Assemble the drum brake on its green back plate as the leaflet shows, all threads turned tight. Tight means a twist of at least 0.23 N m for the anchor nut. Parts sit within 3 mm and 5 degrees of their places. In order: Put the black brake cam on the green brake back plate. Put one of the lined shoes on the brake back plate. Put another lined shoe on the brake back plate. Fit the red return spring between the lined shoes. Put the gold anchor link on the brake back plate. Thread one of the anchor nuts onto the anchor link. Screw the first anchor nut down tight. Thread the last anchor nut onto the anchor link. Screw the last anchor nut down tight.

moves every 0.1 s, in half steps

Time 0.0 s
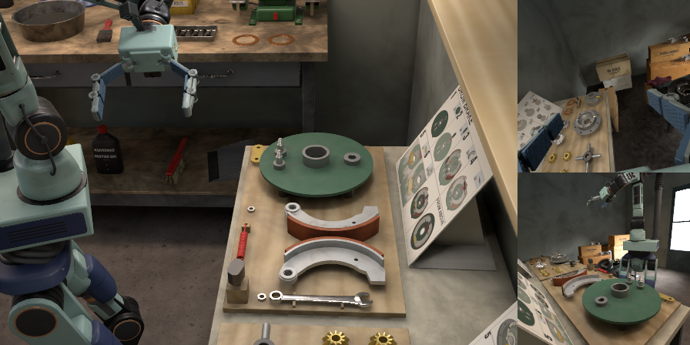C534 R446629489499538408400501501138e365574534

R500500500500500500460
R504506502500500500460
R507516504503502499460
R515536505507506499460
R524558510513508497460e548494515
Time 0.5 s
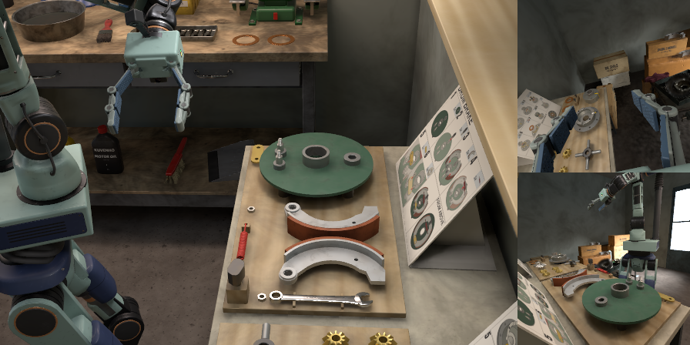C534 R449635490497541409400502505092e369574536

R536578513517510497460e564494523
R540592518521512497463
R542598519522512496500
R544602520522512496500
R542600519522512496500
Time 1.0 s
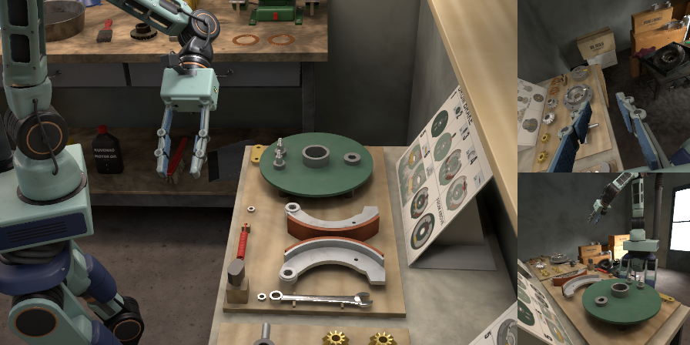C534 R459660495487557419402503517048e390574547

R544602520523512494500
R542600519523512494500
R542600519525512495500
R542598519522512496500
R542600519522512496500
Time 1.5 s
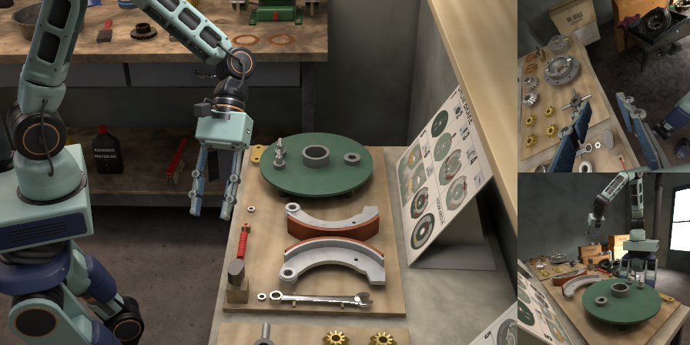C534 R471688500480572434405502531048e414581557

R541600521523512494500
R541600521523512494500
R537594516521510495500
R525584512513506496500
R513564506508504497500
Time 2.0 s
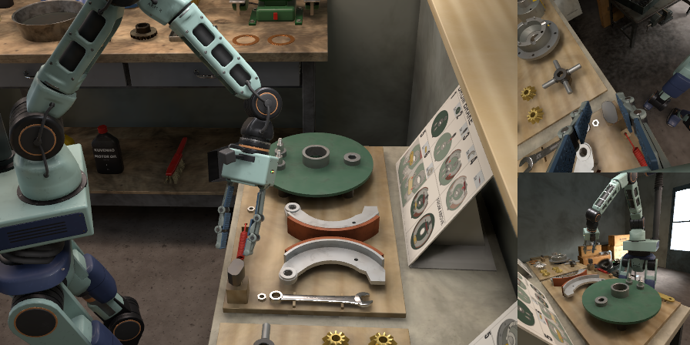C534 R480713504477582448408500540048e433593558

R503540504
R500520500
R500508500
hold
hold
R499500502
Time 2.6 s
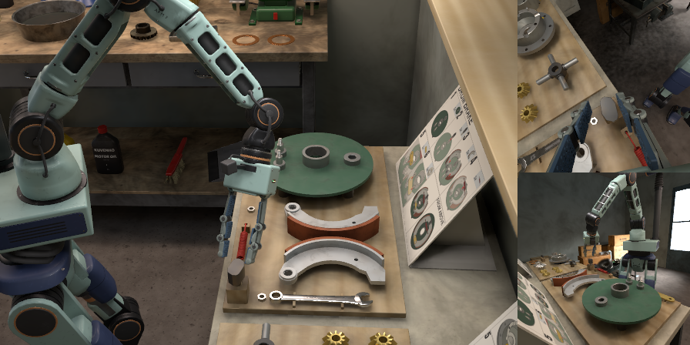C534 R480717504477583449409500541048e437596558

R496510503500502500500
R496522504
R496538504500502500500
R498548504
R499542502500502500500
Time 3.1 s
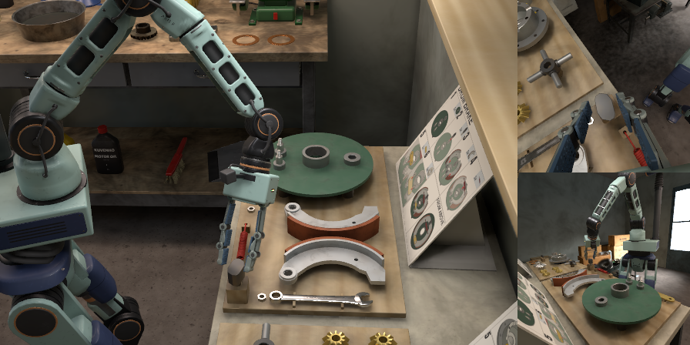C534 R479724505476583449409500542048e441600559

R500526500
R500512500
hold
hold
R500500500500500500460
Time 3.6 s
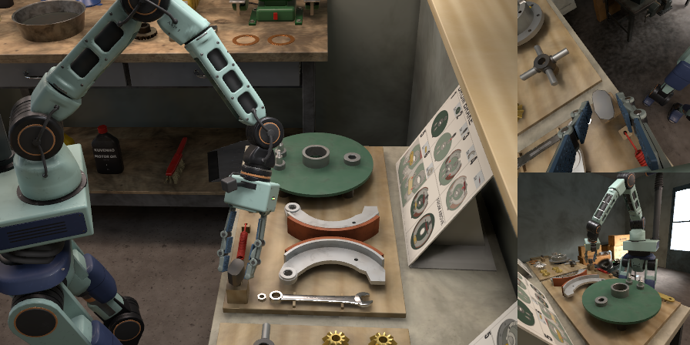C534 R479728505476583449410500543047e443602559

R500500500500500500460
R500500500500500500460
R500500500500500500465
hold
hold
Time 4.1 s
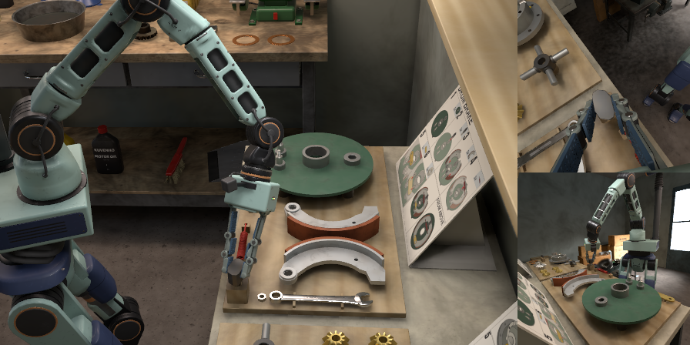C534 R479728505476583449410500543030e443602559

R500498500
R500488500
R500476500
R500458500
R500446500
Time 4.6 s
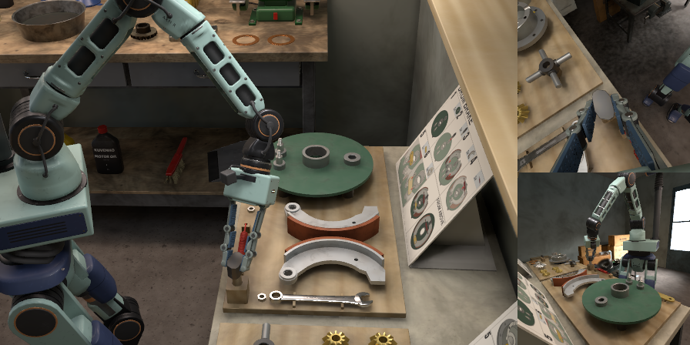C534 R479722505476583450410500543030e440599558

R500440500
R502442501500498500500
R516442508500492500500
R535444520502482501500
R562466537504468500500
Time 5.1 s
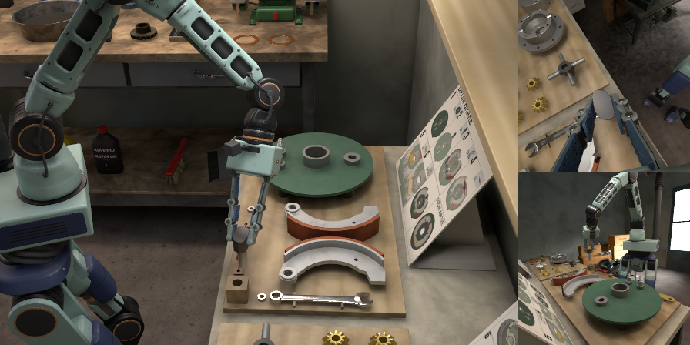C534 R483708507480584449407499536030e432592557

R580490551506458501500e505506516
R589502560505452503500
R588504566504450500500
R583504571504452500500
R579500575504452500500
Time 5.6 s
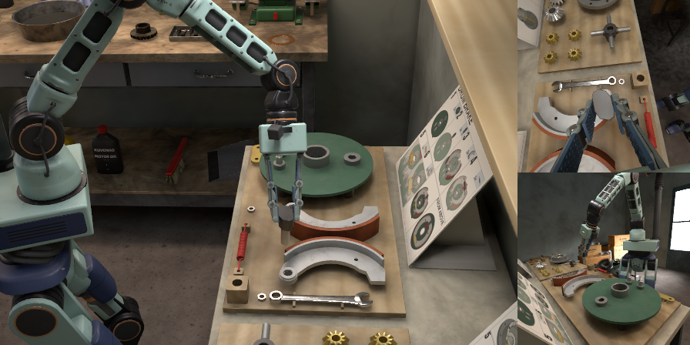C534 R507708525502586449401497490030e435594561

R578500581504452500500
R576500585505452498500
R573498588504452497500
R569496590503452499500
R561494593503452499500
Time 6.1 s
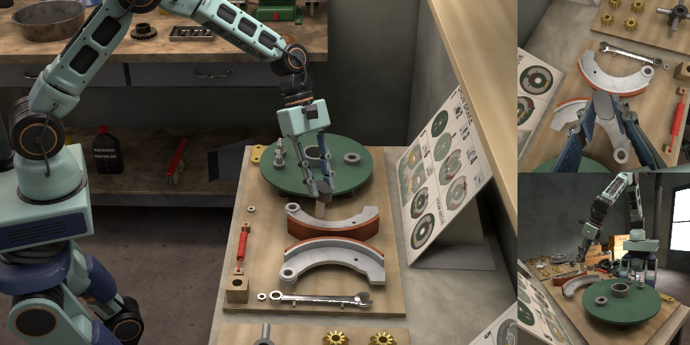C534 R527708549523588458415497447030e438598564

R557494596502454496500
R555492597500456496500
R553488600500454496500
R547488599500454496500
R541486601500456496500
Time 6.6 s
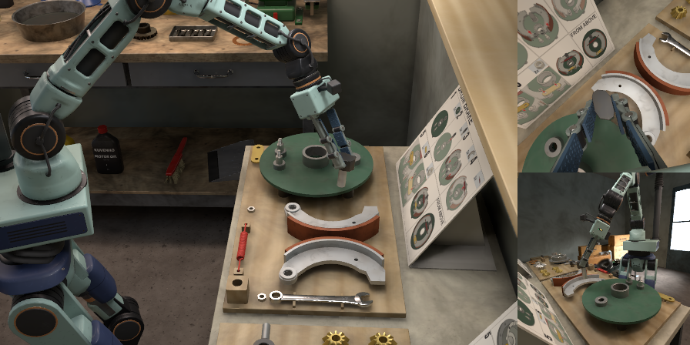C534 R541707576541587472445499416030e440602568

R540484607501456494500
R535484605499458493500
R532480606499456493500
R527480603499458493500
R522496587499466493500
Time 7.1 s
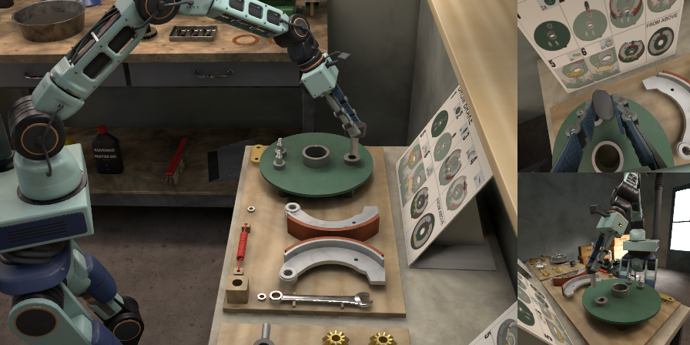C534 R549703602552585489479500402030e443606572

R514516565499474493500
R507526539500484496500
R501522512
hold
R499502497
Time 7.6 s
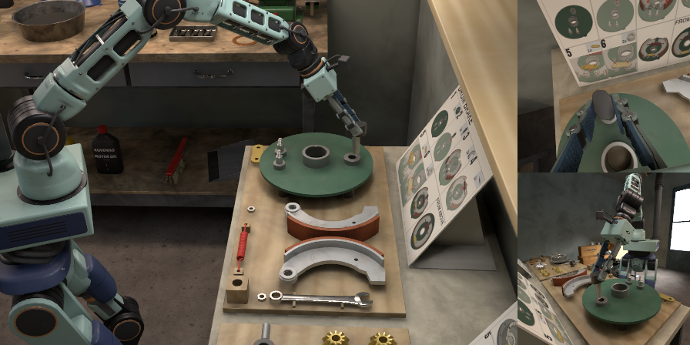C534 R551709611556583495491500400030e445610575

hold
hold
R492500503
R487502504501500498500
R487506503
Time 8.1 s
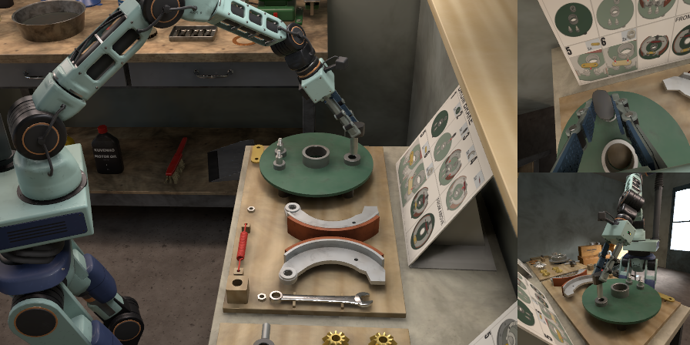C534 R550710612556583495491500400030e444609575

R493508501
R497512501
R499512502
R500510500
R498510499
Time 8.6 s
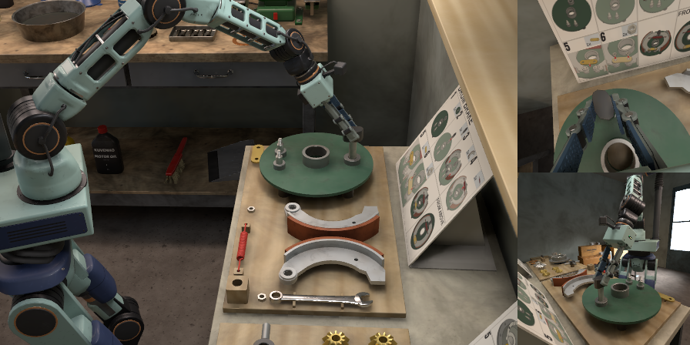C534 R549713612556583495491500400030e444611576

R498514499
R500520500
R500520500
R500518500
R497518501
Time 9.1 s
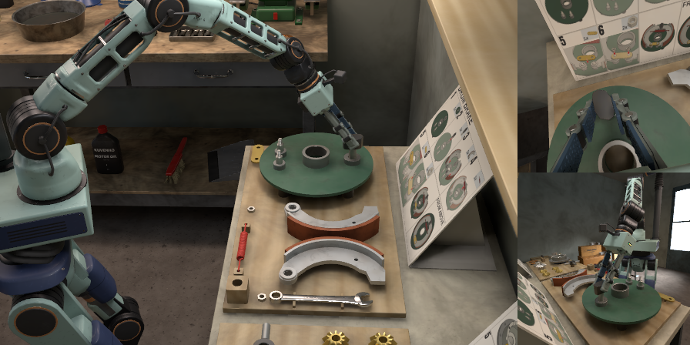C534 R549719612556583495491500400030e446613578

R499518502
R499518502
R500518500
R500518500
R499516502
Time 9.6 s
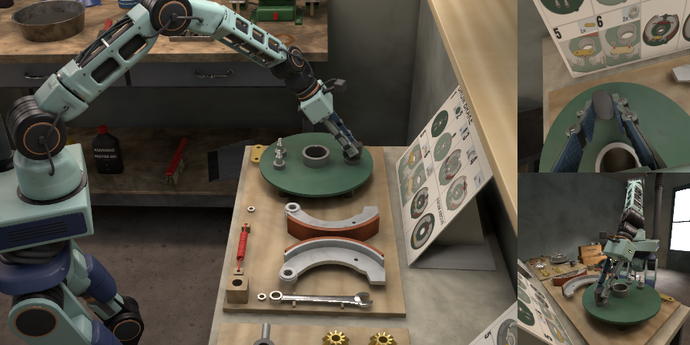C534 R549725612556583495491500400030e447616580

R499512502
R498506499
R498502499
hold
hold
R500502500502500501540
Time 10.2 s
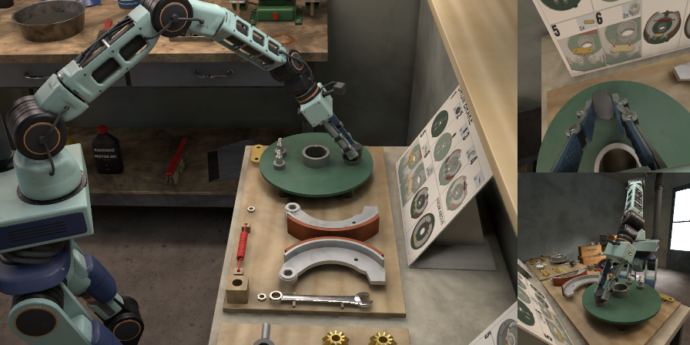C534 R549726612556583495491500400030e447617580

R500502500502500501540
R500502500500500500540
R500502500500500500535
hold
hold
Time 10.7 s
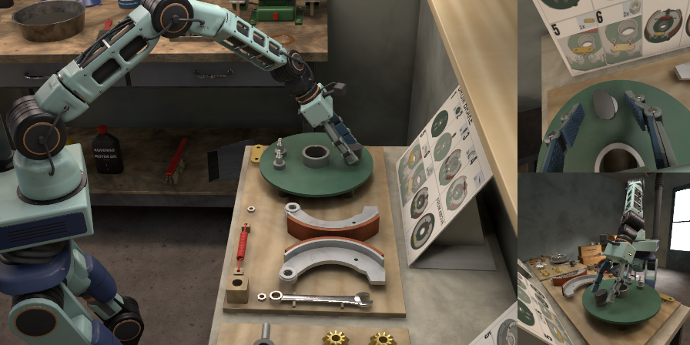C534 R549727612556583496491501400075e447617580

hold
hold
R498494499
R498484499
R500468500
R500454500
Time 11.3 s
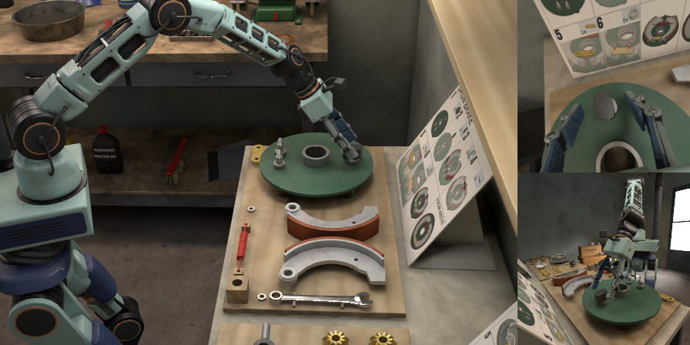C534 R549722612556583496491501400075e447615579

R496444489500502500500
R486440471499506502500
R476456445501508503500
R465488422500510504500
R460512411499514506500
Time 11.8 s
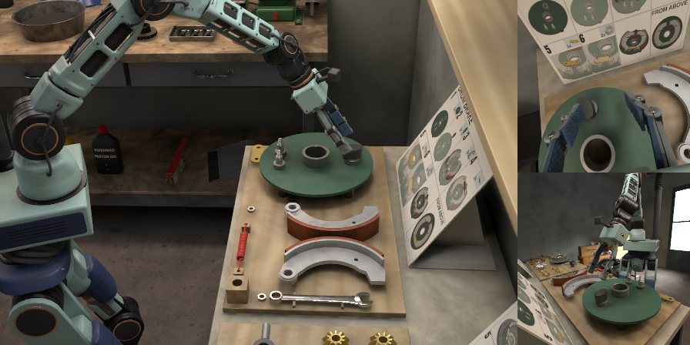C534 R543712599554584492484501401075e441604572

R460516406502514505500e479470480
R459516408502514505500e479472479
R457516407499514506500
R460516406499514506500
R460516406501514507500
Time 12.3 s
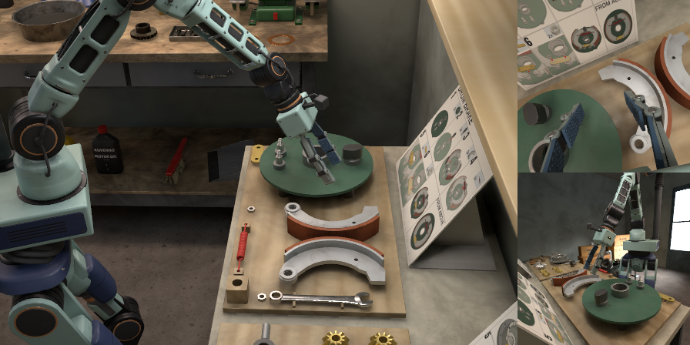C534 R532716573549586486471501404075e436597565

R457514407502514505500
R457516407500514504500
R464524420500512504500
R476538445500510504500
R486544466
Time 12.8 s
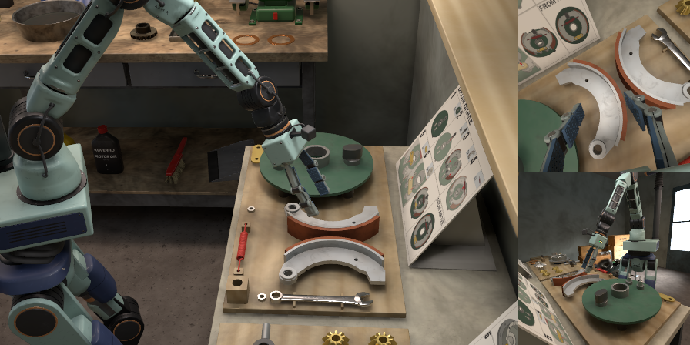C534 R523723553544588482461501408075e435594560

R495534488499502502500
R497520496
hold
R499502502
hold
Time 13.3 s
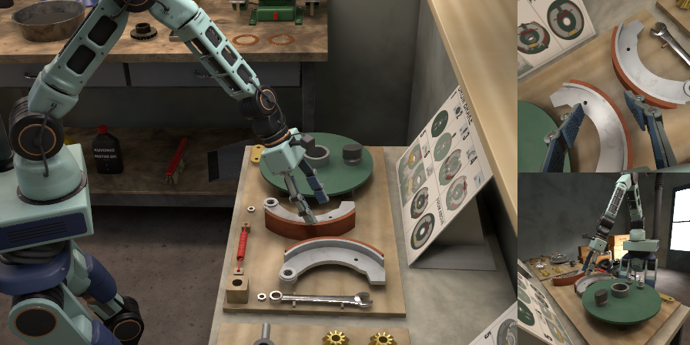C534 R523727552543588482461500408075e437597561

hold
R496500491497502501500
R490500479493504501500
R481498462486506502500
R475494447479508503500
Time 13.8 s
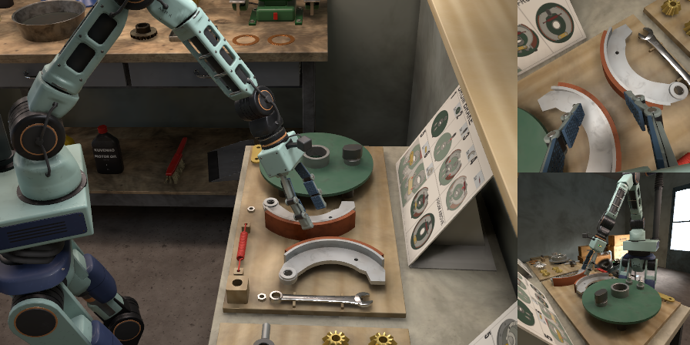C534 R520727546542587473458493410075e436597564

R472488435472510497500
R475484434470506492500e475518595
R487486469480494486500
R499490511495482484500
R501498547508476488500
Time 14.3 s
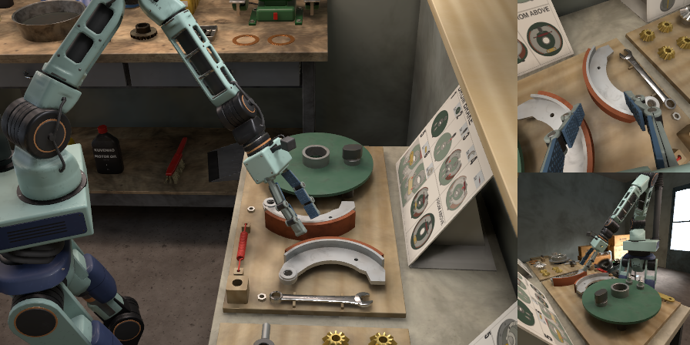C534 R516723537550578463459483410075e429602588

R498506571517474493500
R497518579521474497500
R495528573521476499500
R495548547513486500500
R496560521504494500500
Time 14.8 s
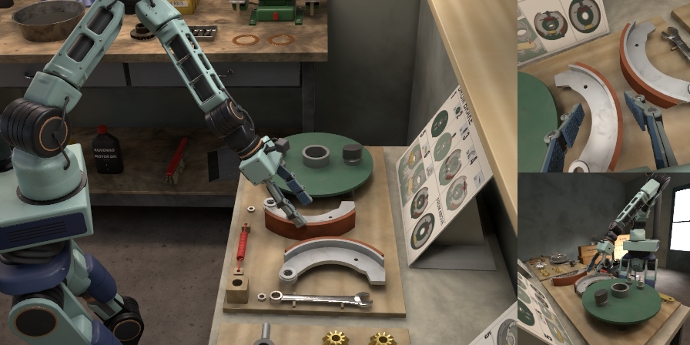C534 R515729554558580487478499402075e425611602

R500560504
R500548500
R498536499
R498526499
R498512499
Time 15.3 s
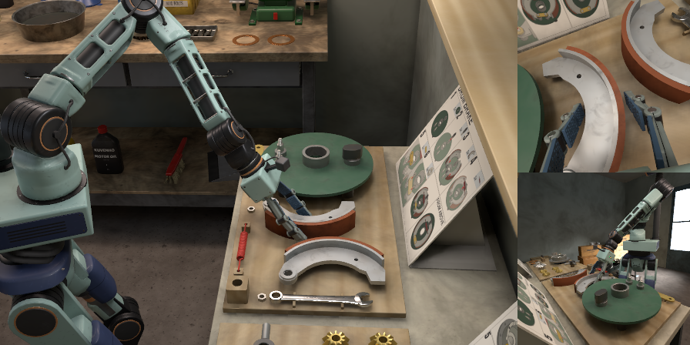C534 R515741555559580487479499402075e429625609

hold
hold
R500500500
R500498500
R500492500
R500482500
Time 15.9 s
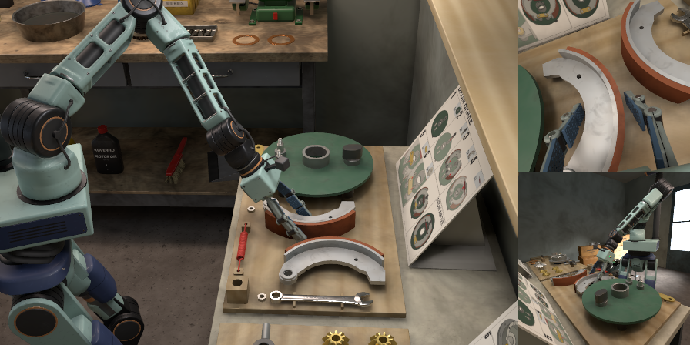C534 R515740555559580487479499402075e428624609

R500466500
R500456500
R502452501
R502454501
R503466499
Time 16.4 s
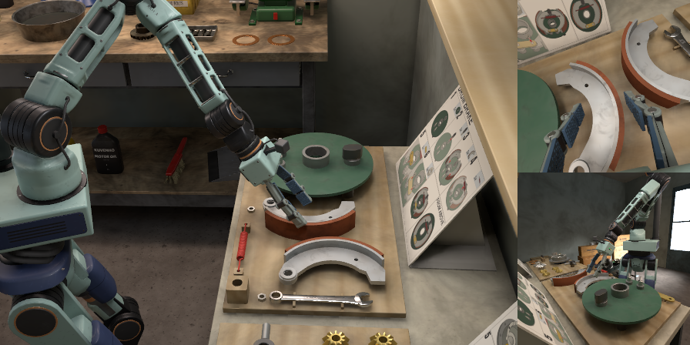C534 R515729555559580487479500402075e425612602

R505484498501498498500
R504516500
R502544501
R500550500
R500542500
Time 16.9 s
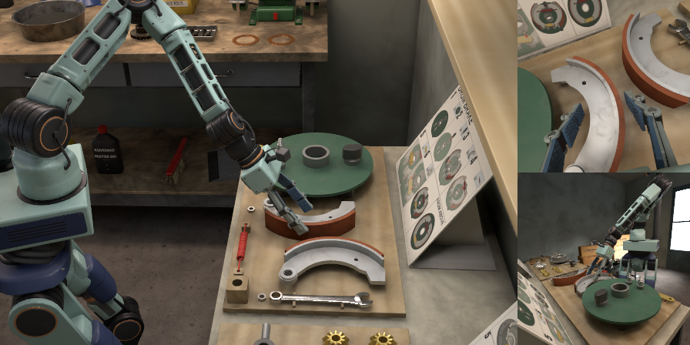C534 R516736555559580488480500402075e427618605

R500530500502500501500
R499522502
R498512499
hold
hold
hold
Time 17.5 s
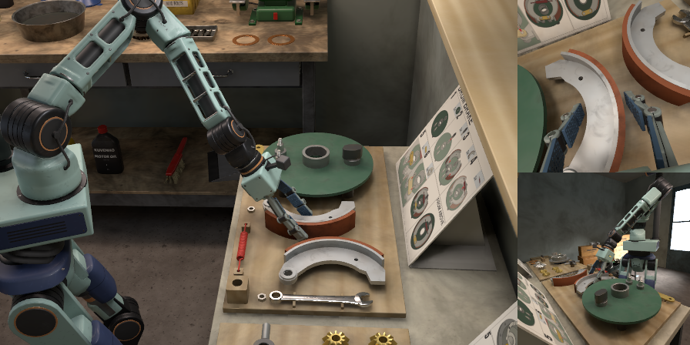C534 R516739555559580489480501402075e429623607

R500500500500500500460
R500500500500500500460
R500500500500500500460
R500500500500500500460
R501500498498500499490
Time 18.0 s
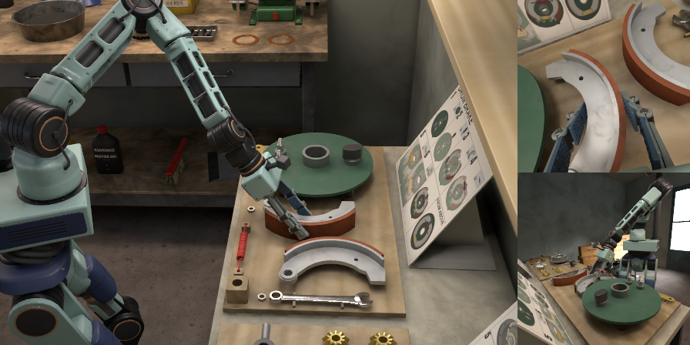C534 R516739555559580489480501402060e429623607

R501500498498500499490
R501500498500500500490
R501490498
R501476498
R500456500
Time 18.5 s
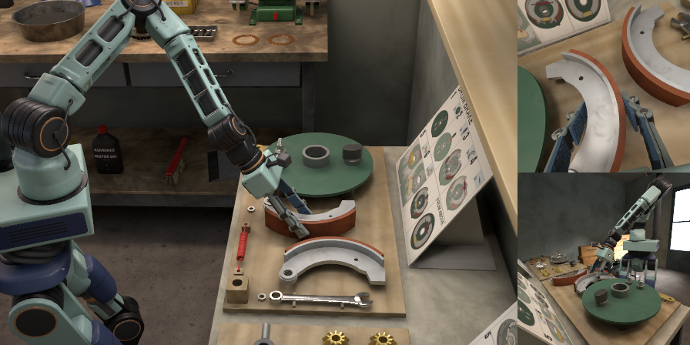C534 R516737555558580488480500402060e429621606

R500442504
R504428520
R507422539
R513428567
R517442587
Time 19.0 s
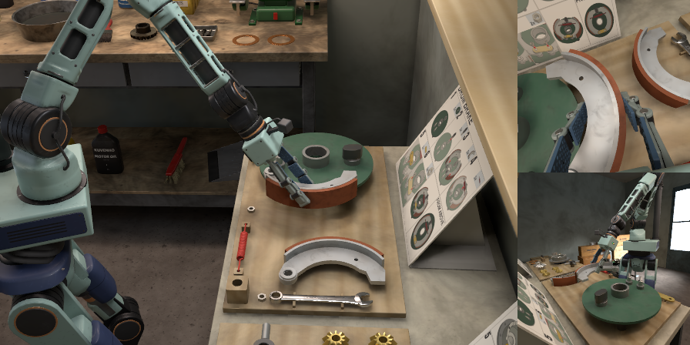C534 R517720565558581488479500402060e421601594

R522448596502498496500
R523448592
R517464582e507488468
R513490569e504510513
R505512547e505520530
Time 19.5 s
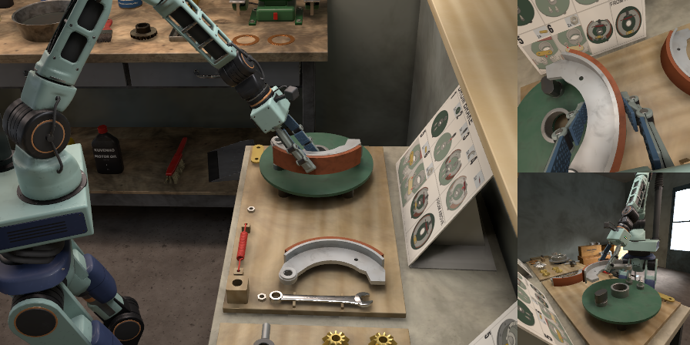C534 R522715587558581488480500402060e423593579

R502518519502498496500e504518529
R500510500
hold
hold
R498494499
hold
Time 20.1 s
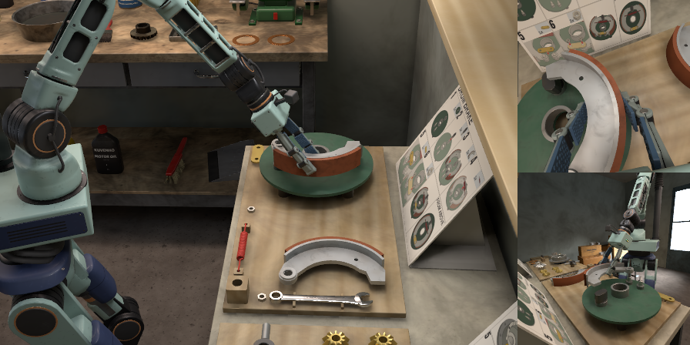C534 R522718588559580489480501402060e423595583

R498498499
R498504499500500500500
R498508499
R498506499
R497508501
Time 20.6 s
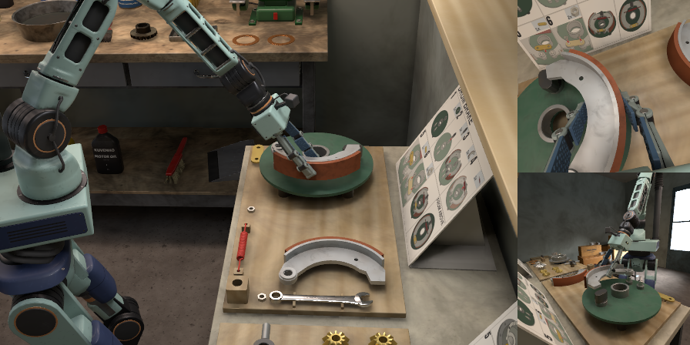C534 R522720588558581489480501402060e424596584

R497510501
R499512502
R500512500
R498514499
R498514499
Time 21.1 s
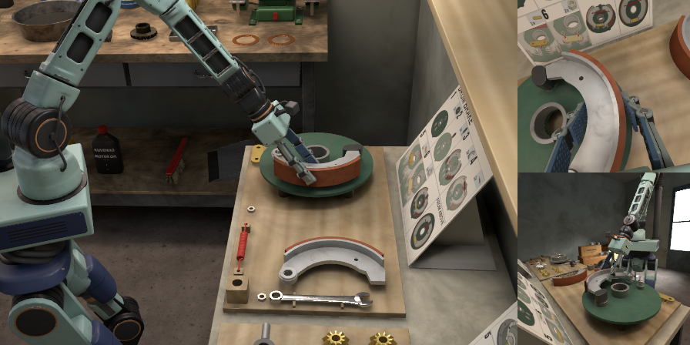C534 R522725588558580489480501402060e424600590

R497514501
R499510502
R498508499
R498504499
R498504499
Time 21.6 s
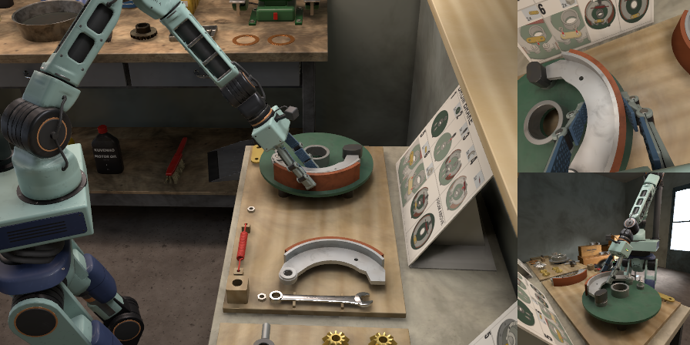C534 R522728588559580489480501402060e424604595

hold
hold
R500508500500500500516
hold
hold
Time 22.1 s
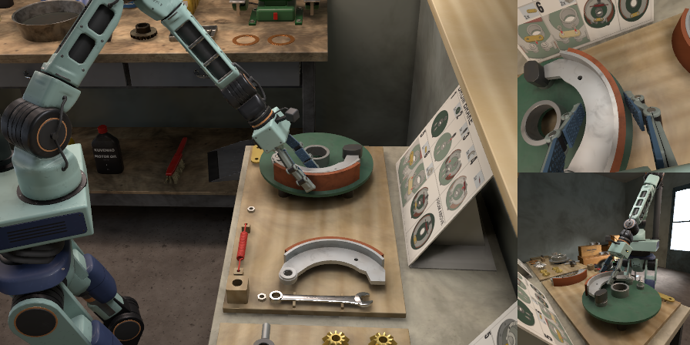C534 R522729587558580489480501402074e425605595

hold
R497496501
R500486500
R500472500
R501454498
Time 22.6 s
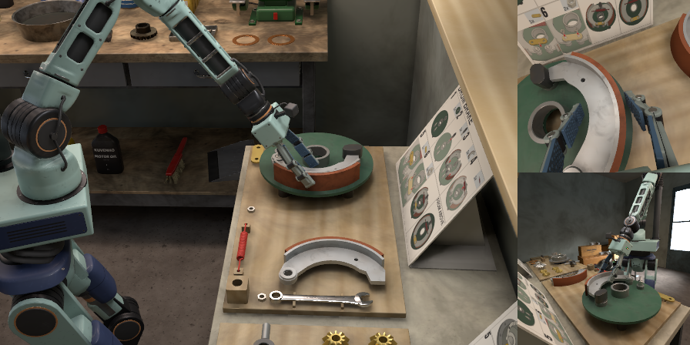C534 R521725588559580489480501402076e424602592

R501440498
R501434494
R502440479499498502500
R504462446500494504500
R508484417499492506500
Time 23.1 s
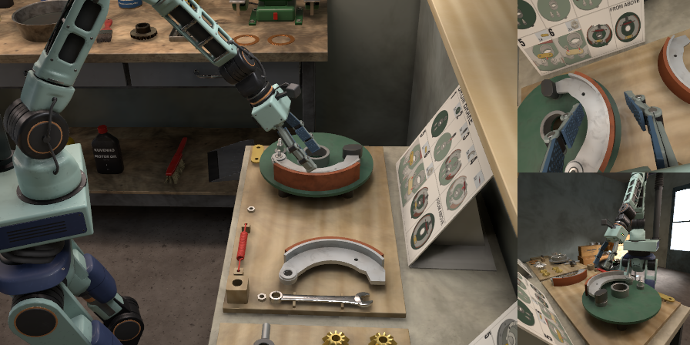C534 R522711582558581490482500402076e423590573

R509504402501490507500
R509514397501490507500
R508516399501490507500
R508516399501490507500
R509516397501490507500
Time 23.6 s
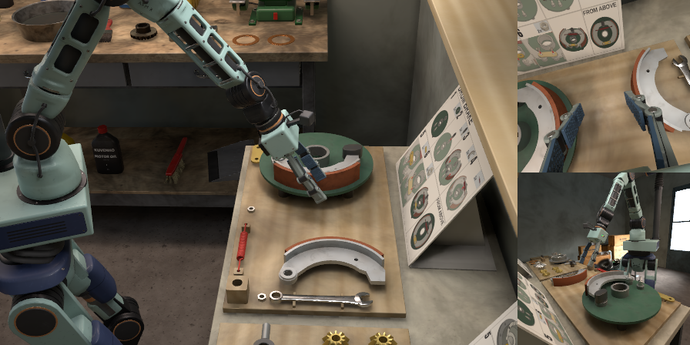C534 R524715553552585496492500400076e429589550

R508516394500490509500
R507516396500490509500
R507522405501490507500
R506536429
R504542455501496503500
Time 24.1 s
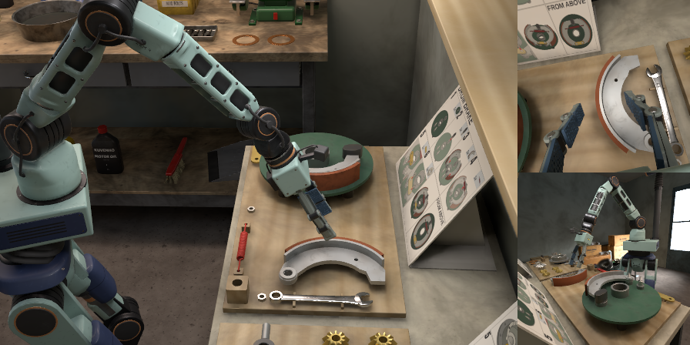C534 R526722530547588500500500400076e433595521

R501536480
R499524493
hold
hold
hold
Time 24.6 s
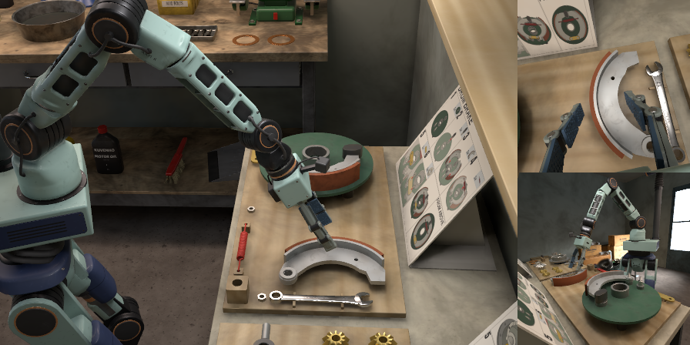C534 R526726528547589501501500400076e436598520

hold
R502510501
R501520503
R500538504499500497500
R501550503
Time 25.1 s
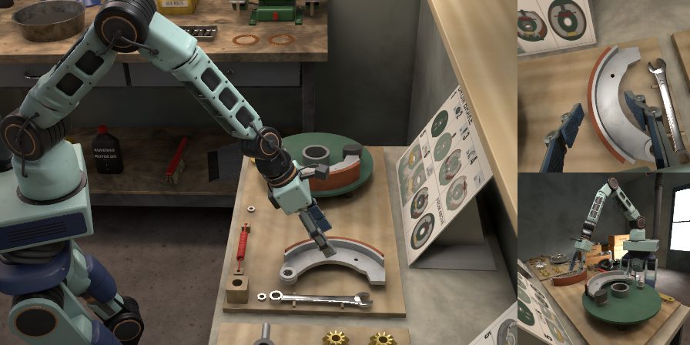C534 R526732529547588500501500400076e439599523

R502552505
R500548500500500500500
R500534500
R500522500
R500510500
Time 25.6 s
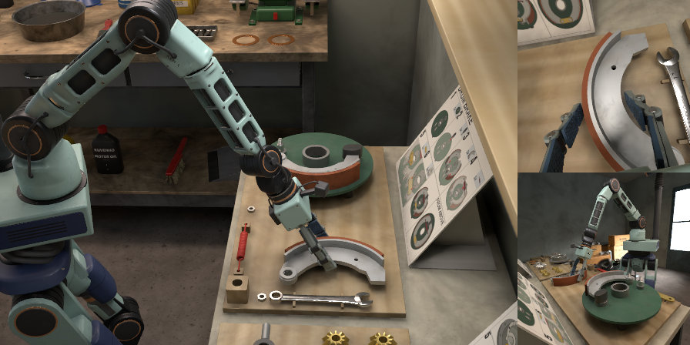C534 R527742529548588500501500400076e446605532

hold
hold
hold
R500500500500500500460
R500500500500500500460
R500500500500500500460
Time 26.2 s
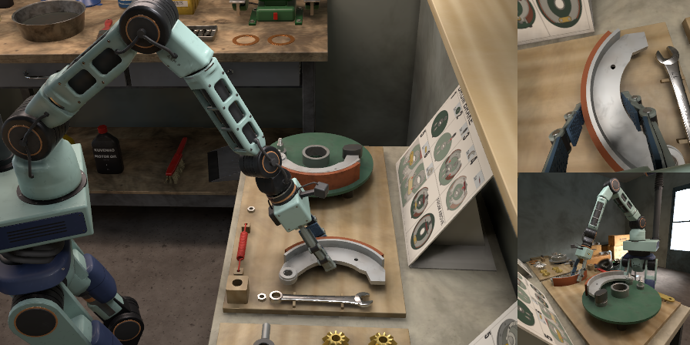C534 R527742529548588500501499400061e447605533

R500500500500500500460
R501500503500500500490
R501500503500500500490
R501494503500500500490
R501484503
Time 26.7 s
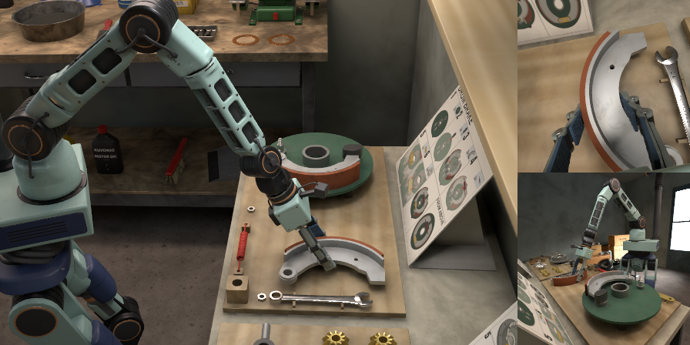C534 R526742529547588500501499400060e446605533

R501466503
R502446496
R499426502
R499412511
R500414536
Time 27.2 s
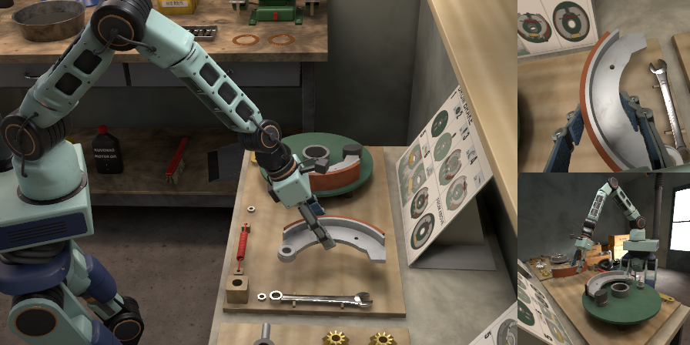C534 R526726531547588500500500400060e437598523

R502428568
R502446595
R500458607
R499466605e497486570
R501470606
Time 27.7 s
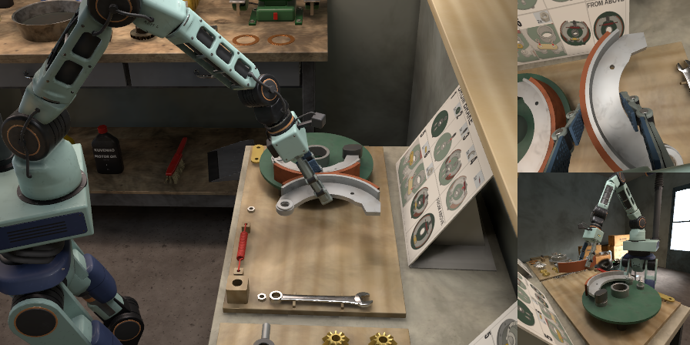C534 R527714557547588500500500400060e433592534

R501472610
R500474607
R499476609
R500478607502498496500
R500478607
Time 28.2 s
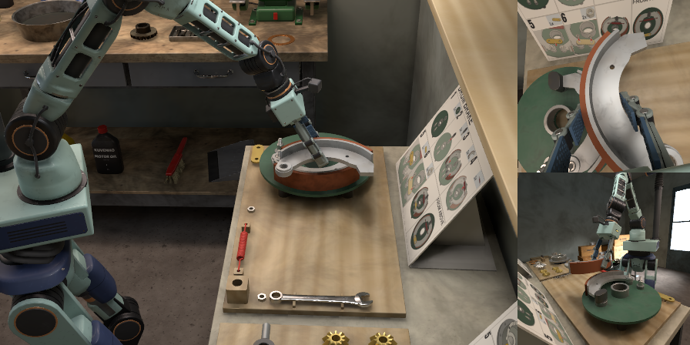C534 R527709586547588500501500400060e434592549

R498482606
R499484609
R499486609
R499488609
R500490607
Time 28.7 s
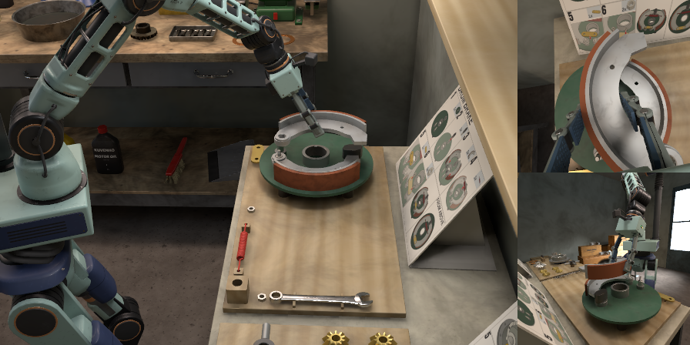C534 R527707616547588500501500400060e438598563

R499492609
R500498607
R501514592
R501536565
R501542534
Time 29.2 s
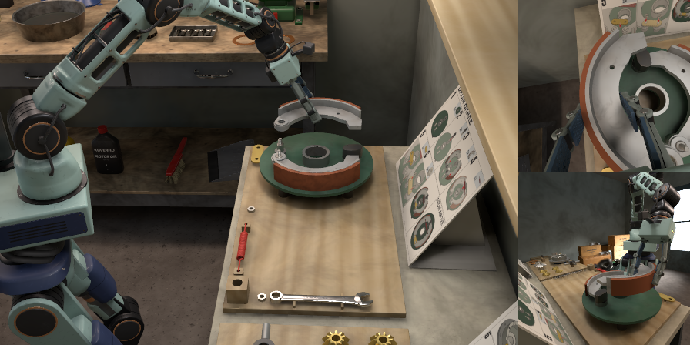C534 R527713640547588500501499400060e442609579

R498532513
R499516502
hold
hold
hold
hold
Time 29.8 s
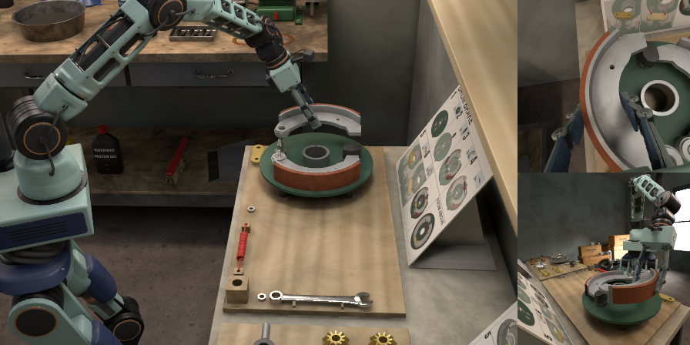C534 R527717641548588501502500400060e443612581

R498494499
hold
hold
R498492499
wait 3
R492498498498502499500
R487502500
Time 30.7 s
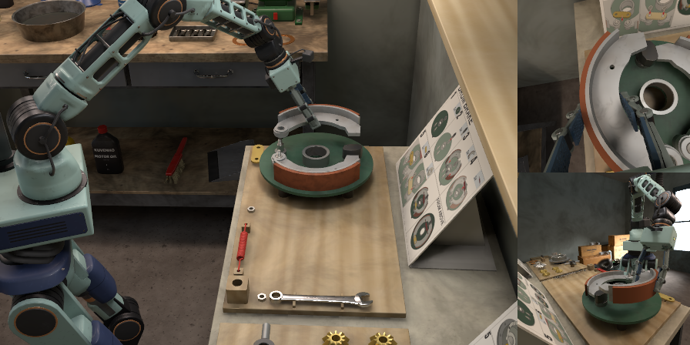C534 R526718640547588500501499400060e443612581

R490504502
R496506500499500497500
R498508499
R498508499
R498508499498500499500
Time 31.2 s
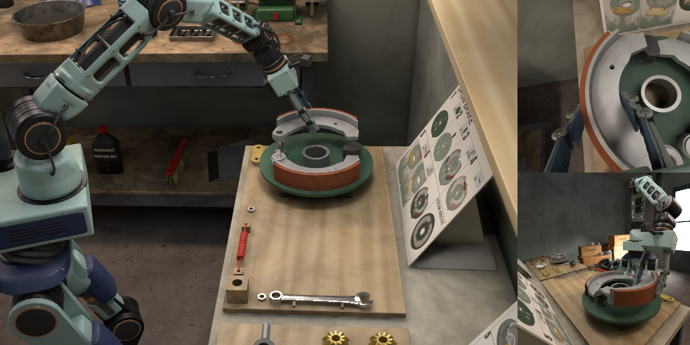C534 R526721640548588500501499400060e443613582

R498510499
R498512499
R498514499
R498514499
R496518500
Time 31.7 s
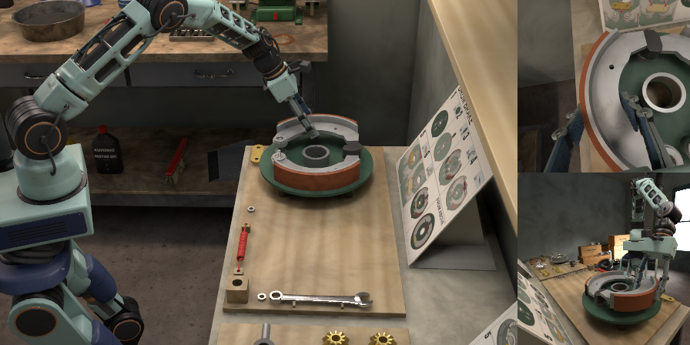C534 R525726640549587498501498400060e444615584

R497518501
R498512499
R497506501
R497504501
hold
hold
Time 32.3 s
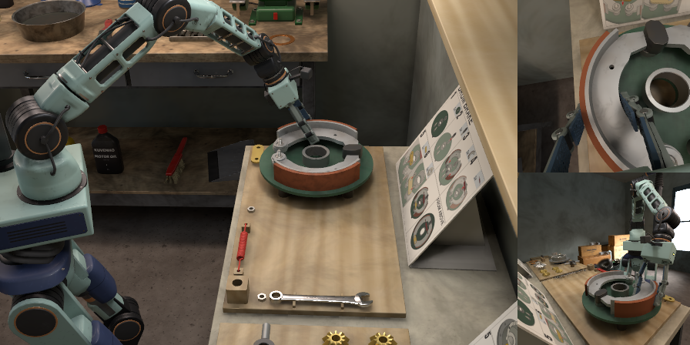C534 R525729640548588500501499400060e445617585

R500504500500500500516
hold
R498502499
hold
R498494499
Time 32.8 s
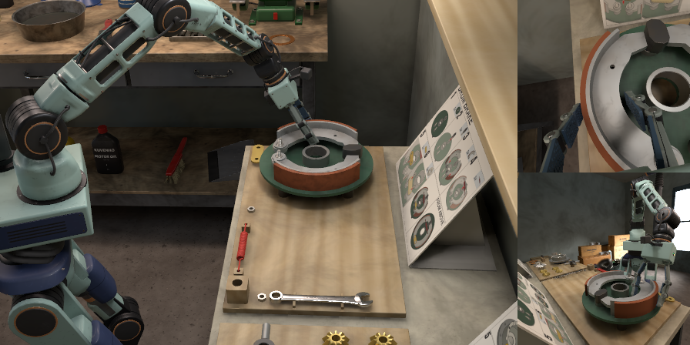C534 R525730641548588500501499400076e445618585

R500484500
R500466500
R501446498
R503432495
R506426492499498497500
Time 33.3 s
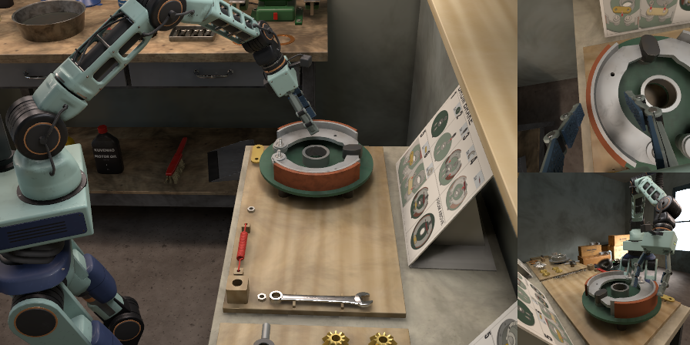C534 R526719640548588500501499400076e443612582

R524430479497494492500
R553442457496486485500
R574458436492480480500
R577472427491476478500
R573480420489472477500
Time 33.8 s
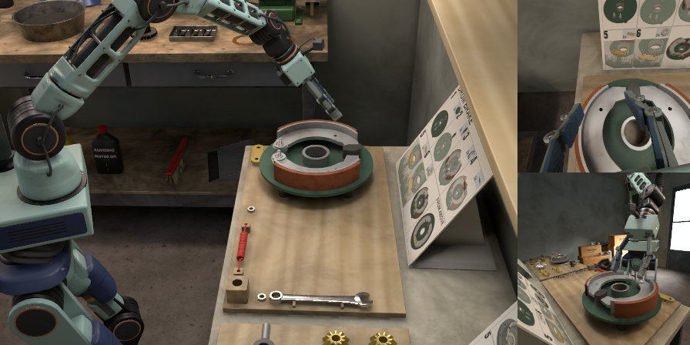C534 R540705627560580503515493401076e441605573

R565482414488468479500
R556488405485464481500
R542492398481460484500
R522502393481458488500
R502512394481456493500
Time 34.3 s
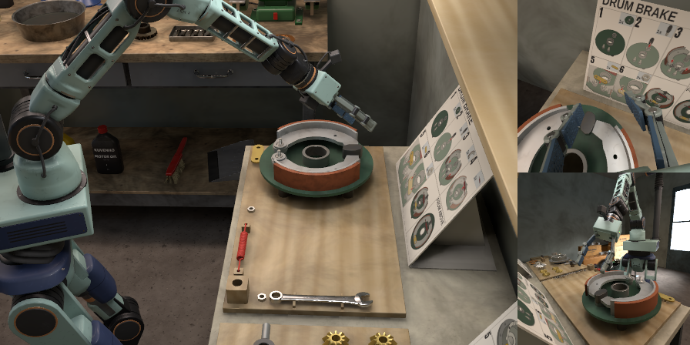C534 R553702602569571516546475415076e441600559

R485520401484460496500e497486425
R472520421487466500500e491486451
R465522436489470504500e488488470
R450530435490470506500e488488470
R437536424491468509500e487488467
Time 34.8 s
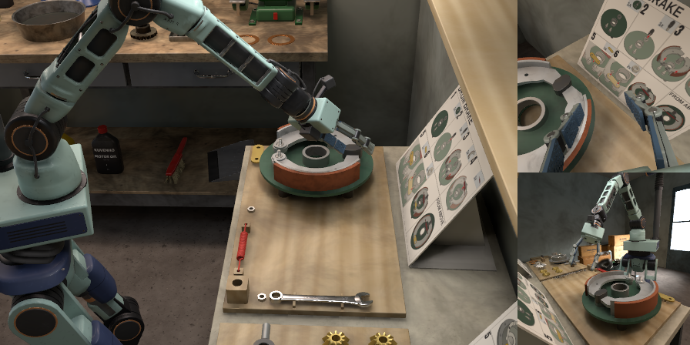C534 R545708580561574529571466438076e439596546

R425536427492466512500e487488467
R416536431493468514500e487490464
R410534437496470516500e485490463
R406532442498472517500
R403528447500474518500
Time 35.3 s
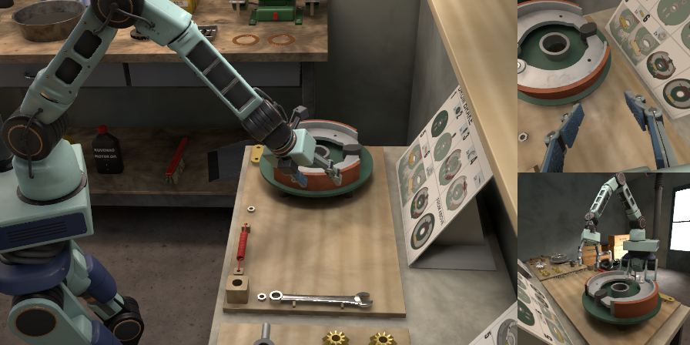C534 R525716563544581540587472460076e435593535

R399524452500476518500
R397520455502476519500
R395518459504478520500
R393514464508478520500
R394510470508480520500
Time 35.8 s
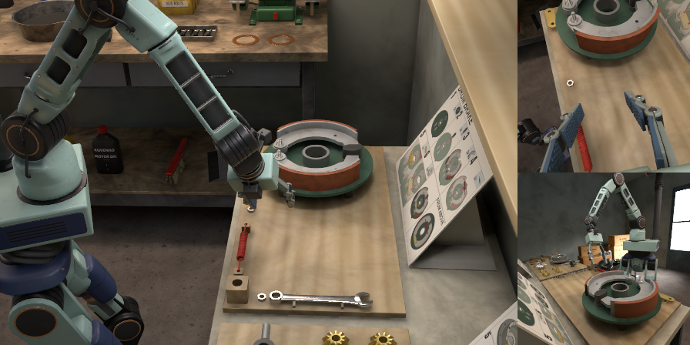C534 R497721551521585549597488480076e430591529

R410522475507484517500
R435544483506488514500
R462552490504492511500
R487540496
R497522501
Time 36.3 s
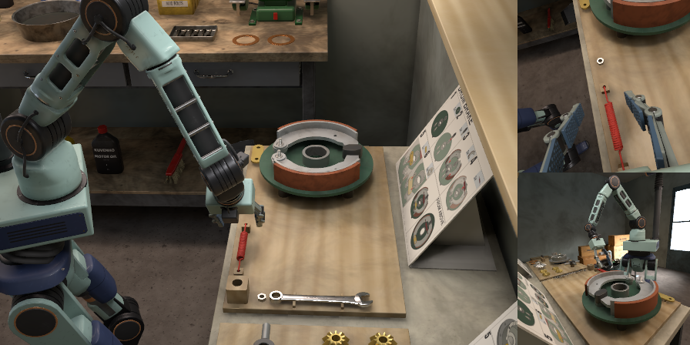C534 R479730546505583556600500491076e434596524

hold
hold
hold
hold
hold
R503502499
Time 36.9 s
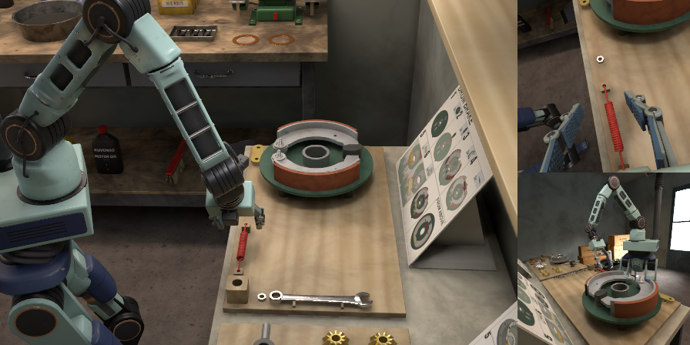C534 R479731546505583555600500491076e435596524

hold
hold
hold
R503506499501500498460
R505516498501500498460
R505528498500500500460
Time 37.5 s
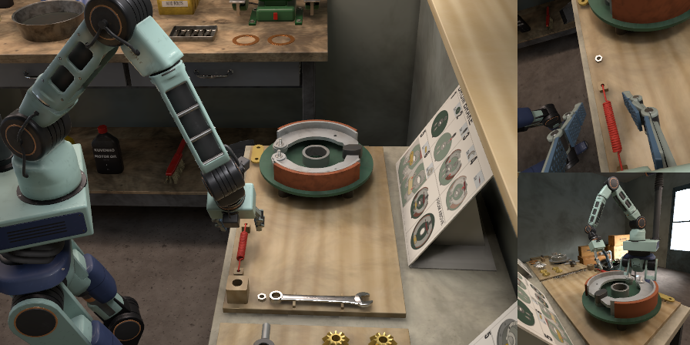C534 R479733545505583556600500491069e436598523

R504534500
R503528499
R501518498
R498510499
hold
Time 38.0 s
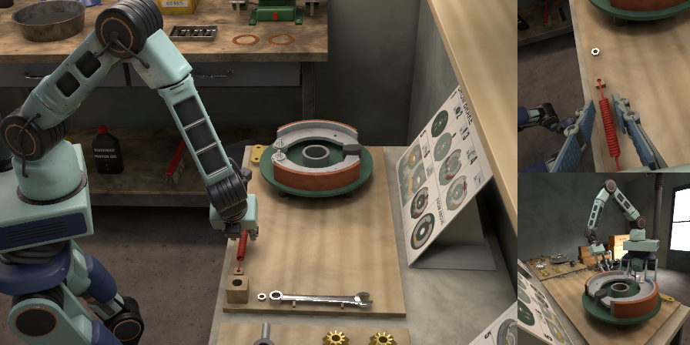C534 R480739545505583556600500491034e440602521

hold
hold
R500500500501500498466
hold
hold
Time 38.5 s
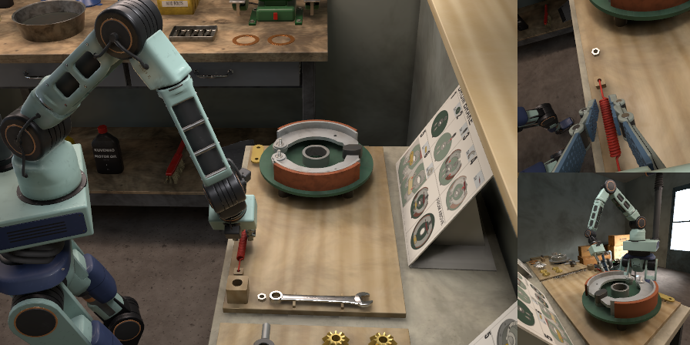C534 R480740545506583556600499491018e440602520

hold
hold
hold
R500494500
R500484500
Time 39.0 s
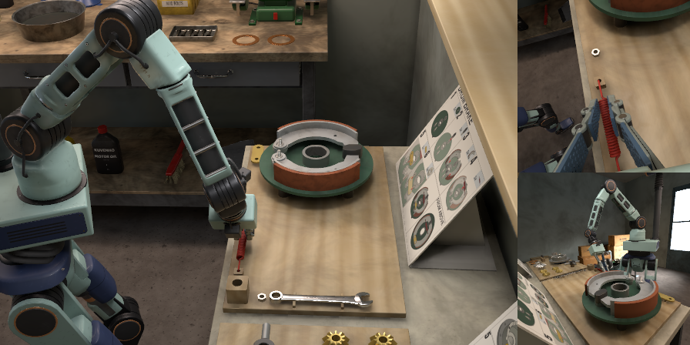C534 R480739545506583556600499491017e440602520

R500470500
R500458500
R504442506
R513428515
R526428533
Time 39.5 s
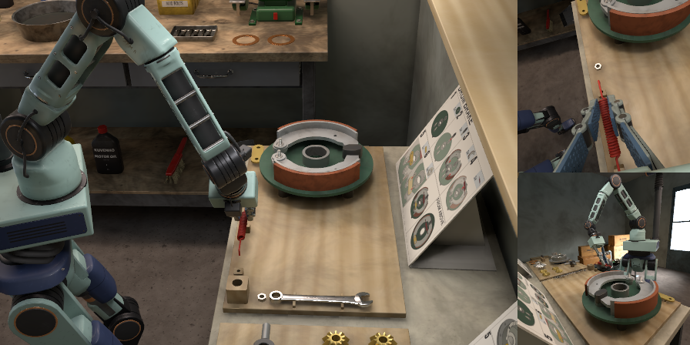C534 R482724547506583556600499490017e432593526

R545438554501500503500
R557454569
R564466579
R564474579
R567476580
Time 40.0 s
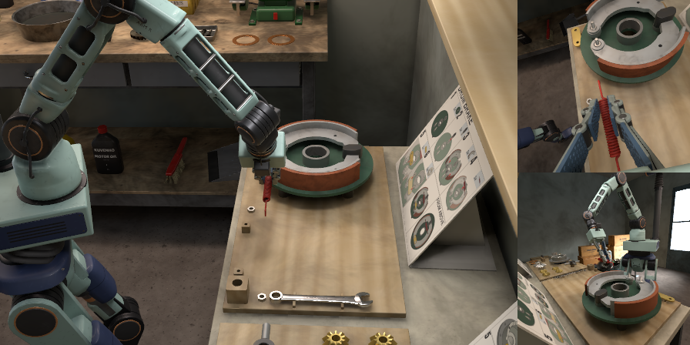C534 R496714565504583556600501491017e433592536

R566480578
R567480580
R565484580
R567486580
R568490579
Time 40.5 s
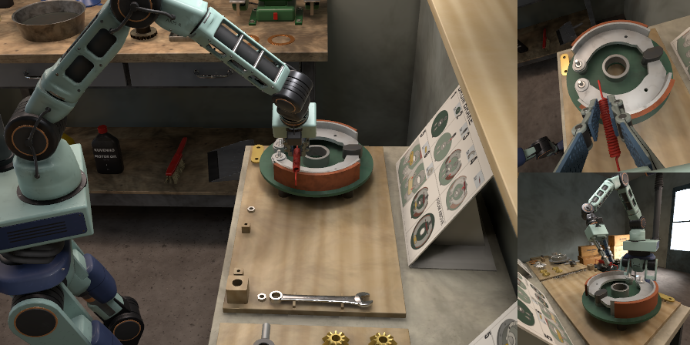C534 R515709589504583555600501491017e440598546

R568492579
R567494580
R567496580
R566502578
R565510575
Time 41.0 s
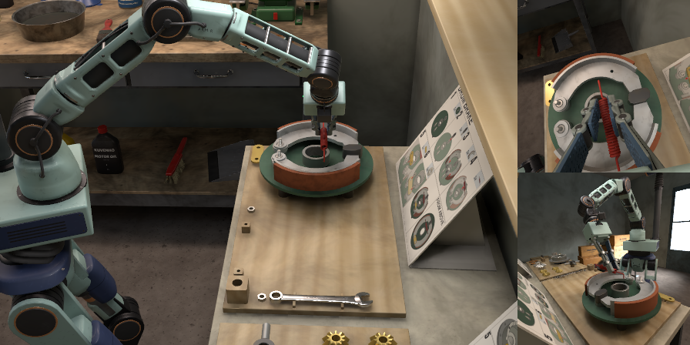C534 R532709609504583555600501492017e451611557

R556526563
R539546542
R521550520
R510538507
R502520501
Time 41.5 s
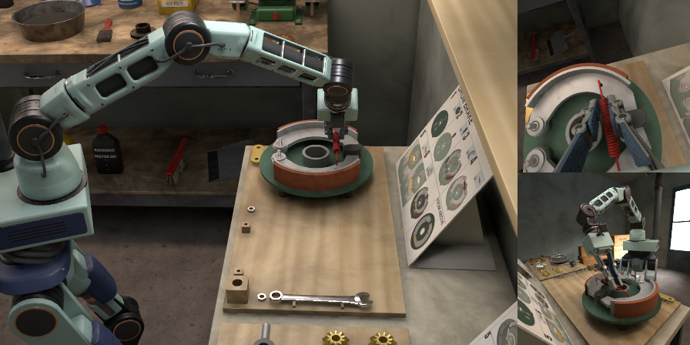C534 R540719619504583555600501492017e458625563

hold
hold
hold
hold
R499504502500502500500
R499510502
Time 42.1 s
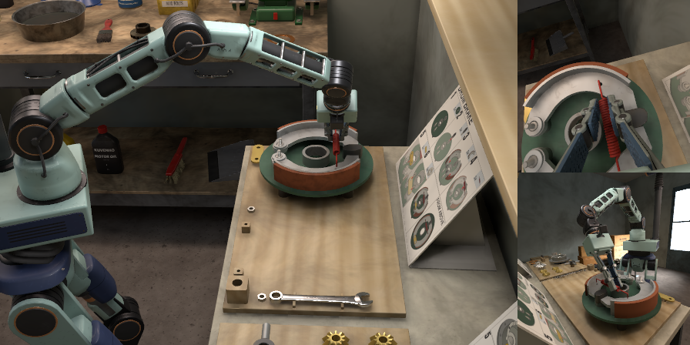C534 R540720619505583555600500491017e458625563

R499512502
R500514500
R500514500
R500514500
R500512500
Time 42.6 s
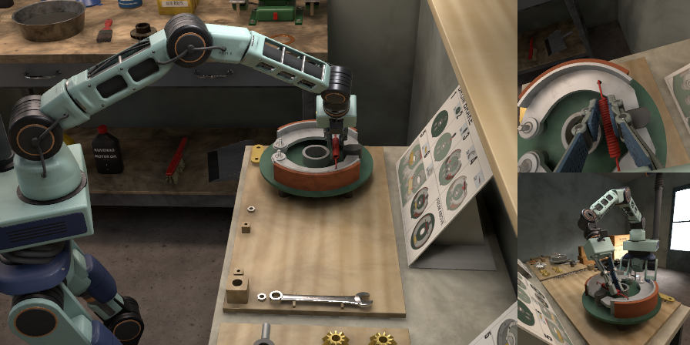C534 R540724619505583555600500490017e459627564

R500510500
hold
hold
hold
R500500500500500500510
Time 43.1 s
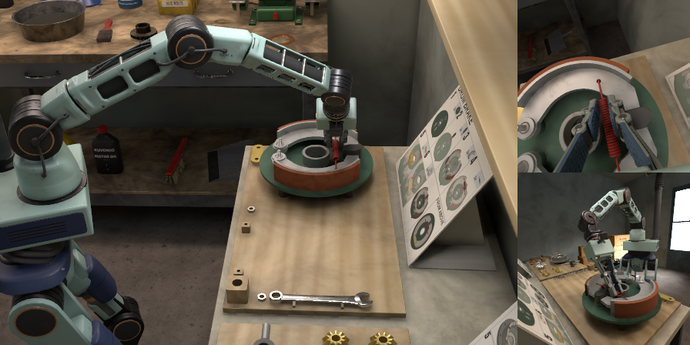C534 R540725619505583555600500490017e459628564

R500500500500500500506
hold
hold
R500496500
R500484500
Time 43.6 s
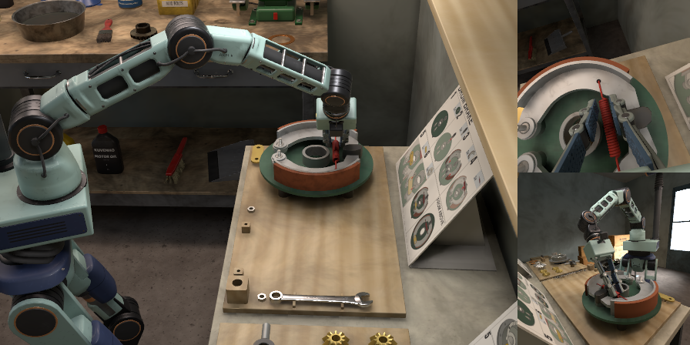C534 R540725619505583555600500490023e459628564

R500466500e495484493
R497448501
R501436516503504499500
R505432543508510497500
R507442571515516496500
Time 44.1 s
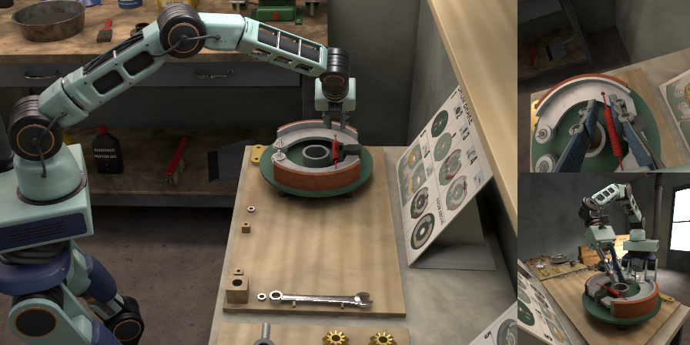C534 R541711624508582557599500487023e455621564

R510454592521522495500
R510464601521530493500
R505468606522534496500
R497468604525540499500
R490472600526548502500
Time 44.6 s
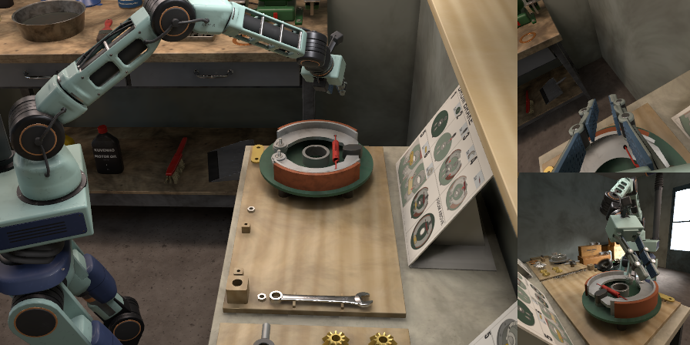C534 R542701650529568567591502459023e449614571

R478482589522554504500
R463498571517558511500
R445516547513560515500
R430532523506560519500
R419544497501558521500
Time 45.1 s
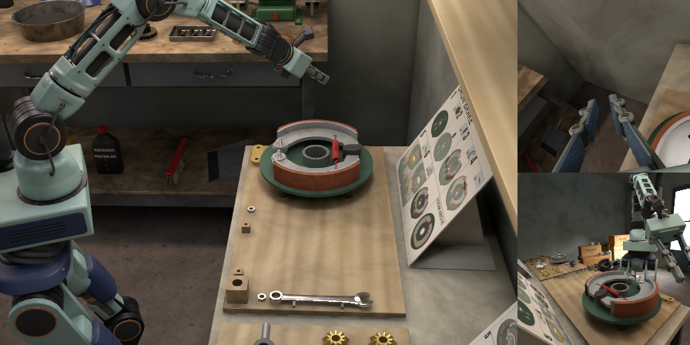C534 R533701666553564556561517423023e438606580

R412550479496554518500
R412552461489548517500
R411552451485542517500
R412546447483536516500
R413542446482534513500
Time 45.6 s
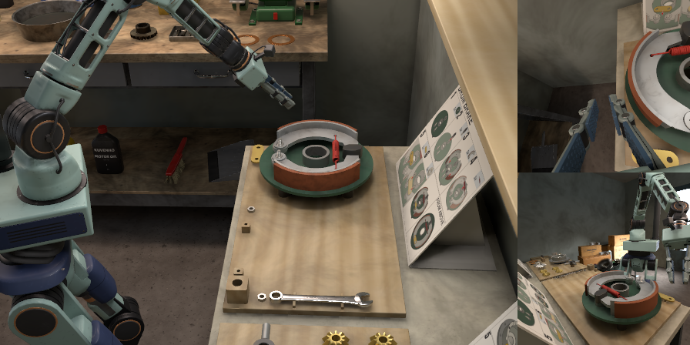C534 R507714656561577521515515402023e427601588

R417540443483530512500
R421540443481526511500
R435546452484522510500
R455560469487514507500
R479560485493508505500
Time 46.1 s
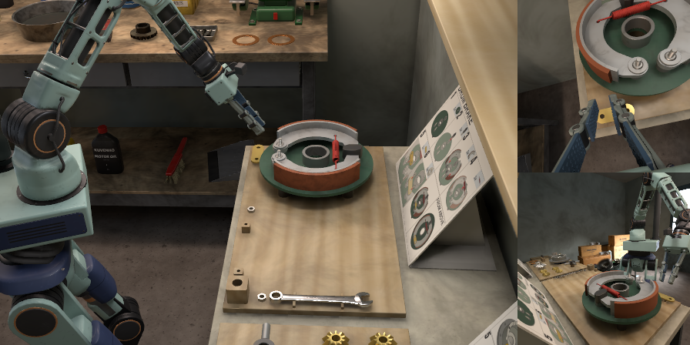C534 R489724643557582498493502400023e423602593

R494542495
R499524497
hold
R502502501
hold
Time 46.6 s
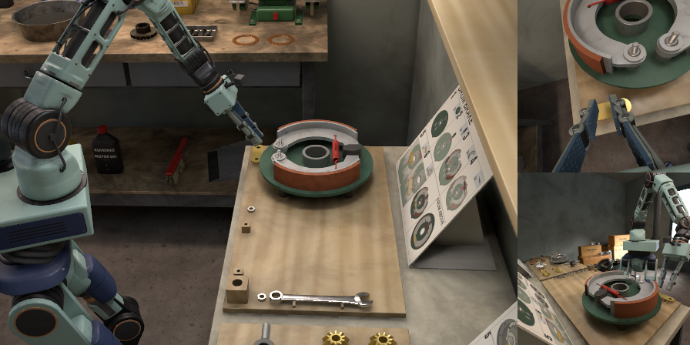C534 R487733642555583495491500400023e424605596

hold
R498504499500500500540
R495508497500500500540
R492510498500500500540
R492512498501500498540
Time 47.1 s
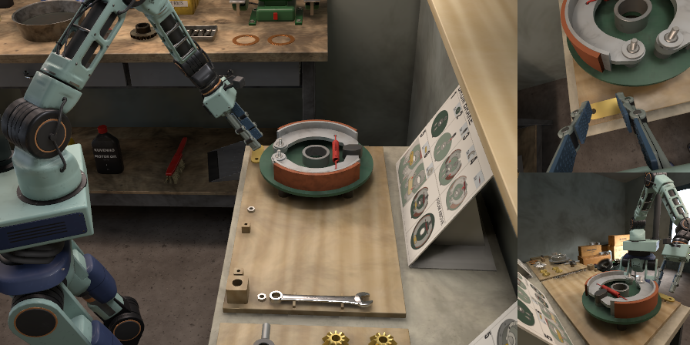C534 R486734641555583495490500400047e424606597

R494514499501500498540
R498516499500500500540
R503516499500500500531
R505516498
R504518500
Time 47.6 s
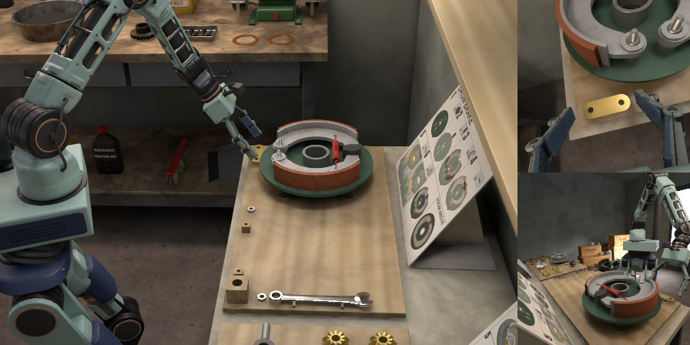C534 R486739641556583495490500400106e424608599

R507520499
R509518500
R507516499
R503510499
R500504500
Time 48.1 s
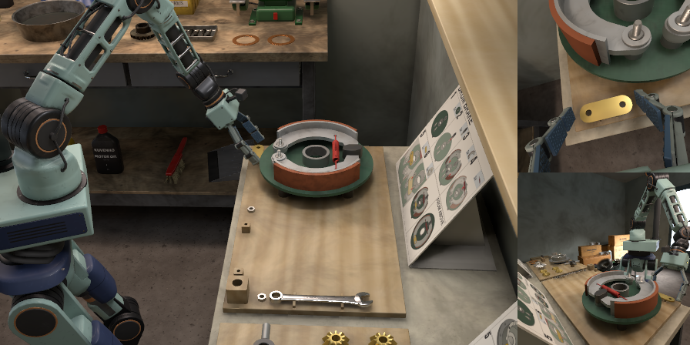C534 R488743641556583495490500400106e426611601

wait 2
R500500500500500500460
R500500500500500500460
R500500500500500500460
R500500500500500500460
R500500500500500500460
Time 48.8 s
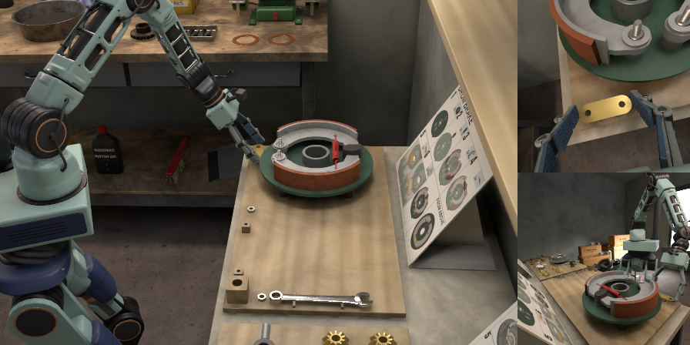C534 R488743641556583495490500400091e426611601

R500500500500500500490
R497494501500500500490
R495486502500500500490
R493470501
R491456500
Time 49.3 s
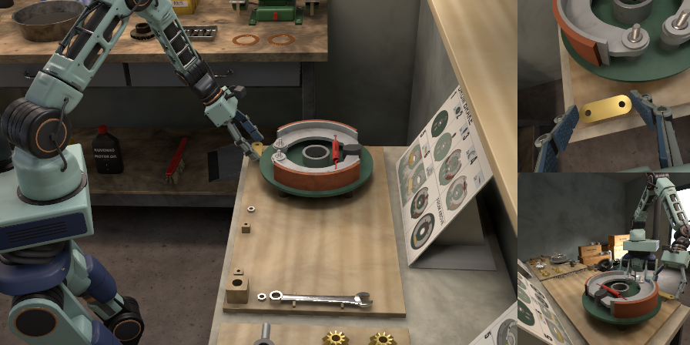C534 R487739641556583495491500400091e424609600

R494448499
R504444497
R517436488
R530424475
R539422457501500498500
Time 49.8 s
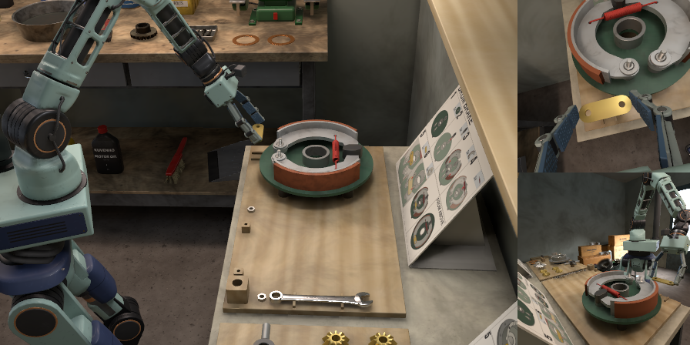C534 R490723639556583495491500400091e422599590

R546432443
R549444428
R546460418
R536486424
R525518441497500501500
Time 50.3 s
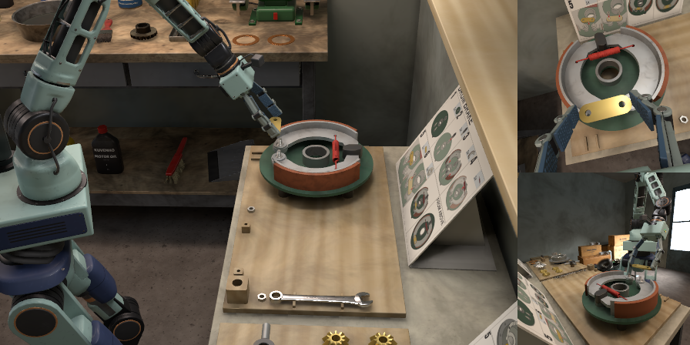C534 R501710620556582496491502400091e421590575

R513536464
R505534485
R499520497
hold
hold
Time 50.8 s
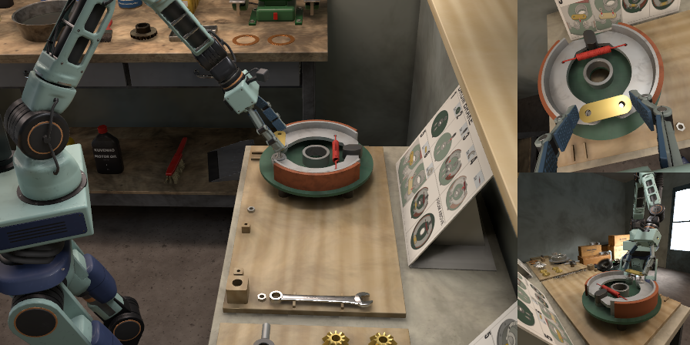C534 R503717615556583495491500400091e423592577

R500500500
hold
R500502500
R502506501502502501500
R502510501
R500512500
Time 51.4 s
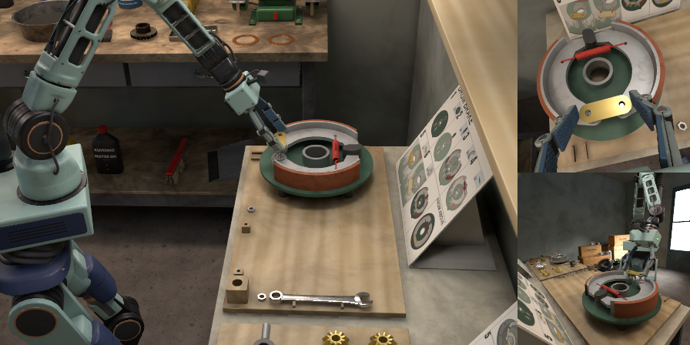C534 R503718615556583495490501401091e424593578

R499512502
R500514500
R500514500
R500514500
R500514500
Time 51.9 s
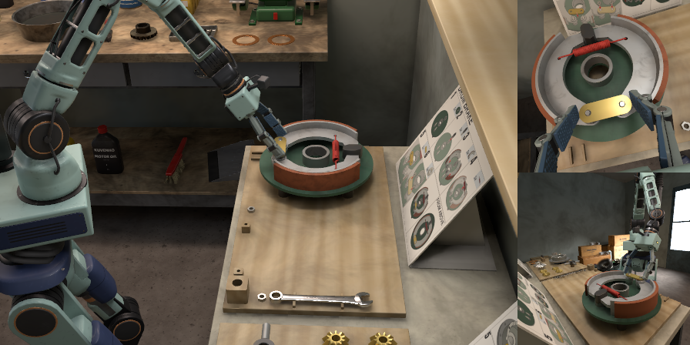C534 R503722615556583495490501401091e425595580

R500512500
R500508500
hold
hold
R500506500502500501515
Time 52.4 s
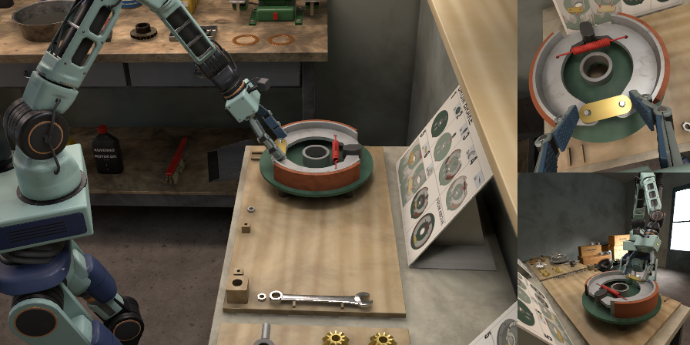C534 R503723615556583494490500401091e426596581

hold
R500502500
hold
R500492500
R500484500
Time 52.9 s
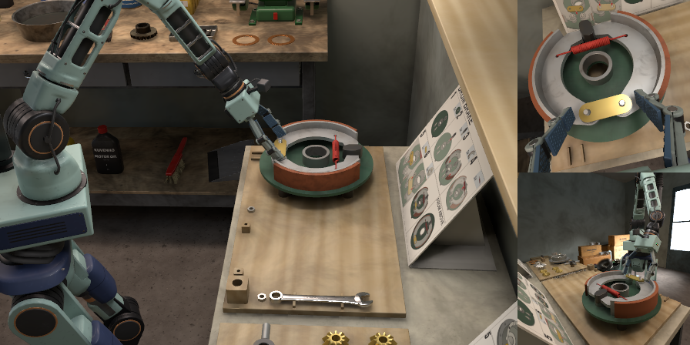C534 R503723615556583495490501401106e426595580

R500466500
R499448497
R499432488501506503500
R498424472504516504500
R498430454508524506500
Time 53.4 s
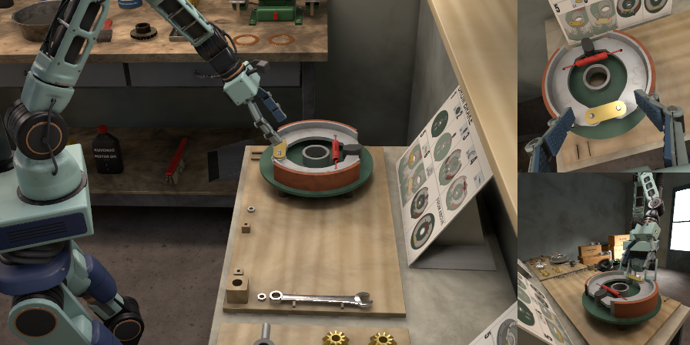C534 R503711614555583494487502401106e420588572

R497452443511528510500
R496476440512532513500
R492492440512534513500
R487504446512534513500
R483508449511532514500
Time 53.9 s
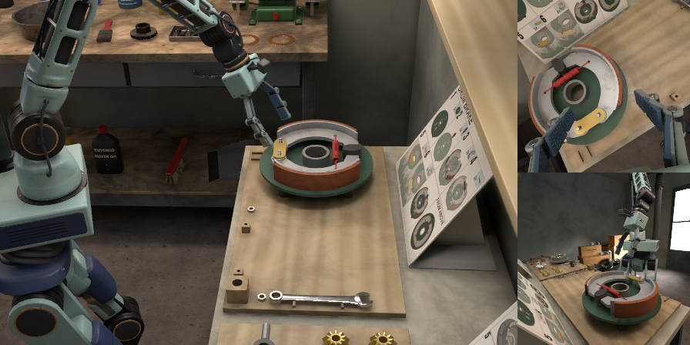C534 R502702599544589489459509409106e417584562

R478514454513530515500
R477520457513532515500
R475524461512532517500
R473526464511530519500
R471528468513530520500
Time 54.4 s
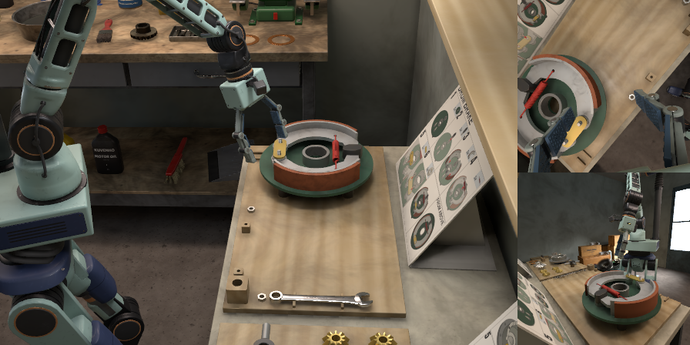C534 R495707586526596489430510429106e419584557

R470530471513528518500
R468536475513528520500
R468544479513528520500
R470558483513528520500
R473572487512524517500
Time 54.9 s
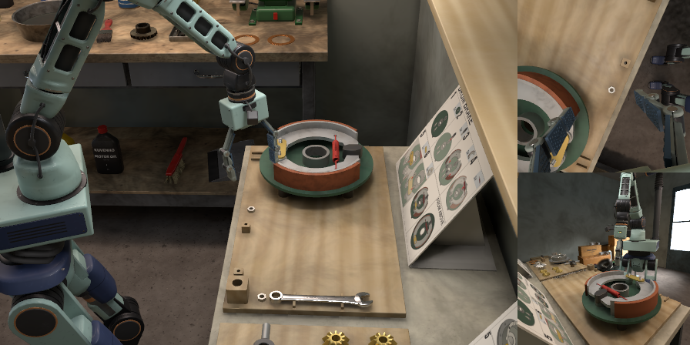C534 R487718580506600496413504451106e426587552

R479580489509518513500
R489580495
R498564499502502501500
R499544502
R500522500
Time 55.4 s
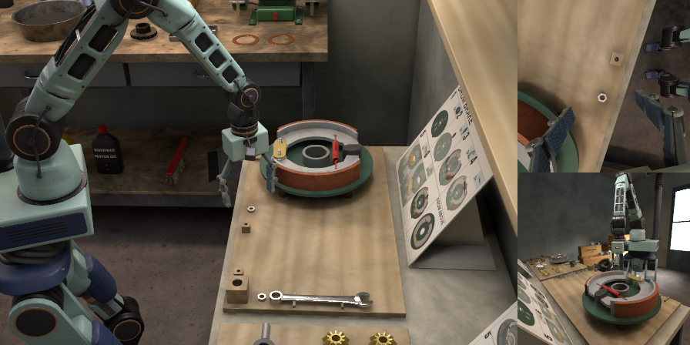C534 R484737578500600500409500459106e437595552

R500508500
hold
hold
R500502500500500500460
R500504500500500500460
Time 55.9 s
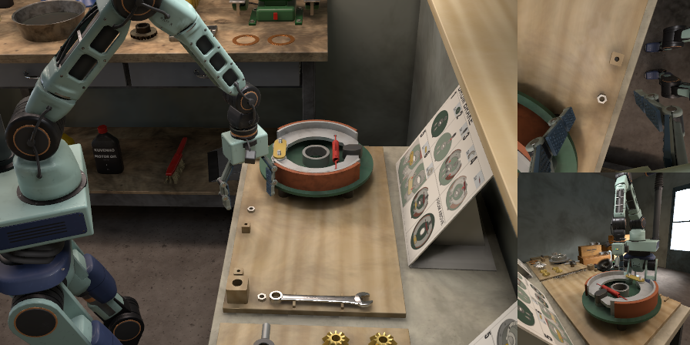C534 R484738578500600500409500459102e438596552

R500508500500500500460
R500510500500500500460
R503514499499500502460
R506520501499500502460
R504522500500500500473
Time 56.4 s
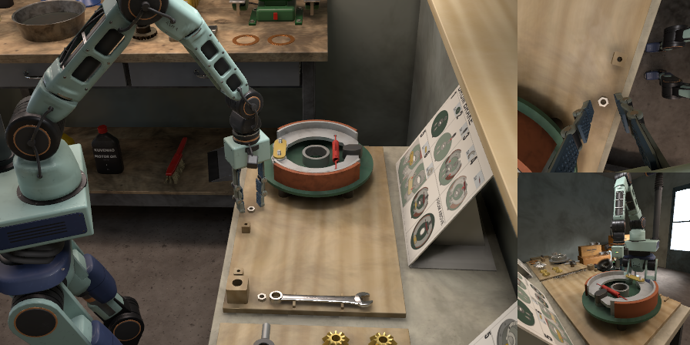C534 R484742578499600500409499459034e441599553

R503518499
R502510501
hold
hold
hold
R498500499500500500471
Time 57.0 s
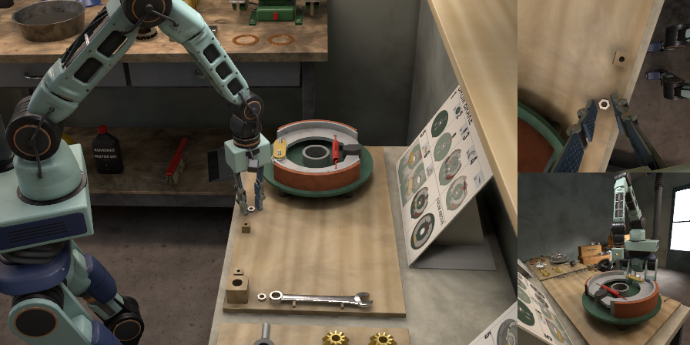C534 R485744578500600500409500459028e442600554

hold
hold
hold
hold
hold
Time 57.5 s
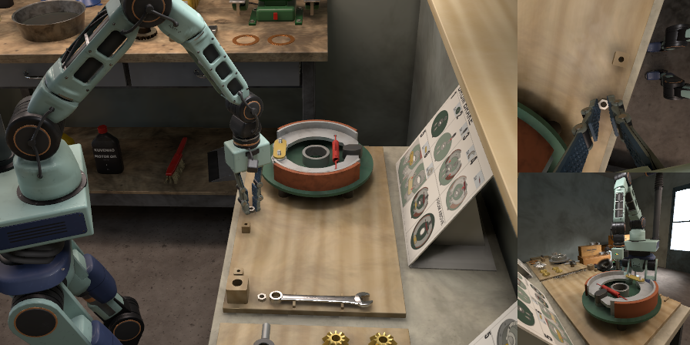C534 R484744578500600500409500459016e442600554

R500494500
R500484500
R500464500500496500500
R502440501500492500500
R504420509500482500500
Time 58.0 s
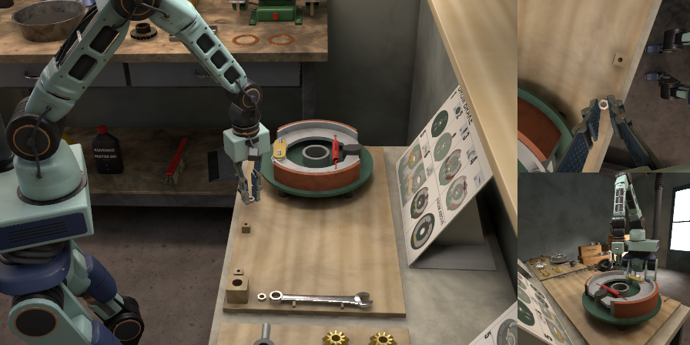C534 R485734579500600500411500455016e438596552

R511408523500468500500
R517414538499454502500
R524426550499444502500
R527442554499442502500
R526452555500440500500
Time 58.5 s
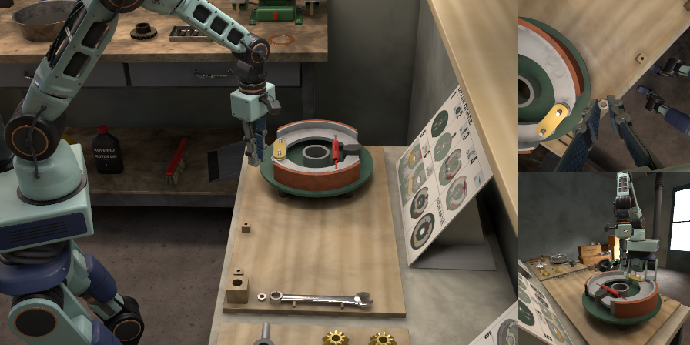C534 R490714591500600500441500419016e432591549

R525460557500438500500
R525466557500440500500
R527472558500440500500
R527476558501440498500
R526482555501440498500
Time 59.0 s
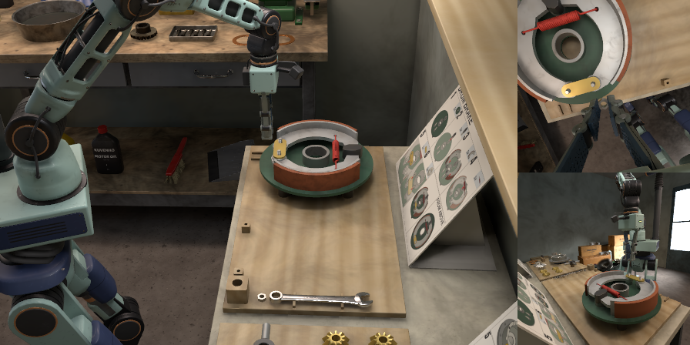C534 R497705606500600500494500400016e438596552

R526488555502440501500
R528498556502438501500
R528510556501440498500
R523526552501446498500
R518546540501456498500
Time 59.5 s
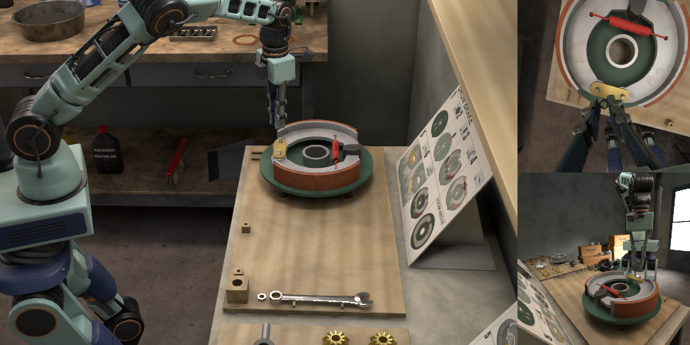C534 R503709621499600500547500412016e447607558

R512552526501468498500
R504540509501480498500
R501522503501488498500
R500508500
R500502500
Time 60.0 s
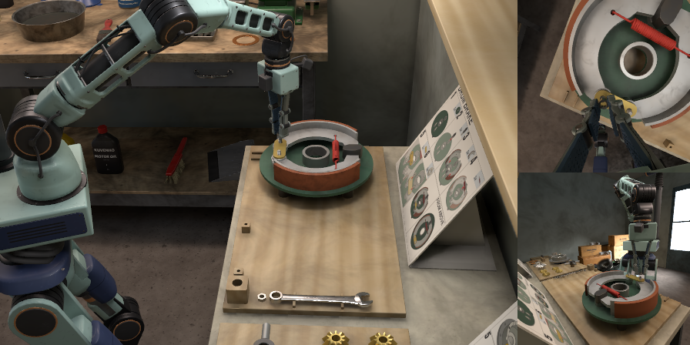C534 R504716623500600500559500419016e451612560

hold
hold
R499504502
R498508504
R498512504
R499510502
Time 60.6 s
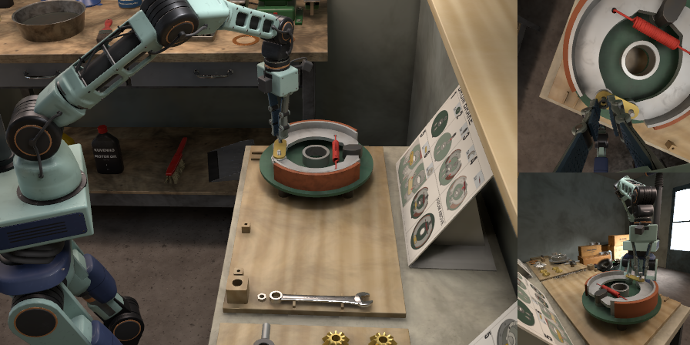C534 R504718623500600500559500419016e452613561

R500510500
R500508500
R500508500
R500508500
R500508500
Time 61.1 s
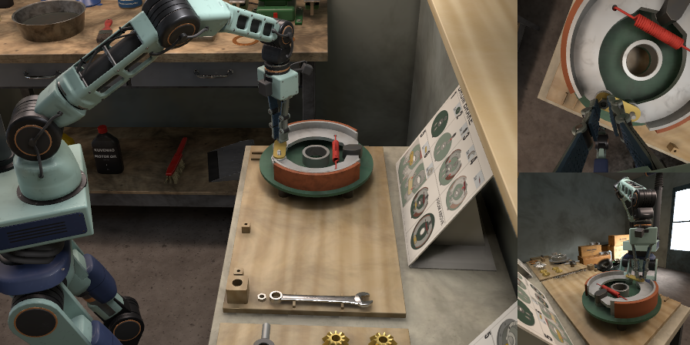C534 R504720623500600500559500419016e452614561

R500506500
hold
hold
R500504500500546500500
R500504500501592503500
R500504500501612503500
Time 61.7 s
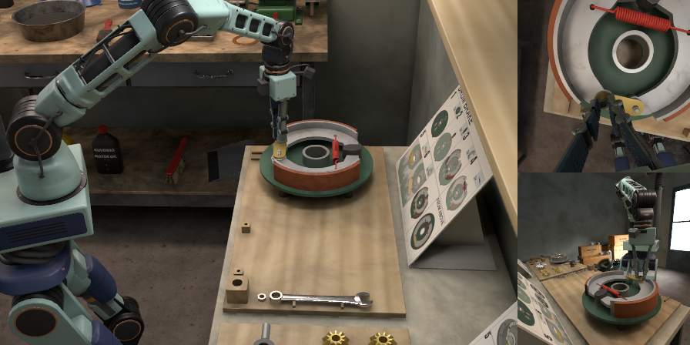C534 R504720623500600500529501404016e451613563

R500504500500612500500
R499504502500612500500
R497504501500612500500
R497504501500612500500
R497506501499612502500
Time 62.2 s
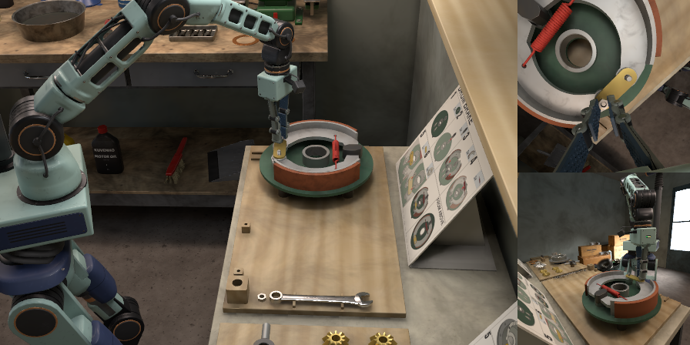C534 R504720623500600500440500420016e446610570

R497506501499614502500
R497506501500612500500
R496506500502612501500
R496506500501612503500
R496506500499612502500
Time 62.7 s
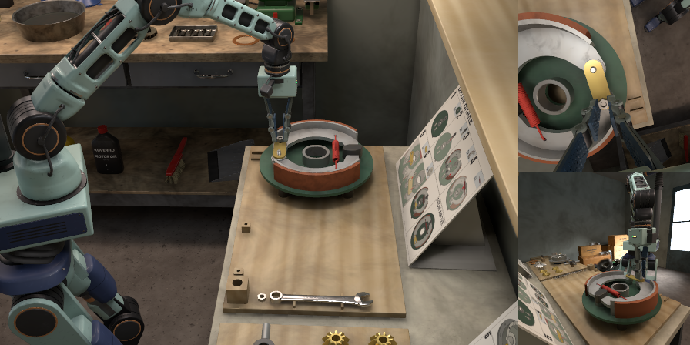C534 R505720623501600501402500522016e442608576

R496506500499614502500
R496506500501612503500
R493508501501614503500
R493508501499614502500
R493508501498612504500
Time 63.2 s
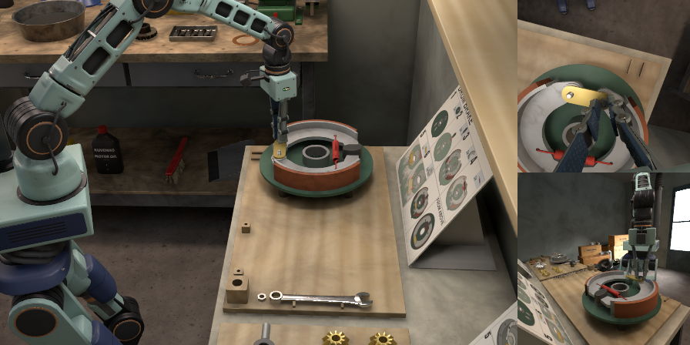C534 R505720623501600500471500596016e438608584

R493508501500612504500
R493508501501614503500
R492508503499612502500
R492510503498614504500
R492510503498612504500
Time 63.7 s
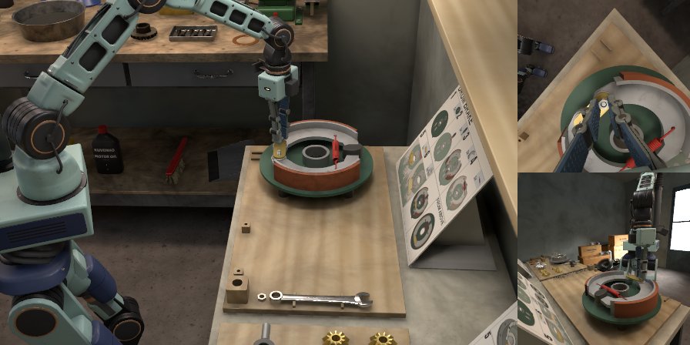C534 R505720623500600500568500573016e434609591

R492510503499612502500
R490510502499614502500
R492510503500614504500
R492510503500614504500
R492512503498612504500
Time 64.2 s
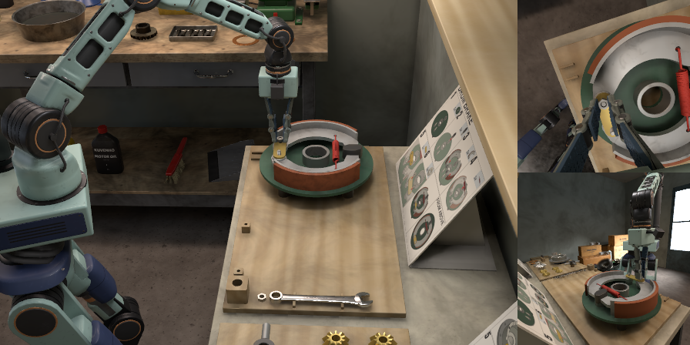C534 R505720623500600500598500478016e430612597

R490512502498614504500
R490512502498606504500
R492512503498566504500
R492512503499524502500
hold
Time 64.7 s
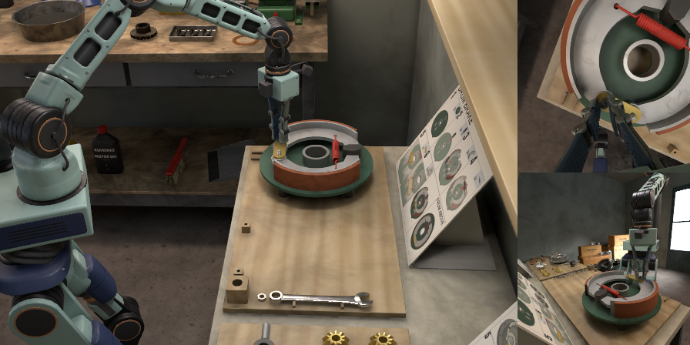C534 R505720623501600500559499419016e427614602

hold
R492512503500500504510
hold
hold
hold
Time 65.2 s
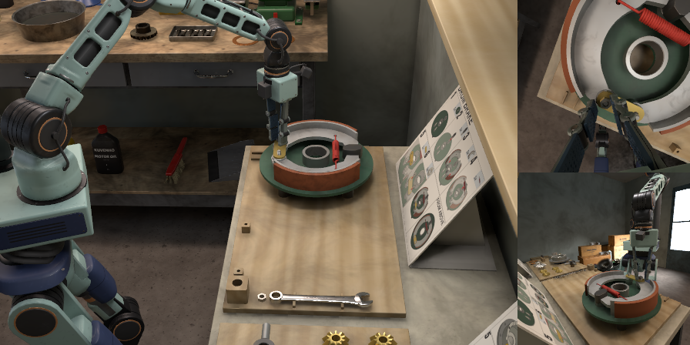C534 R504721624500600500559500419026e427614602

R501502498502492501500
R501502498500454500500
R500502500500412500500
R501502503502392501500
R501500503502388501500
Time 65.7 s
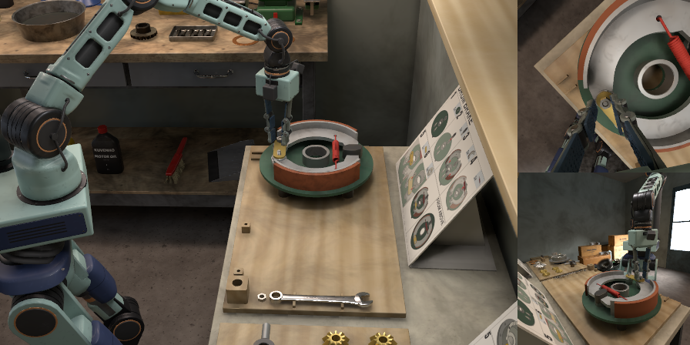C534 R504721623499600499592500461026e429612599

R501500503503388499500
R498500504503388499500e511490479
R499500502502386501500
R500498500502390501500
R503498499502388501500
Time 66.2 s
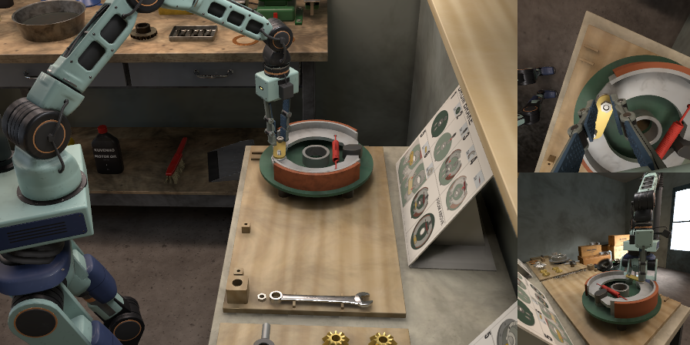C534 R504721624499600500579501561026e433610592

R503498499500390500500
R500500500501390498500
R500500500503390499500
R501498498500390500500
R503498499500388500500
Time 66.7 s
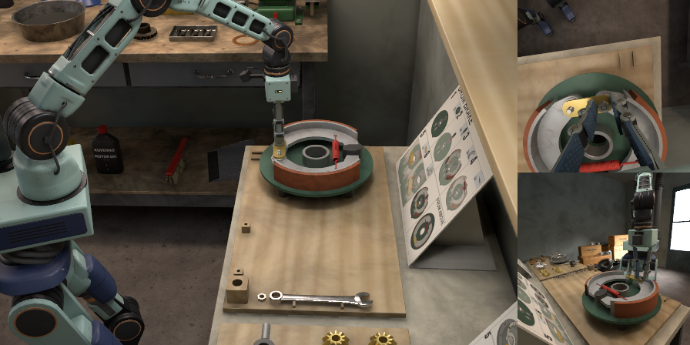C534 R504721623500600500486500599026e437608585

R502500501500390500500
R501500498500390500500
R500500500500390500500
R500498500500390500500
R500498500500390500500
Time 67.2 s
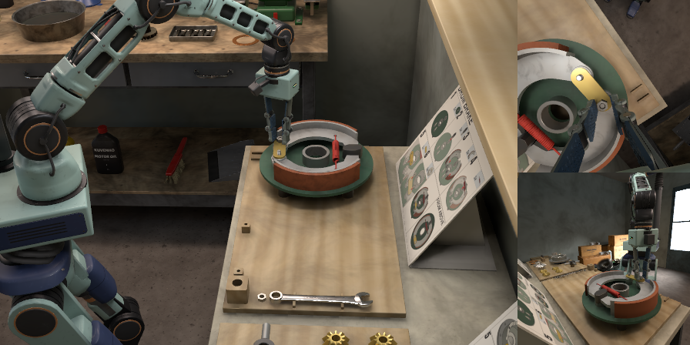C534 R504721623500600499408500538026e441608578

R500500500500388500500
R500502500500390500500
R500500500500390500500
R501500498500390500500
R501500498500390500500
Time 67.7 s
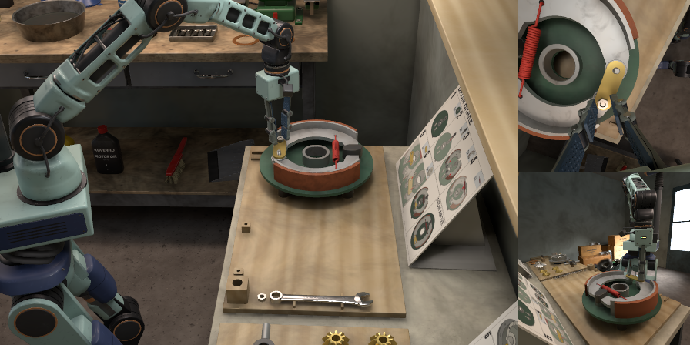C534 R504721623500600500421500439026e446610571

R502500501500390500500
R502498501500388500500
R500500500500386500500
R501500498500390500500
R500500500500388500500
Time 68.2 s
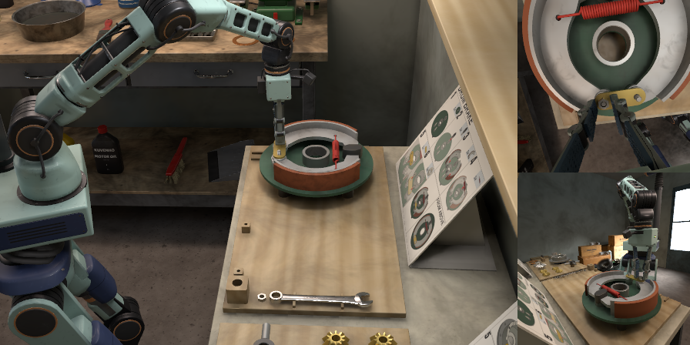C534 R504721623500600500503500400026e451613564

R500500500500396500500
R500500500500436500500
R500500500500478500500
R500500500
R500500500500500500500
hold
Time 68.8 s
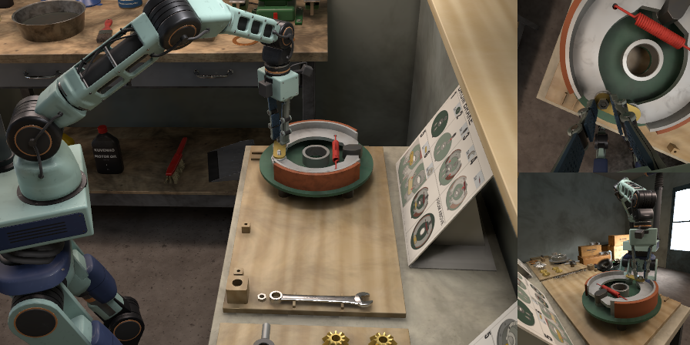C534 R504721623500600500559500419026e453615561

R500500500500500500474
hold
hold
hold
R500500500500508500500
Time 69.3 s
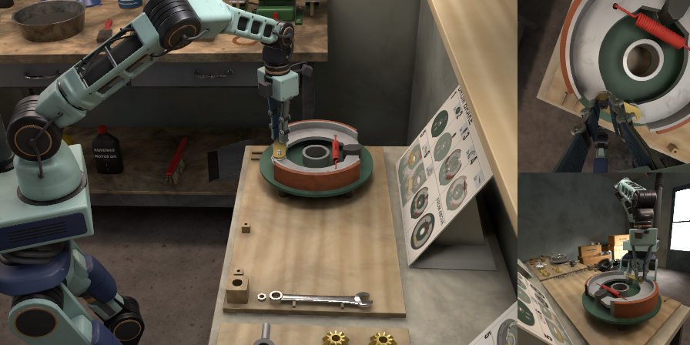C534 R504721623500600500559500419018e453615561

R500500500500546500500
R500500500502588501500
R500500500502608501500
R500500500500612500500
R500500500500612500500
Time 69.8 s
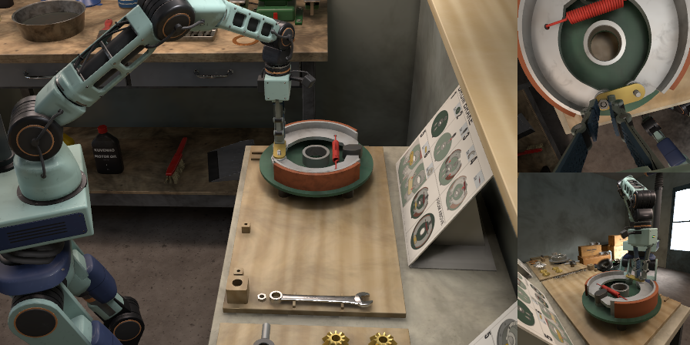C534 R504721623499600501488500401018e450612565

R500500500500612500500
R500500500500612500500
R500500500499610502500
R498500499499612502500
R498500499500610500500
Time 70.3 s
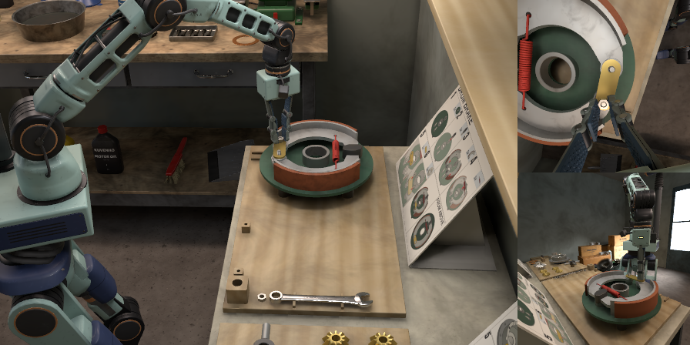C534 R504721623500600501404500472018e445609572

R498500499499610502500
R498500499499610502500
R498502499499610502500
R498502499499610502500
R496502498499612502500
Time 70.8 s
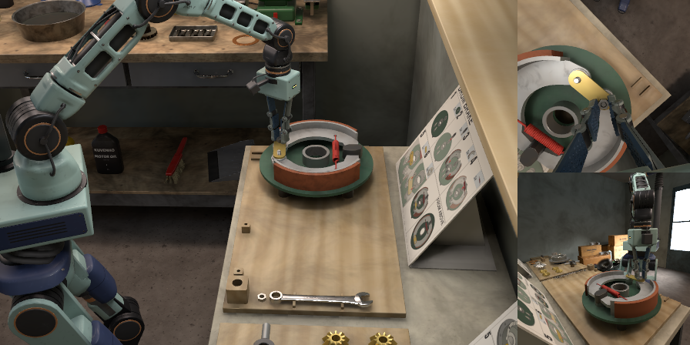C534 R505721623500600500427500568018e441608579

R496502498499610502500
R496502500499612502500
R496502500499612502500
R496502500499610502500
R496502500499610502500
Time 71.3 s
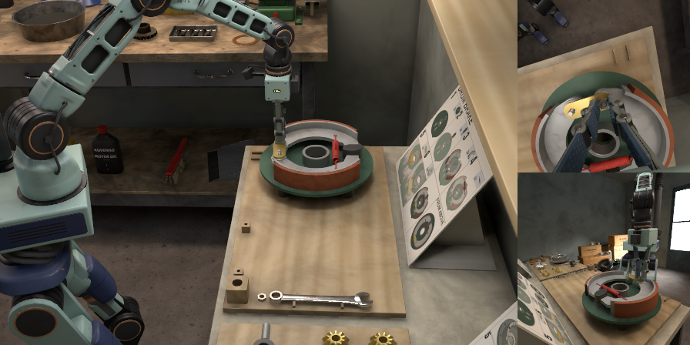C534 R505721623500600500523500597018e436608586

R496502500499612502500
R496502500499612502500
R496502500498612504500
R496504500498610504500
R496504500499612502500
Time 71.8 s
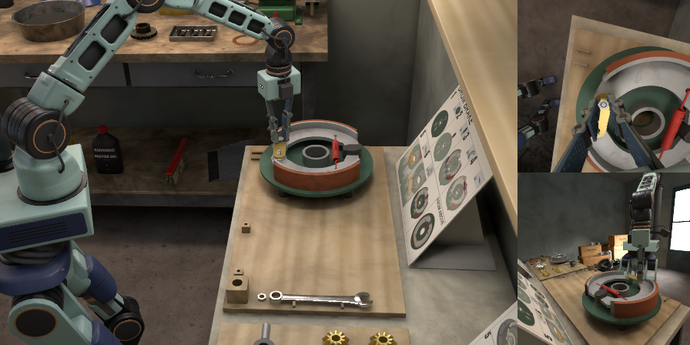C534 R505720623500600500593500538018e433610593

R496504500497610501500
R496504500498610504500
R496504500499612502500
R496504500499612502500
R496504500497604501500
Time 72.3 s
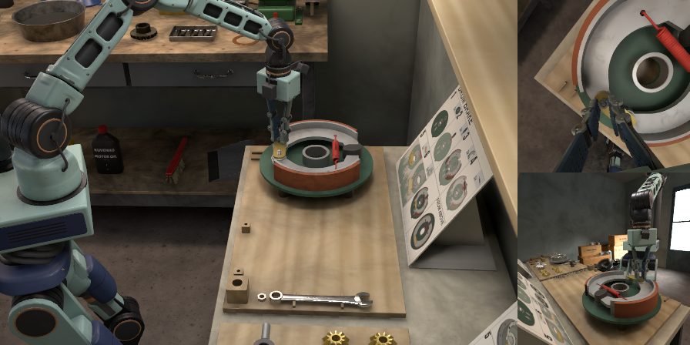C534 R505720623500600501579501439016e429613600

R497504501497564501500
R499504502499522502500
hold
hold
R497504501500498500510
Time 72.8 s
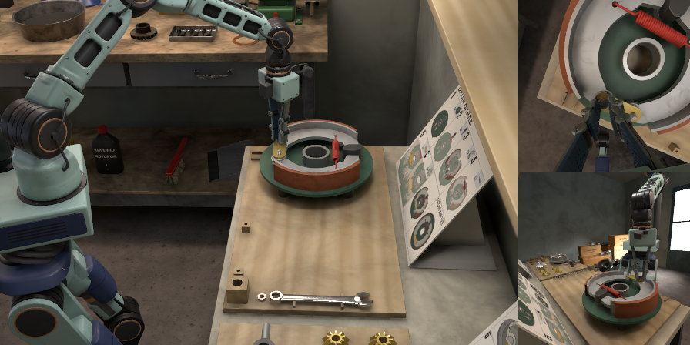C534 R505720623500600500558500419016e428614602

hold
hold
hold
R501500498500474500500e502500501
R501500498500430500500
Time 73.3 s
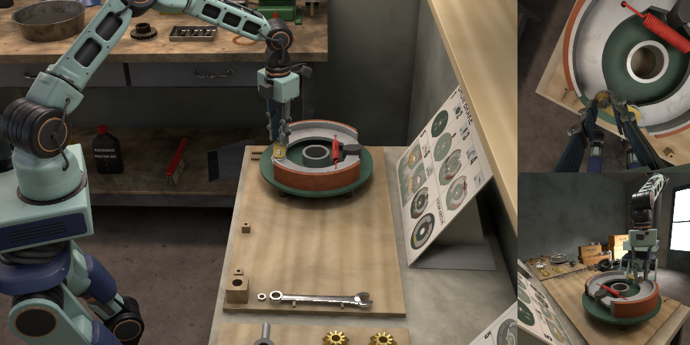C534 R505721623500600500565500424026e428614602

R502500501500400500500
R502498501502390501500
R500498500502388501500
R500500500501390498500
R500500500501390498500
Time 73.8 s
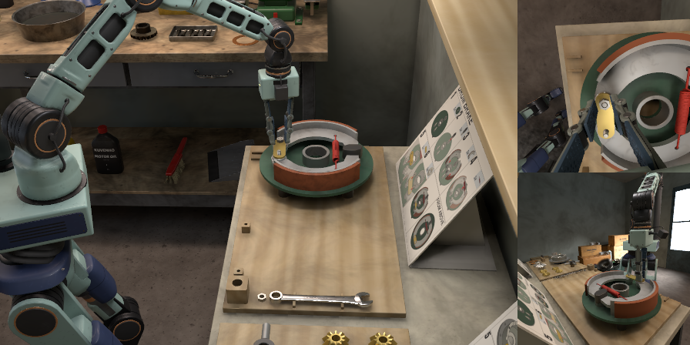C534 R505721623500600500599501513026e431611596

R500498500502388501500
R500498500502388501500
R500500500501388498500
R499500502501388498500
R500500500500388500500
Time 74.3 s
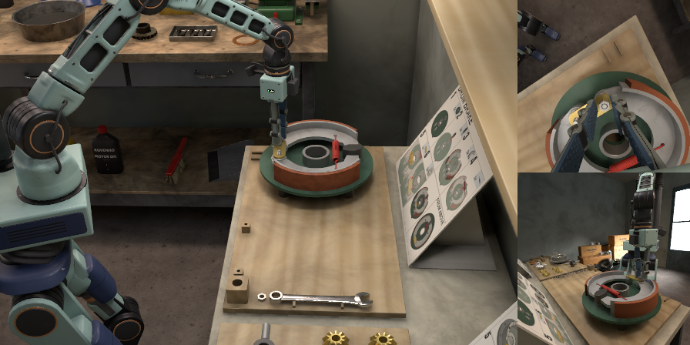C534 R504721623500600500528500596026e435609588

R503500499500390500500
R500500500500390500500
R500498500500390500500
R500498500502390501500
R500500500502390501500
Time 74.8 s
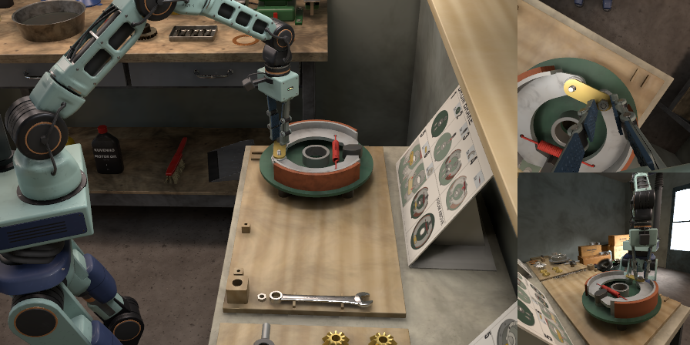C534 R504721623500600500431500573026e440608581

R500500500500390500500
R500500500500388500500
R500500500501390498500
R500500500501390498500
R500500500500390500500
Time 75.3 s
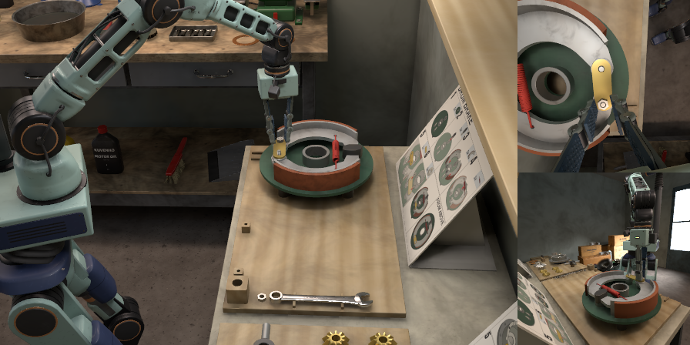C534 R504721623500600500401500487026e444608574

R500502500500388500500
R500502500500388500500
R500500500500390500500
R500500500500390500500
R501500498500390500500
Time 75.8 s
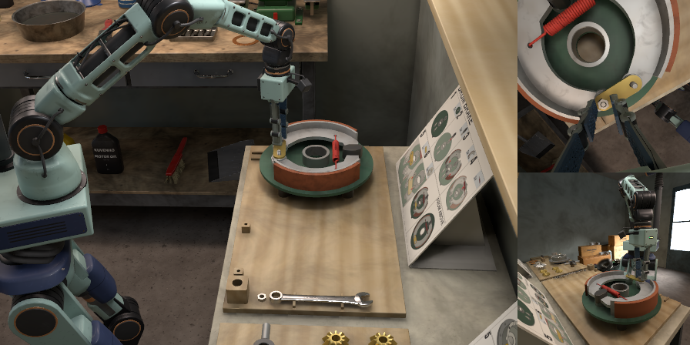C534 R504721623499600500472500404026e449611567

R500500500500388500500
R502500501501388498500
R502500501501388498500
R501500498498414499500
R498500499500458500500
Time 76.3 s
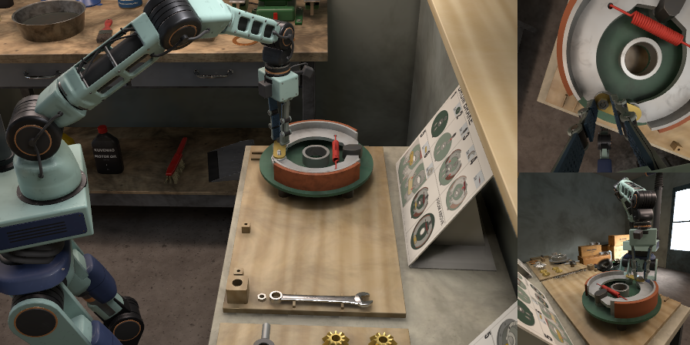C534 R504721623500600500558500419026e453615561

R499500502500490500500
hold
hold
R500500500500500500474
hold
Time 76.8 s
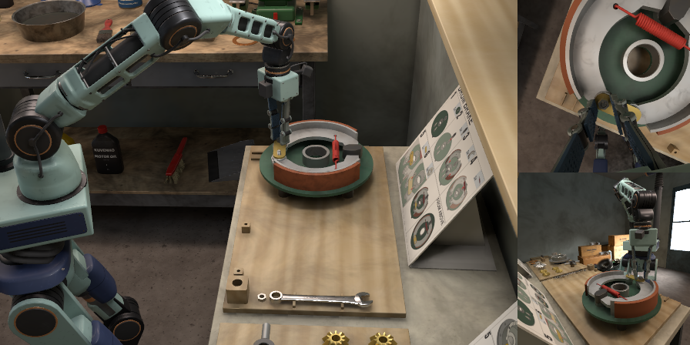C534 R504721623500600500559500420024e453615561

R500500500
hold
hold
hold
R500500500500526500500
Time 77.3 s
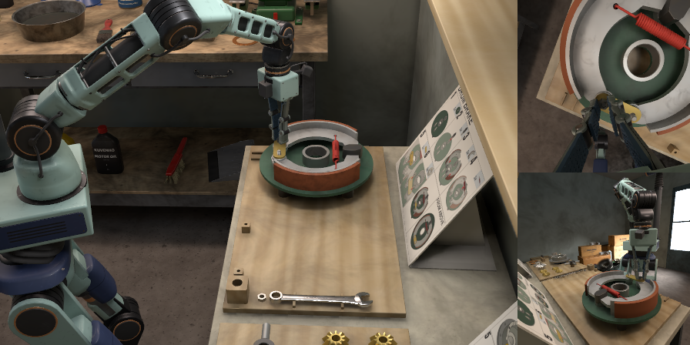C534 R504721623500600500557500418016e453615561

R500500500502570501500
R500500500502600501500
R500500500500610500500
R500500500500612500500
R500500500500610500500
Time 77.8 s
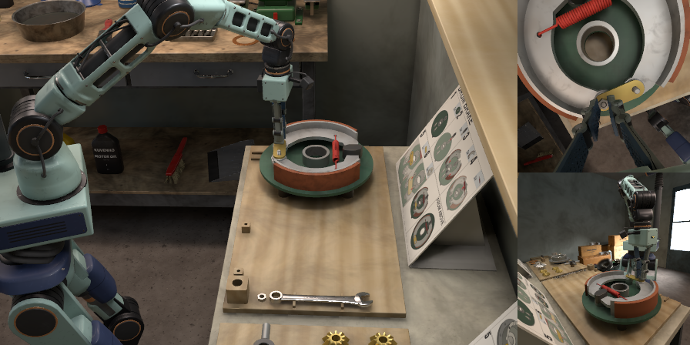C534 R504721623500600500467500406016e449612566

R500500500499610502500
R500500500500610500500
R498500499500610500500
R498500499500612500500
R498500499499614502500
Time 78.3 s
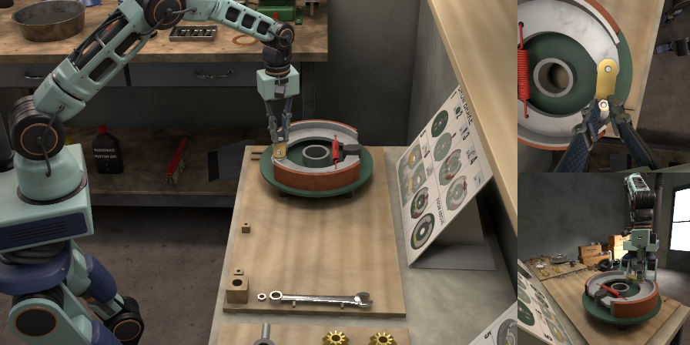C534 R504721623500600500402500481016e445609573

R498500499499610502500
R498500499500612500500
R498500499500612500500
R498500499499610502500
R498500499499610502500
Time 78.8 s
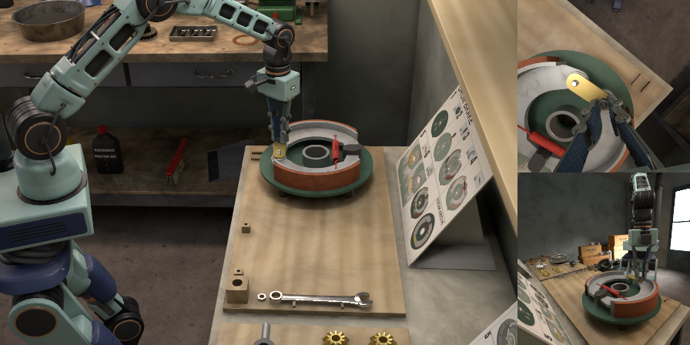C534 R505721623500600500435500576016e440608580

R498500499499612502500
R498500499499612502500
R496500498499610502500
R496500498499610502500
R496502498499612502500
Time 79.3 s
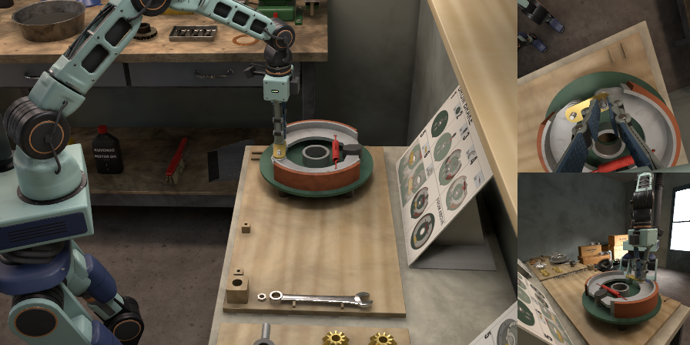C534 R505721623500600500533500594016e436609587

R496502498499610502500
R496502498499610502500
R496502498499612502500
R496502498496612503500
R496502498496612503500
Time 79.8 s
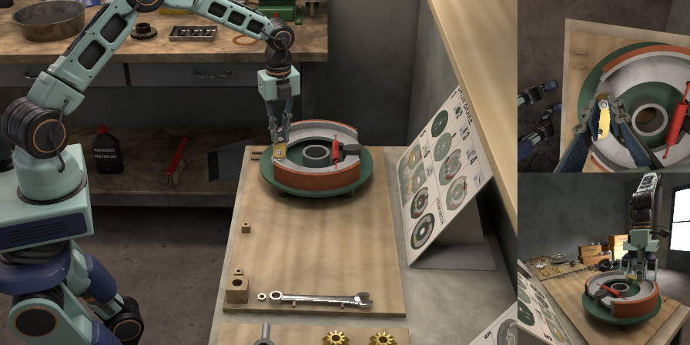C534 R505721623500600500598500519016e432610594

R496502498499612502500
R496502498499610502500e484516532
R496502498498612504500
R498502499496610503500
R498502499497586501500
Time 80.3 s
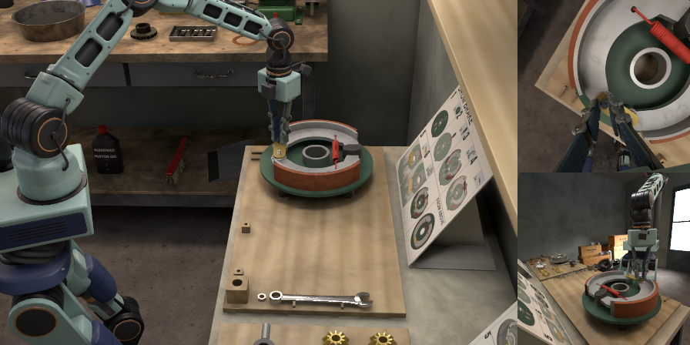C534 R505720623500600501567501426016e428614601

R498502499497540501500
hold
hold
R497502496500500500510
hold
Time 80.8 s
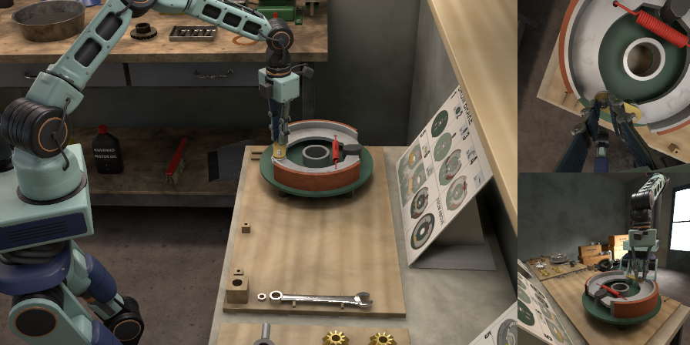C534 R505721623500600500559500419022e427615602

R500500500
hold
R502500501500492500500
R500500500500454500500
R500500500500412500500
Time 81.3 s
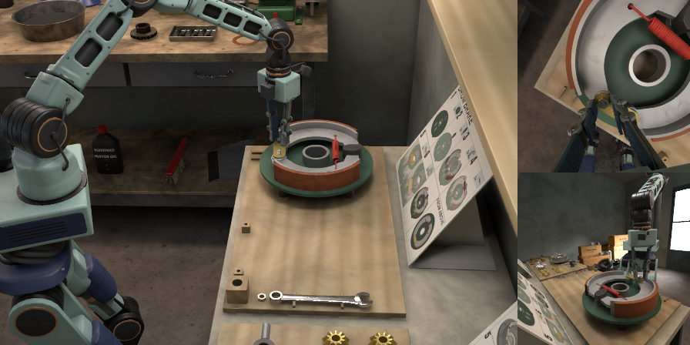C534 R505721623499600500570500429026e428614602

R500500500500392500500
R500498500503388499500
R500498500503390499500
R500500500500390500500
R500500500500388500500
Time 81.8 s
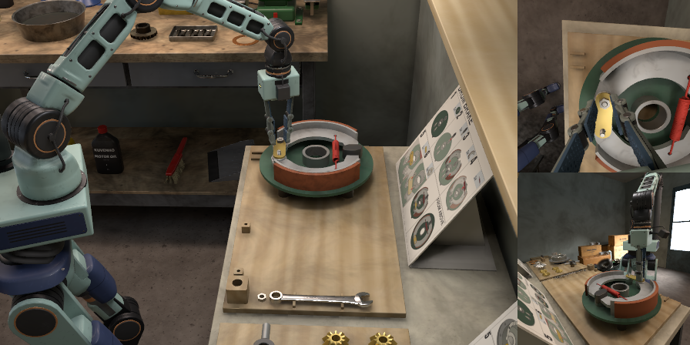C534 R505721623499600499594501533026e432611595

R500500500502388501500
R500500500503390499500
R502500501501388498500
R500500500500388500500
R500500500500390500500
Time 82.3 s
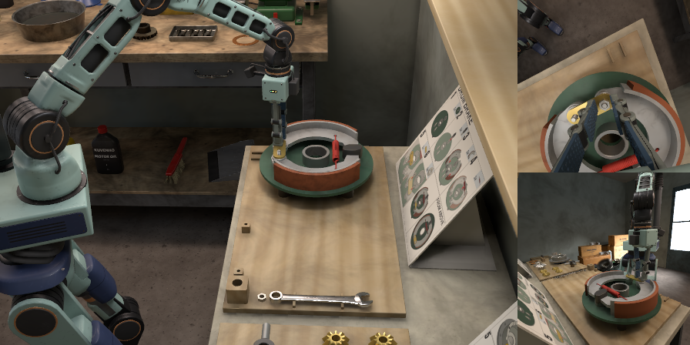C534 R505721623500600499518501598026e436609588

R500500500500388500500
R499500502500388500500
R502498501500390500500
R500498500502390501500
R500500500502388501500
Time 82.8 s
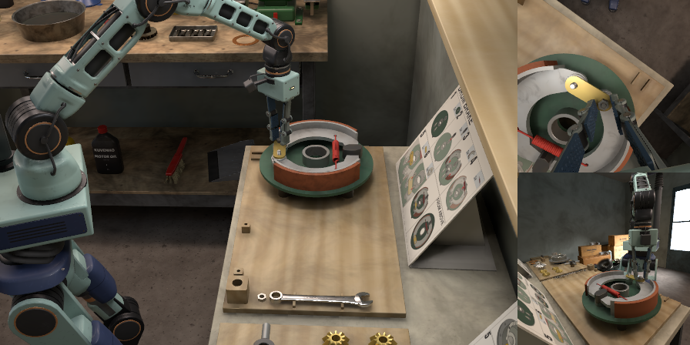C534 R504721623500600500424500565026e440608580

R500500500500388500500
R500500500501388498500
R500500500501390498500
R501500498500388500500
R500502500500388500500
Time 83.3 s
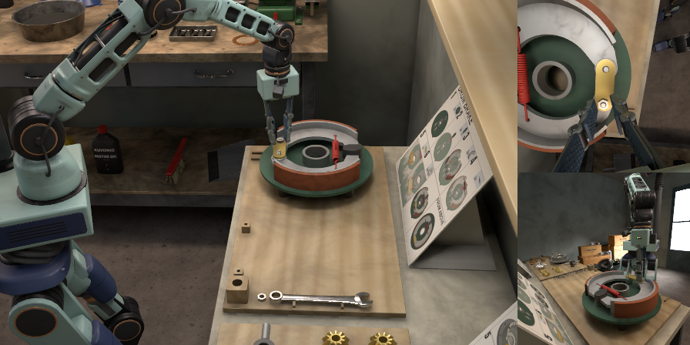C534 R504721623500600500403500476026e445609573

R500502500500390500500
R500500500500390500500
R500500500500390500500
R500500500500388500500
R500500500500388500500
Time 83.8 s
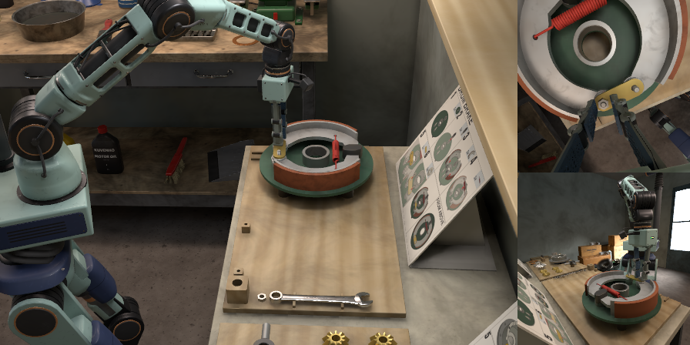C534 R504721623499600500482500402026e449612566

R500500500500390500500
R500502500500390500500
R500500500501398498500
R500500500501436498500
R500500500500476500500
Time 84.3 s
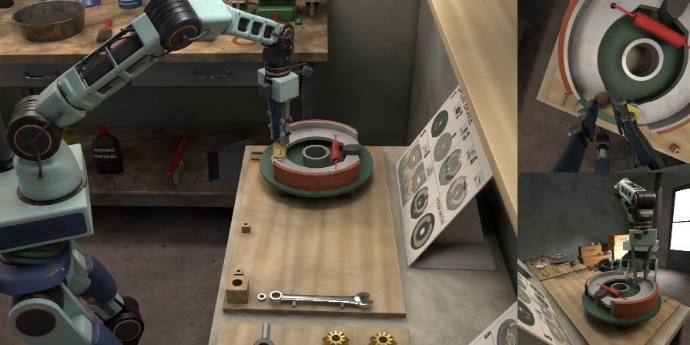C534 R504722623500600500559500419026e453615560

hold
hold
R500500500500502500474
hold
R500500500500500500500
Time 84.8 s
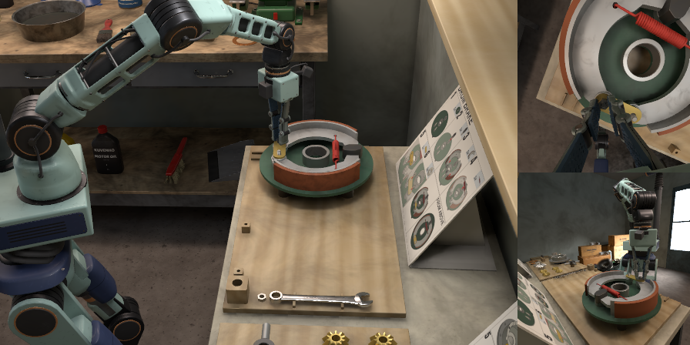C534 R504722623499600500559501419017e453615561

hold
hold
hold
R500500500500508500500
R500500500500546500500
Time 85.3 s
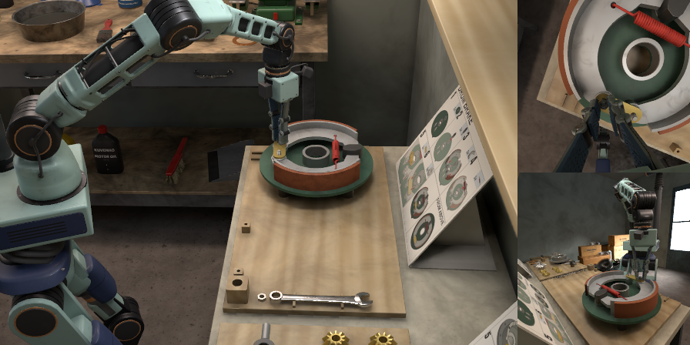C534 R504722623499600500557500418016e453615561

R500500500500588500500
R500500500500608500500
R500500500500612500500
R500500500500610500500
R500500500500612500500
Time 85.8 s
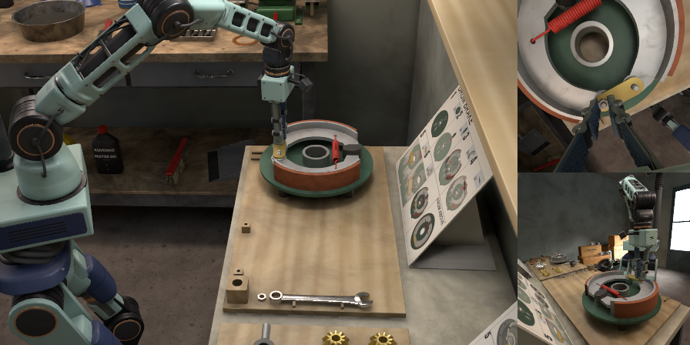C534 R504722623500600500467500406016e449612567

R500500500500612500500
R500500500500610500500
R500500500500610500500
R500500500500610500500
R500500500500612500500
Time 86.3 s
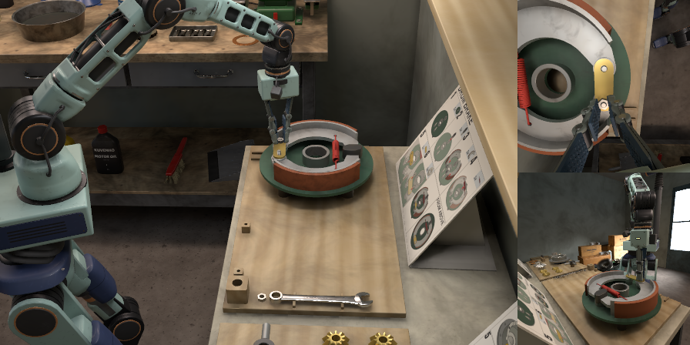C534 R505722623500600500400500492016e444609574

R500500500499610502500
R498500499499610502500
R498500499500610500500
R498500499500612500500
R498500499499612502500
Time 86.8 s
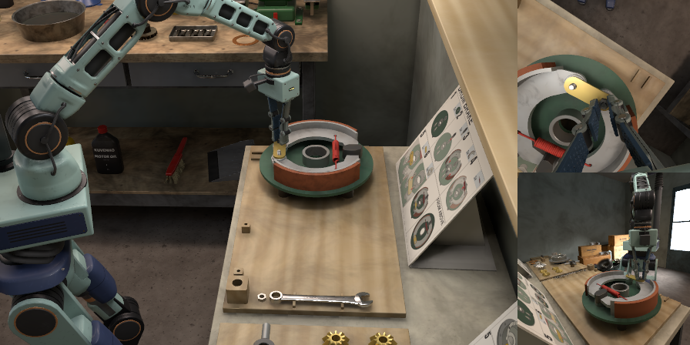C534 R505721623500600500443500582016e440608581

R498500499499610502500
R498500499499610502500
R498500499499610502500
R498500499499610502500
R498500499499610502500
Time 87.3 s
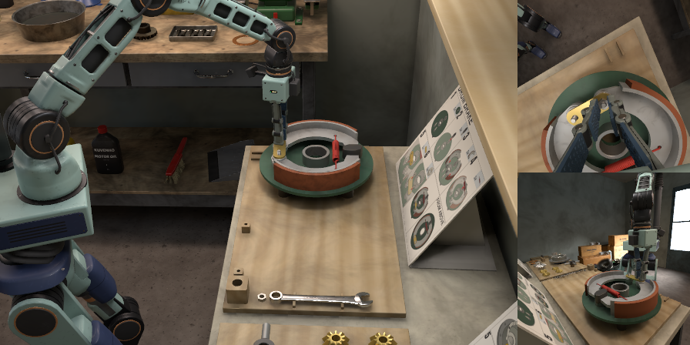C534 R505721623499600500543500590016e436609587

R498500499497612501500
R498500499497610501500
R498500499497612501500
R498500499497612501500
R498500499499612502500
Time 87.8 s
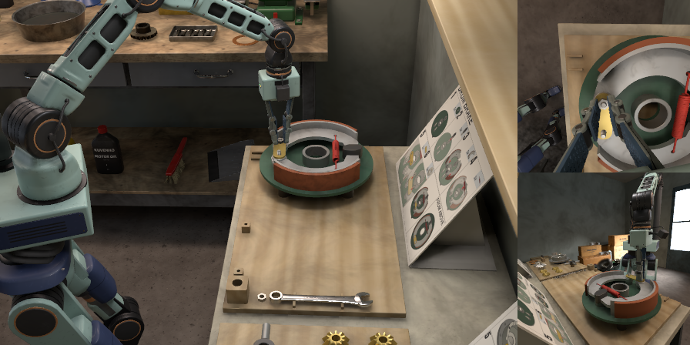C534 R505721623500600500600500508016e432611595

R500500500499610502500e484516532
R500500500497612501500
R500500500497612501500
R500500500497606501500
R500500500497588501500
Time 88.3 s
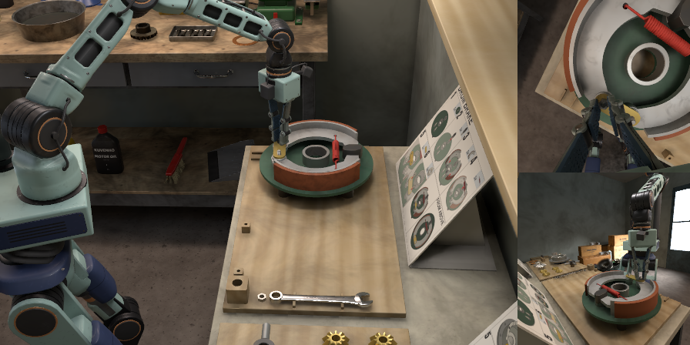C534 R505721623500600500560501420016e428615602

R501500498499566502500
R501500498500554500500
R499502497497550501500e485520526
R499502497497538501500e480534539
hold
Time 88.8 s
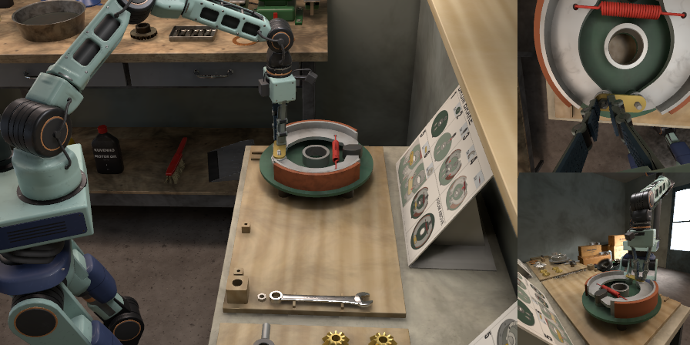C534 R505721623499600500523500403017e425619608

R501502498500506500500
hold
hold
R501502498500502500512
hold
hold
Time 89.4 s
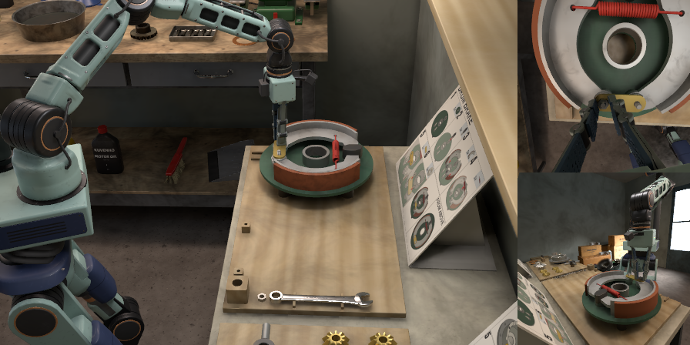C534 R505721623499600500522501402026e425620609

hold
R500496500
R500486500e493500505
R499466497500498500500
R497446492500494500500
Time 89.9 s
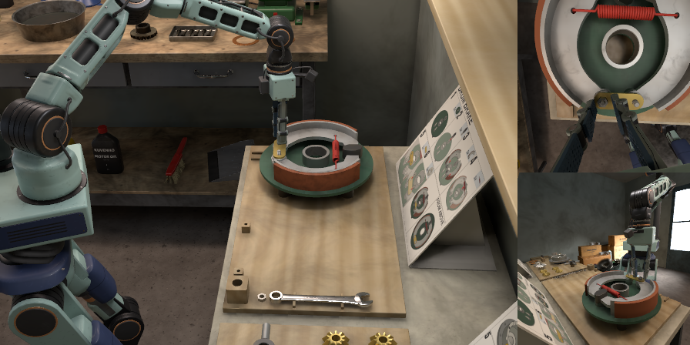C534 R505719623499600500521501402029e424619609

R495448464500480500500
R490472430500458500500
R486496406500444500500
R485508396500440500500
R485512396500440500500
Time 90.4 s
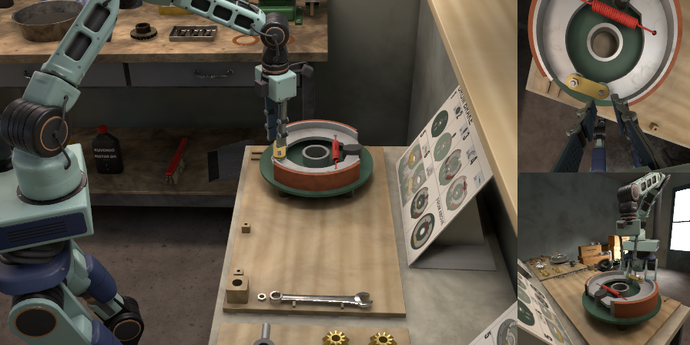C534 R503711604500600500557500418029e422607600

R485514396500438500500
R486514397500438500500
R486514394500436500500
R485514396500438500500
R486514394500438500500
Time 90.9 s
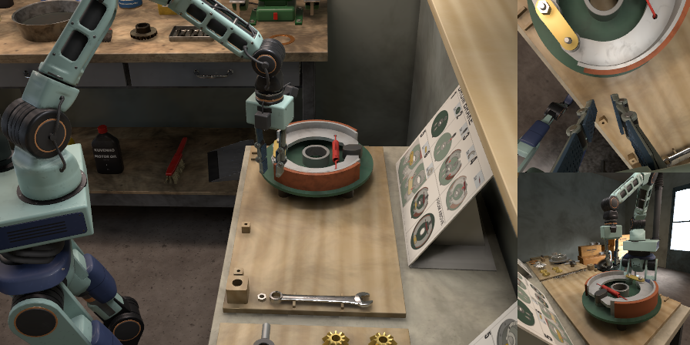C534 R499715575500600500593500462029e426598585

R486514394500438500500
R486514397500438500500
R486512394500438500500
R486512397500438500500
R486514394498438499500
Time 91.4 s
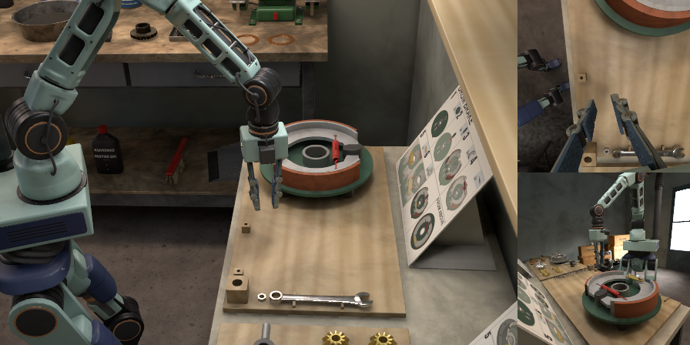C534 R495719546499600500598501520029e431593567

R486514394499438497500
R487514395501438498500
R486514393500438500500
R486516394498438499500
R486514394498438499500e513508437
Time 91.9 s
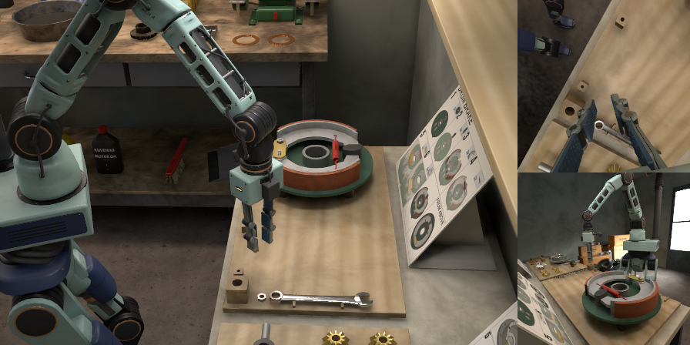C534 R491723517500600500571500570029e435593548

R487520409500446500500
R492536431500460500500
R495542457498474499500
R499534484
R499520497
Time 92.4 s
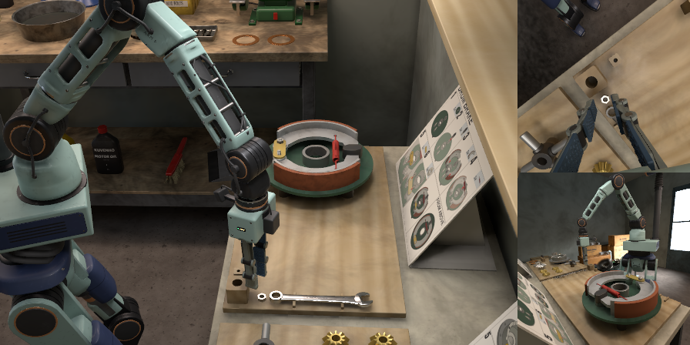C534 R489732502500600500545500589029e440597537

R500508500500500500500
hold
hold
hold
R507502499
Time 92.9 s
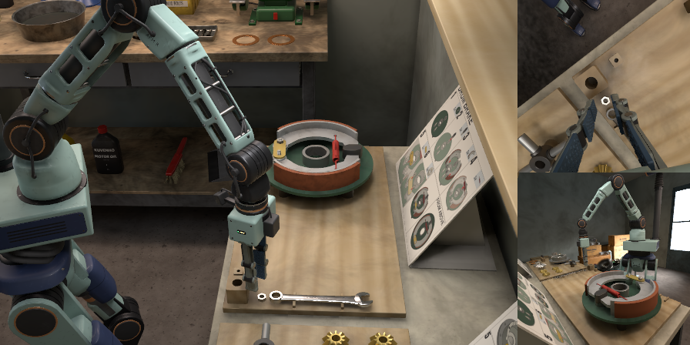C534 R489733501500600500545500590029e440598536

R513506496
R513520496
R508534497
R505540498
R503536499501500498500
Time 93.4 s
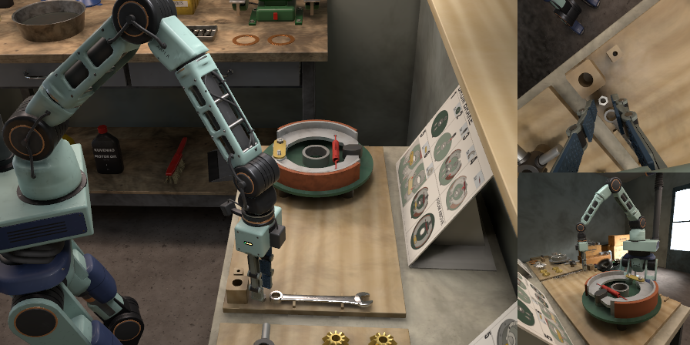C534 R491739501499600500545501590029e445603535

R500528500
R499518502
R500508500
hold
hold
hold
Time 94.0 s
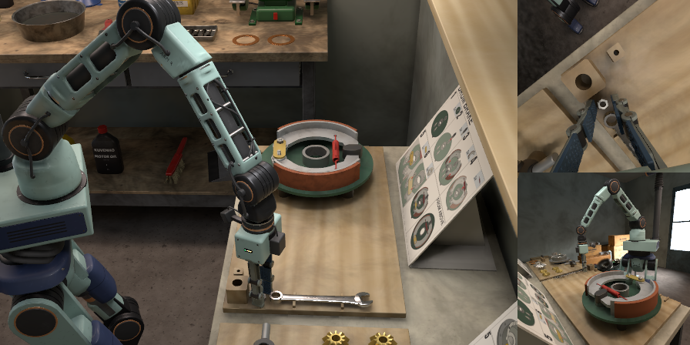C534 R491744501500600500545500590029e446605533

R500500500500500500471
hold
hold
hold
hold
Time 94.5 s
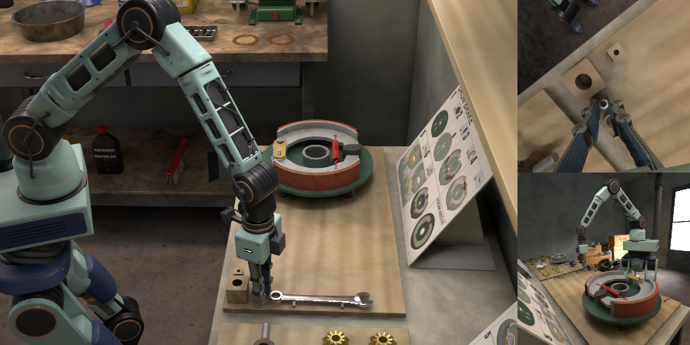C534 R491744501500600500545500590016e446605533

hold
R500498500
R498488499
R498476499
R500462500500496500500
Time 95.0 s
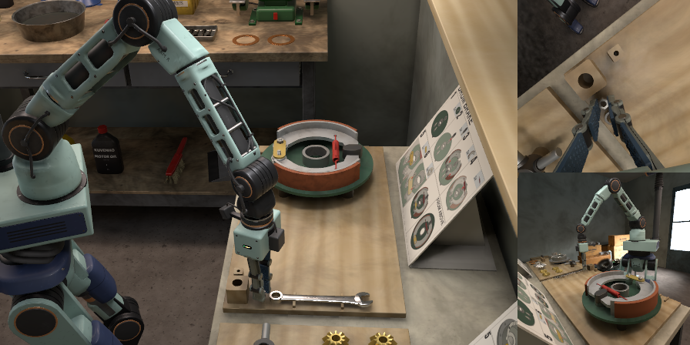C534 R491740500500600500544500590016e445603534

R502450501500492500500
R501442503499490502500
R503440508499484502500
R518440531500458500500
R529448559502428501500
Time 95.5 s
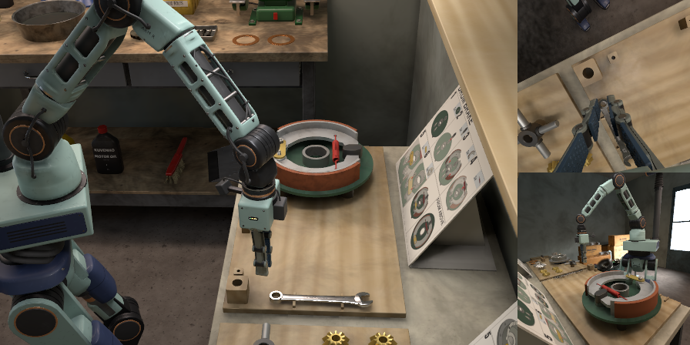C534 R494724505500600500520500598016e437595537

R537466579502410501500
R539480589502402501500
R537486592502398501500
R532486592503398499500
R527486594504398497500
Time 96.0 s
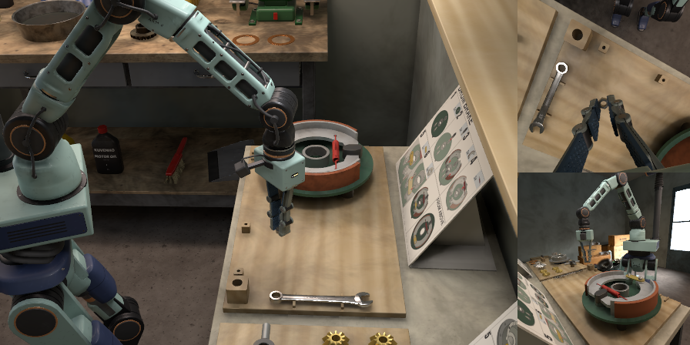C534 R503719530498600501432498574016e436594540

R526486596504396497500
R522486596501396498500
R517486596501398498500
R513486596501400498500e506504519
R512484597503396499500e506506519
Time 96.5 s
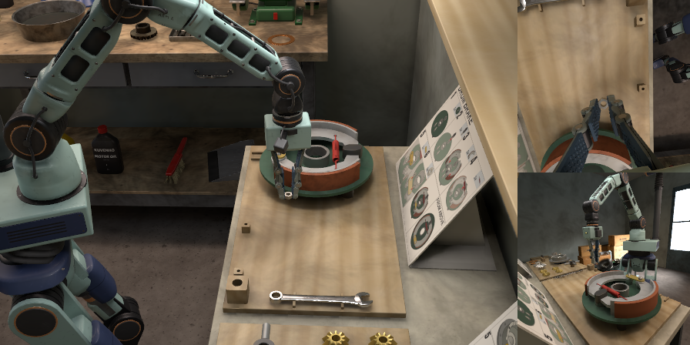C534 R508715556498600501401499486016e437594544

R505486597503398499500
R503484597501396498500
R498484597501398498500
R497484597501398498500
R492484597501396498500
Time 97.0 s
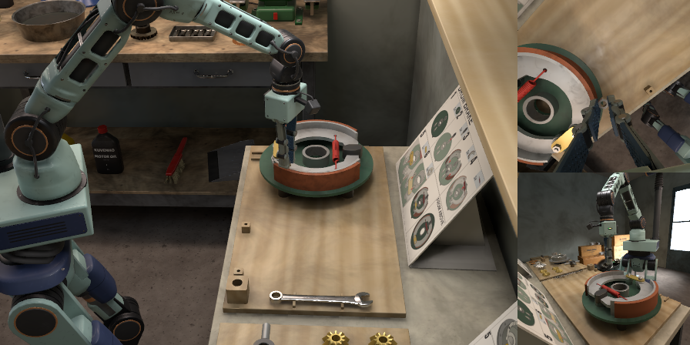C534 R508711583498600500456499410016e439597548

R488484595501398498500
R485484598501398498500
R481490591501400498500
R484514577501414498500
R488538556501436498500
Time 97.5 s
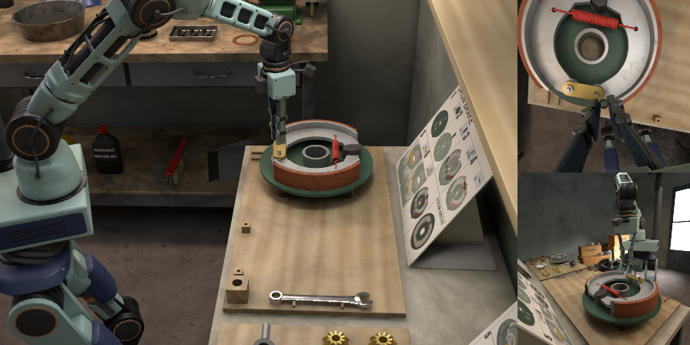C534 R503711606500600499542500409016e443601553

R494542530503464499500
R497530510502484501500
R500516500502494501500
R501506498500498500500
hold
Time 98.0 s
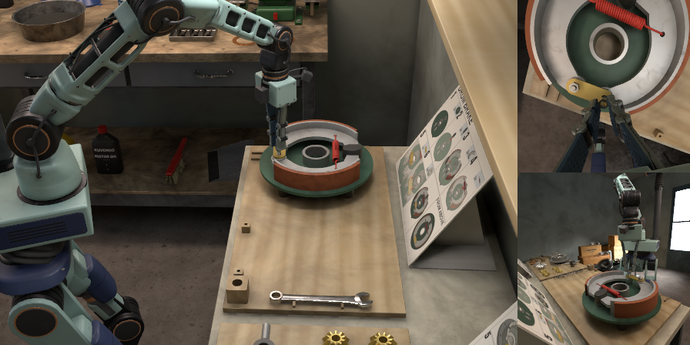C534 R502717609499600500553501415016e446605554

hold
R501504498
R503508499498500499500
R503512499
R500510500
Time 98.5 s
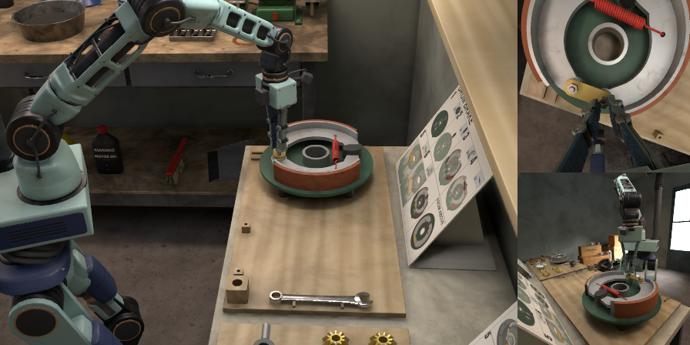C534 R503719608500600499553500415016e447605555

R500510500
R500508500
R500508500
R500506500
hold
hold
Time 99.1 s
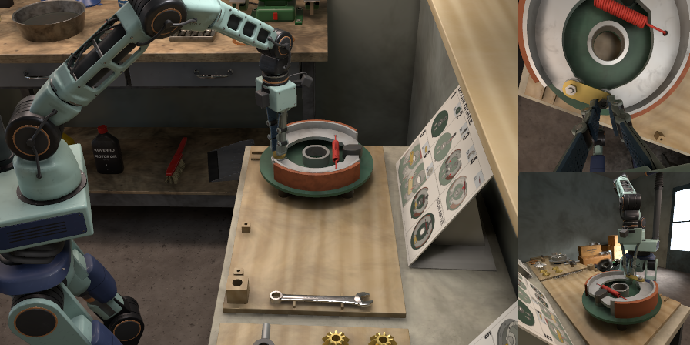C534 R503720608500600499553500415016e447606555

R500502500501546498500
R499502502503592499500
R499502502502610501500
R501502503500612500500
R501502503500610500500
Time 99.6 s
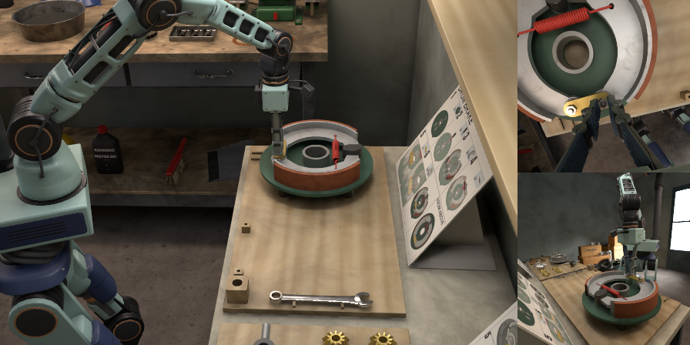C534 R503720608500600500481500402016e444604561

R502502501500612500500
R500502500500612500500
R500502500501612498500
R500502500501610498500e482494536
R500502500500612500500
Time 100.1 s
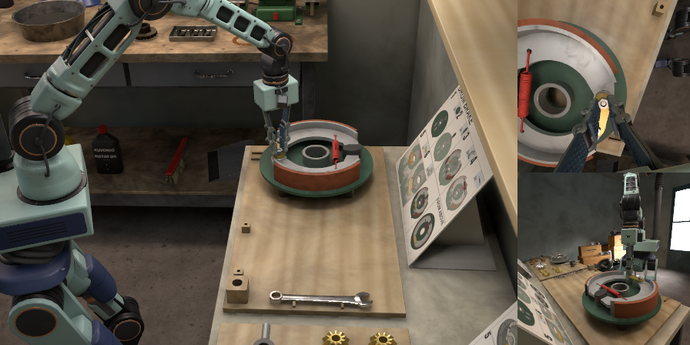C534 R503720609501600500405501469016e440602569

R500502500500610500500
R500502500500610500500
R500502500500610500500
R500502500500612500500
R500502500502612501500
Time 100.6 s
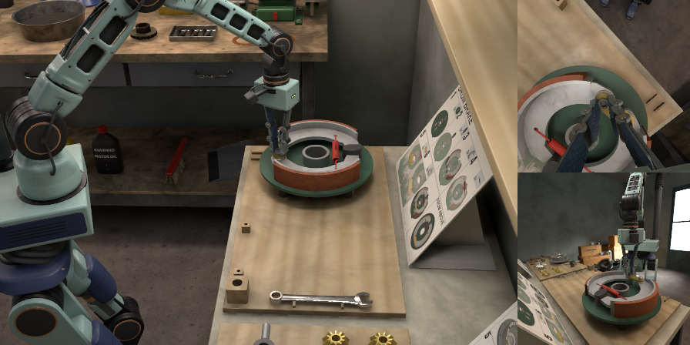C534 R504720608501600499425501566016e436602577

R500502500502612501500
R498502499500610500500
R498502499500610500500
R498502499500612500500e485510535
R498502499500612500500
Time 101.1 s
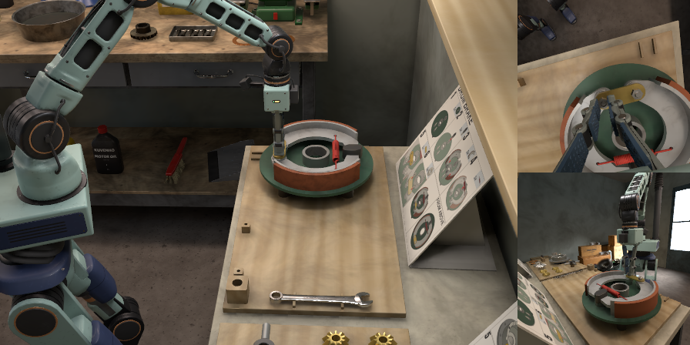C534 R504720608500600499520500598016e432603585

R498502499500612500500
R498502499500612500500
R498502499500612500500
R498502499499610502500
R497502501499610502500
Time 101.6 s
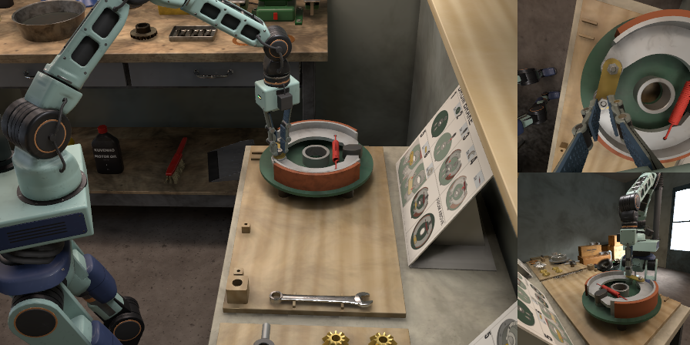C534 R504720608500600500591500541016e429606593

R497504501500612500500
R497504501500610500500
R497504501499610502500e487522536
R500504500499612502500
R500504500499604502500
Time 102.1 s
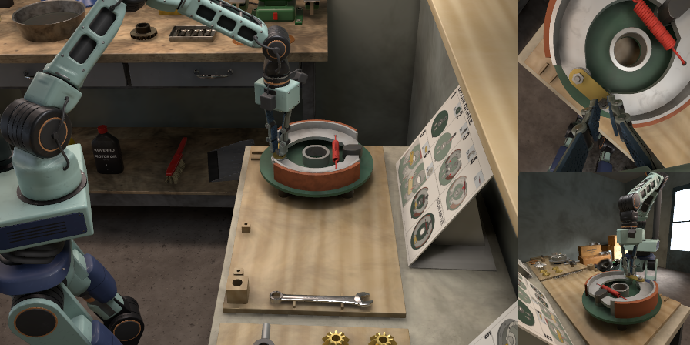C534 R504719608500600500575500434016e425611601

R500504500497566501500
hold
hold
R500504500500500500500
hold
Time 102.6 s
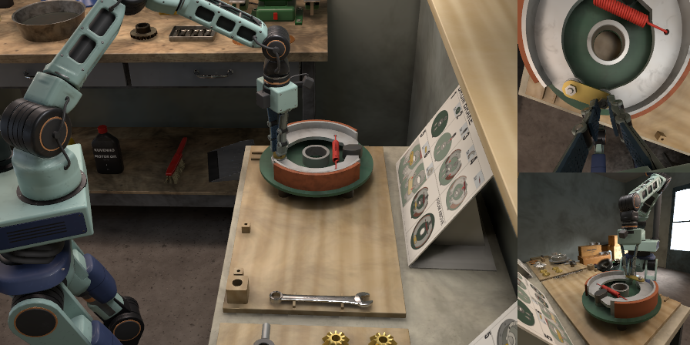C534 R504719608500600500553500415016e424612603

R500504500500498500510
hold
hold
hold
R501498498500492500500
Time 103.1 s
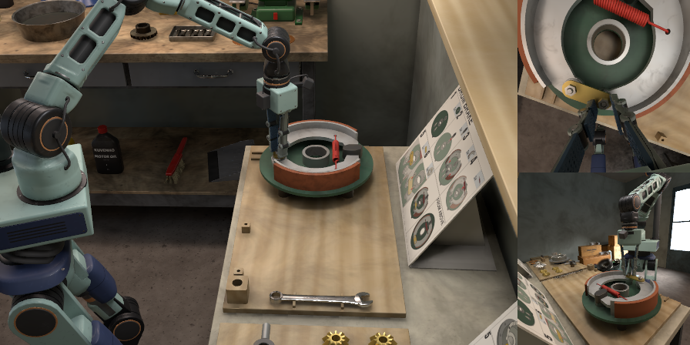C534 R504720608500600500553500415026e424613603

R500498500500454500500
R500498500500412500500
R501500498500392500500
R503500499500390500500
R502500501500388500500
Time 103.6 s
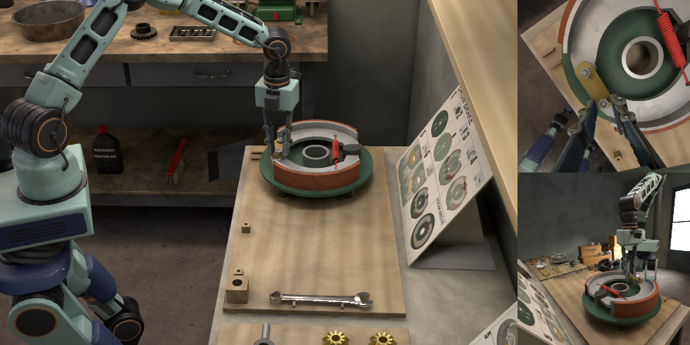C534 R504720608500600499597500475026e427609597

R502498501503388499500
R500498500502388501500
R500500500500390500500e510490476
R501500503500390500500
R499500502500388500500
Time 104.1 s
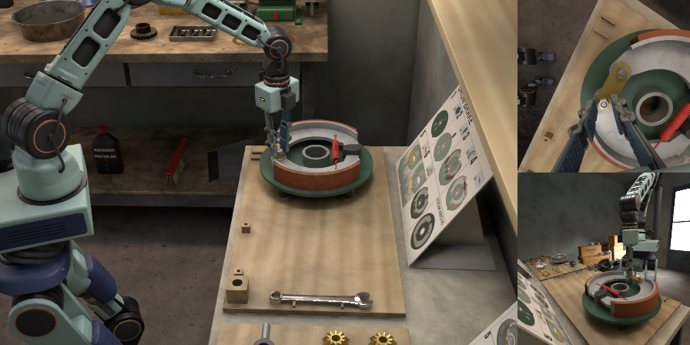C534 R504720608500600499571501571026e430605590

R503498499500388500500
R500500500500390500500
R499500502500388500500
R500500500500388500500
R502500501500390500500
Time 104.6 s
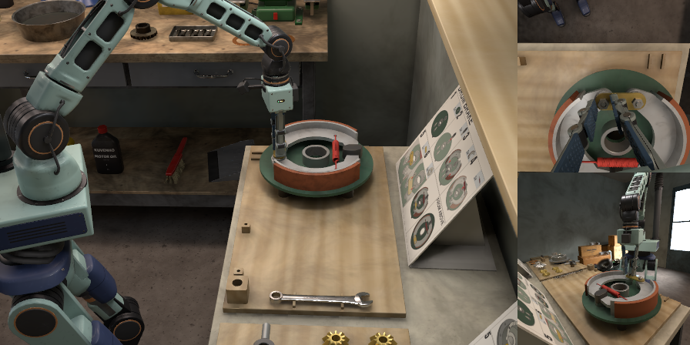C534 R504720608501600499483501599026e434603581

R500500500500390500500
R499500502500390500500
R497500501500390500500
R498500499499390502500
R500500500499390502500
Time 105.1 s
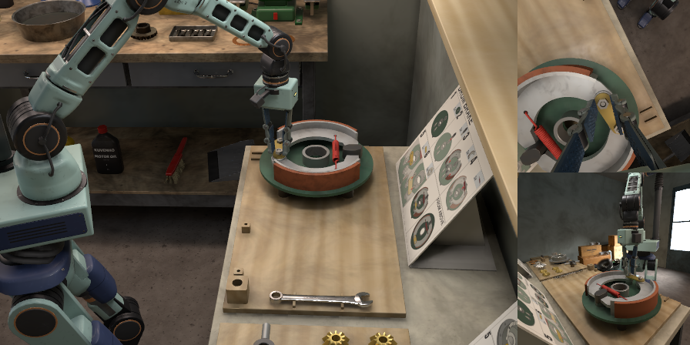C534 R503720609501600499403501525026e438602573

R500500500500390500500e512500477
R498500499500390500500
R498500499500390500500
R498500499498388499500
R498500499498388499500
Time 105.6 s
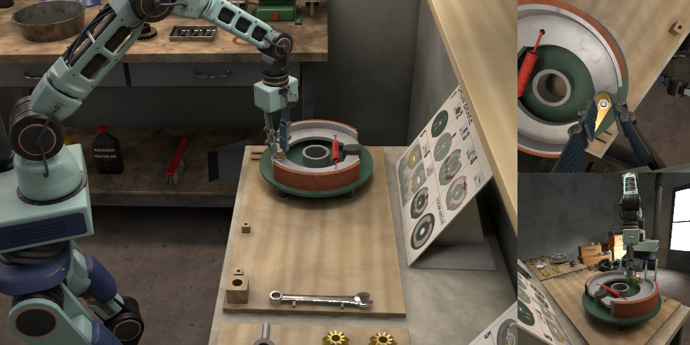C534 R503720608501600500430500429026e442603566

R498500499500390500500
R501500498499390502500
R501500498499390502500
R500500500500388500500
R500500500500396500500
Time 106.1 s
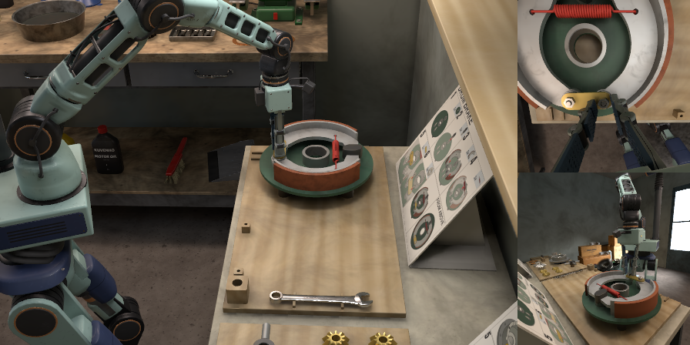C534 R503721608500600500527500404026e446605557

R500500500500436500500
R500502500500478500500
hold
R500500500500500500500
hold
R500500500500500500474
R500500500
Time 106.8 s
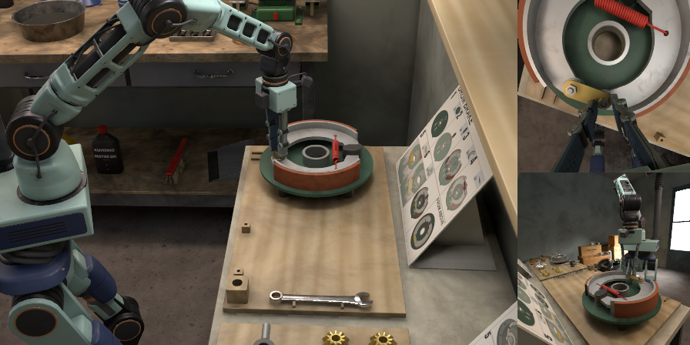C534 R503721608500600500553500415026e447606555

hold
hold
hold
hold
R500500500500508500500
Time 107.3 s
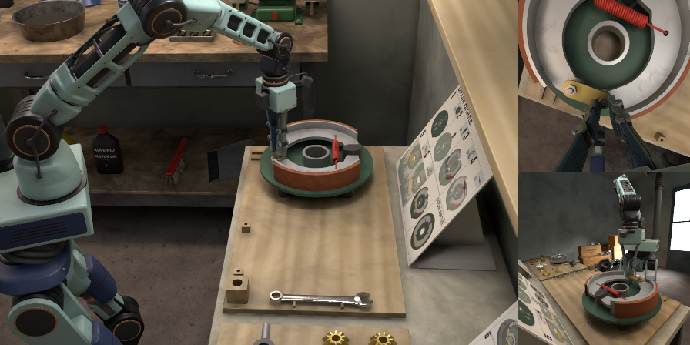C534 R503721608500600500553500415016e447606555

R500500500500546500500
R499500502500588500500
R499500502500608500500
R499500502502612501500
R499500502503610499500
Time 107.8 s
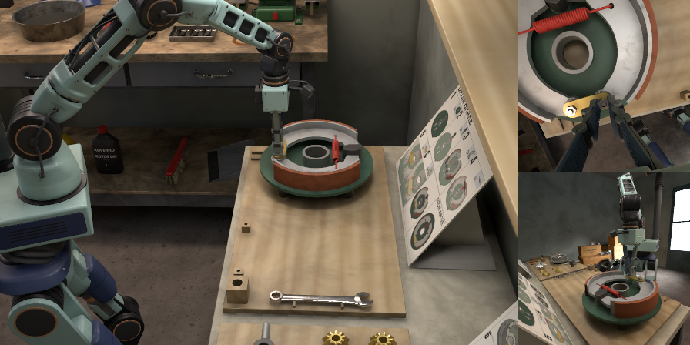C534 R503721608500600500491500400016e444604561

R499500502501612498500
R501500503500612500500
R502500501500612500500e482494536
R502500501500610500500
R500498500500610500500
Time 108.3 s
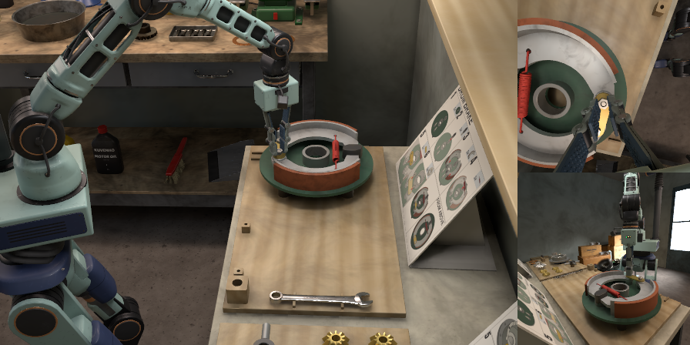C534 R503721609500600499405500469016e440602569

R500498500501610498500
R500498500500612500500
R500498500500612500500
R500498500500612500500
R500498500500612500500
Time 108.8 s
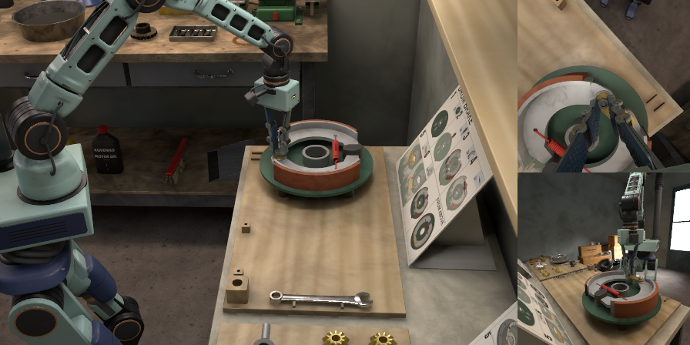C534 R504720608500600499425501566016e436602577

R500498500500612500500
R500498500500610500500
R500500500500610500500e483506534
R498500499500612500500
R498500499500612500500
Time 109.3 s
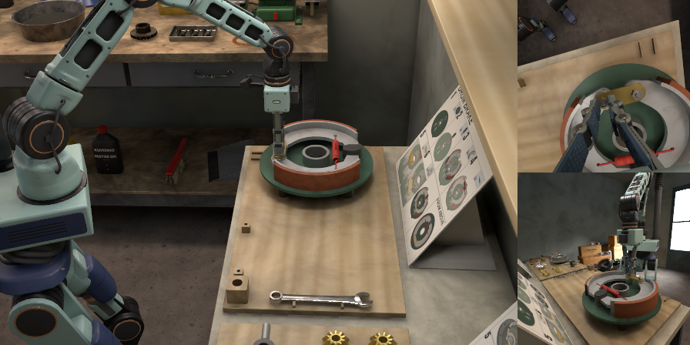C534 R504720608500600499521501598016e433604585

R498500499500610500500
R498500499500612500500
R497500501500612500500
R497500501498612499500
R497500501499612502500
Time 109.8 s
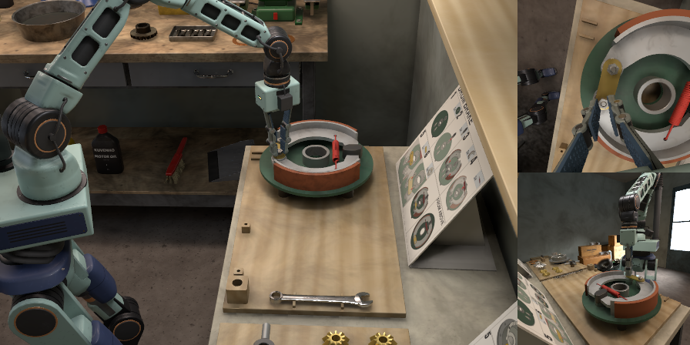C534 R504720608500600500595500531016e429606593

R497500501499610502500
R499500502499610502500e485520535
R499500502497612501500
R499500502497610501500
R499500502498604499500
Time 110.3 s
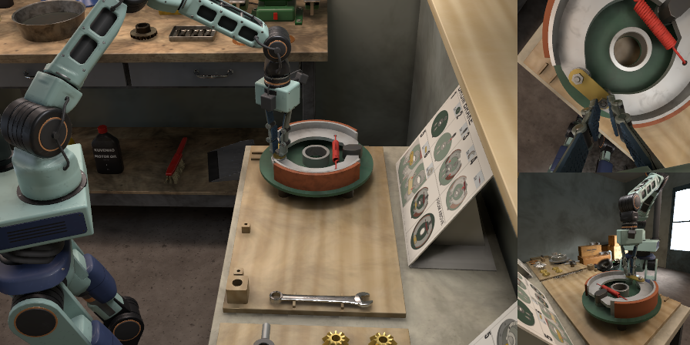C534 R504720608500600500575500434016e425611601

R499500502500564500500
R500500500500524500500
hold
hold
R500500500500498500510
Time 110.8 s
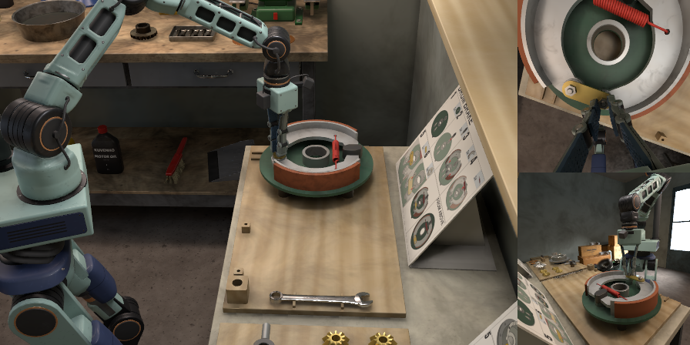C534 R504720608500600500552500415016e424613603

hold
hold
hold
R500500500500492500500
R500500500500454500500
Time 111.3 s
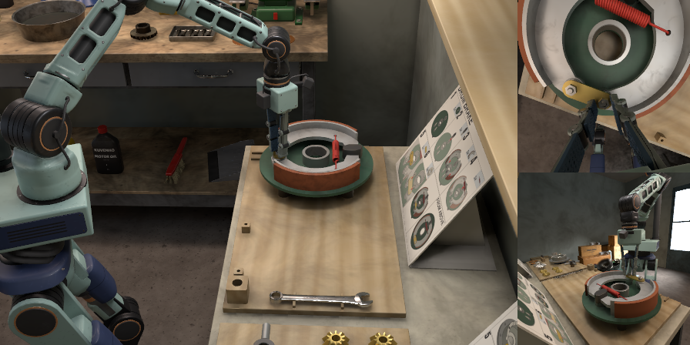C534 R504720608500600500555500416026e425612603

R501500498500412500500
R501500498500392500500
R502498501500390500500
R500498500500390500500
R500500500503390499500
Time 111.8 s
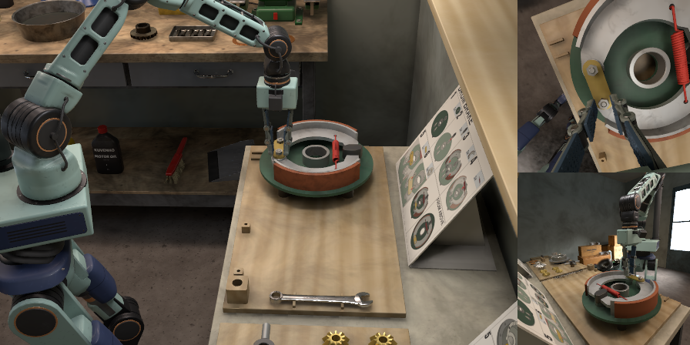C534 R504720608500600499600500496026e428608596

R500500500502390501500e511488474
R502500501500390500500
R501500503500388500500
R500500500500388500500
R501498498500388500500
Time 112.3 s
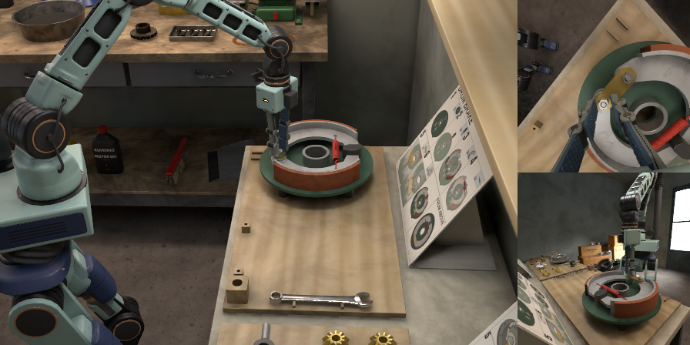C534 R504720608500600499554501584026e431605588

R500500500500388500500
R499500502500390500500
R501500503500388500500
R502500501500390500500
R500500500500388500500
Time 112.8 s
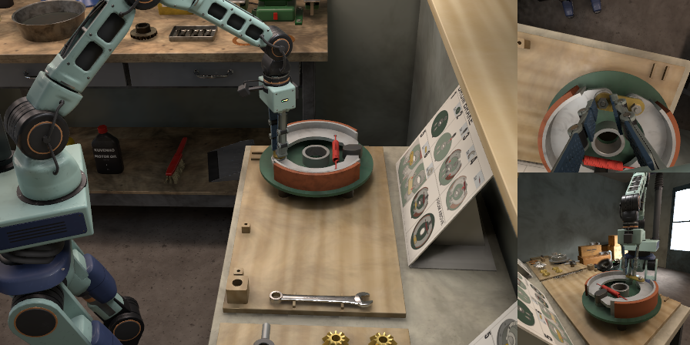C534 R504720609501600499455501589026e435603580

R498500499500388500500
R497500501500390500500
R500500500499390502500
R500500500499388502500
R498500499500388500500
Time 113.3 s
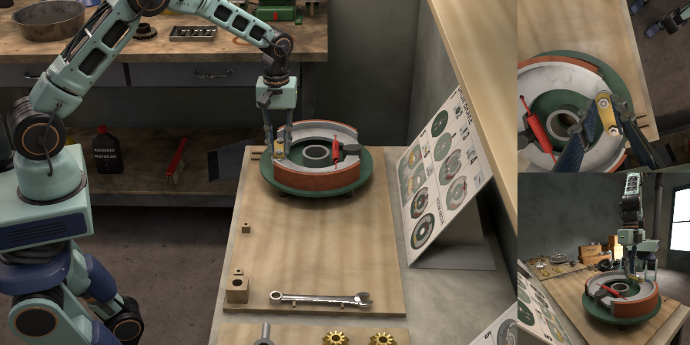C534 R504721609500600499400500504026e439602572

R498500499500390500500e509500478
R498500499500388500500
R499502502500390500500
R499502497498388499500
R498500499498388499500
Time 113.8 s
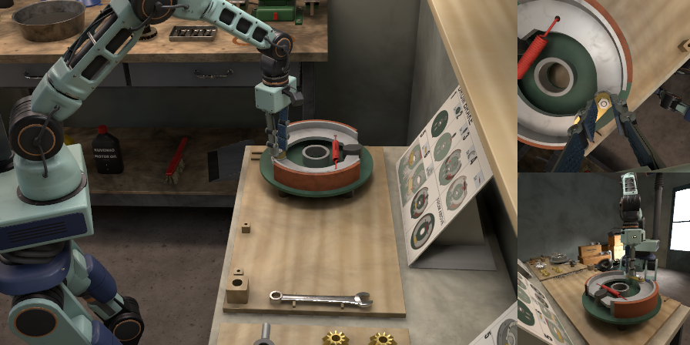C534 R503721608501600500446500416026e442603564

R500500500500390500500
R501500498499390502500
R501500498499390502500
R500500500500396500500
R500500500500436500500
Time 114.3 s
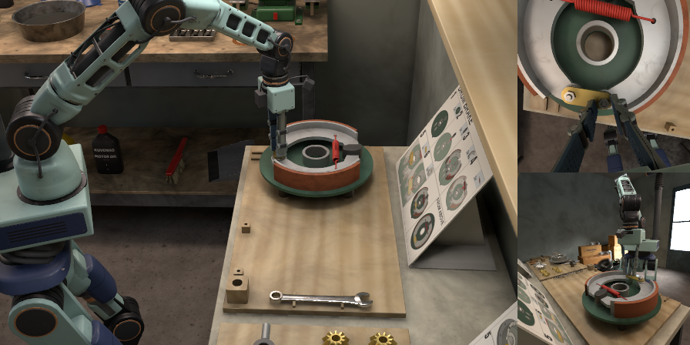C534 R503721608500600500544500410026e447606556

R498502499500478500500
hold
R500500500
R500500500500500500474
R500500500
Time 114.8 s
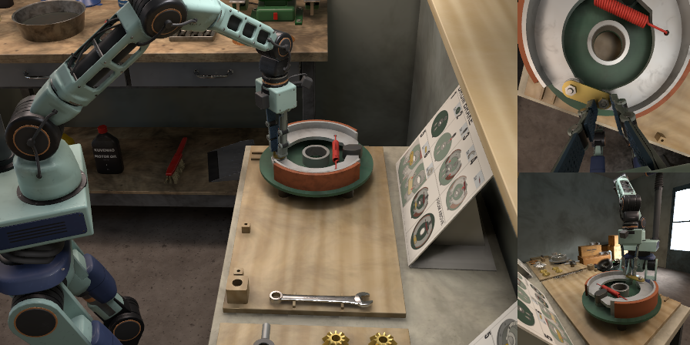C534 R503721608500600500553500415026e447606555

hold
hold
hold
hold
R500500500500508500500
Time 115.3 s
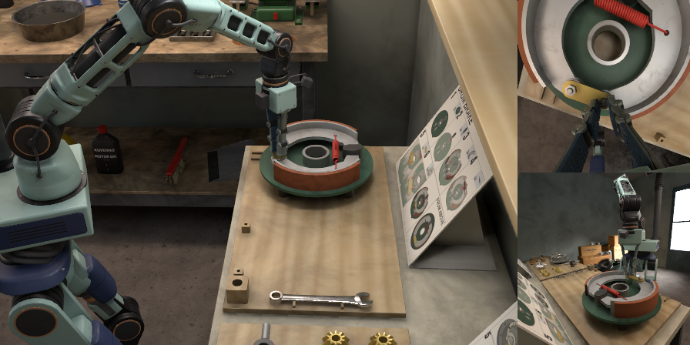C534 R503721608500600500553500415016e447606555

R500500500500548500500
R499500502500588500500
R499500502500608500500
R499500502503612499500
R499498502501610498500
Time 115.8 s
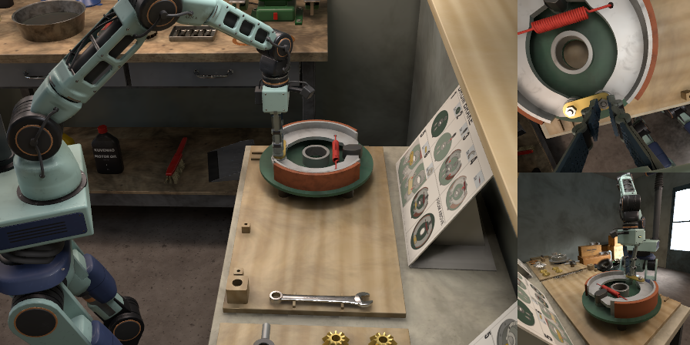C534 R503721608500600500480500402016e444604561

R501498503500610500500
R501498503502610501500
R502498501502612501500
R502498501500612500500
R502498501500612500500
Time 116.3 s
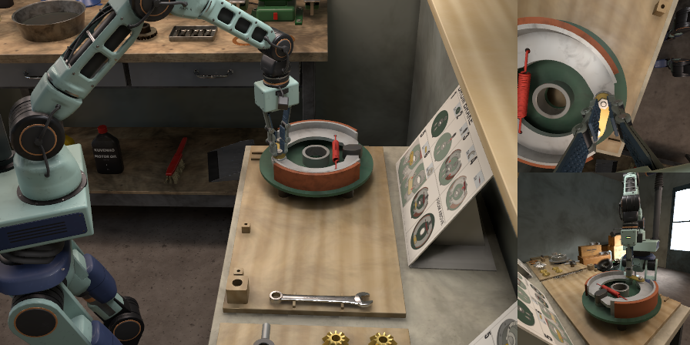C534 R503721609500600500405500469016e440603569

R500498500500610500500e482496536
R500498500500612500500
R500498500500612500500
R500498500500610500500
R500498500500612500500
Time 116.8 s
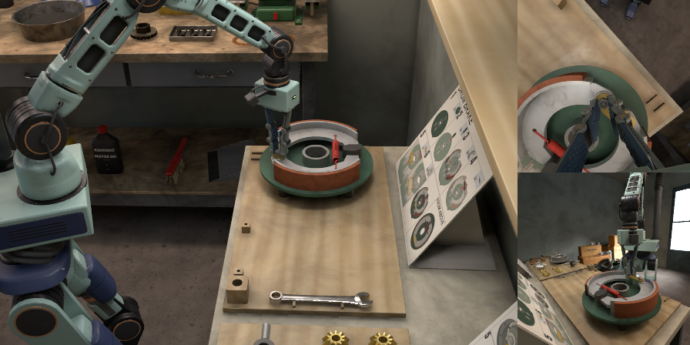C534 R504721608500600500425500566016e436602577

R500498500500612500500
R500498500500612500500
R500498500500612500500
R500498500500610500500
R500498500500612500500
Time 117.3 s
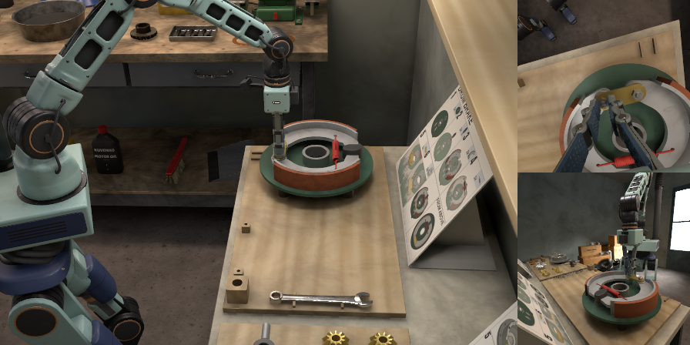C534 R504721608500600500520500598016e433604585

R498498499500612500500
R497498501500612500500e482512536
R497498501500610500500
R499498502500612500500
R499498502499612502500
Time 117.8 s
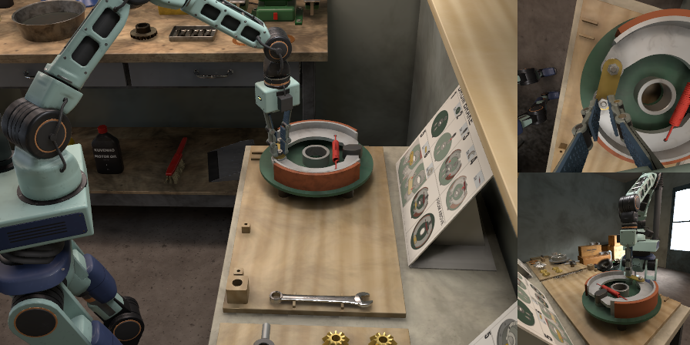C534 R504720608500600500591500542016e429607593

R499498502499612502500
R499498502497610501500
R499498502498612499500
R499498502500610500500
R499498502500604500500
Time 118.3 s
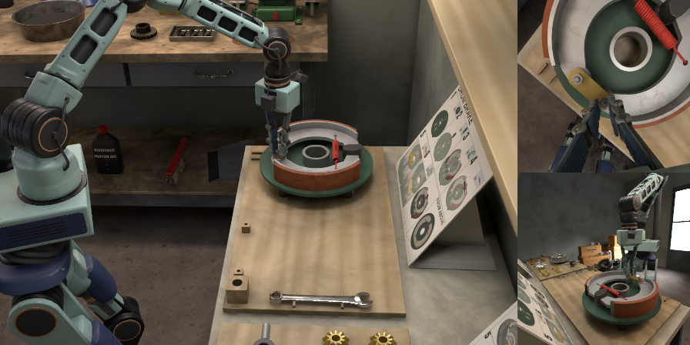C534 R504720608500600500575500434016e426611601

R499498502500566500500
hold
hold
hold
R502498501500500500510
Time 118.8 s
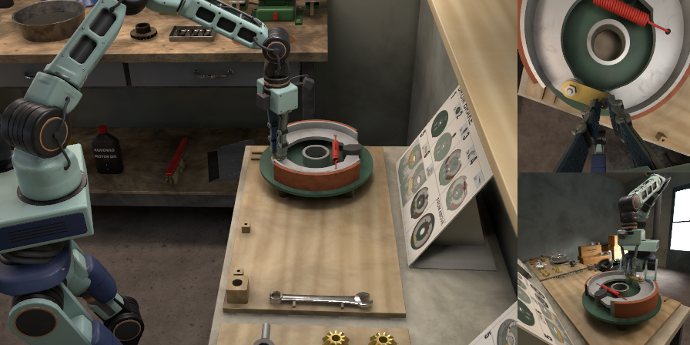C534 R504720608500600500552500415016e425612603

hold
hold
R499502497
R499502497500474500500
R498500499500430500500e504490488
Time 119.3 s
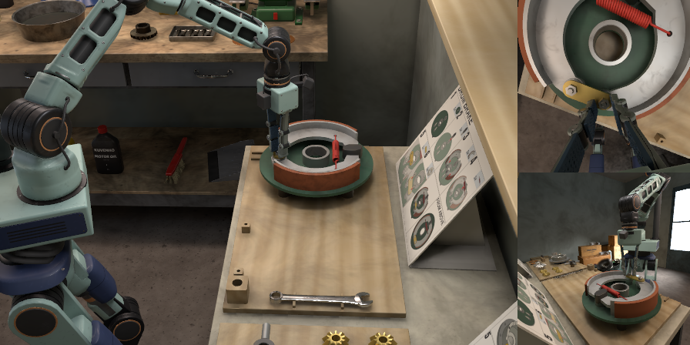C534 R504720608500600500559500419026e425612602

R501500498500400500500
R501500498500390500500
R502500501501388498500
R500500500501388498500
R500500500500388500500
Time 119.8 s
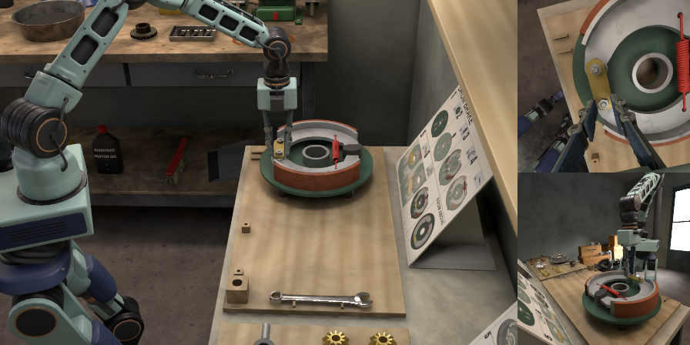C534 R504720608501600500600500506026e428608595

R502500501500388500500
R502498501500388500500
R500498500500390500500
R500500500500388500500
R500500500500390500500
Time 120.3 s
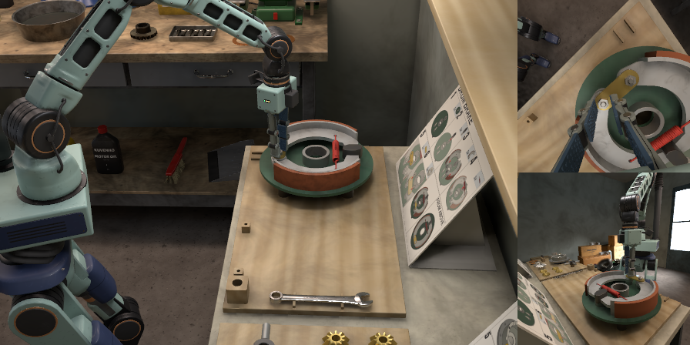C534 R504721608501600499544501590026e432604587

R499500502500390500500
R501500503500390500500e512496477
R500500500500388500500
R499500502499390502500
R500500500499390502500
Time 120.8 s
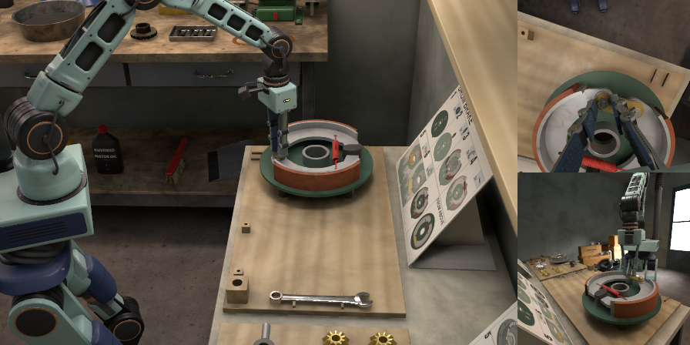C534 R504721608501600499445501584026e435603580

R500500500500388500500
R498500499500388500500
R497500501500388500500
R499500502500388500500
R500500500500390500500
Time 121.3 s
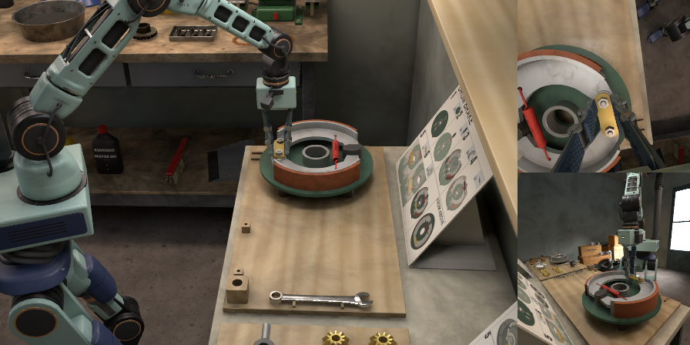C534 R503721609501600500400501494026e439602571

R498500499500390500500
R498502499498388499500
R498502499498388499500
R498500499499388502500
R501500498499390502500
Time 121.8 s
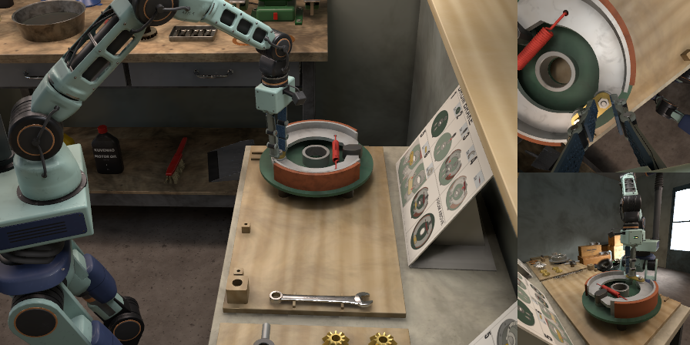C534 R503721609500600500456500410026e443604563

R501500498500390500500
R499500497500390500500
R499500497498388499500e512508475
R500500500500414500500
R500502500500460500500
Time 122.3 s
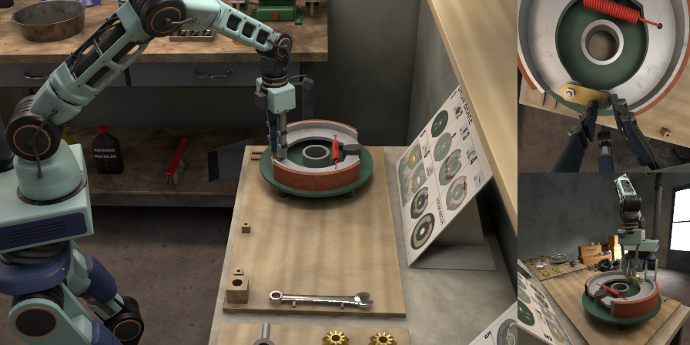C534 R503721608500600500549500413026e447606556

R501502498500490500500
R500500500
hold
R500500500500502500474
hold
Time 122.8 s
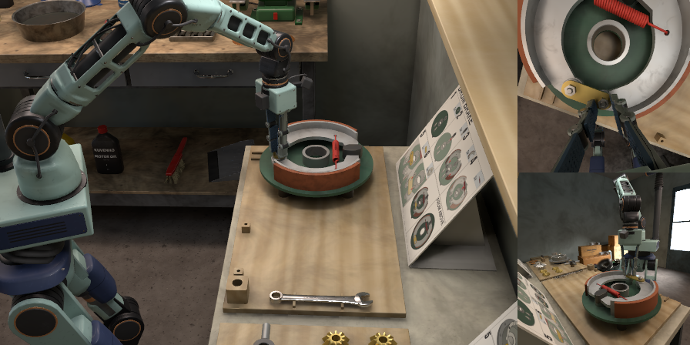C534 R503721608500600500553500415024e447606555

hold
hold
hold
hold
R500500500500524500500
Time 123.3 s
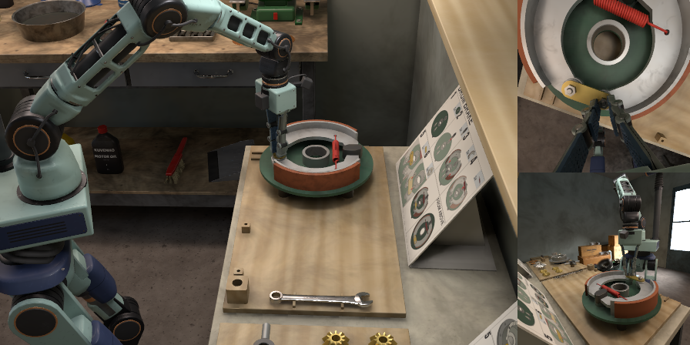C534 R503721608500600500553500415016e447606555

R501500503500570500500
R501500503502600501500
R501500503503608499500
R501498503501612498500
R501498503500610500500
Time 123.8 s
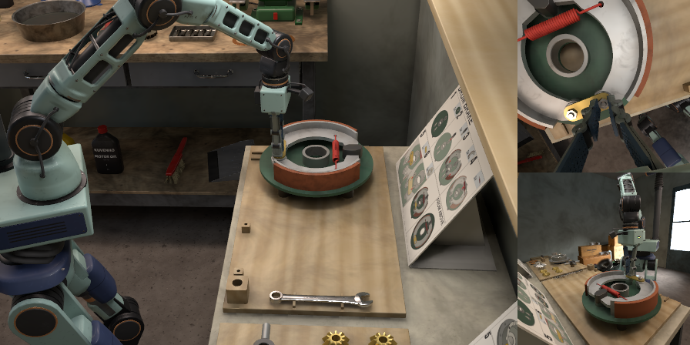C534 R503721608500600500470500405016e444604562

R502498501500612500500
R502498501501610498500
R502498501501610498500
R502498501500610500500e482496536
R502498501500612500500
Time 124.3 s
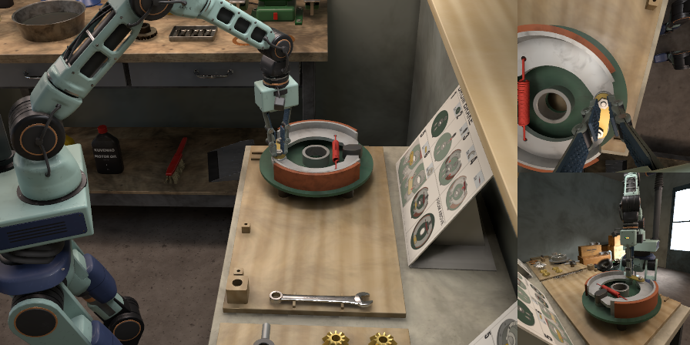C534 R503721609500600500402500478016e440603570

R500498500500612500500
R500498500500612500500
R500498500500612500500
R500498500500612500500
R500498500500612500500
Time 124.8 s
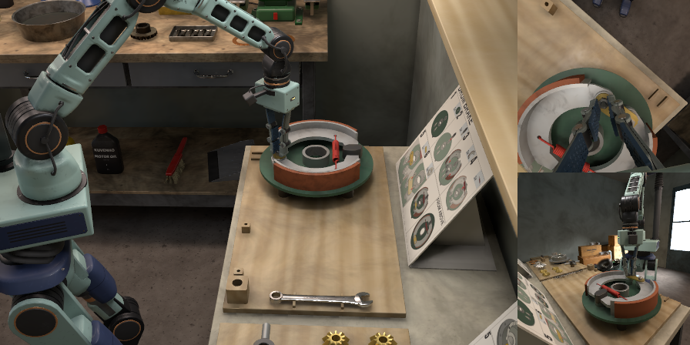C534 R504721608500600499433500574016e436603578

R500498500500610500500
R498498499500610500500
R498498499500610500500
R498498499500610500500e482508536
R497498501500612500500
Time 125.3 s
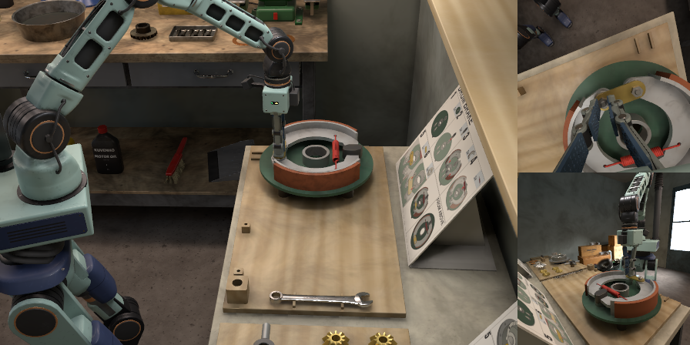C534 R504721608500600500529500596016e432604586

R497498501500612500500
R497498501500612500500
R497498501500612500500
R499498502499610502500
R499498502499610502500
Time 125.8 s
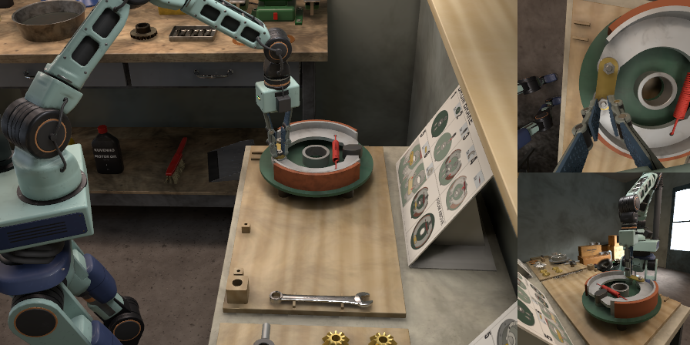C534 R504721608500600500598500521016e429607594

R499498502497610501500
R499500502498612499500
R499500502498612499500
R499500502500610500500
R499500502500600500500e488522530
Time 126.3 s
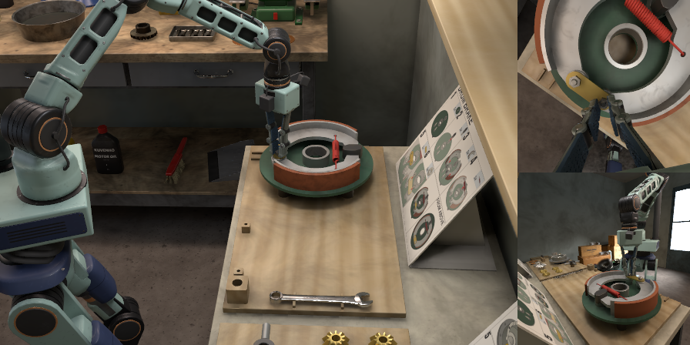C534 R504721608500600500575500434016e425612602

R501500503500578500500
R502500501498562499500
R502500501498558499500
R502498501500546500500
R500500500500522500500
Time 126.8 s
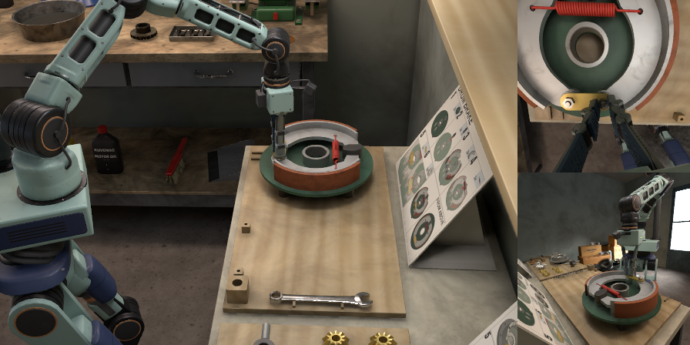C534 R504720608500600500517500401017e423615606

hold
hold
R500500500499502502519
hold
R500500500500502500500
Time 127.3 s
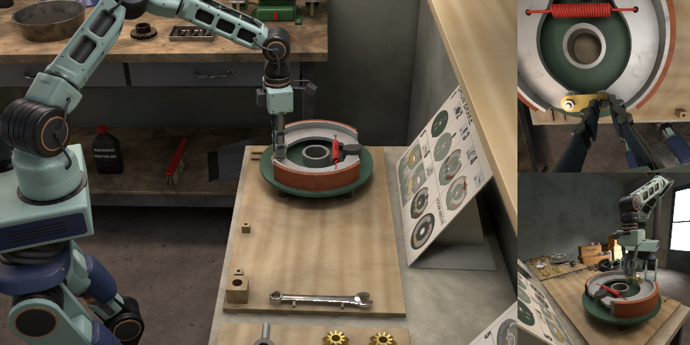C534 R504720608500600500514500401024e423616606

hold
hold
hold
R500498500
R498490499
R500478500
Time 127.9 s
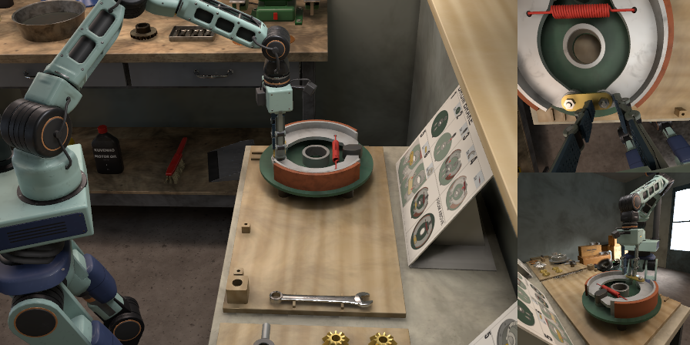C534 R504720608500600500514500401036e423615606

R500460500
R501442498
R499430497
R500424500
R500428500
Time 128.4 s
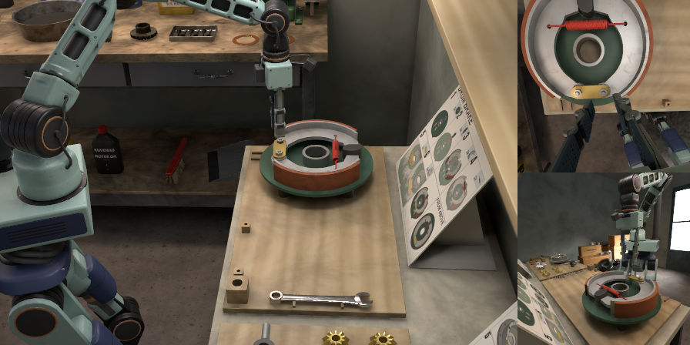C534 R504702608501600500514500401036e420609603

R500436500
R500452500
R500474500
R500490500
Re499504506
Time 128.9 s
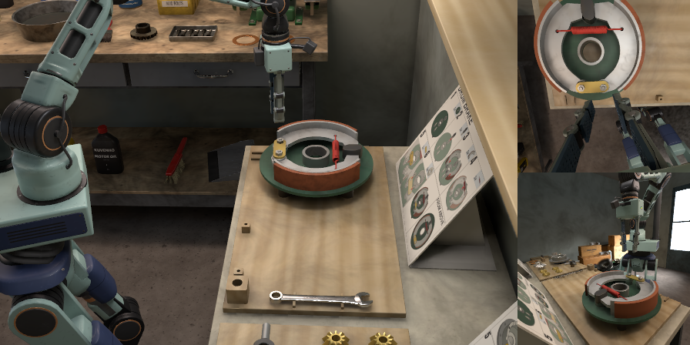C534 R504693608500600500514500401036e418605601

hold
hold
hold
hold
R500500500
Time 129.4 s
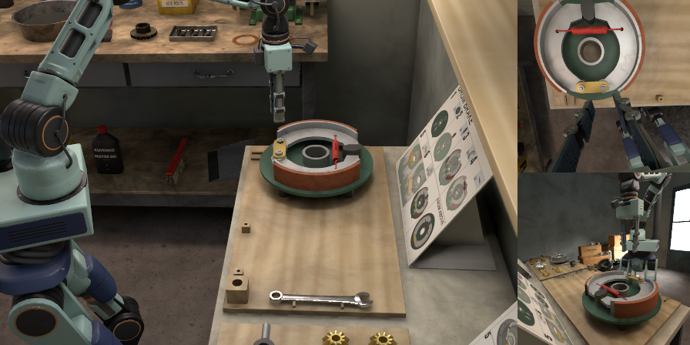C534 R504693608500600500514500401036e418606602

hold
hold
hold
hold
hold
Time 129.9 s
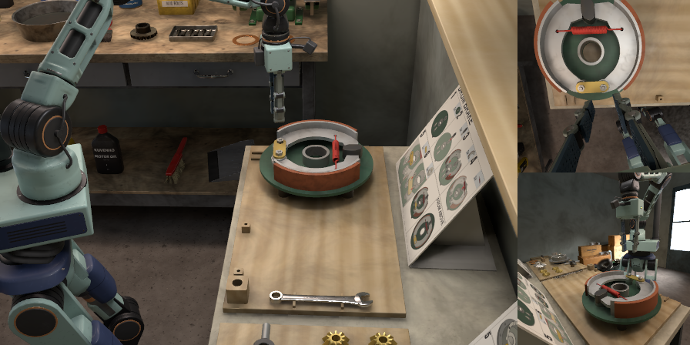C534 R504693608500600500514500401036e418606602

done
